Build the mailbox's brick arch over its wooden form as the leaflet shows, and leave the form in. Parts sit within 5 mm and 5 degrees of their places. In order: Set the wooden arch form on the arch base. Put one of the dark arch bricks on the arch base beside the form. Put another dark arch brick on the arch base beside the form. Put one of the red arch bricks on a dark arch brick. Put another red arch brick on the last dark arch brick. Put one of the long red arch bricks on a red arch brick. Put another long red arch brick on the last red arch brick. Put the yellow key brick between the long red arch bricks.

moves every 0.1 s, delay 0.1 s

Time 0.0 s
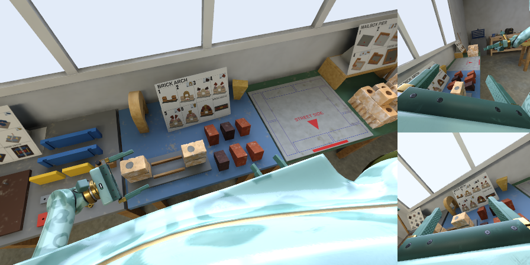C560 R560656314453507588585532543110e572601216 L455644301587508549543539419110e425611210

hold
L499500494500500501500
L496501485499501502500
L493503474498502503500
L490504465498502504500
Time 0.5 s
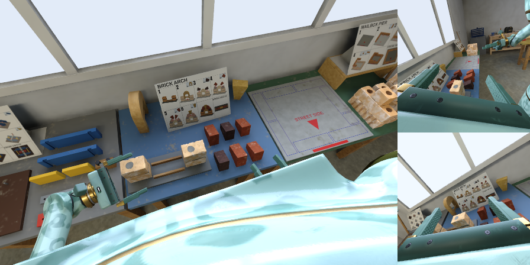C560 R560657314453507588585532543110e572601216 L454644297587510549542539418110e424610207

L488505458497502505500
L487505454497503506500
L487505453497504506500e491485465
L487506454497503506500e493485467
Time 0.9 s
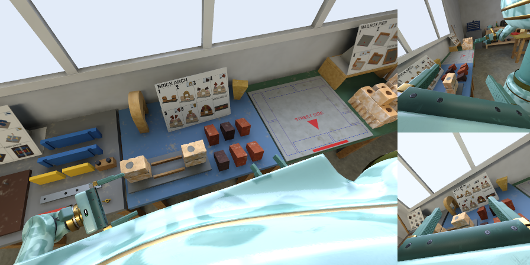C560 R560656314453506588585532543110e572601217 L449646279587519545535539415110e420606194

L489505459497503505500e494485472
L491504467498503504500
L494502479499502502500
L498501491
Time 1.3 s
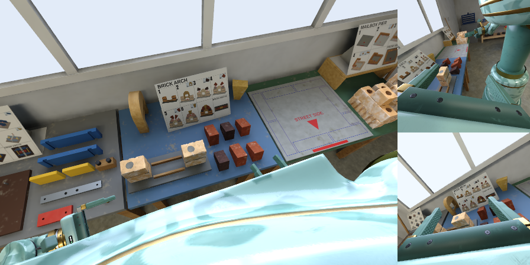C560 R560657314453507588585532543110e572601217 L444648264587527541530538412110e417600182

hold
hold
L500500500
R500499501
R498499505
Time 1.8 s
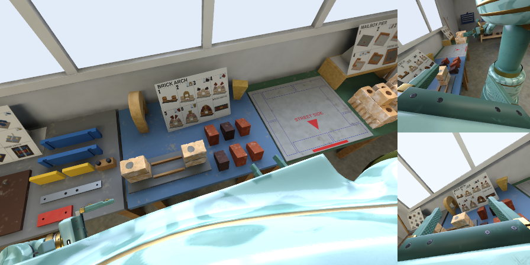C560 R560657314453507588585532543110e572601216 L444648263587527541529538412110e417599180

R494498512500500501500
R490496520500500502500e504505509
R486494528499500503500e508506513
R482492535498500503500e508507518
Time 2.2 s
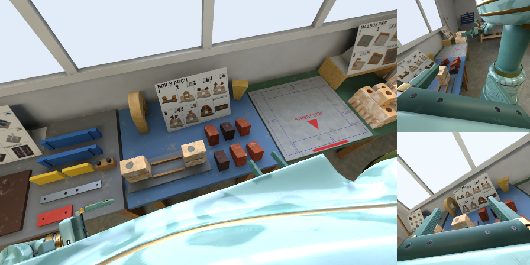C560 R557656319453506588584533543110e573603219 L444648263587527541529538412110e417599180

R477489540498500504500e507508522
R473487544498499504500e509509526
R468484546496499505500e510510530
R465481547495499505500e511508533
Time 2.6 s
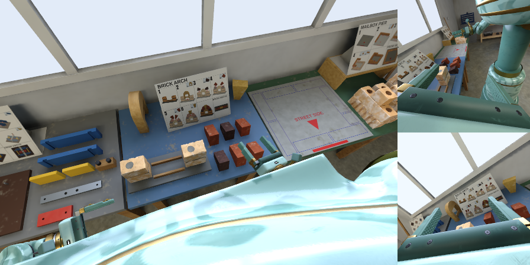C560 R548652335452505588582539542110e576606228 L444648263587527541529538412110e417599180

R462480546493500505500e512507537
R460480542492499504500e513505540
R458480537490499504500
R458481532488498503500
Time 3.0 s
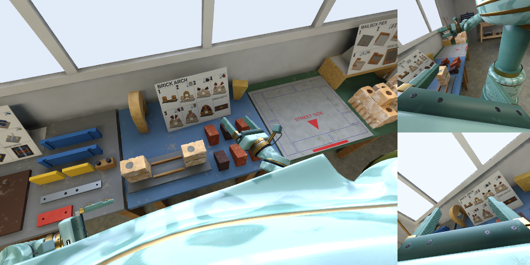C560 R533644354451510587578548539110e580609243 L444648262587527541529538412110e417599180

R459483525486499501500
R464487518484499499500
R470492512482500498500
R477496507480502497500e514486550
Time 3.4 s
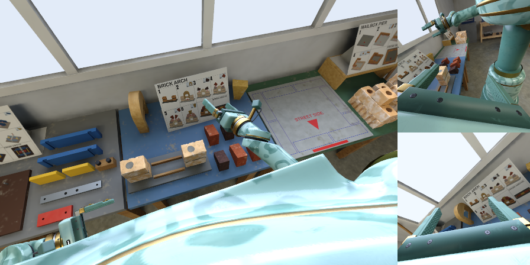C560 R516637365449525583577557530110e586608262 L444648262587527541529538412110e417599180

R485500503479504496500e513482550
R496503501477507495500e514477551
R507505500476510493500e513472550
R518505498477513492500e512469547
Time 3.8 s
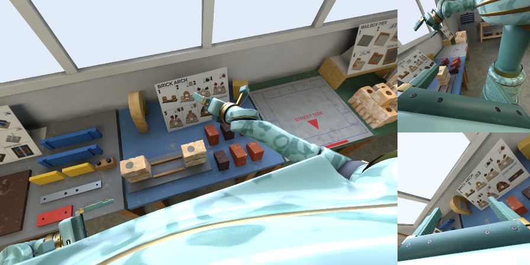C560 R509637366456550574580559508110e591601282 L444648263587527541529538412110e417599180

R529503497478516490500e512466543
R539501496480518488500e512465539
R547497496483519486500e512464533
R552494495486520485500e511465527
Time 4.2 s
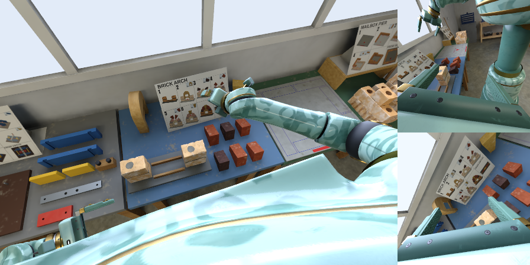C560 R520639365480576562585545473110e596588299 L444648262587527541529538412110e417599180

R554490495489519485500e510467522
R553487495491518485500e510470517
R550484495493517485500e508473514
R545483495495515486500e507476511
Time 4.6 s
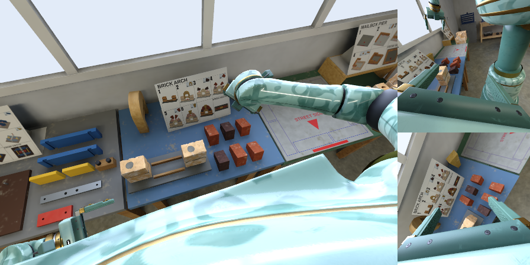C560 R542635363512586550581521445110e601574308 L444648262587527541529538412110e417599180

R539484495497513488500e506480507
R532486496498510490500e505484505
R525488497499508492500e504487504
R518491498499506494500e503492502
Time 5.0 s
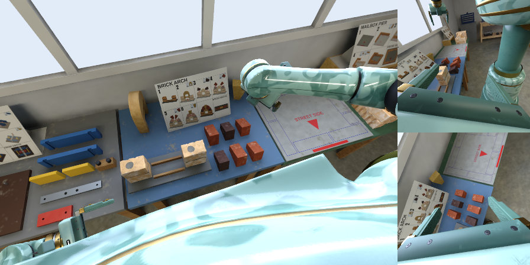C560 R559629361536584541571504430110e604566311 L444648262587527541529538412110e417599180

R509494499e501495501
R503498499
hold
R500500500
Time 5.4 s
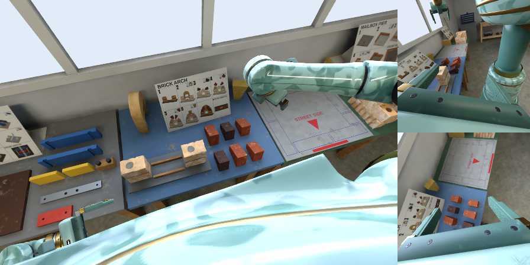C560 R564626360542582539567500426110e605563312 L444648262587527541529538412110e417599180

hold
R500500500
R500503500e499505500 L500503500e493500499
R500508500e499511500 L500508500e486502499
R500514500e500518499 L500515500e482507499
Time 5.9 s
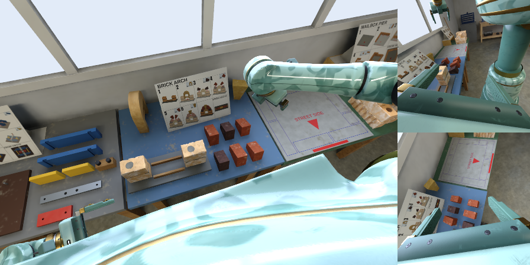C560 R564626360542582539567500426110e605563312 L444648263587527541529538412110e416598180

R500520499e500524499 L499520500e483512500
R500525499e499527499 L499525500e486516501
R500529500e498529499 L500529499e489518503
R500526500e498527499 L500527499e491518502
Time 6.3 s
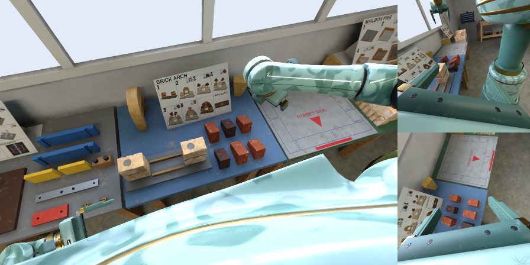C560 R564627360542582539567500426110e605563311 L444649263587527541529538412110e409594180

R500524500e499525499 L500524499e493518502
R500520500e499523500 L500521500e494517501
R500521500e499523500 L500521500e495518501
R500520499e500522500 L500520500e495518500
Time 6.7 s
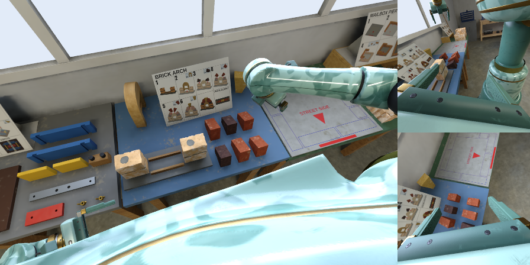C560 R564628360542582539567500426110e605565310 L444650262587527541529538412110e406593181

R500521500e500523500 L500520500e495518500
R500521500e500523500 L500520500e495518500
R500523500e499524500 L500522500e495519501
R500521500e500523500 L500522499499500500500e495518501
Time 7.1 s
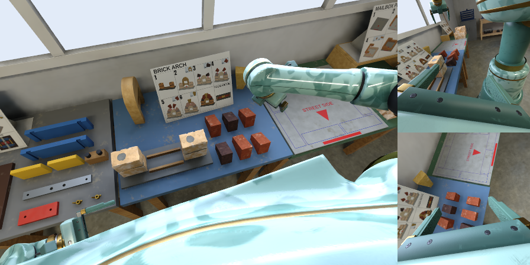C560 R564628360542582539567500426110e605565310 L444650262587527541529538412110e404592182

R500521500e500523500 L500522499e495518501
R500521499e500523500 L500521500e495518501
R501521499e500524500 L500521500e495519501
R501519500e500523500 L500519500e494518500
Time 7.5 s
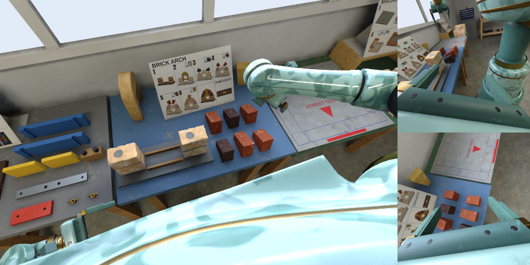C560 R564628359542582539567500426110e605566309 L445650262587527540529537412110e402591182

R500516500e501522501 L500516500e492515499
R500510500e500516500 L500510500e493509500
Le495503500
L500501499
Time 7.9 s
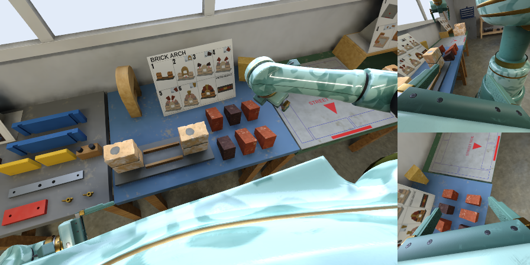C560 R564626359542582539567500426110e606567309 L445647261587527540529537412110e399589181

hold
hold
hold
B500500501
B501499506
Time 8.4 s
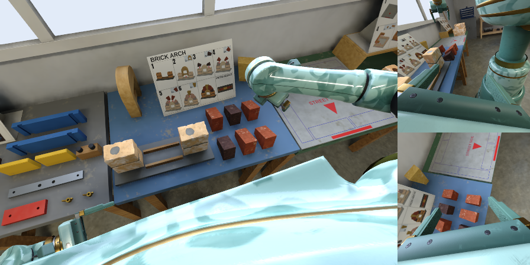C560 R565626359542582539567500426110e606567308 L445648261587527540529537412110e399589181

B504497514
B506495524
B509494534
B511492544
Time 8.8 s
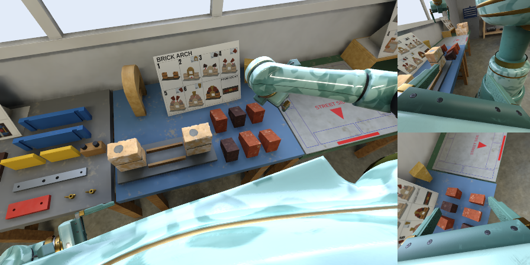C560 R564626359542582539567500426110e607567307 L445648261587527540529537412110e398589182

B513490553
B515489561
B517488567
B519487573
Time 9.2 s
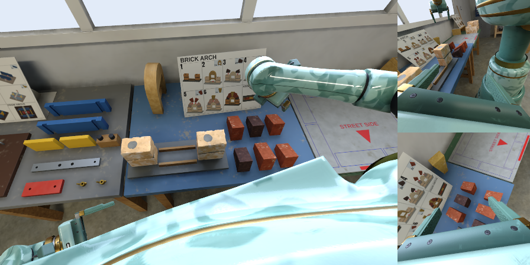C559 R564626359542582539567500426110e608567305 L445648261587527540529537412110e397589183

B520486578
B521486582
B522486584
B522485585
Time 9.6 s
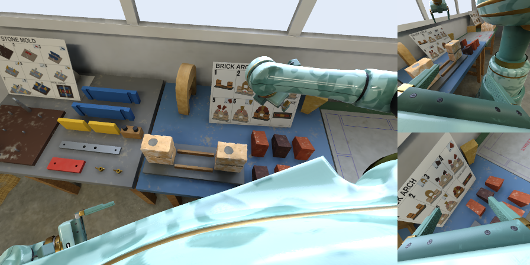C560 R564626359542582539567500426110e608567304 L445648261587527540529537412110e397589183

B522485585
B521486583
B520486580
B519486576
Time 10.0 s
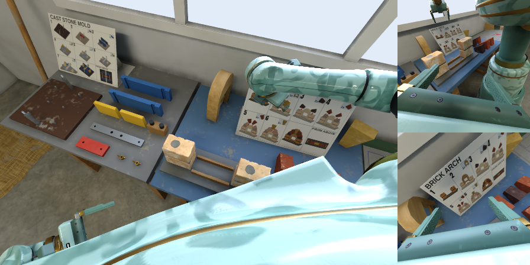C560 R564626359542582538567500426110e608567304 L445648261587527540529537412110e397589183

B518487571
B517489564
B515490557
B512491549
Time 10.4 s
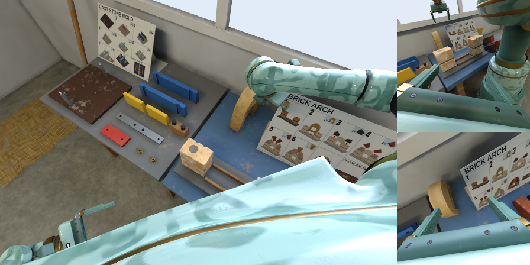C560 R564626359542582539567500426110e607567305 L445648261587527540529537412110e397589182

B510493541
B508494531
B505496521
B502498510
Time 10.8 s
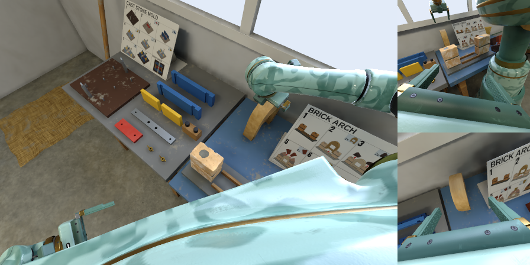C560 R565626359542582539567500426110e607567307 L445648261587527540529537412110e399589182

hold
hold
hold
hold
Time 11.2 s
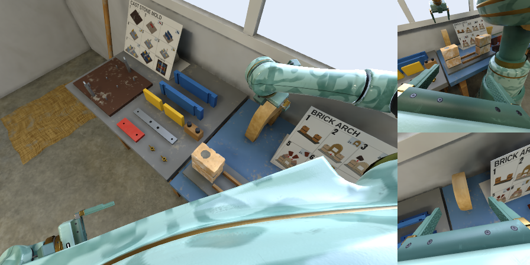C559 R564626359542582539567500426110e606567309 L445648261587527540529537412110e399589182

R505508507500500500470
R510516514
R513522519
R514523520
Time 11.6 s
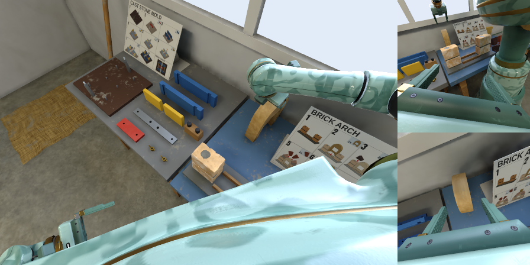C560 R567630362542582538567500426080e606568308 L445648261587527540529537412110e399589181

R512521518
R510516514
R505508508
hold
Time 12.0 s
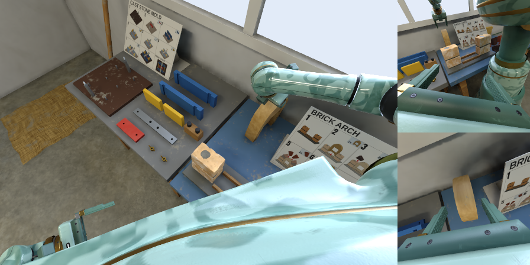C560 R572638369542582538567500426080e604570308 L445648261587527540529537412110e399589181

R500500500
hold
R501501500
R504508503
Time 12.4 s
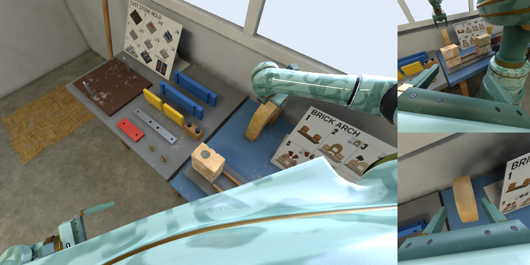C560 R572638370542582539567500426080e604570308 L445648261587527540529537412110e399589181

R509516506
R514524510500499499500
R517529513
R517530513
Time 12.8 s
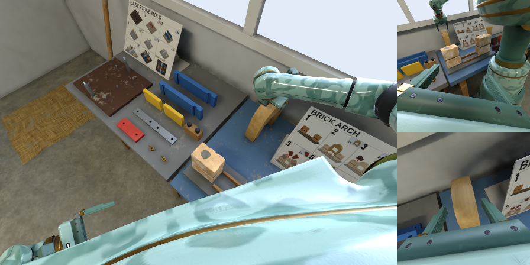C560 R576646373543582539568499427080e603572308 L445648261587527540529537412110e399589181

R515528513
R512523511
R509518508
R505510504
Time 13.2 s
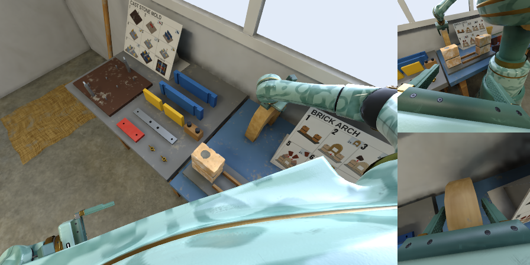C560 R582657378543582539568499427080e599576309 L445648261587527540529537412110e399589181

hold
hold
R500499500500500500462
hold
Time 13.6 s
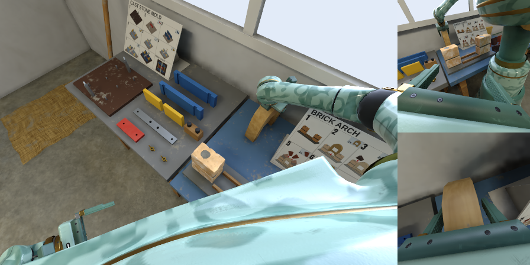C560 R583659379543582539568500427080e598577309 L445648261587527540529537412110e399589181

hold
hold
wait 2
R498488500500498500500
R494476501500495501500
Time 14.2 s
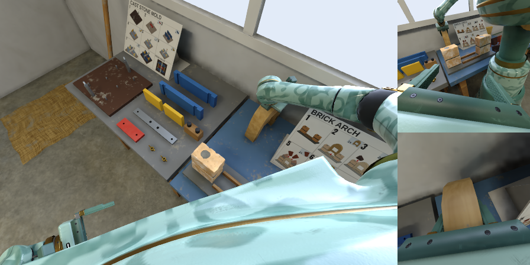C560 R583659379543582539568499427055e598577309 L445648261587527540529537412110e399589181

R485463502499490501500
R476456501499486500500
R469455501499482500500
R467458502499480500500
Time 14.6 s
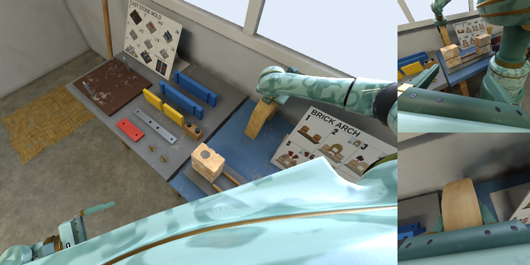C560 R577647379537583542577499436055e603571308 L445648261587527540529537412110e399589181

R466460501499480500500
R467460501499480500500
R466460501499480500500
R466460501499480500500
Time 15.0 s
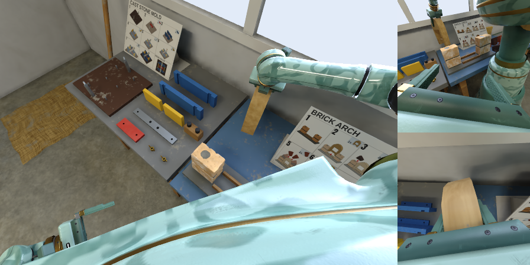C560 R564631379524584549592497461055e606565309 L445648261587527540529537412110e399589181

R466461501499480501500
R467462500499480501500
R471465500499482501500
R476471500500486500500
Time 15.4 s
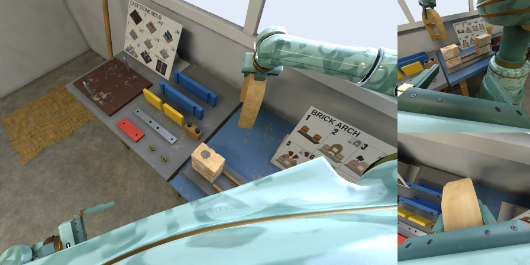C560 R550616379509585551599497488055e606560312 L445648261587527540529537412110e399589181

R486482500500492500500
R494492499
R500497499500499500500
hold
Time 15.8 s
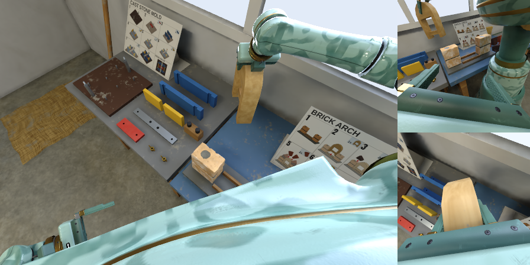C560 R544609379502586551600497502055e605559314 L445648261587527540529537412110e399589181

hold
hold
hold
R499497499
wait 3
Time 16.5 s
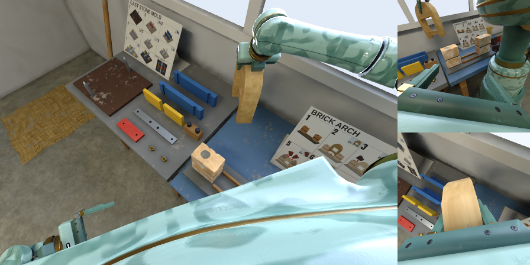C560 R544609379502586552600497502055e605558314 L445648261587527540529537412110e399589181

B497500500
B490500500
B479499500
B467499500
B456499501
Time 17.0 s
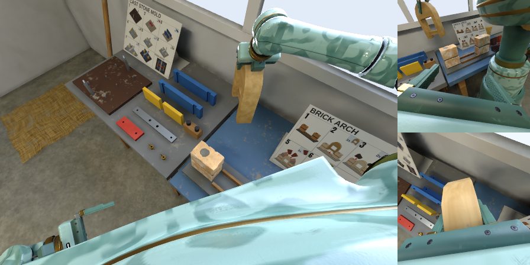C560 R544609379502586551600497502055e605558312 L445648260588527540529537412110e399589180

B447499501
B440499500
B436499500
B432499500
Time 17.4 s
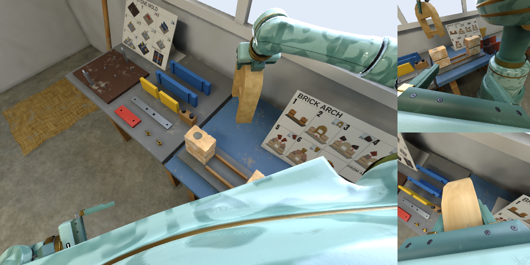C560 R544609379502586551600497502055e605558313 L445648261587527540529537412110e399589181

B431499500
B431499500
B435498500
B440498500
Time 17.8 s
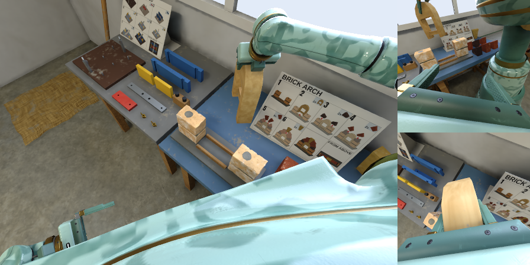C560 R544608379502586552600497502055e605558314 L445648261587527540529537412110e399589182

B449499500
B457500500
B468500500
B479499500
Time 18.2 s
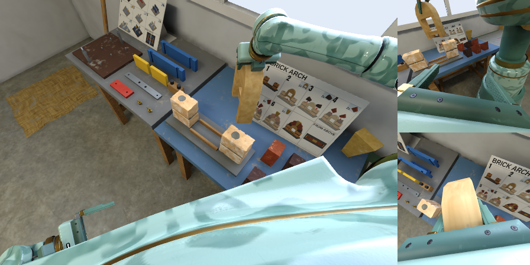C559 R543608379502586552600497502055e604558314 L445648261587527540529537412110e398589182

B491499500
hold
hold
hold
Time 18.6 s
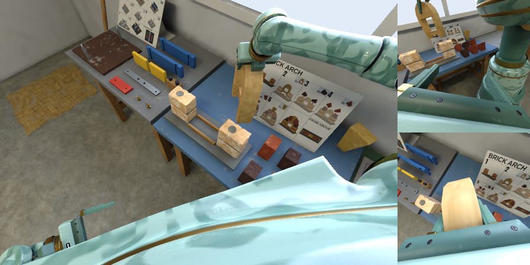C560 R543609379502586552600497502055e604558314 L445648261587527540529537412110e399589181

hold
hold
hold
hold
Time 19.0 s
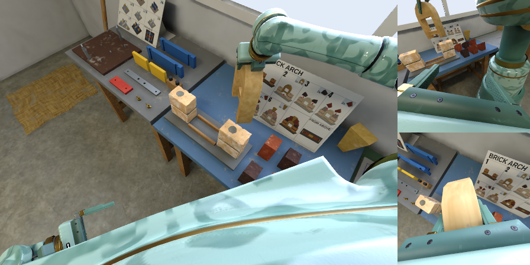C560 R544608379502586552600497502055e605558314 L445648261587527540529537412110e399589182

hold
hold
hold
R491498499500495500500
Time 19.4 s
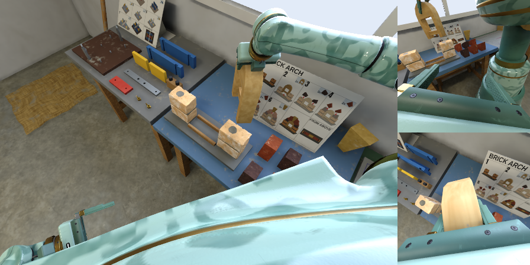C560 R544609379502586552600497502055e605558314 L445648261587527540529537412110e399589181

R482498499499489500500
R474497499498485500500
R470496498498483500500
R467497498498481500500
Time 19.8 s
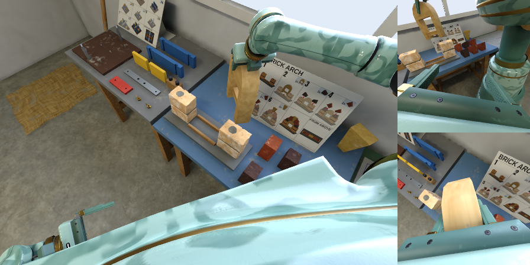C560 R537609379495586550599497515055e603559315 L445648261587527540529537412110e399589181

R467497498498480500500
R468497498499481501500
R468496497499481501500
R468497497498481500500
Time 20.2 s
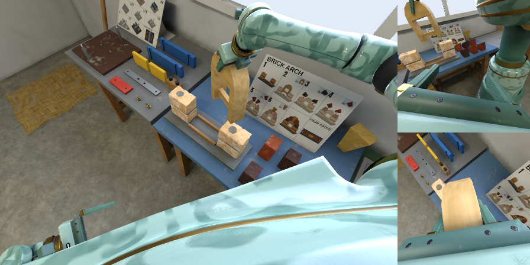C560 R524608379482588545591498542055e597561318 L445648261587527540529537412110e399589181

R468497497498481500500
R470497497498482500500
R473497497499484500500
R478497498499487500500
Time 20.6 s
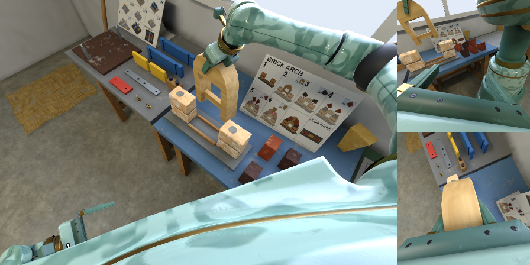C560 R511608378471589535576499565055e590562322 L445648261587527540529537412110e399589181

R484497498499490500500
R492496499
R498497498500498500500
R501498499
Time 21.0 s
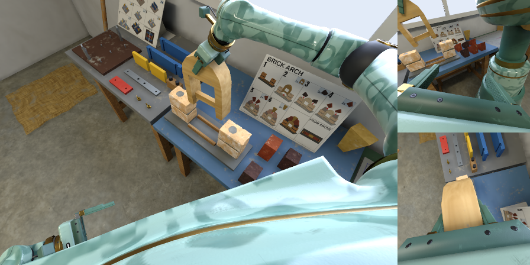C560 R503608377466589530565500576055e584562324 L445648261587527540529537412110e399589181

hold
R501499499
R501504497
R502509496501499501500
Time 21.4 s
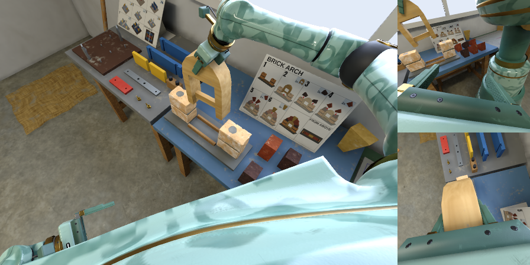C560 R503608377466589530565500576055e584562324 L445648261587527540529537412110e399589181

R502513497
R502513498
R500512499
R499512499
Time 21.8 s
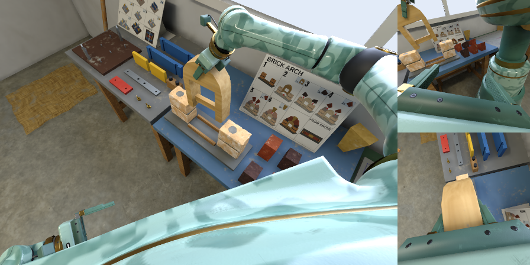C560 R504613377464588530564500577055e585565322 L445648261587527540529537412110e399589181

R498511500
R499509500500500500500
R503506498502500503500
R507504494505500505500
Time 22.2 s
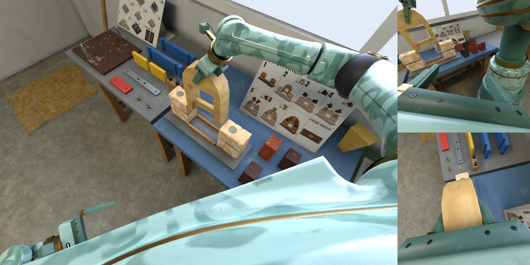C560 R503619377464588530564500577055e584567322 L445648261587527540529537412110e399589181

R509503491506500507500
R509506491505500506500
R507511493503500504500
R505517496
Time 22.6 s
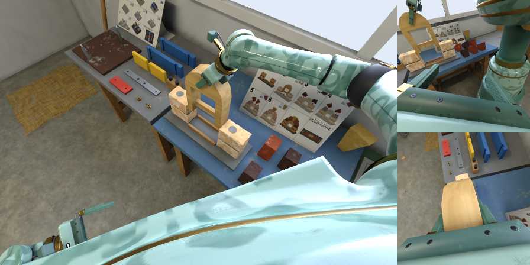C560 R506621374457583536564500577055e591570317 L445648261587527540529537412110e399589181

R503523497
R502527497
R502530497
R502531498
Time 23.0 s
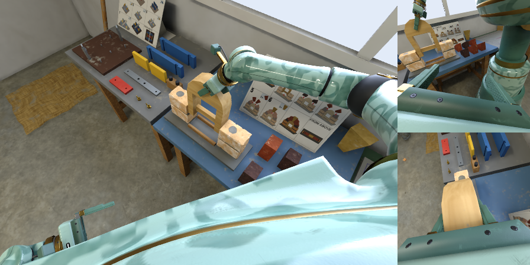C560 R508631373455581538564500576055e592574314 L445648261587527540529537412110e399589181

R501531498
R501528498
R502524499
R502521498
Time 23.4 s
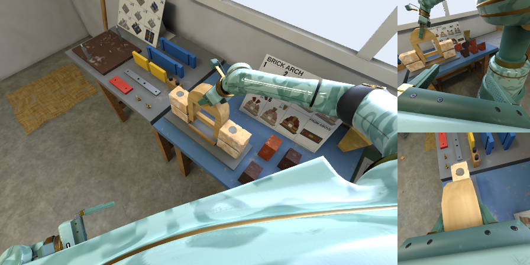C560 R508644373455581538564500577055e589579312 L445648261587527540529537412110e399589181

R501517498
R501514498
R501512498
R501509498
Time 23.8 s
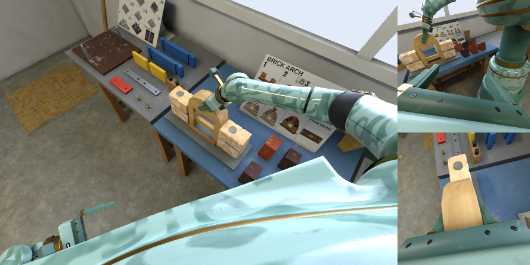C560 R508652373456581538565499576055e586582311 L445648261587527540529537412110e399589181

hold
R501501498
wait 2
R501498500500500500500
hold
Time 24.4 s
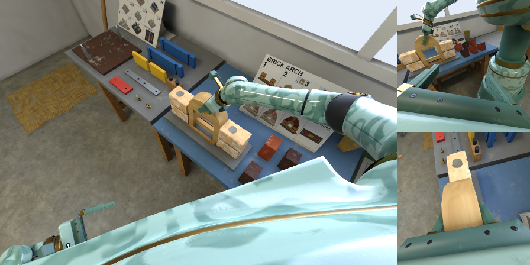C560 R508654373456581538565500576055e585583311 L445648261587527540529537412110e399589181

hold
R500498499
R501498499
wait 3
R500499499500500500525
hold
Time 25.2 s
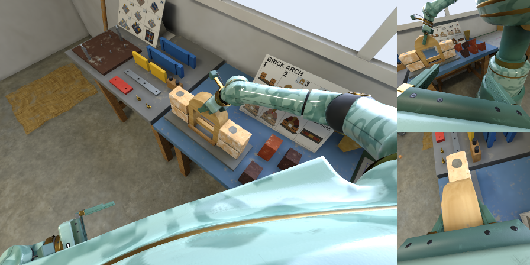C560 R508654373456581538565500576055e585583311 L445648261587527540529537412110e399589181

hold
hold
R501499499
R506492495
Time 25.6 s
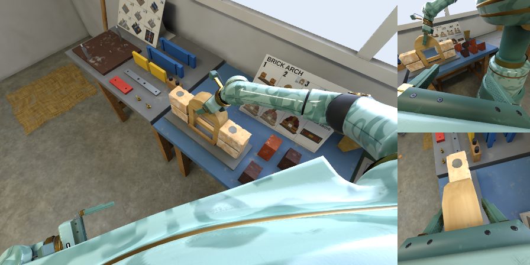C560 R508654373456581538565500576080e585583311 L445648261587527540529537412110e399589181

R511482490
R517470486
R520466481500501500500
R523472475499507500500
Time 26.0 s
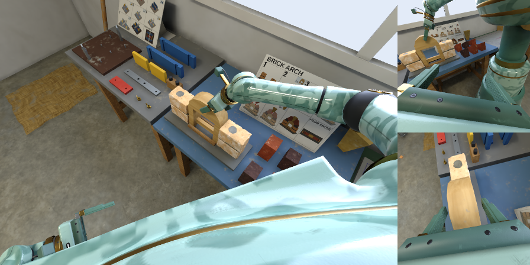C560 R513645369456581538565499576080e593580310 L445648261587527540529537412110e399589181

R523484471499514500500
R520497471499518500500
R517507473500519500500
R515512474500519500500
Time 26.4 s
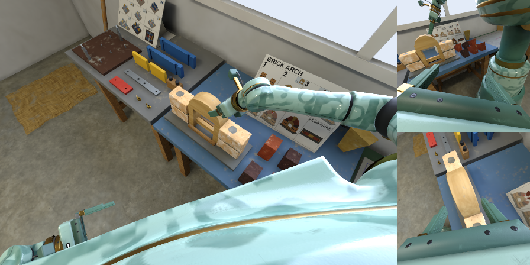C560 R522640358464581546578500562080e604577304 L445648261587527540529537412110e399589182

R515512475500520500500
R515511474500520500500
R515512474500519499500
R515513474500519499500
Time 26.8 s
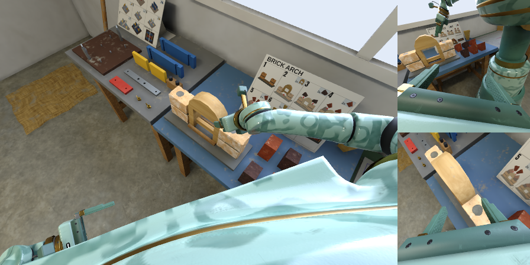C560 R528645347478581554593500538080e606582296 L445648261587527540529537412110e399589181

R515514474500520500500
R515514473500520500500
R515515473500520500500
R515517473499519499500
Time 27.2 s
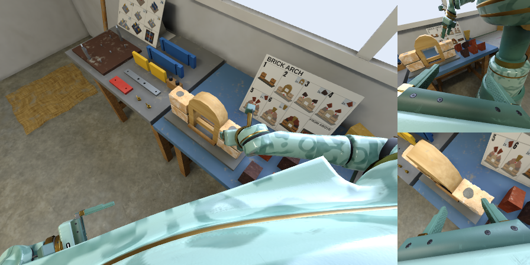C560 R534650336494581558599500511080e606589287 L445648261587527540529537412110e399589181

R515519473499519499500
R514521474500519499500
R514523474500520500500
R514525474500520500500
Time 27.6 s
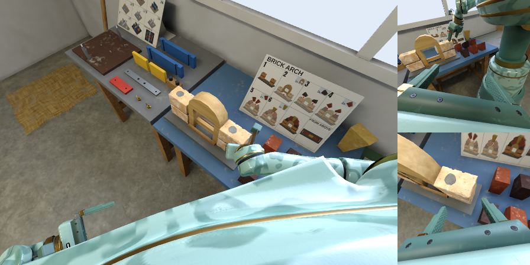C560 R540659325510582557599500483080e603596277 L445648261587527540529537412110e399589181

R513525474500519500500
R512525473500519499500
R512526474500519499500
R512525475500518500500
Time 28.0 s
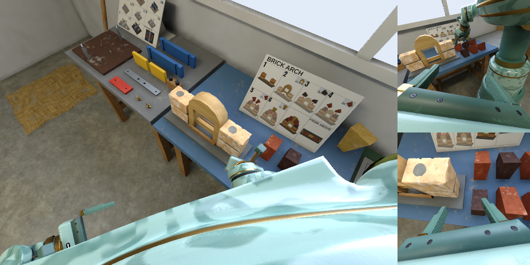C560 R546669315525582552590500456080e598602266 L445648261587527540529537412110e399589181

R511523477500517500500
R509519481499514500500
R506514486499510500500
R503507492500505500500
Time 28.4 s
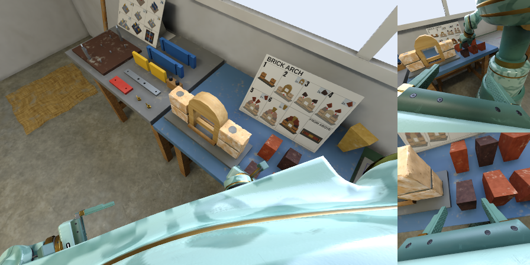C560 R550678306536582544578500437080e593605257 L445648261587527540529537412110e399589181

hold
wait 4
R501500501
hold
hold
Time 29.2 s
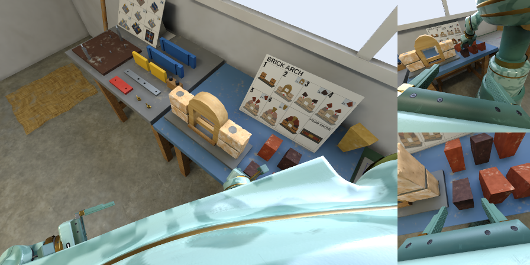C560 R550679305537582544576500435080e592606256 L445648261587527540529537412110e399589181

hold
R503508504
R506517509500501500500
R510526514
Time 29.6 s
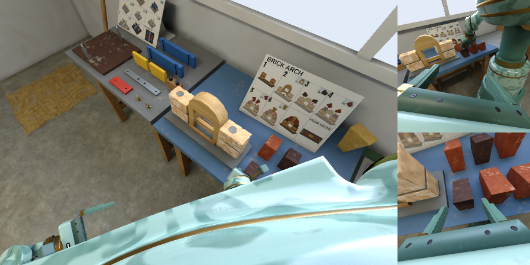C560 R551681306537582544576500435080e592606257 L445648261587527540529537412110e399589182

R512530516
R514530517
R513528515
R511523512
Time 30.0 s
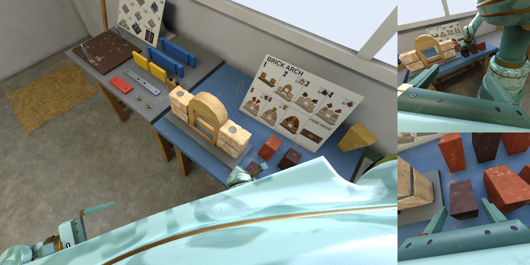C560 R555692312538582543576500435080e589607263 L445648261587527540529537412110e399589181

R508517509
R504509505
R501503502
hold
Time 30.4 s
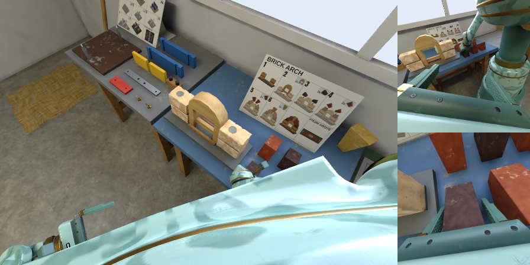C560 R559700316538582543576500435080e586607267 L445648261587527540529537412110e399589181

R500500499500500500465
hold
hold
R500500500
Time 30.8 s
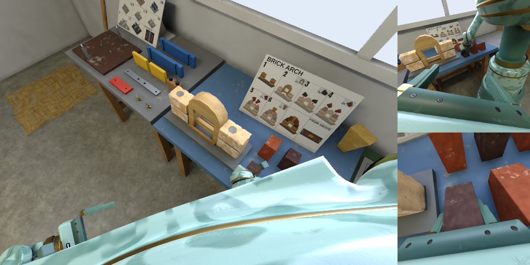C560 R559700316537582544576500435057e586607267 L445648261587527540529537412110e399589181

hold
hold
R500489500
R500476500
R498462501500498500500
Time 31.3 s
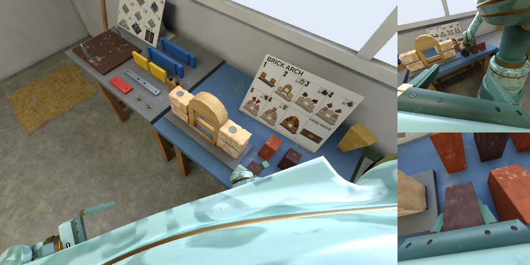C560 R559698316537582543576500435057e587607266 L445648261587527540529537412110e399589181

R494453498500496499500
R486452495501491499500
R477458492501486499500
R472468491501482500500
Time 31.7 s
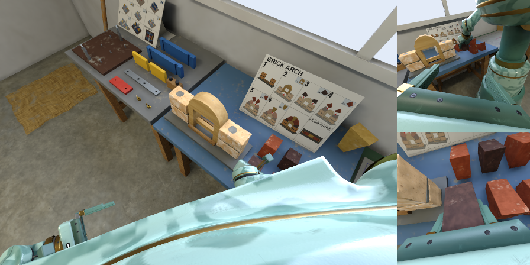C560 R555680314533582546581500442057e596603263 L445648261587527540529537412110e399589181

R471476491500481500500
R472481490500481500500
R473482492500481500500
R476482495500481500500
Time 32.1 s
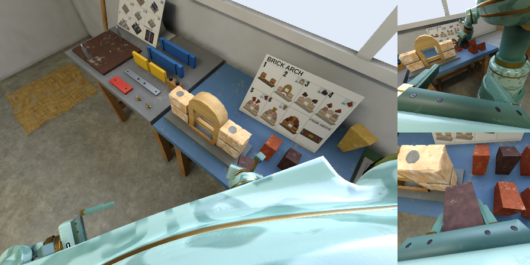C560 R543671310520582554594499466057e598602263 L445648261587527540529537412110e399589181

R478482498500481500500
R481482501500481500500
R484481505501480500500
R488481508500480500500
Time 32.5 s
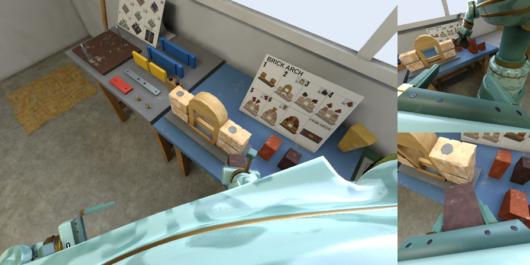C560 R535664310504582557600499493057e601600268 L445648261587527540529537412110e399589181

R491482511500481501500
R494482515500481501500
R498481519500481500500
R501480523500481500500
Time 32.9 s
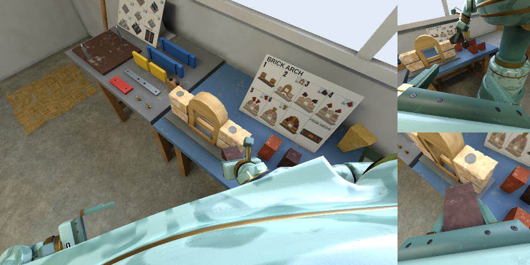C560 R531657315488582556598500522057e606593277 L445648261587527540529537412110e399589181

R504481526500481500500
R507481529500481501500
R509481532500481501500
R512481534501481500500
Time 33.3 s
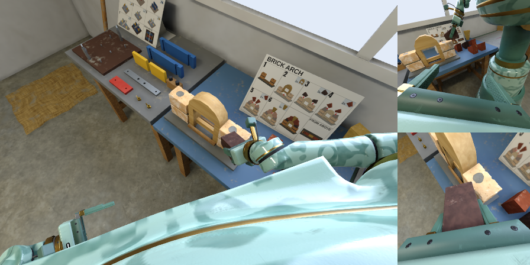C560 R533650326473582550588500548057e614580287 L445648261587527540529537412110e399589181

R514483535501481500500
R515487535500482500500
R514494534500484500500
R511503526501488501500
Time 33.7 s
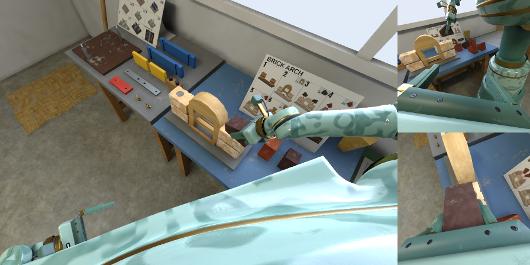C560 R538645339461583541572500569057e619566294 L445648261587527540529537412110e399589181

R508509517501493501500
R504507507
R501501502500499500500
hold
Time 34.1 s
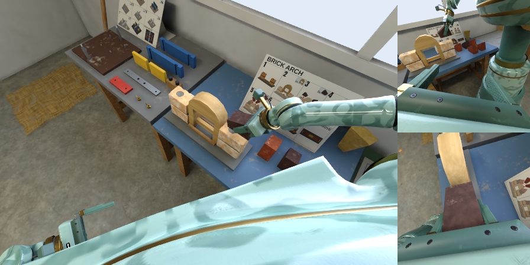C560 R540648345456582537565500576057e618564297 L445648261587527540529537412110e399589181

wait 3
R501499499
R501499498
hold
hold
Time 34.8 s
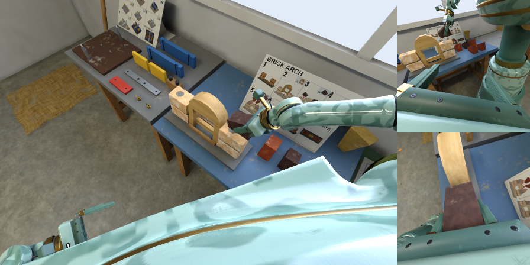C560 R541648345457582537565500576057e618564297 L445648261587527540529537412110e399589181

hold
R495504501
R491510503501500500500
R489514505
R490513506
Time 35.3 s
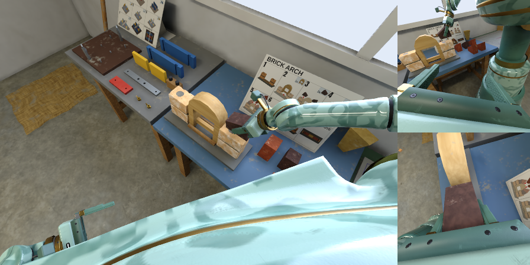C560 R539651346456582537565500576057e616566298 L445648261587527540529537412110e399589181

R492510505
R494507504
R496505504
R496504503
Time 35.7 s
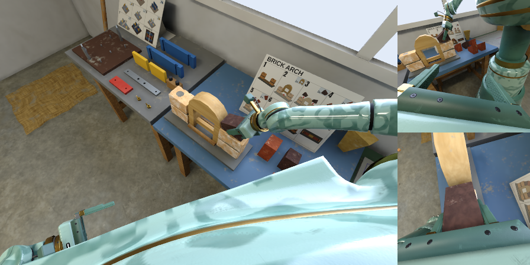C560 R535656348457582537565500576057e612571299 L445648261587527540529537412110e399589181

R498502501
hold
hold
hold
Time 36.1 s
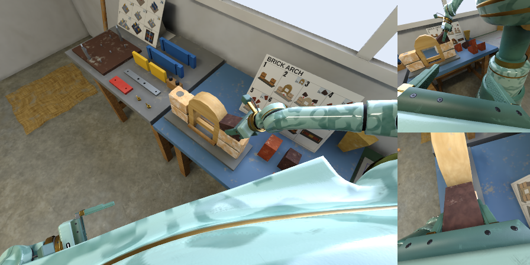C560 R534658349457582537565500576057e611572300 L445648261587527540529537412110e399589181

R501498501
hold
R501498501
hold
hold
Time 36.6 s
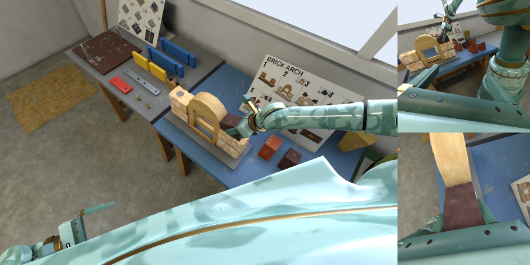C560 R534658350457582537565500576057e611572300 L445648261587527540529537412110e399589181

hold
R500499500500501500523
hold
R501500498500500500500
hold
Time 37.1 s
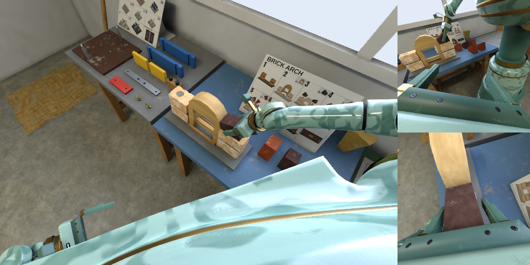C560 R534658350457582538565500576080e611572300 L445648261587527540529537412110e399589181

R503495497
R508486493
R514474488
R519464483
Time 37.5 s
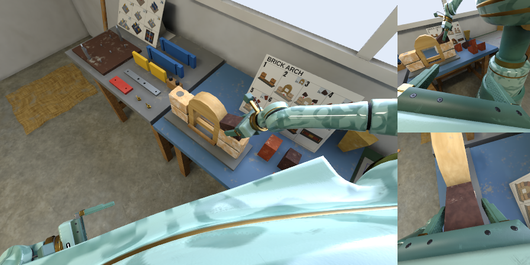C560 R536655349457582538565500576080e613570299 L445648261587527540529537412110e399589181

R521462483500502500500
R522466486499506500500
R522478489498511500500
R522493491498516501500
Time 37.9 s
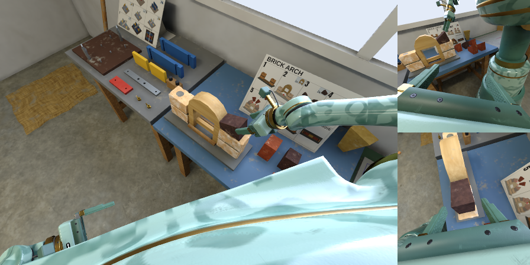C560 R544641343458582539568499573080e622558294 L445648261587527540529537412110e399589181

R523505493498519500500
R524511493497520500500
R524514493497520500500
R524516492498520500500
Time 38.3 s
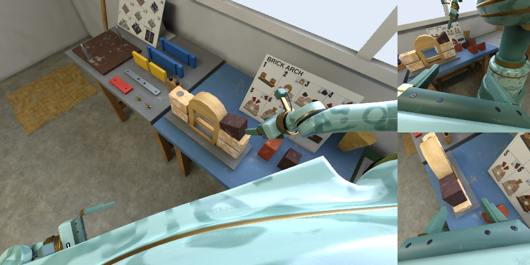C560 R554641339469583546584502554080e626554290 L445648261587527540529537412110e399589181

R524518492498520500500
R524519492497520500500
R524520492497520499500
R524520492498520499500
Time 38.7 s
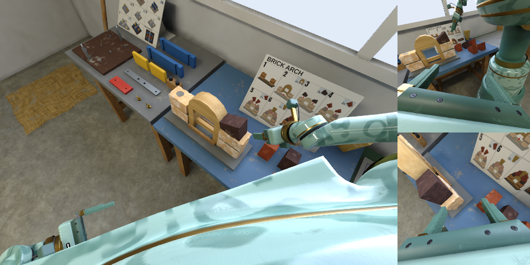C560 R564648336482585550596504528080e626556288 L445648261587527540529537412110e399589181

R524520491498520500500
R524520491497520500500
R525520491497520499500
R524521491497520499500
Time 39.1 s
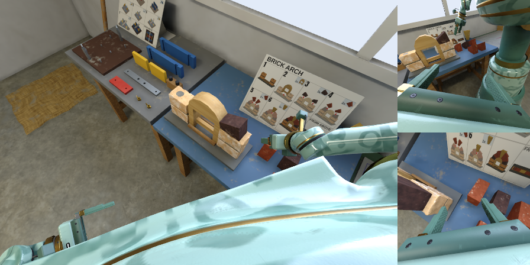C560 R574657333497587549600504499080e626560287 L445648261587527540529537412110e399589181

R524521491498520500500
R524520491498520500500
R524520490497520500500
R524520490497520500500
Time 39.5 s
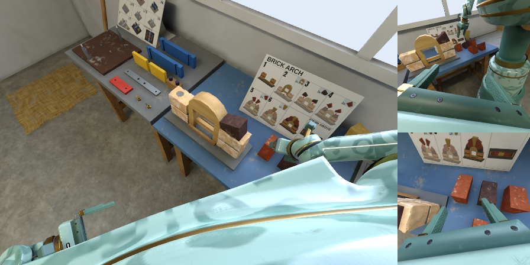C560 R584666329511588545595504470080e624565285 L445648261587527540529537412110e399589181

R523519490497519499500
R522519490498518499500
R519517491498516500500
R516513493498513500500
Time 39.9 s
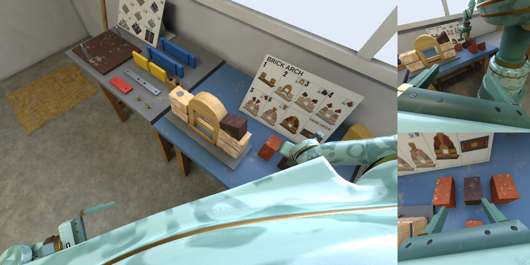C560 R594674325523590537584502445080e623569283 L445648261587527540529537412110e399589181

R510508496498509500500
R504503498
hold
hold
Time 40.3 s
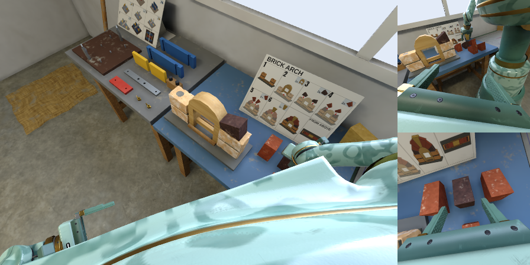C560 R598678323527591532575501434080e622571283 L445648261587527540529537412110e399589181

hold
R503509503
R507519507500500499500
R510528511500499499500
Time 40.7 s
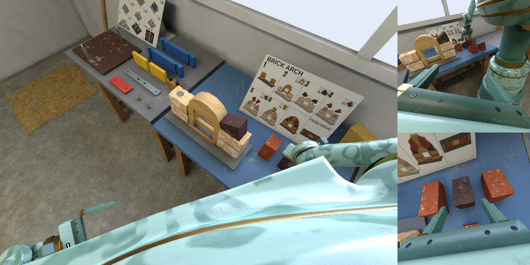C560 R599680324527591532575500434080e622572283 L445648261587527540529537412110e399589181

R511532512
R511533512
R510531510
R508525509
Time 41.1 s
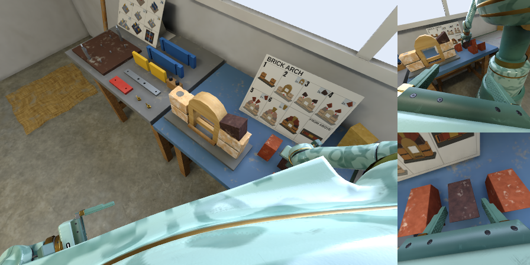C560 R604694329528591532576500435080e615581283 L445648261587527540529537412110e399589181

R506519507
R503510504
hold
hold
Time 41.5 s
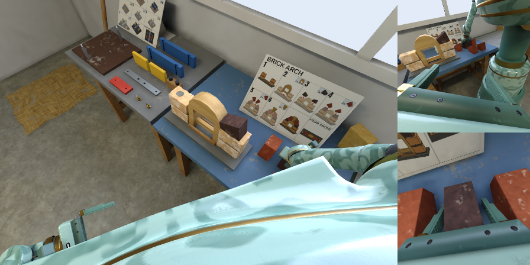C560 R606701331528591532576500435080e609587284 L445648261587527540529537412110e399589181

R500500499500500500465
hold
hold
hold
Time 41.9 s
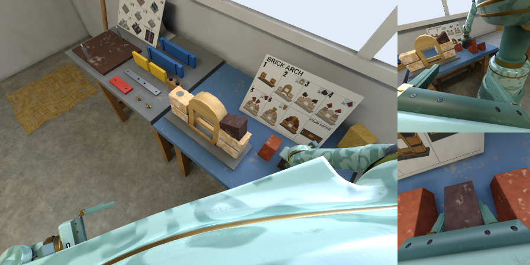C560 R606700331528591532576500435057e609587284 L445648261587527540529537412110e399589181

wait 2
R500489500
R500476500
R500461502501502500500
R498450503501504500500e525464506
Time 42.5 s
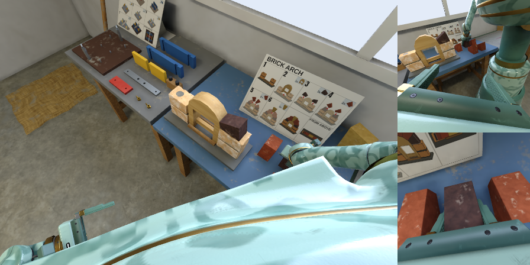C560 R605695331528591532576500435057e612584284 L445648261587527540529537412110e399589181

R495444506500507499500
R492443509500511499500
R488446511500516500500
R487449512501519500500
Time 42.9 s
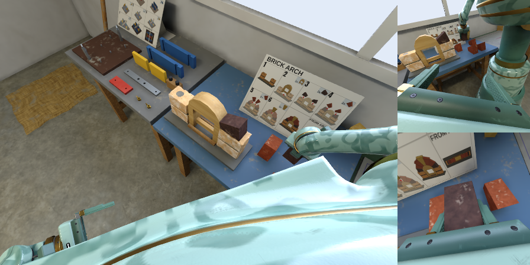C560 R603673333532591528567499426057e621570286 L445648261587527540529537412110e399589181

R486452513501519500500
R486454513500519500500
R486453512500520500500
R485453512500520500500
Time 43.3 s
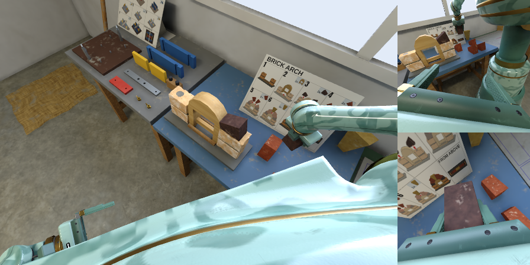C560 R597654337538591518544500410057e623563290 L445648261587527540529537412110e399589181

R485453512501520500500
R485453512501520500500
R485454512500519500500
R485455512500519500500
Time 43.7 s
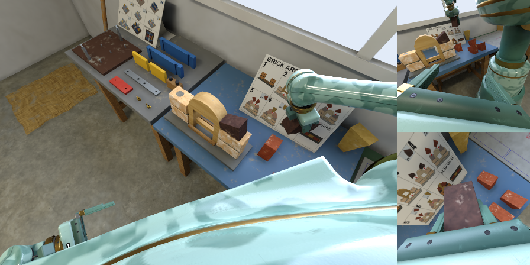C560 R591636342541591507517500401057e621561294 L445648261587527540529537412110e399589181

R486460511500517499500
R489467509500514499500
R493480505
R498490502501503500500
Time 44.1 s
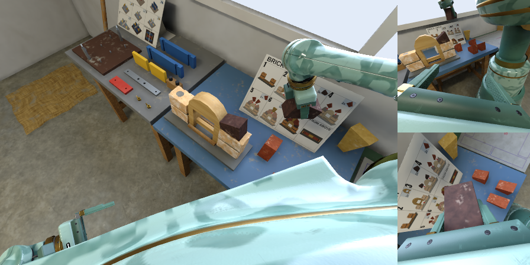C560 R586622345542591498495500400057e618560300 L445648261587527540529537412110e399589181

hold
hold
hold
hold
R499497501
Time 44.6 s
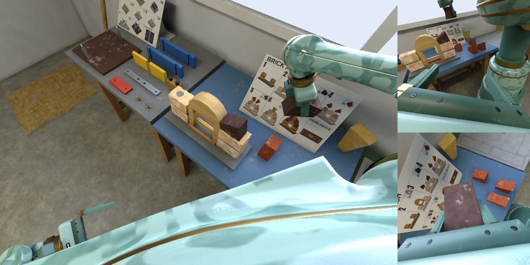C560 R586621346542591498494500400057e617559301 L445648261587527540529537412110e399589181

hold
hold
hold
B501501501
B505504504
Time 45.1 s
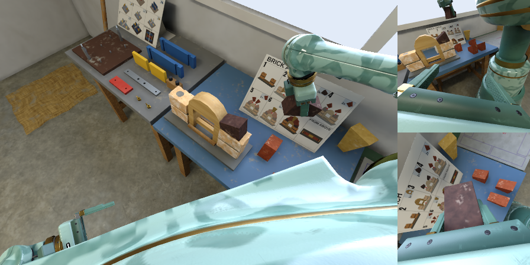C560 R586621346542591498494500400057e617559301 L445648261587527540529537412110e399589181

B511508509
B516512514
B521516519
B525520523
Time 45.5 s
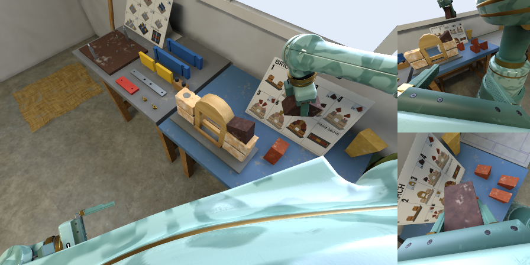C560 R586621346542591498494500400057e618559299 L445648261587527540529537412110e399589181

B529523526
B532525528
B534527530
B535528531
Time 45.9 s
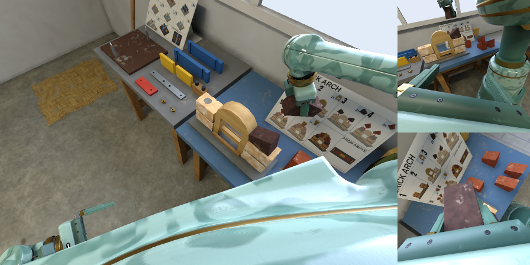C560 R586621346542591498494500400057e620559298 L445648261587527540529537412110e400589181

B535527531
B534526530
B531525528
B528523526
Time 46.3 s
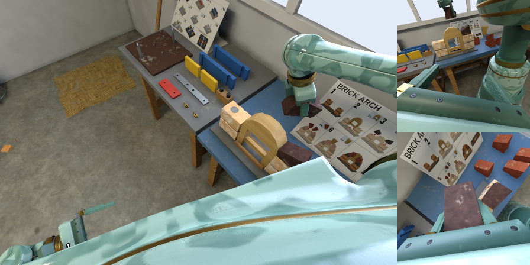C560 R586621346542591498494500400057e620559298 L445648261587527540529537412110e400589181

B525520522
B521516518
B516512514
B510507509
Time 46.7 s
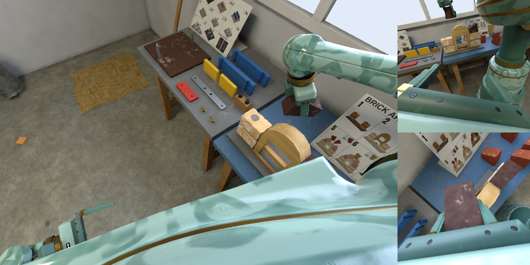C560 R586621346542590498494500400057e619559299 L445648261588527540529537412110e400589181

hold
hold
hold
hold
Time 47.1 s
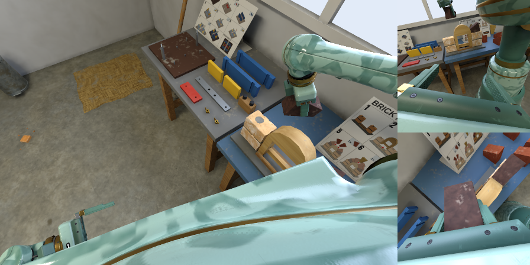C560 R586621346542591498494500400057e617559301 L445648261587527540529537412110e399589181

hold
R495502502500505500500
R492506505500510500500
R489510507500514500500
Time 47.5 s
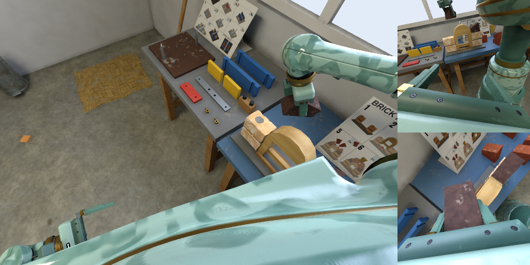C560 R585622347542591496490500401057e617560301 L445648261587527540529537412110e399589181

R486512509500516500500
R485514510500518500500
R484514510500519500500
R485514509501518500500
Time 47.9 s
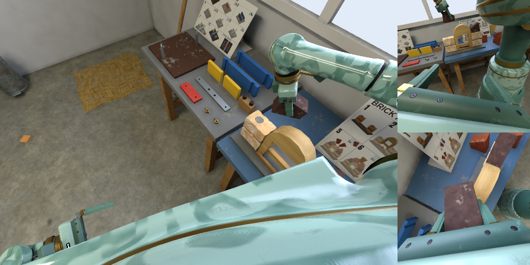C560 R580629350540591485466500406057e609565307 L445648261587527540529537412110e399589181

R484513509501518500500
R485514510500518500500
R484514510500518500500
R484515510501518500500
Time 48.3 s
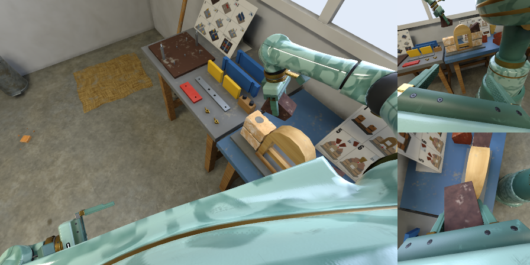C560 R574635355535590475442499418057e599570312 L445648261587527540529537412110e399589181

R484515510501518500500
R486516509500517500500
R487516509500516500500
R490517507501512500500
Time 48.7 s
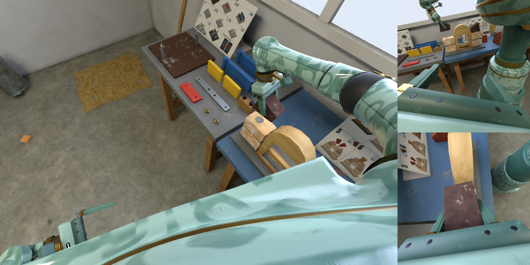C560 R568643359527590467423499436057e589574316 L445648261587527540529537412110e399589181

R493515505501508500500
R497509502
hold
hold
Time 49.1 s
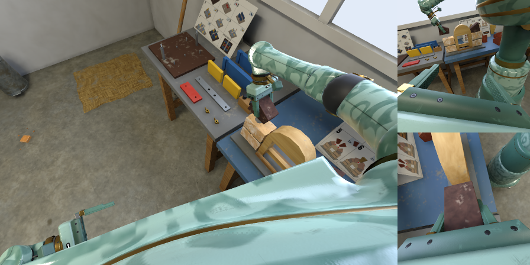C560 R565649361524590465417500444057e582576318 L445648261587527540529537412110e399589181

R500498499
R500499499
R503504496
R507510492
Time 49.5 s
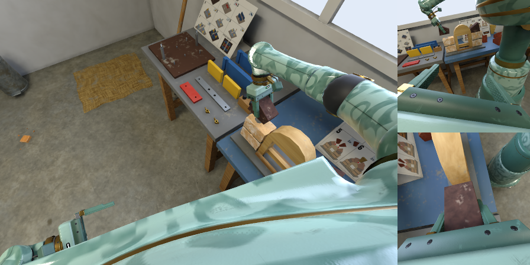C560 R565649360524591465417500444057e582576318 L445648261587527540529537412110e399589181

R509514489
R508514489501500501500
R506512491
R505509492
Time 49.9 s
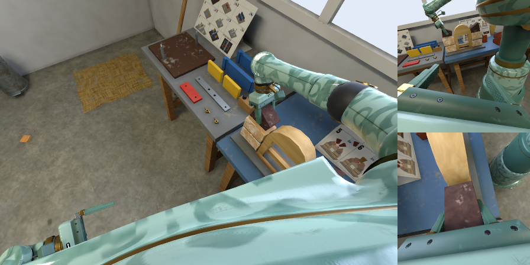C560 R569655356523591466418500443057e584579315 L445648261587527540529537412110e399589181

R504506494
R503504495
R502501498
hold
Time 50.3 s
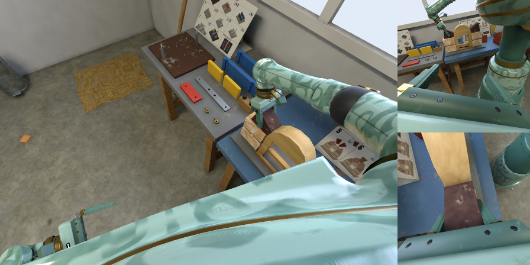C560 R570658354523591466418500443057e586580313 L445648261587527540529537412110e399589181

R500500499
hold
R500498500500500500500
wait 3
R500500500500500500523
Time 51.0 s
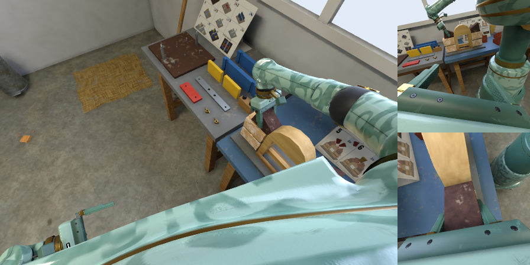C560 R570658354524591465417500444057e586580313 L445648261587527540529537412110e399589181

hold
hold
hold
R500499500
R498491502
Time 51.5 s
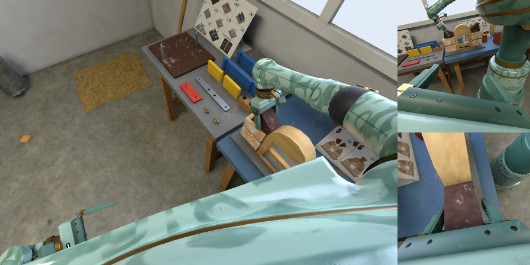C560 R570659354524591465417500444080e586580313 L445648261587527540529537412110e399589181

R495481506
R491469512
R490459515
R496459509500496500500
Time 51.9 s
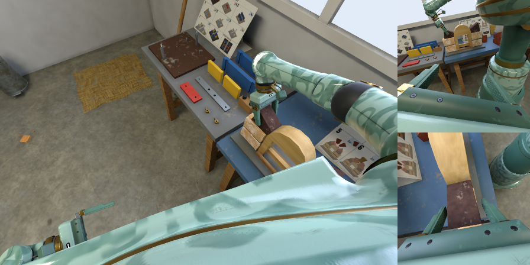C560 R568651357524591465417500444080e586578315 L445648261587527540529537412110e399589181

R505466498500491500500
R516478486500486499500
R523489477499483499500
R527496473499480499500
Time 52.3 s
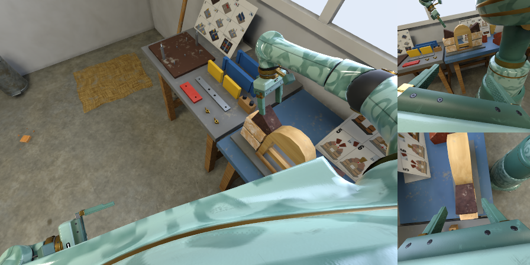C560 R570637357528591469425501434080e594571315 L445648261587527540529537412110e399589181

R527497473499479499500
R527497473499480499500
R527497472499480498500
R527497472499480498500
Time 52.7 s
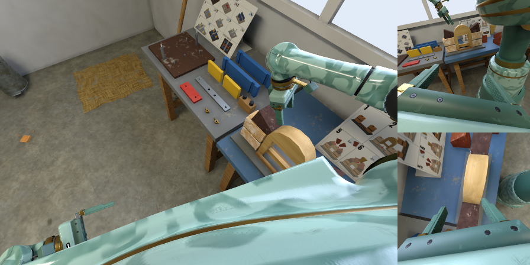C560 R580636346537590478446502416080e608568307 L445648261587527540529537412110e399589181

R526496473499480499500
R526496474499480499500
R525496475500480499500
R522497477500482499500
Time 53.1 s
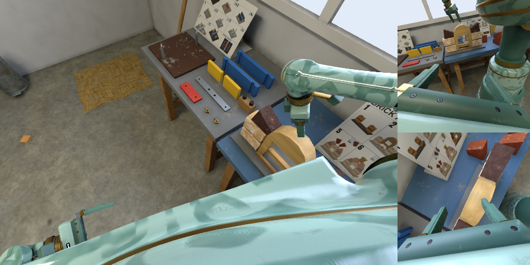C560 R591634335543590490473502404080e620560297 L445648261587527540529537412110e399589181

R519497481500485499500
R512498488499491499500
hold
hold
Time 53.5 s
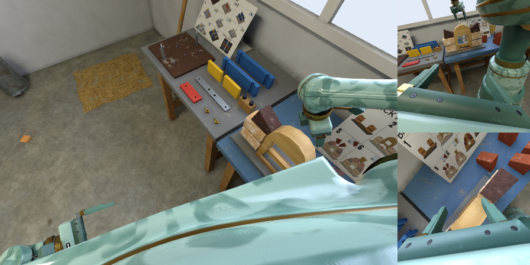C560 R599633328546589500494503400080e626551291 L445648261587527540529537412110e399589182

hold
hold
B497498497
B492493489
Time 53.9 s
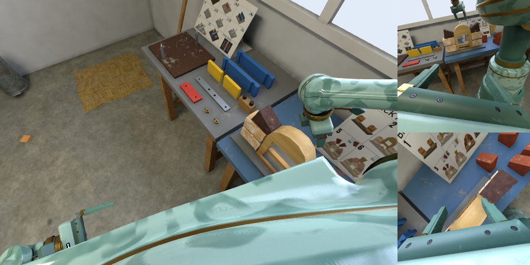C560 R599633327546589499494502400080e626551291 L445648261587527540529537412110e399589181

B486487480
B480482472
B474478466
B470475461
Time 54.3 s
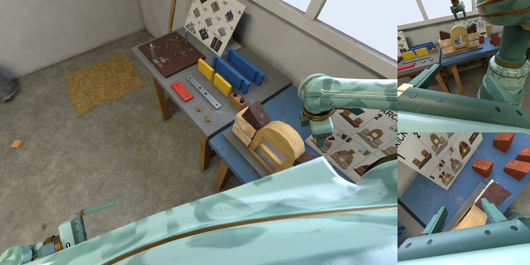C560 R599633327546589499494502400080e627551290 L445648261588527540529537412110e399589181

B468473458
B468473457
B470475460
B473477464
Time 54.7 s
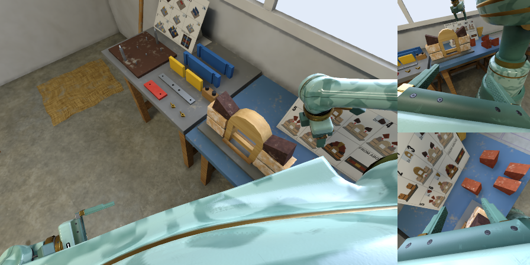C560 R599633328546589499494502400080e626551291 L445648261587527540529537412110e399589182

B477480470
B483485477
B490491486
hold
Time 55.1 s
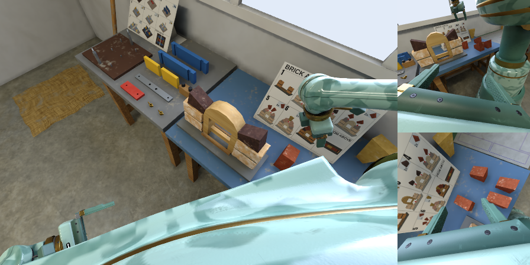C559 R599633328546589499494502400080e626551291 L445648261587527540529537412110e398589182

hold
hold
hold
hold
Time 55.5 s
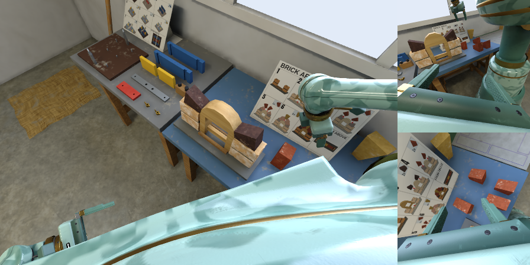C560 R599633327546589499494502400080e627551290 L445648261587527540529537412110e400589181

hold
hold
R505508494500495500500
R512517488500490499500
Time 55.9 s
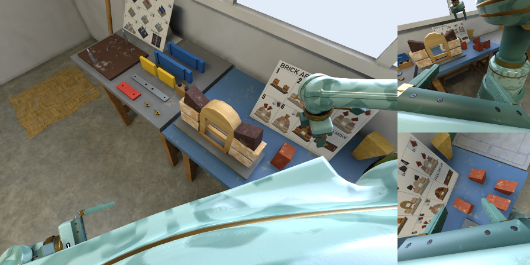C560 R599633328546589499494502400080e626551291 L445648261587527540529537412110e399589181

R518524482500486499500
R520527480500484499500
R521529478500482499500
R521530478500481499500
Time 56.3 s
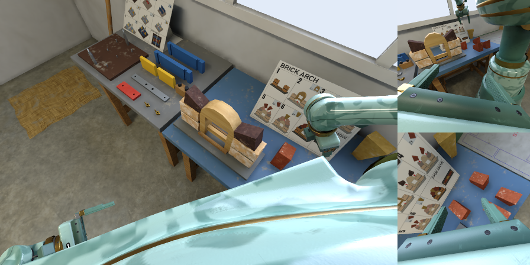C560 R605642321547588507512502401080e628549288 L445648261587527540529537412110e399589181

R522531478500481499500
R521531477500482500500
R521531477500482500500
R520530478500482499500
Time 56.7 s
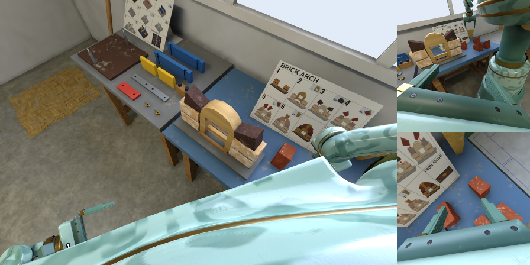C560 R614655312544588519538501408080e630549284 L445648261587527540529537412110e399589181

R520530478500481499500
R521530477501481499500
R520529478501483499500
R518526480500484499500
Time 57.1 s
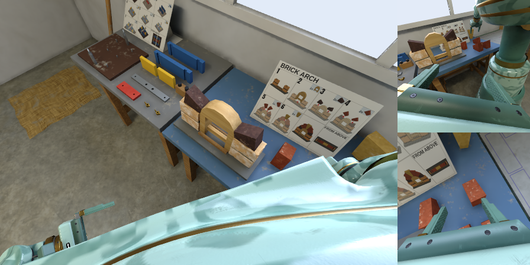C560 R623668303539587531561501421080e630554281 L445648261587527540529537412110e399589181

R514521484500487499500
R510516487500490500500
R505508494500494500500
hold
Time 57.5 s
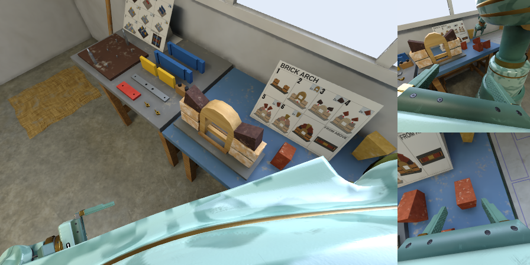C560 R629678296533587538575500434080e629560278 L445648261587527540529537412110e399589181

R500500500
hold
R501501501
R503508504500501500500
R506517507
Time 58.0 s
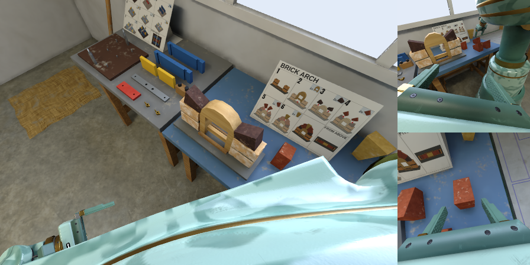C560 R630679295532587538577500436080e629561277 L445648261587527540529537412110e399589181

R510526511
R512531513
R512532514
R511530513500501500500
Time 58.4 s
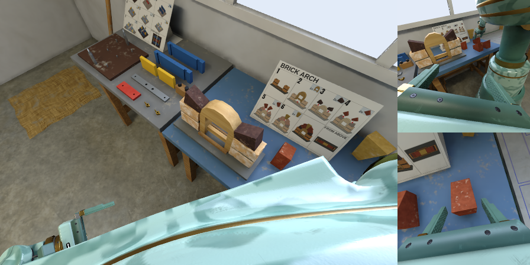C560 R634689300532587538576500435080e625569276 L445648261587527540529537412110e399589181

R510525510
R507518508
R504509504
R501503502
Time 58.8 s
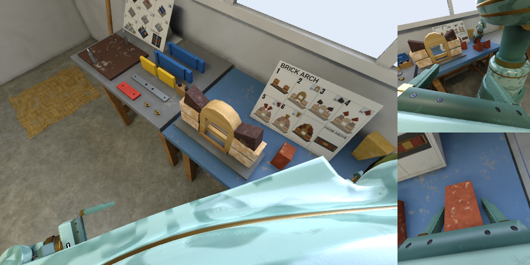C560 R638700304532587538576500435080e619580275 L445648261587527540529537412110e399589181

hold
R500500500500500500465
hold
hold
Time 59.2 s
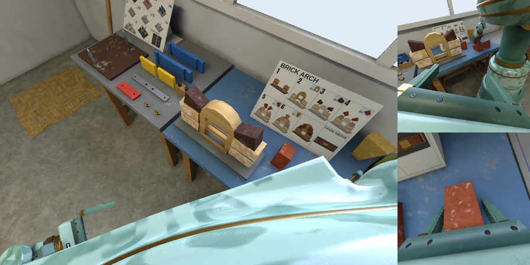C560 R638700305533587538576500435075e619581275 L445648261587527540529537412110e399589181

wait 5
R500500499
hold
hold
R500489500
R498476502500501500500
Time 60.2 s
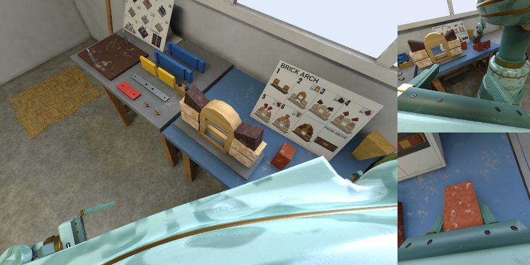C560 R638701305532587538576500435057e619581275 L445648261587527540529537412110e399589181

R495462510501503500500
R487455517501506502500
R479457527500509503500
R473464535500512504500
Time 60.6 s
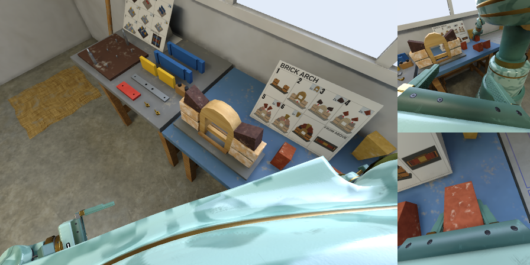C560 R635688308533587536573501431057e625569279 L445648261587527540529537412110e399589181

R469470540500514504500
R467472541500515505500
R466473541500515505500
R465473540500515505500
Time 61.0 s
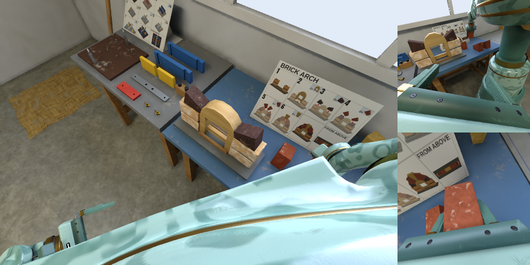C560 R623675322534589529558504419057e626560285 L445648261587527540529537412110e399589181

R463473538500515505500e492500516
R462473537500515505500e490503517
R461473535500515505500e488506517
R460473534500515505500e486509517
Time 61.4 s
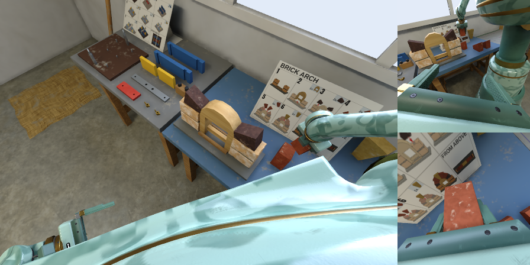C560 R608665338533592521538507408057e623561291 L445648261587527540529537412110e399589181

R458472533501515505500e484510519
R456473531501515505500e481511521
R455473528500514505500e478511522
R454473527500514505500e475510523
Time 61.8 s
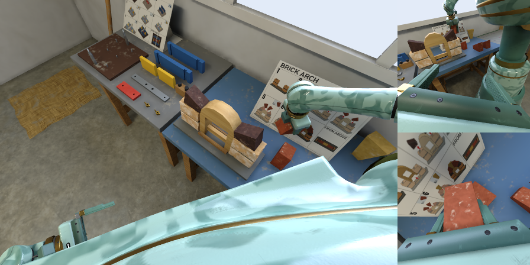C560 R592654351531594514517509402057e617564298 L445648261587527540529537412110e399589181

R453474525500515504500e473509524
R452474523500515504500e470508525
R450474521500514505500e468506524
R450475519500514505500e466503524
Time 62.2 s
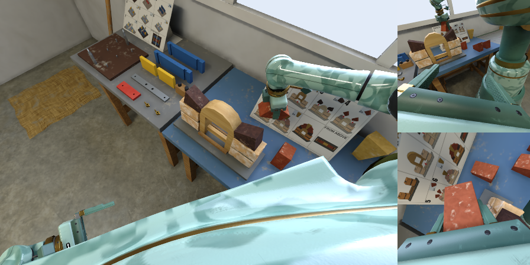C560 R572644362527596507495509400057e605568308 L445648261587527540529537412110e399589181

R449476517500514505500e464501524
R447476516500514505500e462499523
R447477515501514504500e461497522
R446478513501514504500
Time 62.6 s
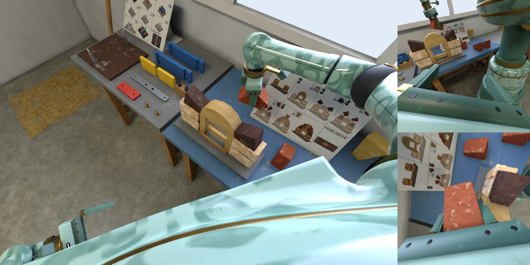C560 R551635369521598501474507404057e590570318 L445648261587527540529537412110e399589181

R445480512500514505500
R444482511500514505500
R444488510500514505500
R443493509500514505500
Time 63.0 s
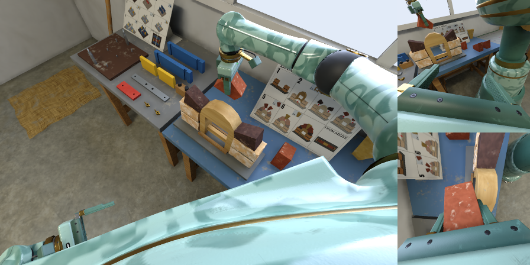C560 R529627375514599498454505411057e572567325 L445648261587527540529537412110e399589181

R445500508500513504500
R450506507501511504500
R465513504501508503500
R482517502501505502500
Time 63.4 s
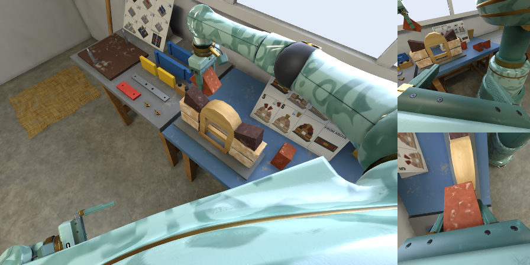C560 R506628378508600495438501421057e550565327 L445648261587527540529537412110e399589181

R494512500
hold
hold
hold
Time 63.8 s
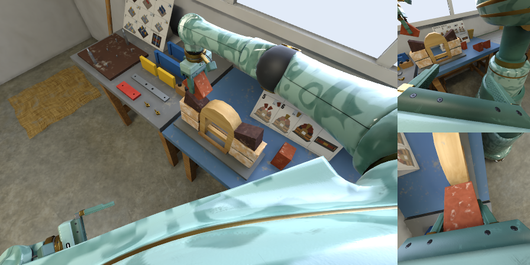C560 R501633379506600495435500424057e543566326 L445648261587527540529537412110e399589181

R502506500
R505514499
R506518498
R505517498
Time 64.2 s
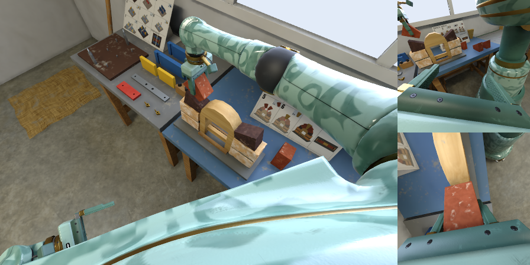C560 R502636379506600495435500424057e542567325 L445648261587527540529537412110e399589181

R503514497
R502510497
R502507498
R502506499
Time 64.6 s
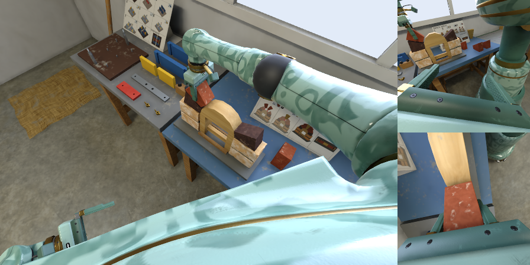C560 R504643378506600495435500424057e542569324 L445648261587527540529537412110e399589181

hold
hold
hold
R500498500
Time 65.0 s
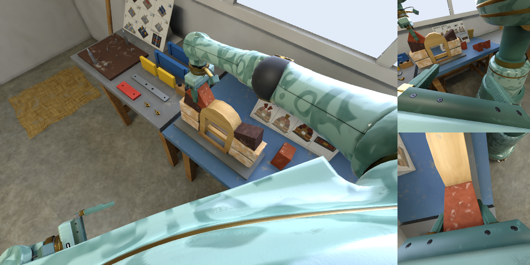C560 R504645378506600495435500424057e541570324 L445648261587527540529537412110e399589181

hold
hold
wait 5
R500498500500500500523
R500499499
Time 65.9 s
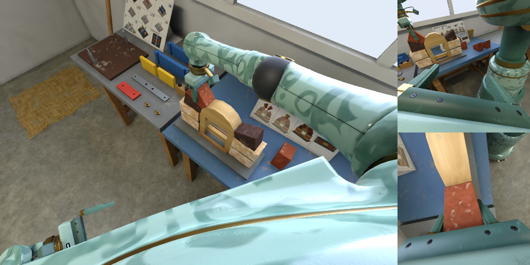C560 R504645378506600495435500424057e541570324 L445648261587527540529537412110e399589181

hold
R501501499
hold
R500493500
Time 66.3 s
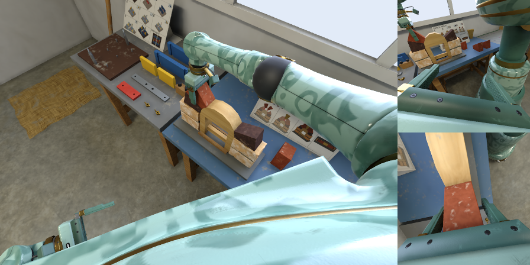C560 R504645378506600495435500424080e542570324 L445648261587527540529537412110e399589181

R499482501
R499468501
R499457501
R510457495500496499500
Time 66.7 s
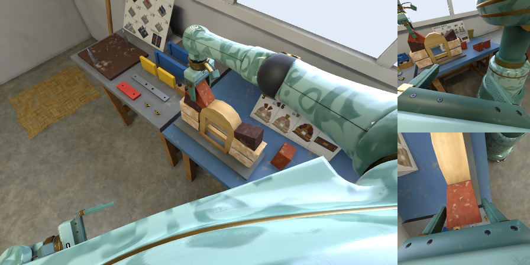C560 R504638378506600496435500424080e545568325 L445648261587527540529537412110e399589181

R527468486500491497500
R543485478500487495500
R551498474500485494500
R553505471499484493500
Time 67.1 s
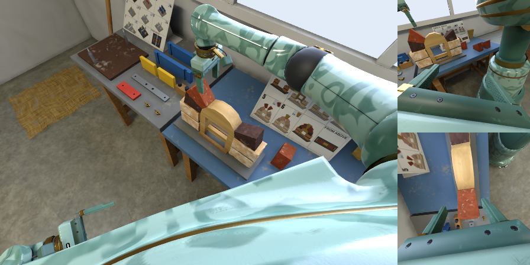C560 R513625373510600498444504417080e562568327 L445648261587527540529537412110e399589181

R553508470499483493500
R552508469499483493500
R551508468499483493500
R550508466499484493500
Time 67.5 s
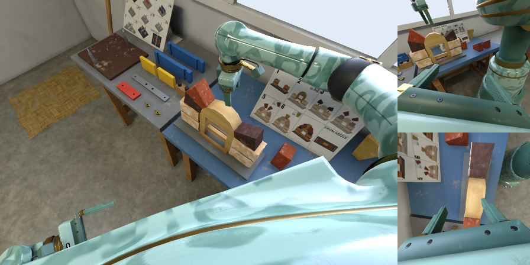C560 R534627362519598502465509407080e585569321 L445648261587527540529537412110e399589181

R548510464500484493500
R546512463500483493500
R543515462499484493500
R540519461499484493500
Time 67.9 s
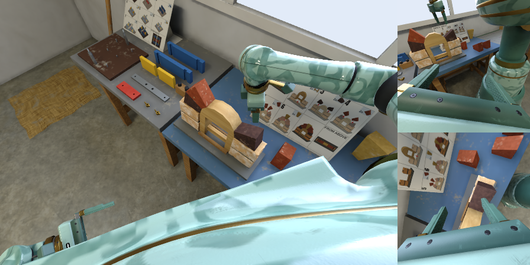C560 R554631347527596508489512401080e603567311 L445648261587527540529537412110e399589181

R537523460500485493500
R534525460500485493500
R531526459500485494500
R528526457500486494500
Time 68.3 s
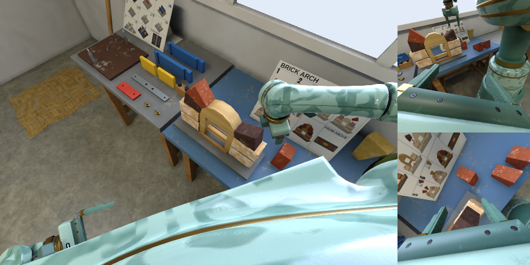C560 R569640331533593515512512401080e615565300 L445648261587527540529537412110e399589181

R526526456500486494500
R525526455500486495500
R523526455500486495500
R522526454501486495500
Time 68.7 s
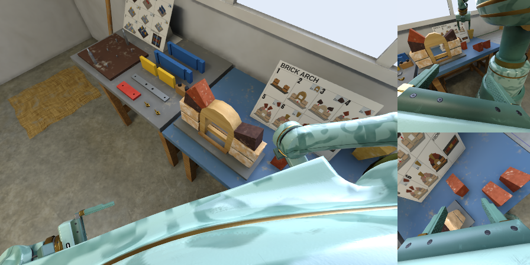C560 R580651313537590523533510406080e622564291 L445648261587527540529537412110e399589181

R521526454501486495500
R521525454500487494500
R520525453500487494500e498515487
R519525453501487495500
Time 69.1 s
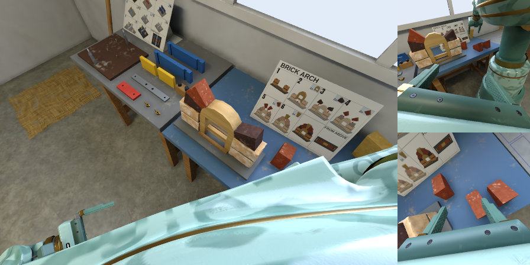C560 R589662294538587531552507415080e623567285 L445648261587527540529537412110e399589181

R517525452501487495500
R516524452500487495500
R515523454500488495500
R513522462500490496500
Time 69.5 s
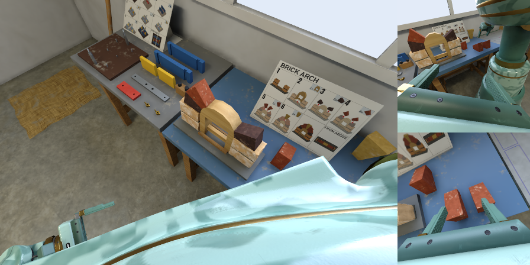C560 R597672275538584539567504426080e621576278 L445648261587527540529537412110e399589181

R509520472500492497500
R505513484
R502506493
R501501498499500500500
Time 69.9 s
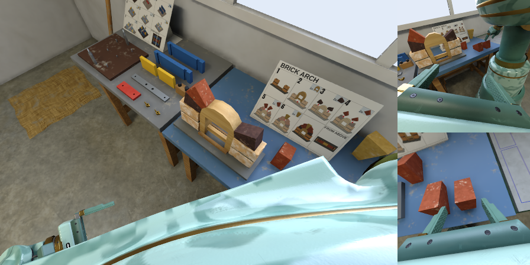C560 R601680263537582544576501435080e618583271 L445648261587527540529537412110e399589181

hold
hold
R502505503
R506512507500500499500
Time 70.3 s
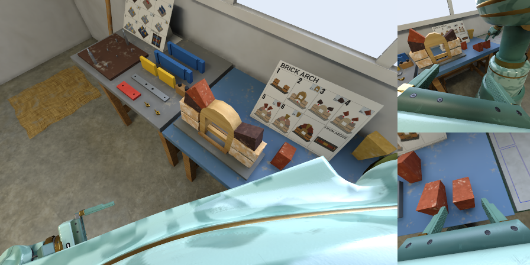C560 R601681262537582543576501435080e618583271 L445648261587527540529537412110e399589181

R510520512
R514526515e490509507
R514529516e488511508
R513528515
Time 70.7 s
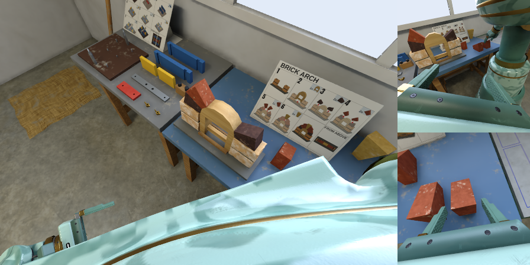C560 R605688266538582544576500435080e616586272 L445648261587527540529537412110e399589181

R511524512
R509519510
R506512506
R503505503
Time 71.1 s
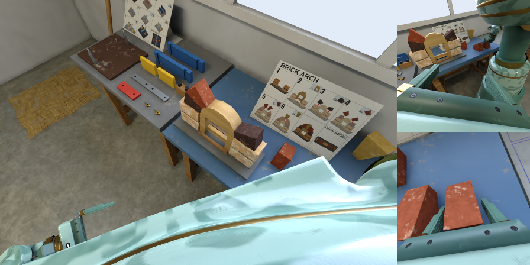C560 R610699272537582544576500435080e611590273 L445648261587527540529537412110e399589181

hold
R499499500500500500465
hold
R500500500
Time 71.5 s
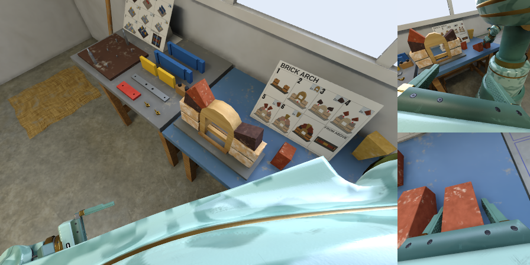C560 R611700273537582544576500435078e611591274 L445648261587527540529537412110e399589181

hold
hold
hold
R501488500
R502475500500499500500
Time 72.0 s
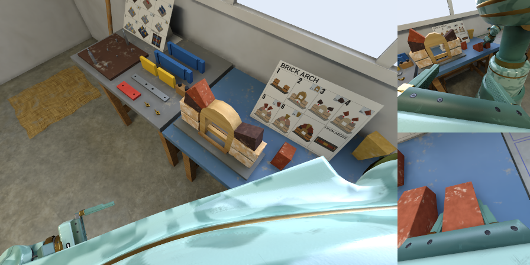C560 R611700273538582544576500435057e611590274 L445648261587527540529537412110e399589181

R502460504499498500500
R500450508499496500500
R497447521498492499500
R494452532497488499500
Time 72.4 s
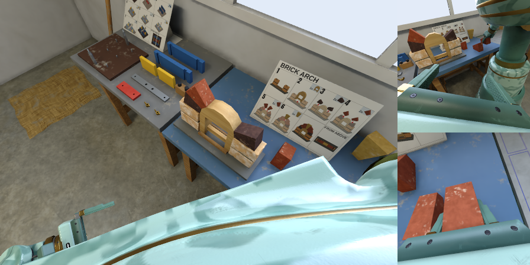C560 R611686274536583543578499437057e619579277 L445648261587527540529537412110e399589181

R490460543496484499500
R488466548495482499500
R486468550495480500500
R484467549494480500500
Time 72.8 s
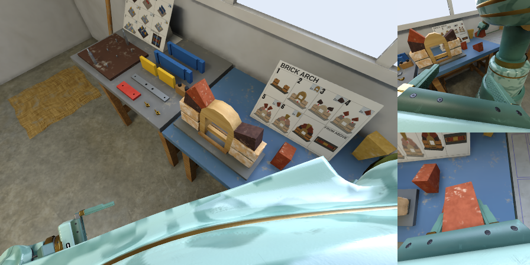C560 R607669289528585544589494454057e626561283 L445648261587527540529537412110e399589181

R482467547494480499500
R481467544495480499500
R479468540495480500500
R478467537494481500500
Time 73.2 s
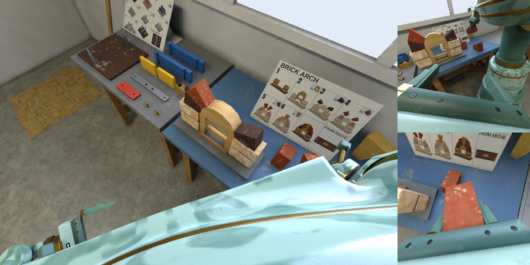C560 R600656309516589542598491482057e630546284 L445648261587527540529537412110e399589181

R475467534494481500500
R473467531495480500500
R471468527495480500500
R469468524494480499500
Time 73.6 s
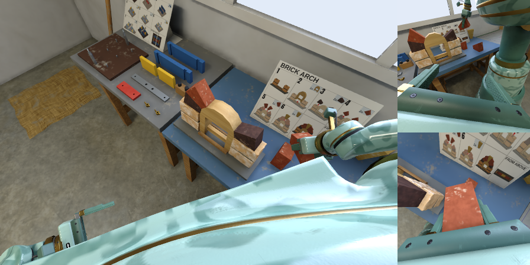C560 R590644323505593537599491510057e631539283 L445648261587527540529537412110e399589181

R466468521494480499500
R463469520494480500500
R461472517494481500500
R458476515494481500500
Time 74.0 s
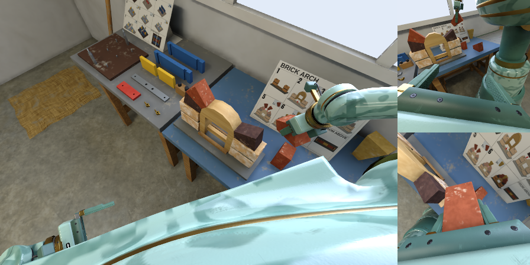C560 R577631332496596528592492539057e630539285 L445648261587527540529537412110e399589181

R456483514494480500500
R456491513494480500500e478522532
R456502511495482500500e475522533
R460510509496484500500e472523531
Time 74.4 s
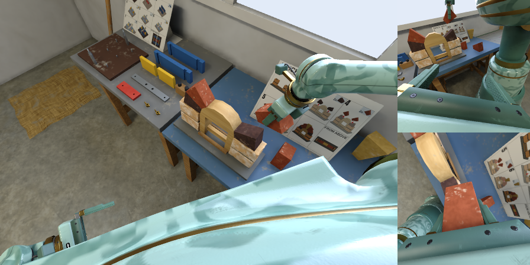C560 R559625338490598517577497563057e624547296 L445648261587527540529537412110e399589181

R472518505497489500500e478521521
R485519503498494500500e486516511
R495512500e493508504
Re498502501
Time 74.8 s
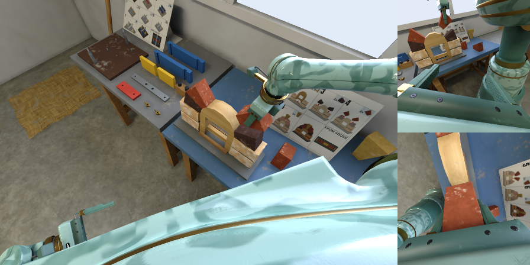C560 R547632341488599510565500576057e615555305 L445648261587527540529537412110e399589181

R500499499501500500500
hold
hold
R499505500
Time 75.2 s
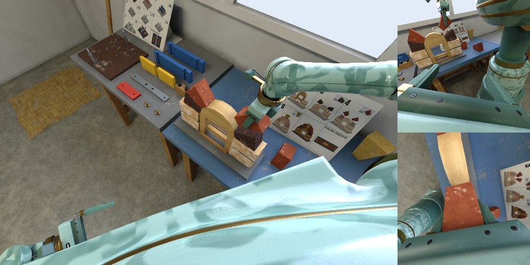C560 R546633341488599510565500576057e615556305 L445647261587527540529537412110e399589181

R498513501501500501500
R497517501
R497516502
R498513501
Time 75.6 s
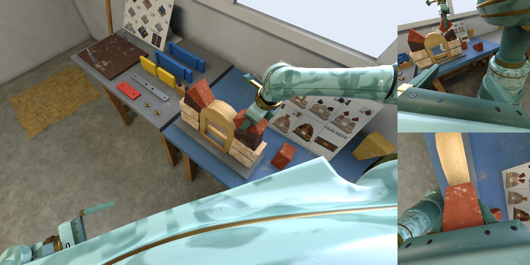C560 R545638341487599511565500576057e613559306 L445648261587527540529537412110e399589181

R498510501
R499507500
R499505500
R500502500
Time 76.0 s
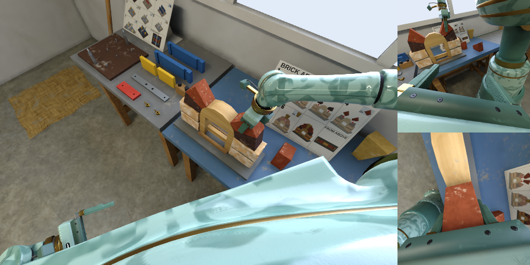C560 R544644342487599511565500576057e611562306 L445647261587527540529537412110e399589181

hold
R500499500
hold
R500498499500500500500
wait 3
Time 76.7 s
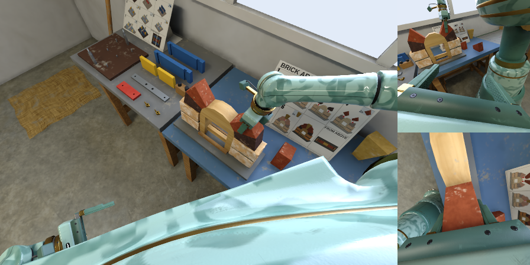C560 R544645342487599511565500576057e611562306 L445648261587527540529537412110e399589181

R500500500500500500523
hold
hold
hold
R501499500
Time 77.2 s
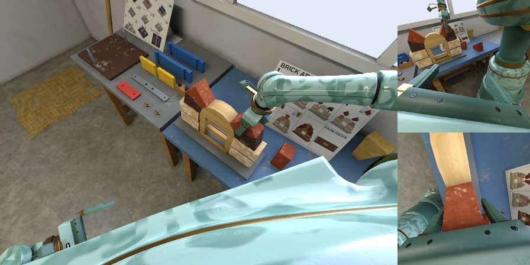C560 R544645342487599511565500576080e611562307 L445648261587527540529537412110e399589181

R502490498501500500500
R503479497501499500500
R504466496
R506456495500500500500
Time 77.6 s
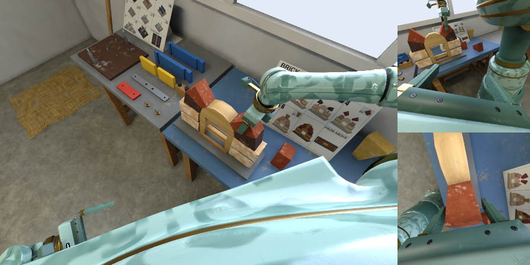C560 R545639342487598512564499577080e613560306 L445648261587527540529537412110e399589181

R514457494501505500500
R522466493503511500500
R528483492504516501500
R530499493505518501500
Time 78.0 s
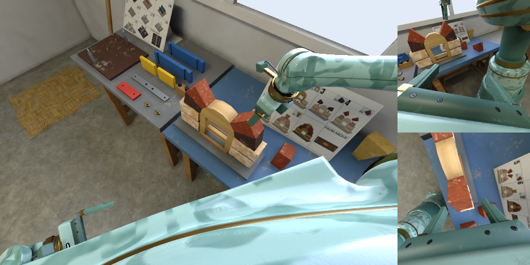C560 R552623339488598516572497570080e620551301 L445648261587527540529537412110e399589181

R530512493506519500500
R529518492506519500500
R527522489506519501500
R526523487506519501500
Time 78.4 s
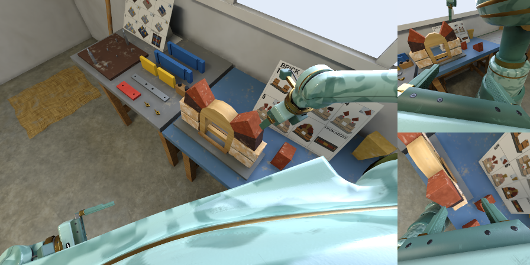C560 R564629336493596527588493547080e626546293 L445648261587527540529537412110e399589181

R525525484506519501500
R522526482506519500500
R520527479506519500500
R517528477506519501500
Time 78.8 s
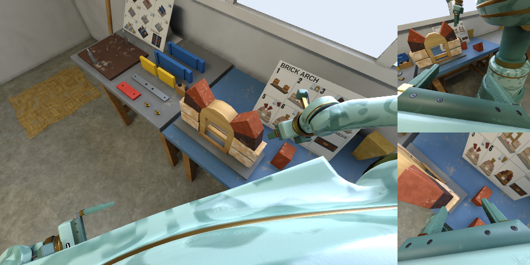C560 R574639329501593536597491521080e628545289 L445648261587527540529537412110e399589181

R515528474506519501500
R513528471507519500500
R511529468507519500500
R509529465506519501500
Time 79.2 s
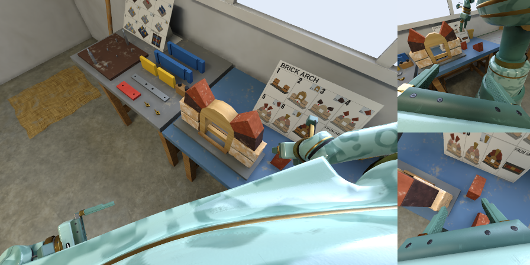C560 R580651318511590543599491493080e627552288 L445648261587527540529537412110e399589181

R506528462506519501500
R504529459506519500500
R502529457506519500500e485540491
R502528456506520501500
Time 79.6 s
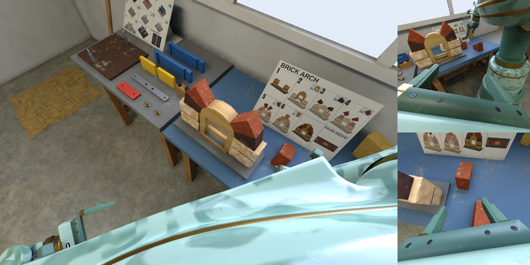C560 R582663302522586546594494466080e624565286 L445648261587527540529537412110e399589181

R501527456506519501500
R500527457505518500500
R500522463504515500500
R500517471503512500500
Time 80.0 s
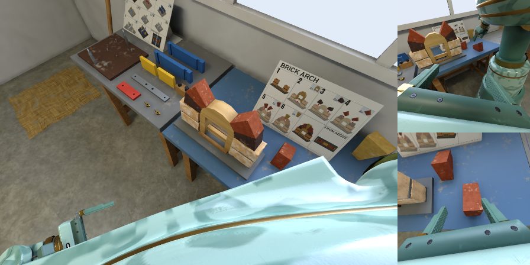C560 R582675285533583545582499442080e617581279 L445648261587527540529537412110e399589181

R499510483502507500500
R499504493
hold
hold
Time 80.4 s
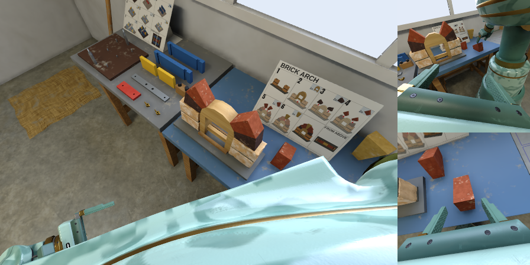C560 R582678278537582545577501436080e614587273 L445648261587527540529537412110e399589181

hold
hold
R500500501
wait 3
R504507504
R508516509
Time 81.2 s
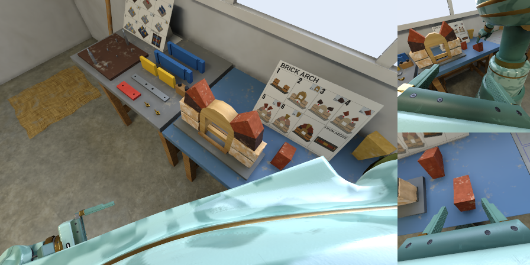C560 R582678279537582544577500436080e614587273 L445648261587527540529537412110e399589181

R511523513499501500500
R513527515
R514528516
R513527514
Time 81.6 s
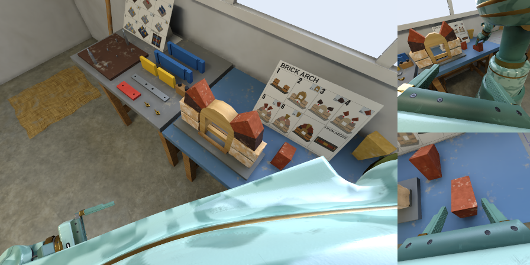C560 R587687284537582544576500435080e612589275 L445648261587527540529537412110e399589181

R510522512e491506507
R508517509
R504509505
hold
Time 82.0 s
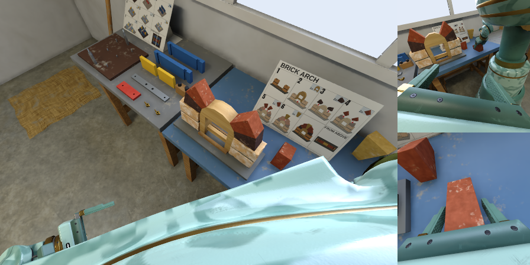C560 R591697289537582544576500435080e608591278 L445648261587527540529537412110e399589181

R500500500
R500500500500500500465
hold
hold
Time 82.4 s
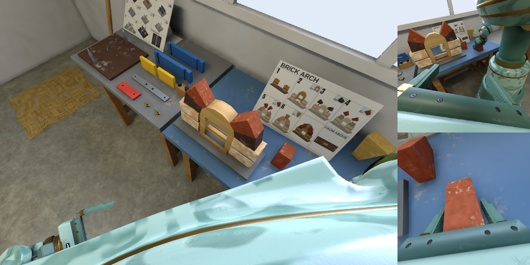C560 R592698289537582544576500435059e608592278 L445648261587527540529537412110e399589181

hold
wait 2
R499488501
R499476502500499500500
R500463508499497500500
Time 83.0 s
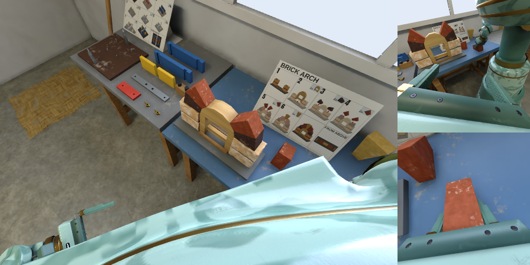C560 R591697289537582543576500435057e608591278 L445647261587527540529537412110e399589181

R498454513497495500500
R496451523495492499500
R495452530493489499500
R494455534492487499500
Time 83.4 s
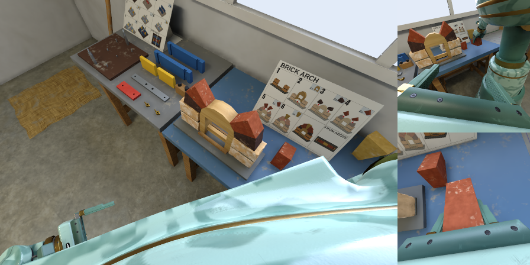C560 R590680294534584542580497441057e617578282 L445647261587527540529537412110e399589181

R493456536492486499500
R491456536492486499500
R490455536491486499500
R489455534491485499500
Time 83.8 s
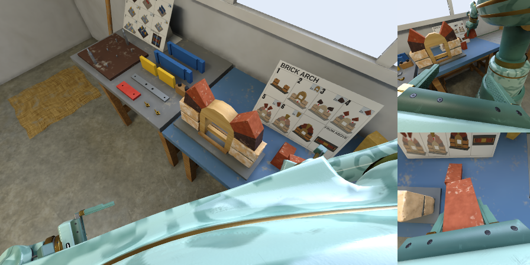C560 R587662308527589536590490458057e624562288 L445647261587527540529537412110e399589181

R489455533491485499500
R488455532491485499500
R487454532491486499500
R485454531491485499500
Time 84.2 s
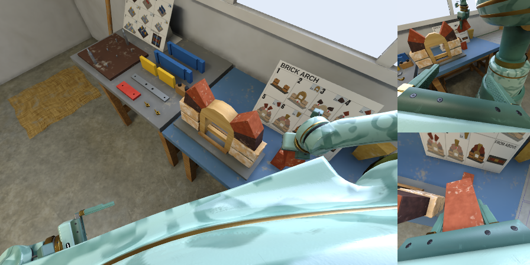C560 R583644321521594528597484480057e627550290 L445647261587527540529537412110e399589181

R483453530491485499500
R482453527491485499500
R480453525491485499500
R477454523491485499500
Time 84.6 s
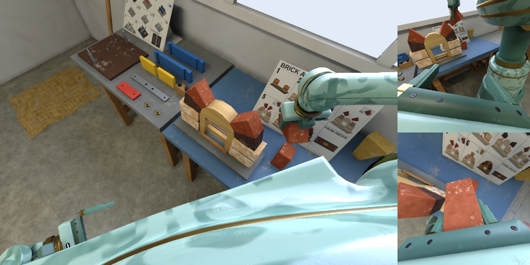C560 R577626333517597519598482504057e626545292 L445647261587527540529537412110e399589181

R474456522490485499500e484504525
R472462520490484499500e480503529
R471470518490484499500
R469481515490484499500
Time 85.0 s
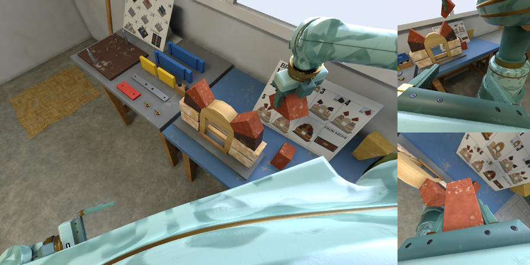C560 R567609342515598508594483529057e620546301 L445648261587527540529537412110e399589181

R468491513490484499500
R467498511490484499500
R466502509490485500500
R465506507490485500500
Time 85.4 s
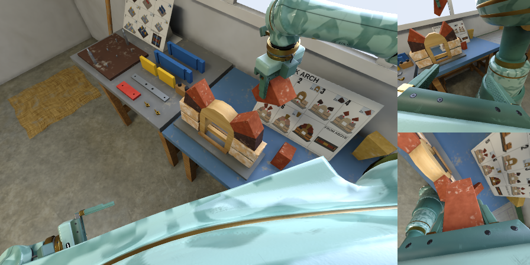C560 R554605348516599496585488552057e608550314 L445647261587527540529537412110e399589181

R465509506490485499500
R467514505491485499500
R471519503492487499500
R481522501495492500500
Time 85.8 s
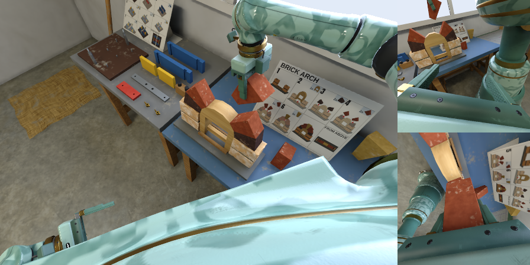C560 R540610351519597485571496570057e592555323 L445648261587527540529537412110e399589181

R491521500498496500500
R498512499
R501503499500500500500
hold
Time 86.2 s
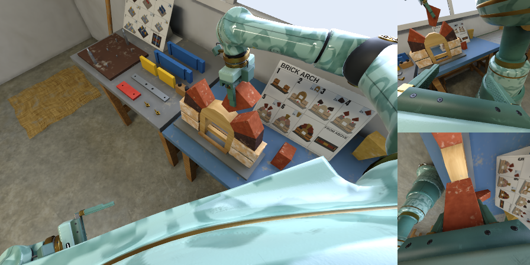C560 R535618351521596482565500576057e585561324 L445647261587527540529537412110e399589181

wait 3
R500497499
hold
hold
R502504497
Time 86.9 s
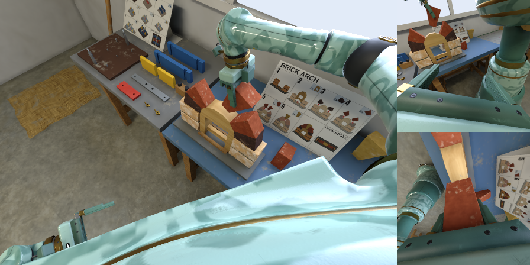C560 R535619351521596482565500576057e586561324 L445648261587527540529537412110e399589181

R503512494
R504517493
R504517495
R503514497
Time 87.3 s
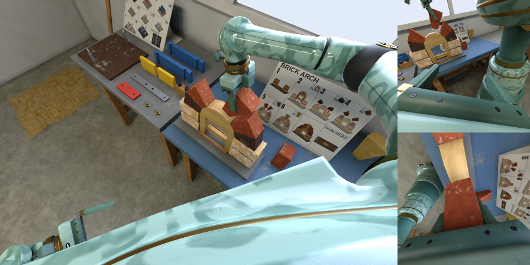C560 R536624349521596482565500576057e586563323 L445648261587527540529537412110e399589181

R502511497
R502508498
R502505498
R501502499
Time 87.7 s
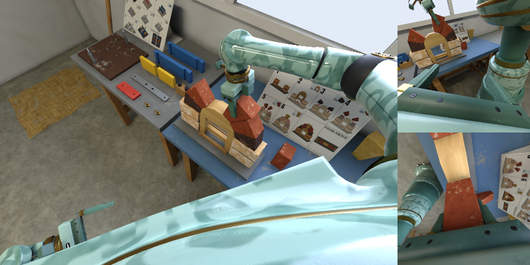C560 R537630348521596482565500576057e587567321 L445648261587527540529537412110e399589181

hold
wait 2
R500497499
hold
hold
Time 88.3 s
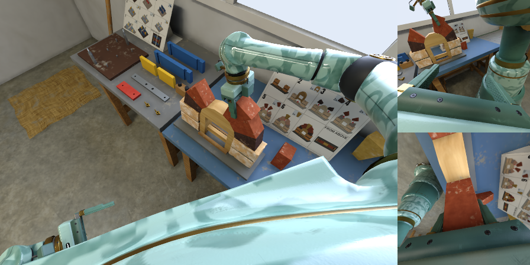C560 R537631348521596482565500576057e587567321 L445648261587527540529537412110e399589181

hold
R500497499
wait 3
R500500499500500500523
hold
R500499499
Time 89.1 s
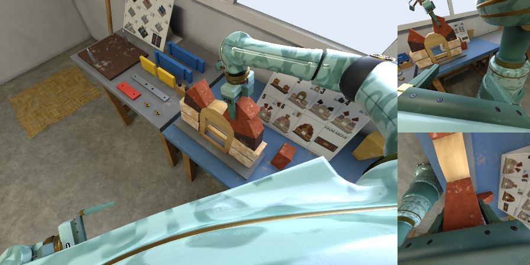C560 R537631348521596482565500576079e587567321 L445648261587527540529537412110e399589181

hold
R500498500
R498489501
R496477503
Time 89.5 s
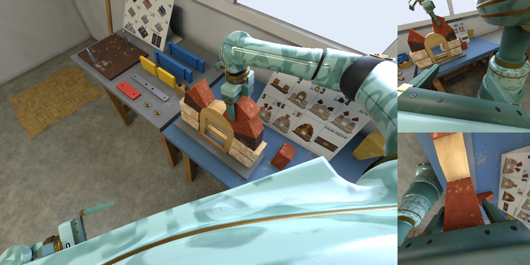C560 R537630348521596482565500576080e587567321 L445648261587527540529537412110e399589181

R492463505
R493454507500501500500
R502452510503505500500
R515458510506509500500
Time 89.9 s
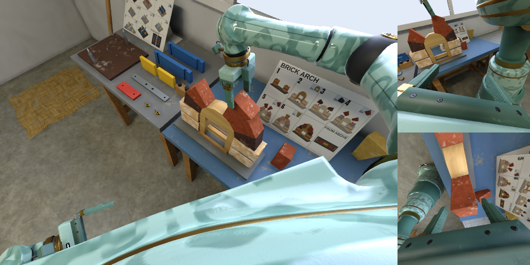C560 R535614351521596483566500575080e586559325 L445648261587527540529537412110e399589181

R527472509509513501500
R535487507510516501500
R538499507510517501500
R538505506511517501500
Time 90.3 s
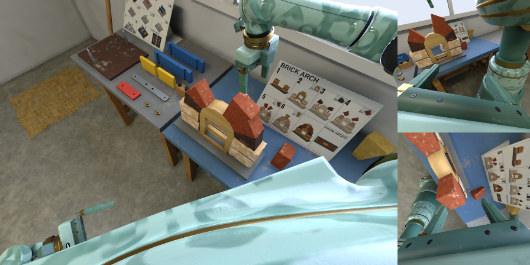C560 R546604355517598492579491560080e596551322 L445648261587527540529537412110e399589181

R536510504511516501500
R535513502511516500500
R533517500511517500500
R531519499511517501500
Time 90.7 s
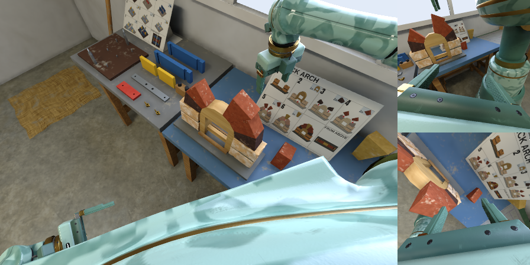C560 R561609356516599504591484538080e609551313 L445648261587527540529537412110e399589181

R528522496511516501500
R526524494511516501500
R524527491512516501500
R522529489512517501500
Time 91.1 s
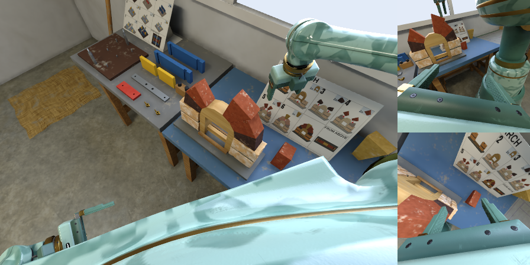C560 R572618355516597515598482512080e618551303 L445648261587527540529537412110e399589181

R519532485511517501500
R517533483511516501500
R515533480511516501500
R514533479511516501500
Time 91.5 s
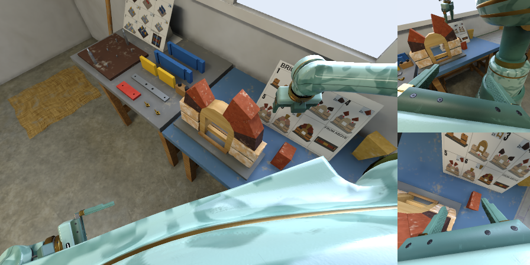C560 R580632348520594527598483486080e623551297 L445648261587527540529537412110e399589181

R513533477511516501500
R513533475512517500500
R511533474512517500500
R510534473511516501500
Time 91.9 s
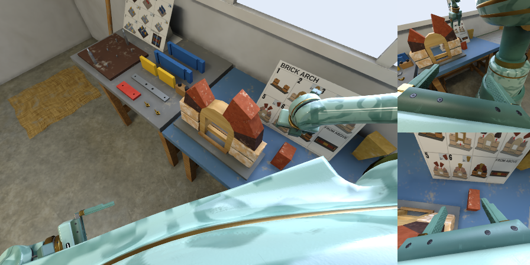C560 R586646339527589536591489460080e624554293 L445648261587527540529537412110e399589181

R509537472511516501500
R508541473511516501500
R506545478508512500500
R504546485506508500500
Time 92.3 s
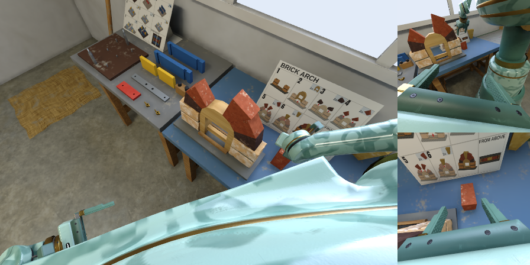C560 R589662328534584542580498440080e622565291 L445648261587527540529537412110e399589181

R502540492503504500500
R501530496501502500500
R500515499
hold
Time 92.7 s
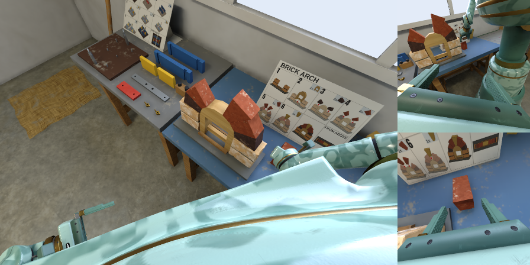C560 R590678325537582544576500435080e615577289 L445647261587527540529537412110e399589181

hold
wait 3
R500500501
hold
hold
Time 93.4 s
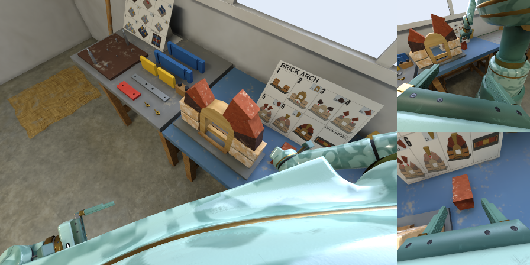C560 R590678325537582543576500435080e615577289 L445648261587527540529537412110e399589181

R501501501
R504507505
R507515510
R511523515
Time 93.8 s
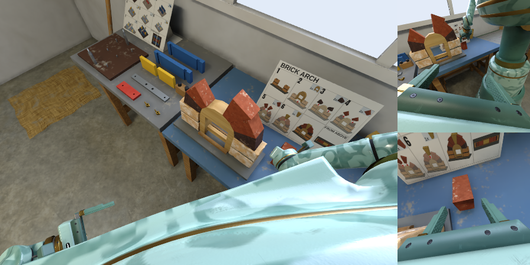C560 R591679326537582544576500436080e614578289 L445648261587527540529537412110e399589181

R513528518e485513506
R514529517e483514506
R513527515e483514504
R511523511e485513502
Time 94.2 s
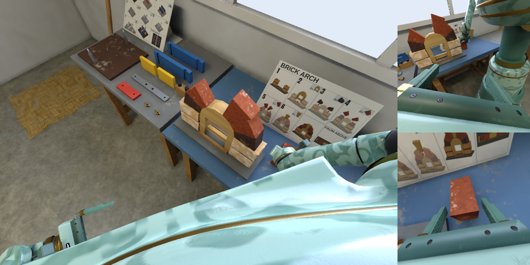C560 R596690333537582544576500435080e608583291 L445648261587527540529537412110e399589181

R508517509
R504509505
hold
hold
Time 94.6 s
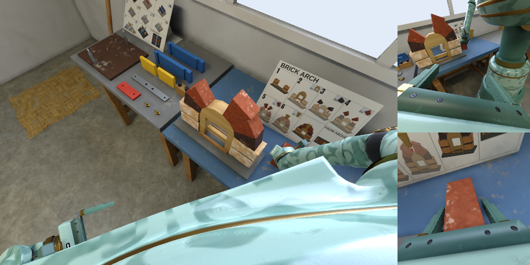C560 R599698337537582544576500435080e603588292 L445648261587527540529537412110e399589181

R501500500501500500465
hold
hold
hold
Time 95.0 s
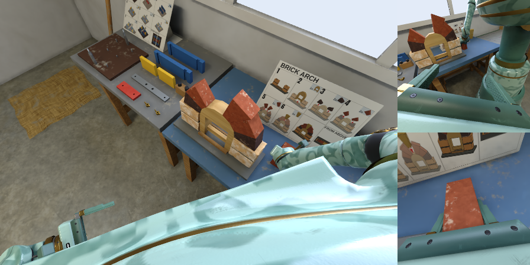C560 R599698337537582544576500435057e603588292 L445648261587527540529537412110e399589181

hold
hold
R499488500
R499475500
R502459501
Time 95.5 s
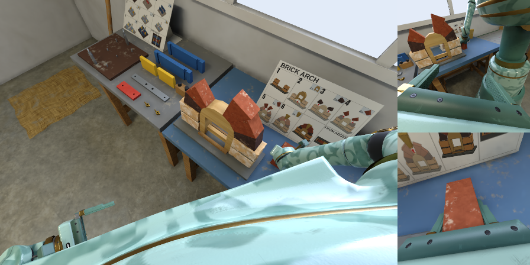C560 R599695336537582544576500436057e604587292 L445648261587527540529537412110e399589181

R500448501500501500500
R498442505500503501500
R495442510500505503500
R491446518500508506500
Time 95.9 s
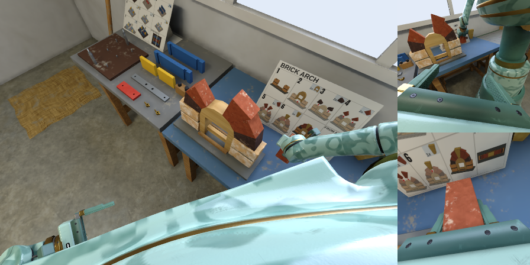C560 R598675337537583542575501433057e615574292 L445648261587527540529537412110e399589181

R487449525500512508500
R484454528500515510500
R482458529500516511500
R481459529500517511500
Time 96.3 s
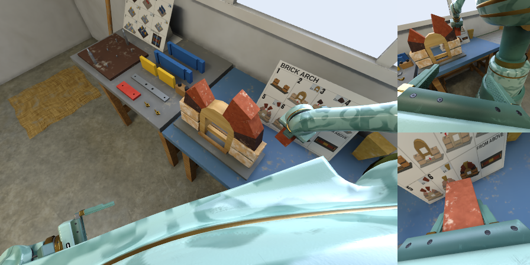C560 R593656346533588535561508421057e620563294 L445648261587527540529537412110e399589181

R479459529500517511500
R476459527500517511500
R474460524500516511500
R473460522500516511500e492492515
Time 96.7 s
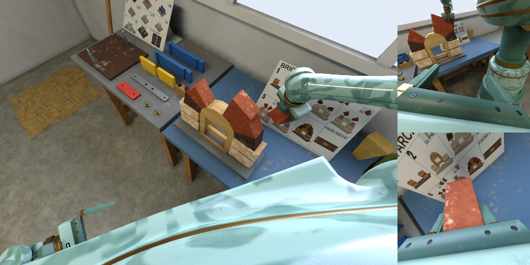C560 R584641357526593526538515409057e619559298 L445648261587527540529537412110e399589181

R472459521500517511500
R471459520500517511500
R469459519500516511500
R467460517500516511500
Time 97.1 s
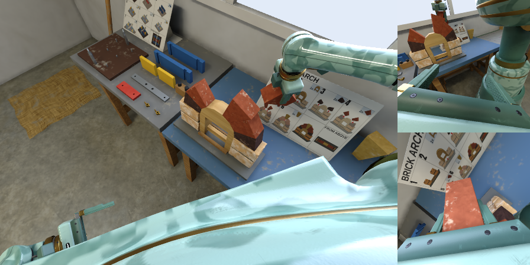C560 R573626366517597520513518402057e615557304 L445647261587527540529537412110e399589181

R465460515500517511500
R462461513500517511500
R460463510499516512500
R458465507499516512500
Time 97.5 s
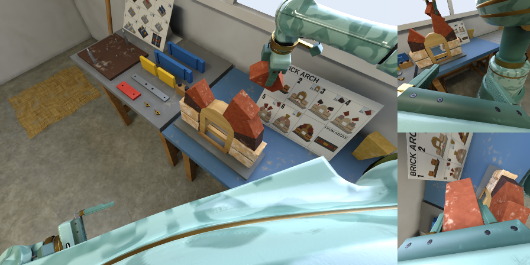C560 R558611372506598516487517402057e609555312 L445647261587527540529537412110e399589181

R457465505500516511500
R455467502500516511500
R453472500499516511500
R452481497499516511500
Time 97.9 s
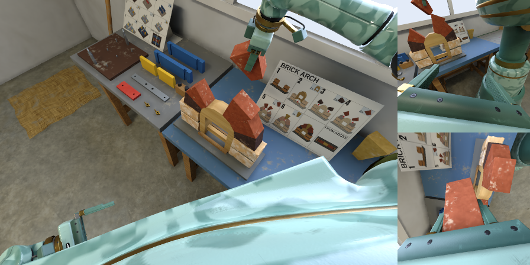C560 R540598373493599515462511408057e601553319 L445647261587527540529537412110e399589181

R452492495500516511500
R454510493500515511500
R459527492499513510500
R471540491499509507500
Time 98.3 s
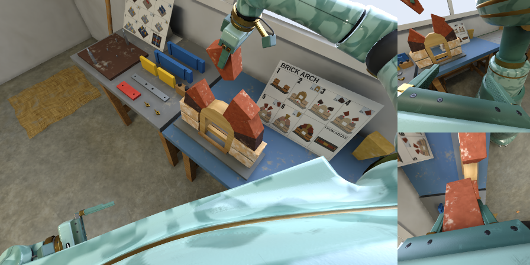C560 R521599372482597517441503419057e592554323 L445647261587527540529537412110e399589181

R483543492500506504500
R493537493
R498527494
R501514496
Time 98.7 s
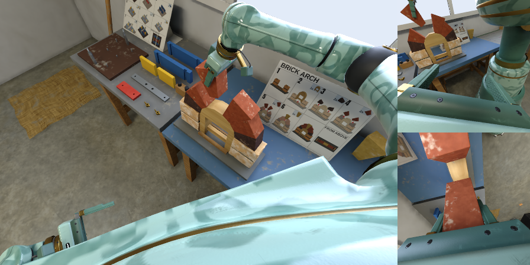C560 R514615369478596518435499424057e588564322 L445647261587527540529537412110e399589181

hold
hold
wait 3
R501497498
hold
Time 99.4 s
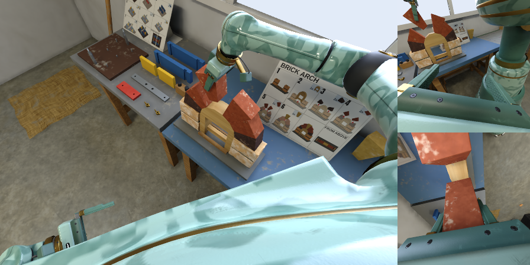C560 R514618369478596518435499424057e588566321 L445647261587527540529537412110e399589181

hold
R500497499
hold
R499498499
R498505500501500500500
R497513501
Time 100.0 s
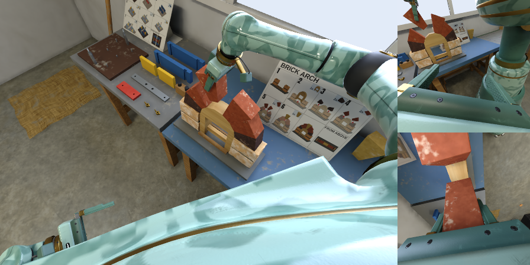C560 R514618369478596518435500424057e588566321 L445647261587527540529537412110e399589181

R496517502
R496516502501500500500
R497514501
R498511501
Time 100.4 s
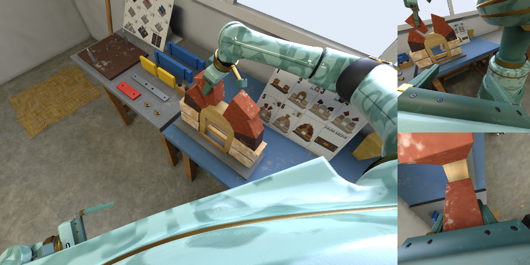C560 R512626370478596519435500424057e585569320 L445647261587527540529537412110e399589181

R498507500
R499505500
R499501500
hold
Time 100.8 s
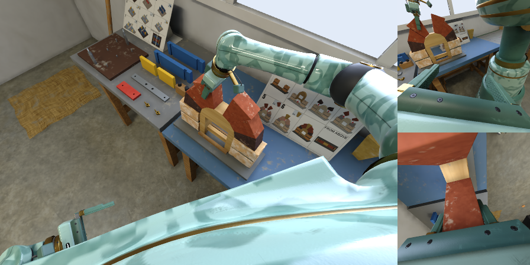C560 R512631370479596519435501424057e584571320 L445647261587527540529537412110e399589181

hold
R500500499500500500523
hold
hold
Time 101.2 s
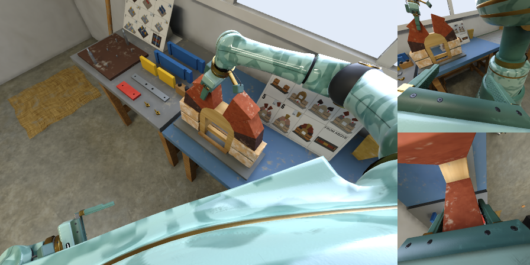C560 R511631370479596519435500424079e583571320 L445647261587527540529537412110e399589181

R501501500
R502495499
R504484497
R507471494
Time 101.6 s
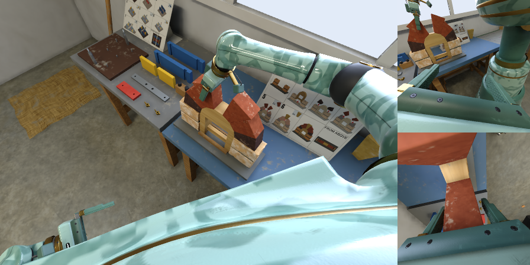C560 R512629370479596519435500424080e583571320 L445648261587527540529537412110e399589181

R509460492
R512455492
R517457494501499501500
R527468501501498502500
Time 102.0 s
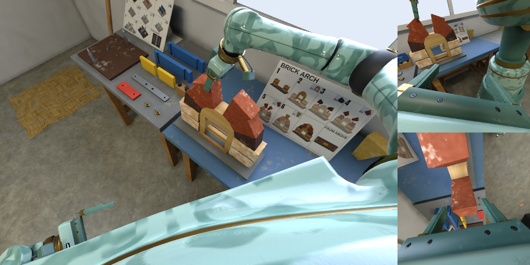C560 R516613367478596520435501424080e590564321 L445648261587527540529537412110e399589181

R540483511501498503500
R550495517502498503500
R554500518502498504500
R553501517503498504500
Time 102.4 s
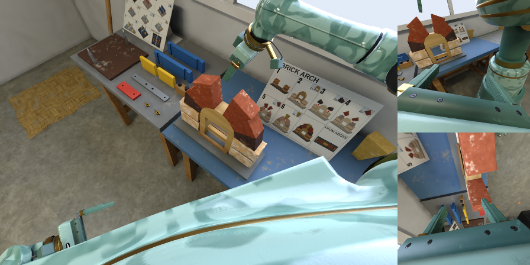C560 R533607372474594522437501422080e602559316 L445647261587527540529537412110e399589181

R552502515503498504500
R548503512503498503500
R543503510502498502500
R530503507502499502500
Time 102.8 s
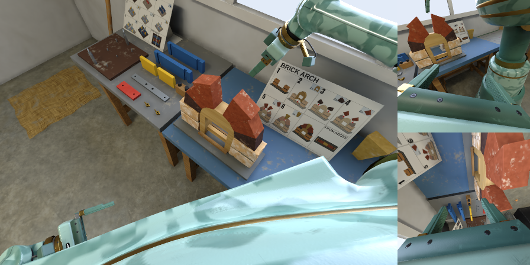C560 R553608378468592524440500420080e613555307 L445647261587527540529537412110e399589181

R514501503
R503500500500500500500
hold
hold
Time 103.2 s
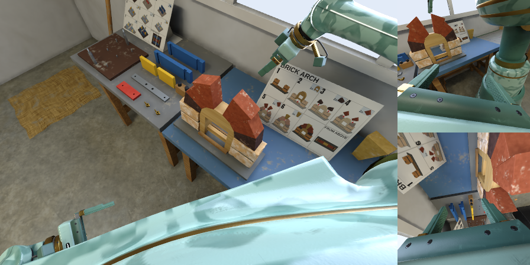C560 R559608379467591525440500420080e616554304 L445647261587527540529537412110e399589181

R500502500 L500501500
R500506500e500507500 L501506500e498504501
R500512499e500514500 L501512500e496510502
R500519499e500521500 L500518500e495516502
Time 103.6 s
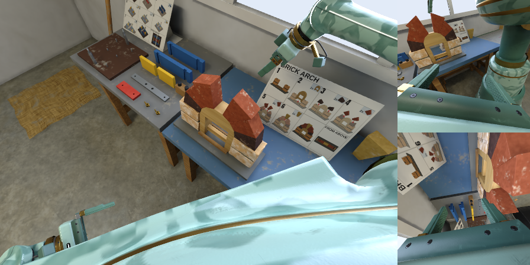C560 R559609379467591525440500420080e616554305 L445648261587527540529537412110e399588182

R500523500e500524500 L499523500e497520502
R500527500e499526501 L499527499e499523503
R500526500e499525501 L500526499e499522503
R500523500e500522501 L501523500e499520502
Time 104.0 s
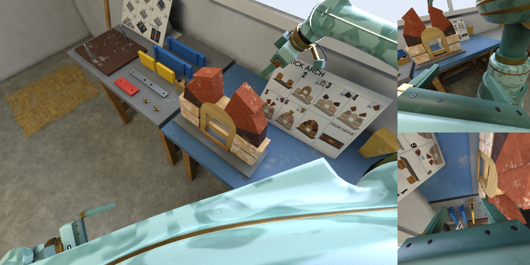C560 R559610378467591524440500420080e617554303 L445649260587527540529537412110e398587182

R500520500e500520501 L500520500e498519501
R500520500e501521501 L500520500e498519501
R500521500e501522501 L500521499e498519501
R500520499e501521501 L500520499e498519501
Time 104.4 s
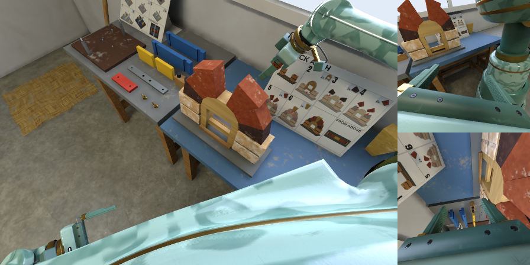C560 R560611377467591525440500420080e617555302 L446650258587527540529537412110e398587181

R500519500e501520501 L500519500e498519501
R500520500e501520501 L500520500e498519501
R500521500e501521501 L500521500e498520501
R500522500e501522501 L500522500e498520502
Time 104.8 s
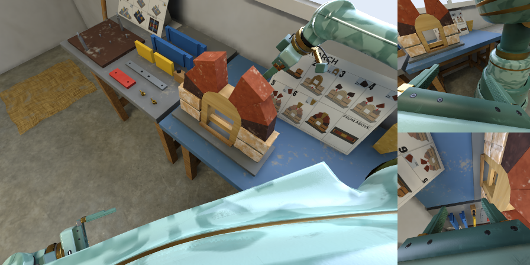C560 R560611375467591525440500420080e618554301 L446649257587527540529537412110e398586180

R500521499e501521501 L500521500e498520501
R500520499e501521501 L500520500e498519501
R500517500e501519501 L500518499e497517501
R500512500e502516501 L500513499e495513500
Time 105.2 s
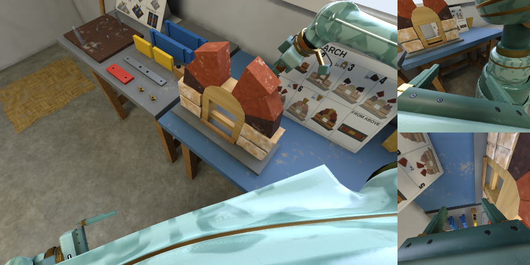C560 R561610373467591525440500420080e619554299 L447649255587527540529537412110e398586178

R500505500e502509501 L500506500e496507500
hold
hold
hold
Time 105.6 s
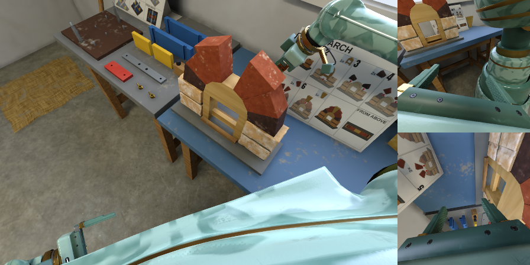C560 R562608372467591525440500420080e620554298 L447647253587527540529537412110e396585177

hold
hold
B500498495
B501493484
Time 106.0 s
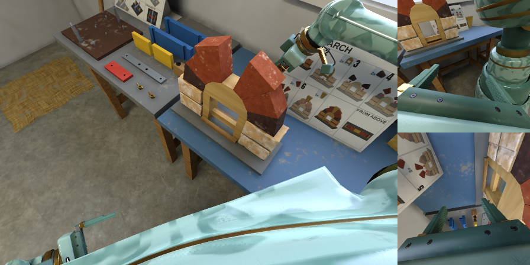C560 R562608372467591525440500420080e620554298 L448647254588527540529537412110e397585177

B503487469
B504482455
L501500501 B504477443
B504473434
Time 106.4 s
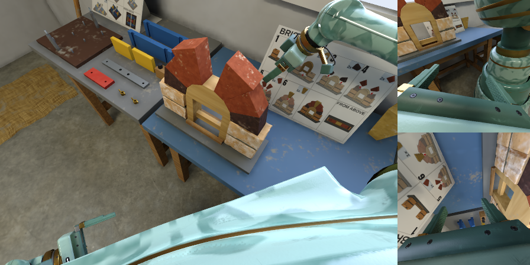C560 R562608372467591525440500420080e618554300 L448647253587527540529537412110e397585174

B504470427
B505468424
B505468424
B505470428
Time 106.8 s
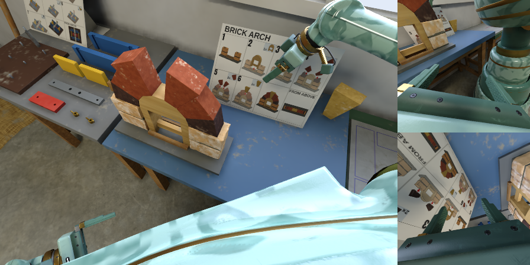C560 R562608372467591525440500420080e617554300 L447647254588527540529537412110e396585173

B504473435
B503477445
B503482457
R499499499 B503488471
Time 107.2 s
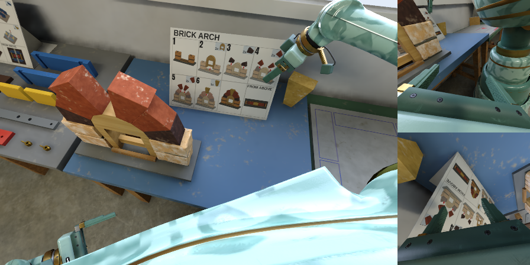C560 R561609372467591525440500420080e618554300 L447647253588527540529537412110e396585175

B501495487
hold
hold
hold
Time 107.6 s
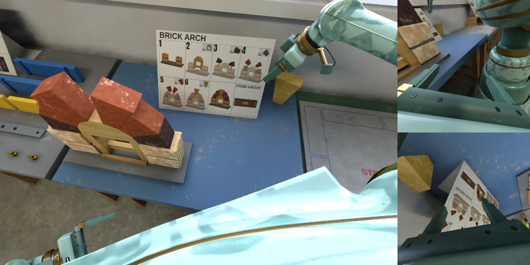C560 R562608372467591525440500420080e621554298 L448647254588527540529537412110e397585177

hold
hold
hold
R513504502501499501500
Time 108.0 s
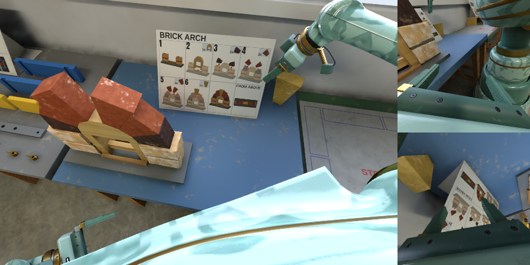C560 R562608372467591525440500420080e620554298 L447647254587527540529537412110e397585177

R528509506501499502500
R541514509502498503500
R546516511503498504500
R549517512503498504500
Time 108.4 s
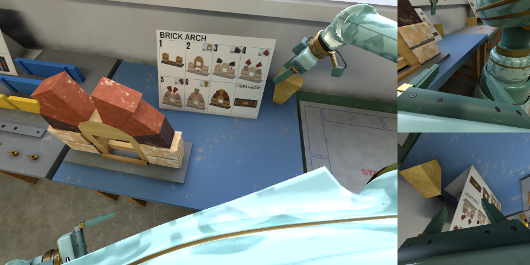C560 R573613374463589526442500418080e623553296 L447647254587527540529537412110e397585177

R549517514503497503500
R548517515503497503500
R544517515503498503500
R536514512502499502500
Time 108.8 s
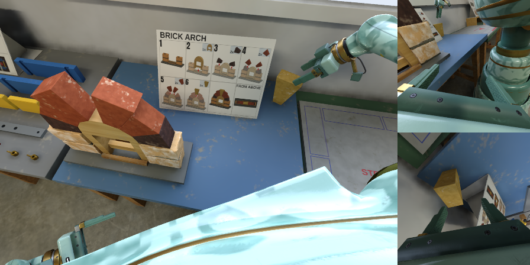C560 R594620380457586527445500416080e623555295 L447647254587527540529537412110e397585177

R526510509501499501500
R514505505501499501500
hold
hold
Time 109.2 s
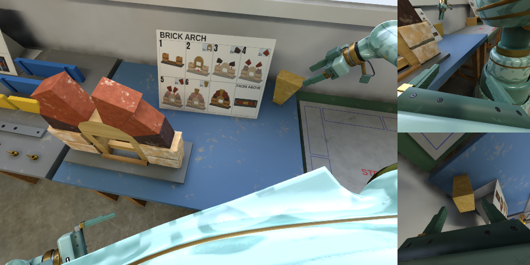C560 R603623384454584528447500415080e618560298 L447647253587527540529537412110e397585177

hold
R495508502500501499500
R491518505500502499500
R486527508
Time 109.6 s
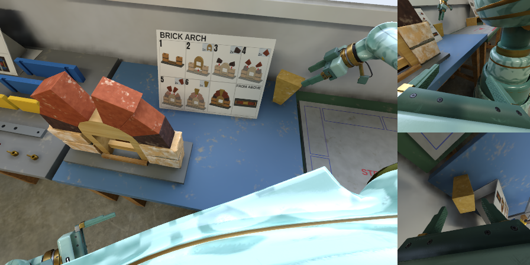C560 R602626384455585529446500416080e618561298 L447647254587527540529537412110e397585177

R484530510500502500500
R483531510
R484529510
R487524508500500499500
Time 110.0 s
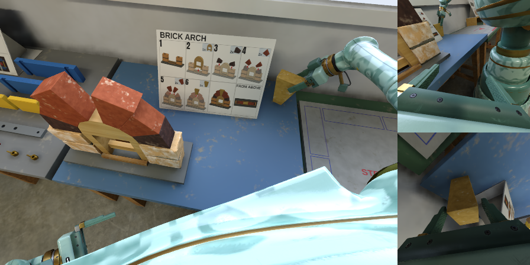C560 R595638388456585529445500417080e610568303 L447647254587527540529537412110e397585177

R490519506
R495511503
hold
hold
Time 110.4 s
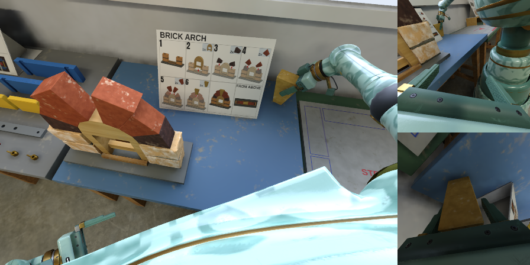C560 R592645390456585529445500417080e601572308 L447647253587527540529537412110e397585177

R500499500500500500465
hold
hold
R500500500
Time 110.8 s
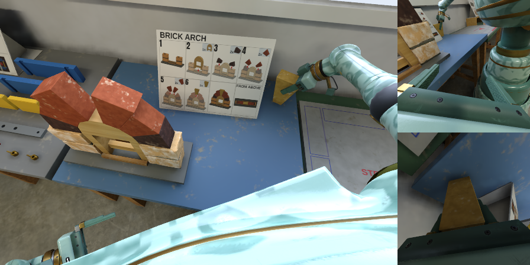C560 R592645390456585529445500417057e601572308 L447647254587527540529537412110e397585177

hold
hold
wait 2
R500488500
R500474500
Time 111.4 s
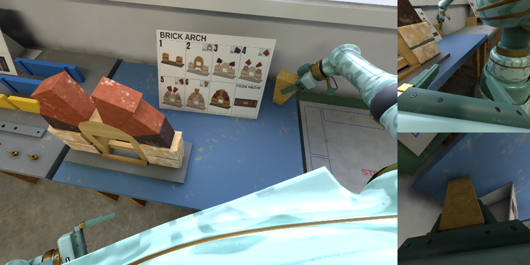C560 R592645390456585529445500417057e601572308 L447647254587527540529537412110e397585177

R500455501
R500441500e528474490
R500434501e526470492
R500433501e521470493
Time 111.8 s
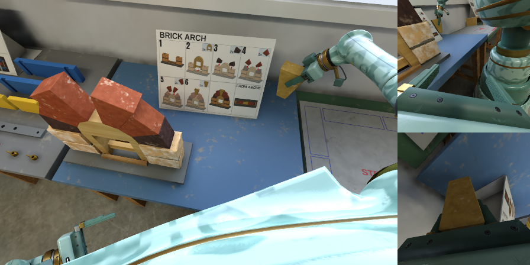C560 R592631390457586528445500417057e610566304 L447647253587527540529537412110e396585177

R498434500e517473495
R496435499e514474495
R487438495501499501500e512477495
R477441491e510479495
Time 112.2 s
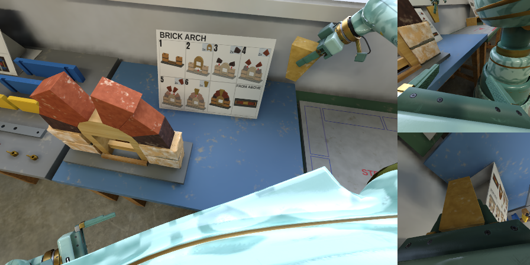C560 R591606390457586528445500417057e617555302 L447647253587527540529537412110e396585177

R465449486501497501500e508483495
R457457482501496501500
R450466480501496502500
R448471479501496502500
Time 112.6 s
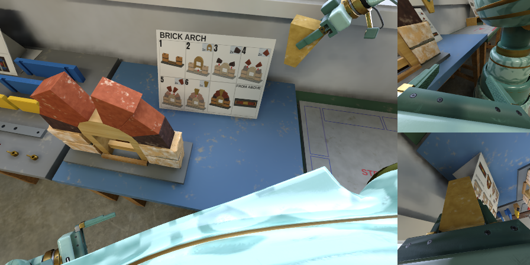C560 R579588384457586527447500415057e620548300 L447647253588527540529537412110e396585177

R447474478501496502500
R446475477501496501500
R445476477501496501500
R445476477501496501500
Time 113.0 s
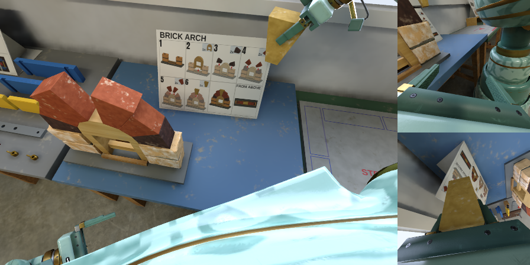C560 R558579376455586525452500412057e619548302 L447647253587527540529537412110e396585177

R445477477500496502500
R446477477500496502500
R446477477501495501500
R447477477501495501500
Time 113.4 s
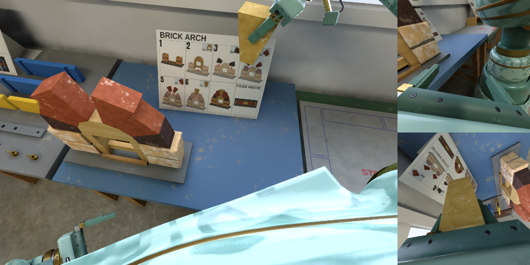C560 R535572367453586522457500410057e612549309 L447647253587527540529537412110e397585177

R447478477500496501500
R447479477500496501500
R447479477500496501500
R447479477500496501500
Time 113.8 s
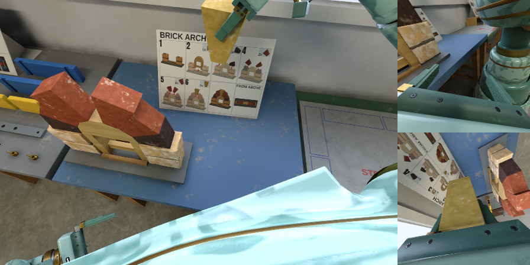C560 R513564358452586520462500408057e599548319 L447647253587527540529537412110e397585177

R448478477501496501500
R448478476501496501500
R448479476500496502500
R448479477500496502500
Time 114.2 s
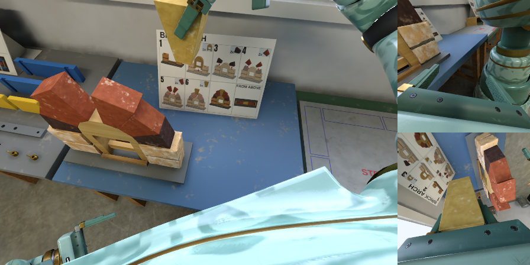C560 R491557348451586517467500406057e582542328 L447647253587527540529537412110e397585177

R448479477500496501500
R449479477501496501500e449486505
R448479477501496501500e448487501
R448480477500496501500e449486497
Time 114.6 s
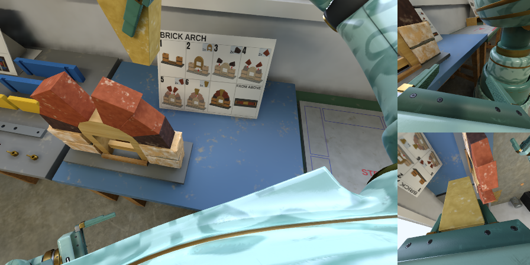C560 R469550339450585514473500404057e561536332 L447647253588527540529537412110e397585177

R448484477500496501500e449485493
R448490477500496501500e451491490
R452504478500496501500e457501489
R460519480500496501500e467512490
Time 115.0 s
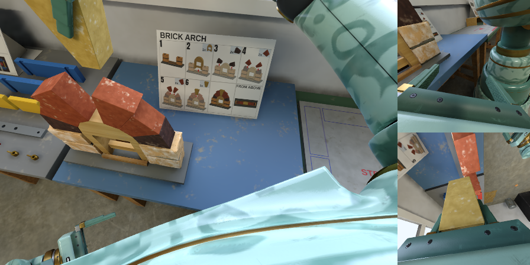C560 R447545330449585511478500402057e539531329 L447648254588527540529537412110e397585177

R477535487e485524495
R494542493
R505539497500500501500
R507528499
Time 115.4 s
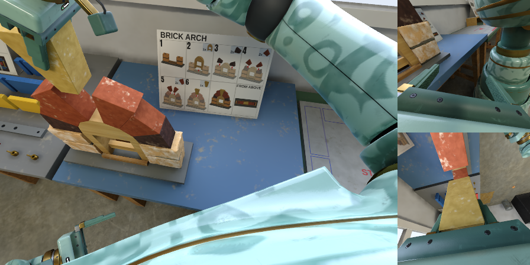C560 R436558324449585510482500402057e531538327 L448647254588527540529537412110e397585177

R504515499
hold
hold
hold
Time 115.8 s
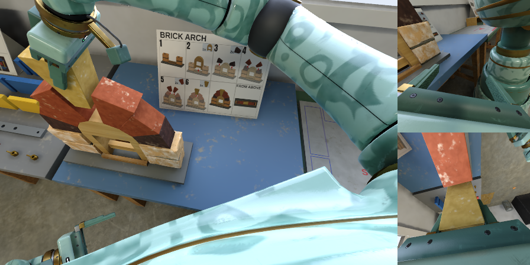C560 R437567323448585509482500402057e533545327 L448647253588527540529537412110e397585177

hold
hold
R502496500
hold
hold
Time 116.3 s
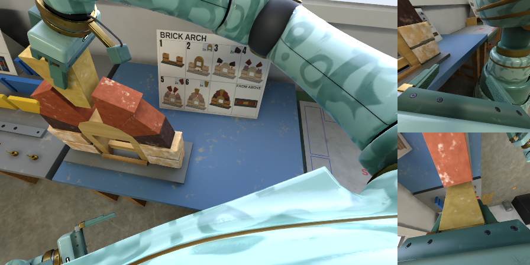C560 R437566324448585509482500402057e533545327 L448647253588527540529537412110e397585177

hold
R502506498501500501500
R503515498501499502500
R503521498
R502520498
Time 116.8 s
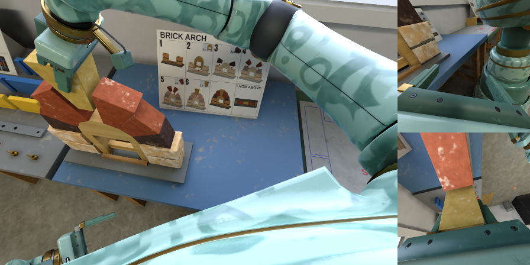C560 R437570323447584510482500402057e534547327 L448647254588527540529537412110e397585177

R501517498
R501513499
R502509499
R502507499
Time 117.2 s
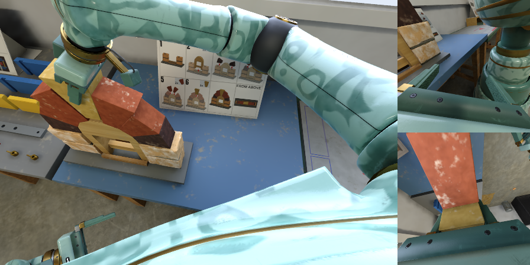C560 R437578323447584510483500402057e535553326 L448647253588527540529537412110e397585177

hold
hold
hold
R502497499
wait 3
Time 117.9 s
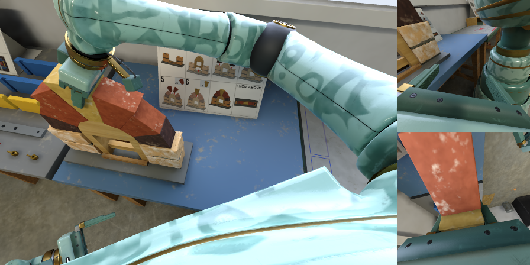C560 R437581323448585509482500402057e535555326 L448647253588527540529537412110e397585177

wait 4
R501499499500500500523
hold
hold
hold
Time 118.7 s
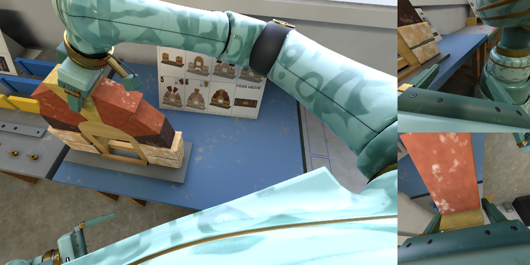C560 R437581323448585510482500402080e535554326 L447647254587527540529537412110e397585177

R502499500
R507491499
R513482498
R519472497
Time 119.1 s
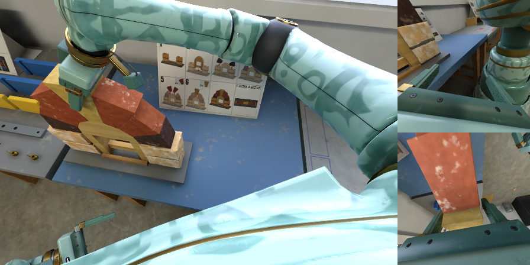C560 R439578323448585510482500402080e536554326 L447647254588527540529537412110e397585177

R523465495
R525459493500500500500
R526457488
R523461478
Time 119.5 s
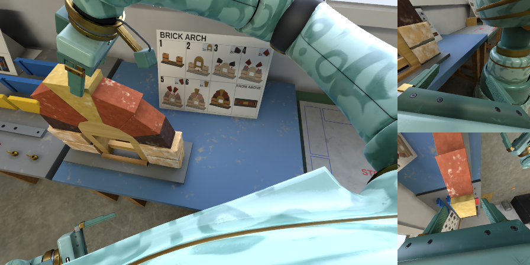C560 R448564321447584510482500402080e542545330 L447647254588527540529537412110e397585177

R519465469
R515470465
R513474466500499500500e499473498
R510480472
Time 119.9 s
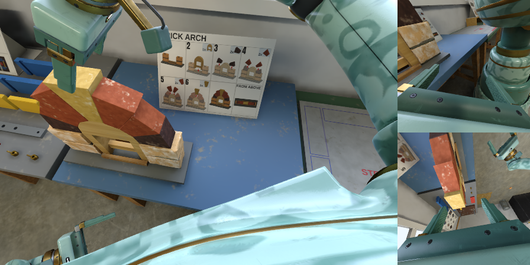C560 R456550309447584510482501402080e547531331 L447647254588527540529537412110e397585177

R507486480
R504493489
hold
hold
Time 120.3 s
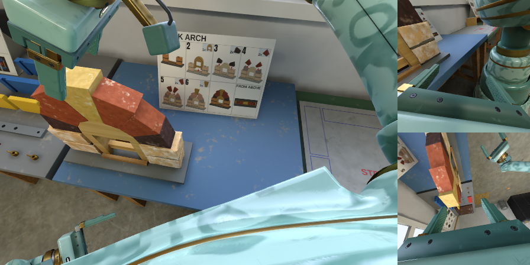C560 R459545302447584510483501402080e546524330 L447648254588527540529537412110e397585177

hold
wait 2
R499500499
hold
hold
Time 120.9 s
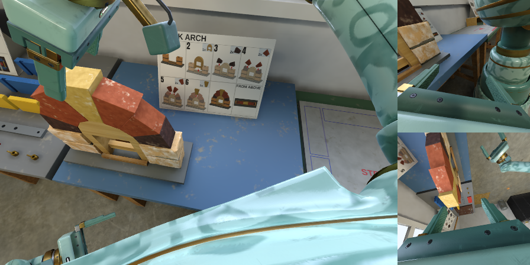C560 R458546302447584510483500401080e546524330 L447647254587527540529537412110e397585177

R500499500
hold
hold
hold
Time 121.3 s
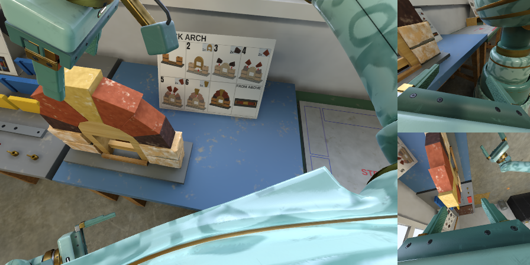C560 R458545302447584510483500401080e546524330 L447647254587527540529537412110e397585177

hold
hold
hold
hold
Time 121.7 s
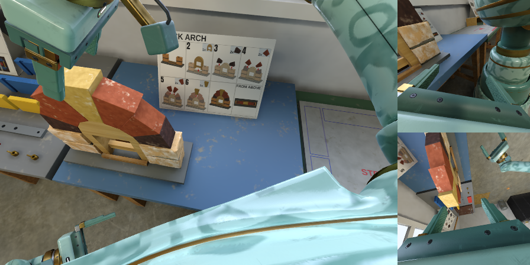C560 R458545302447584510483500401080e546524330 L447647254587527540529537412110e397585177

done
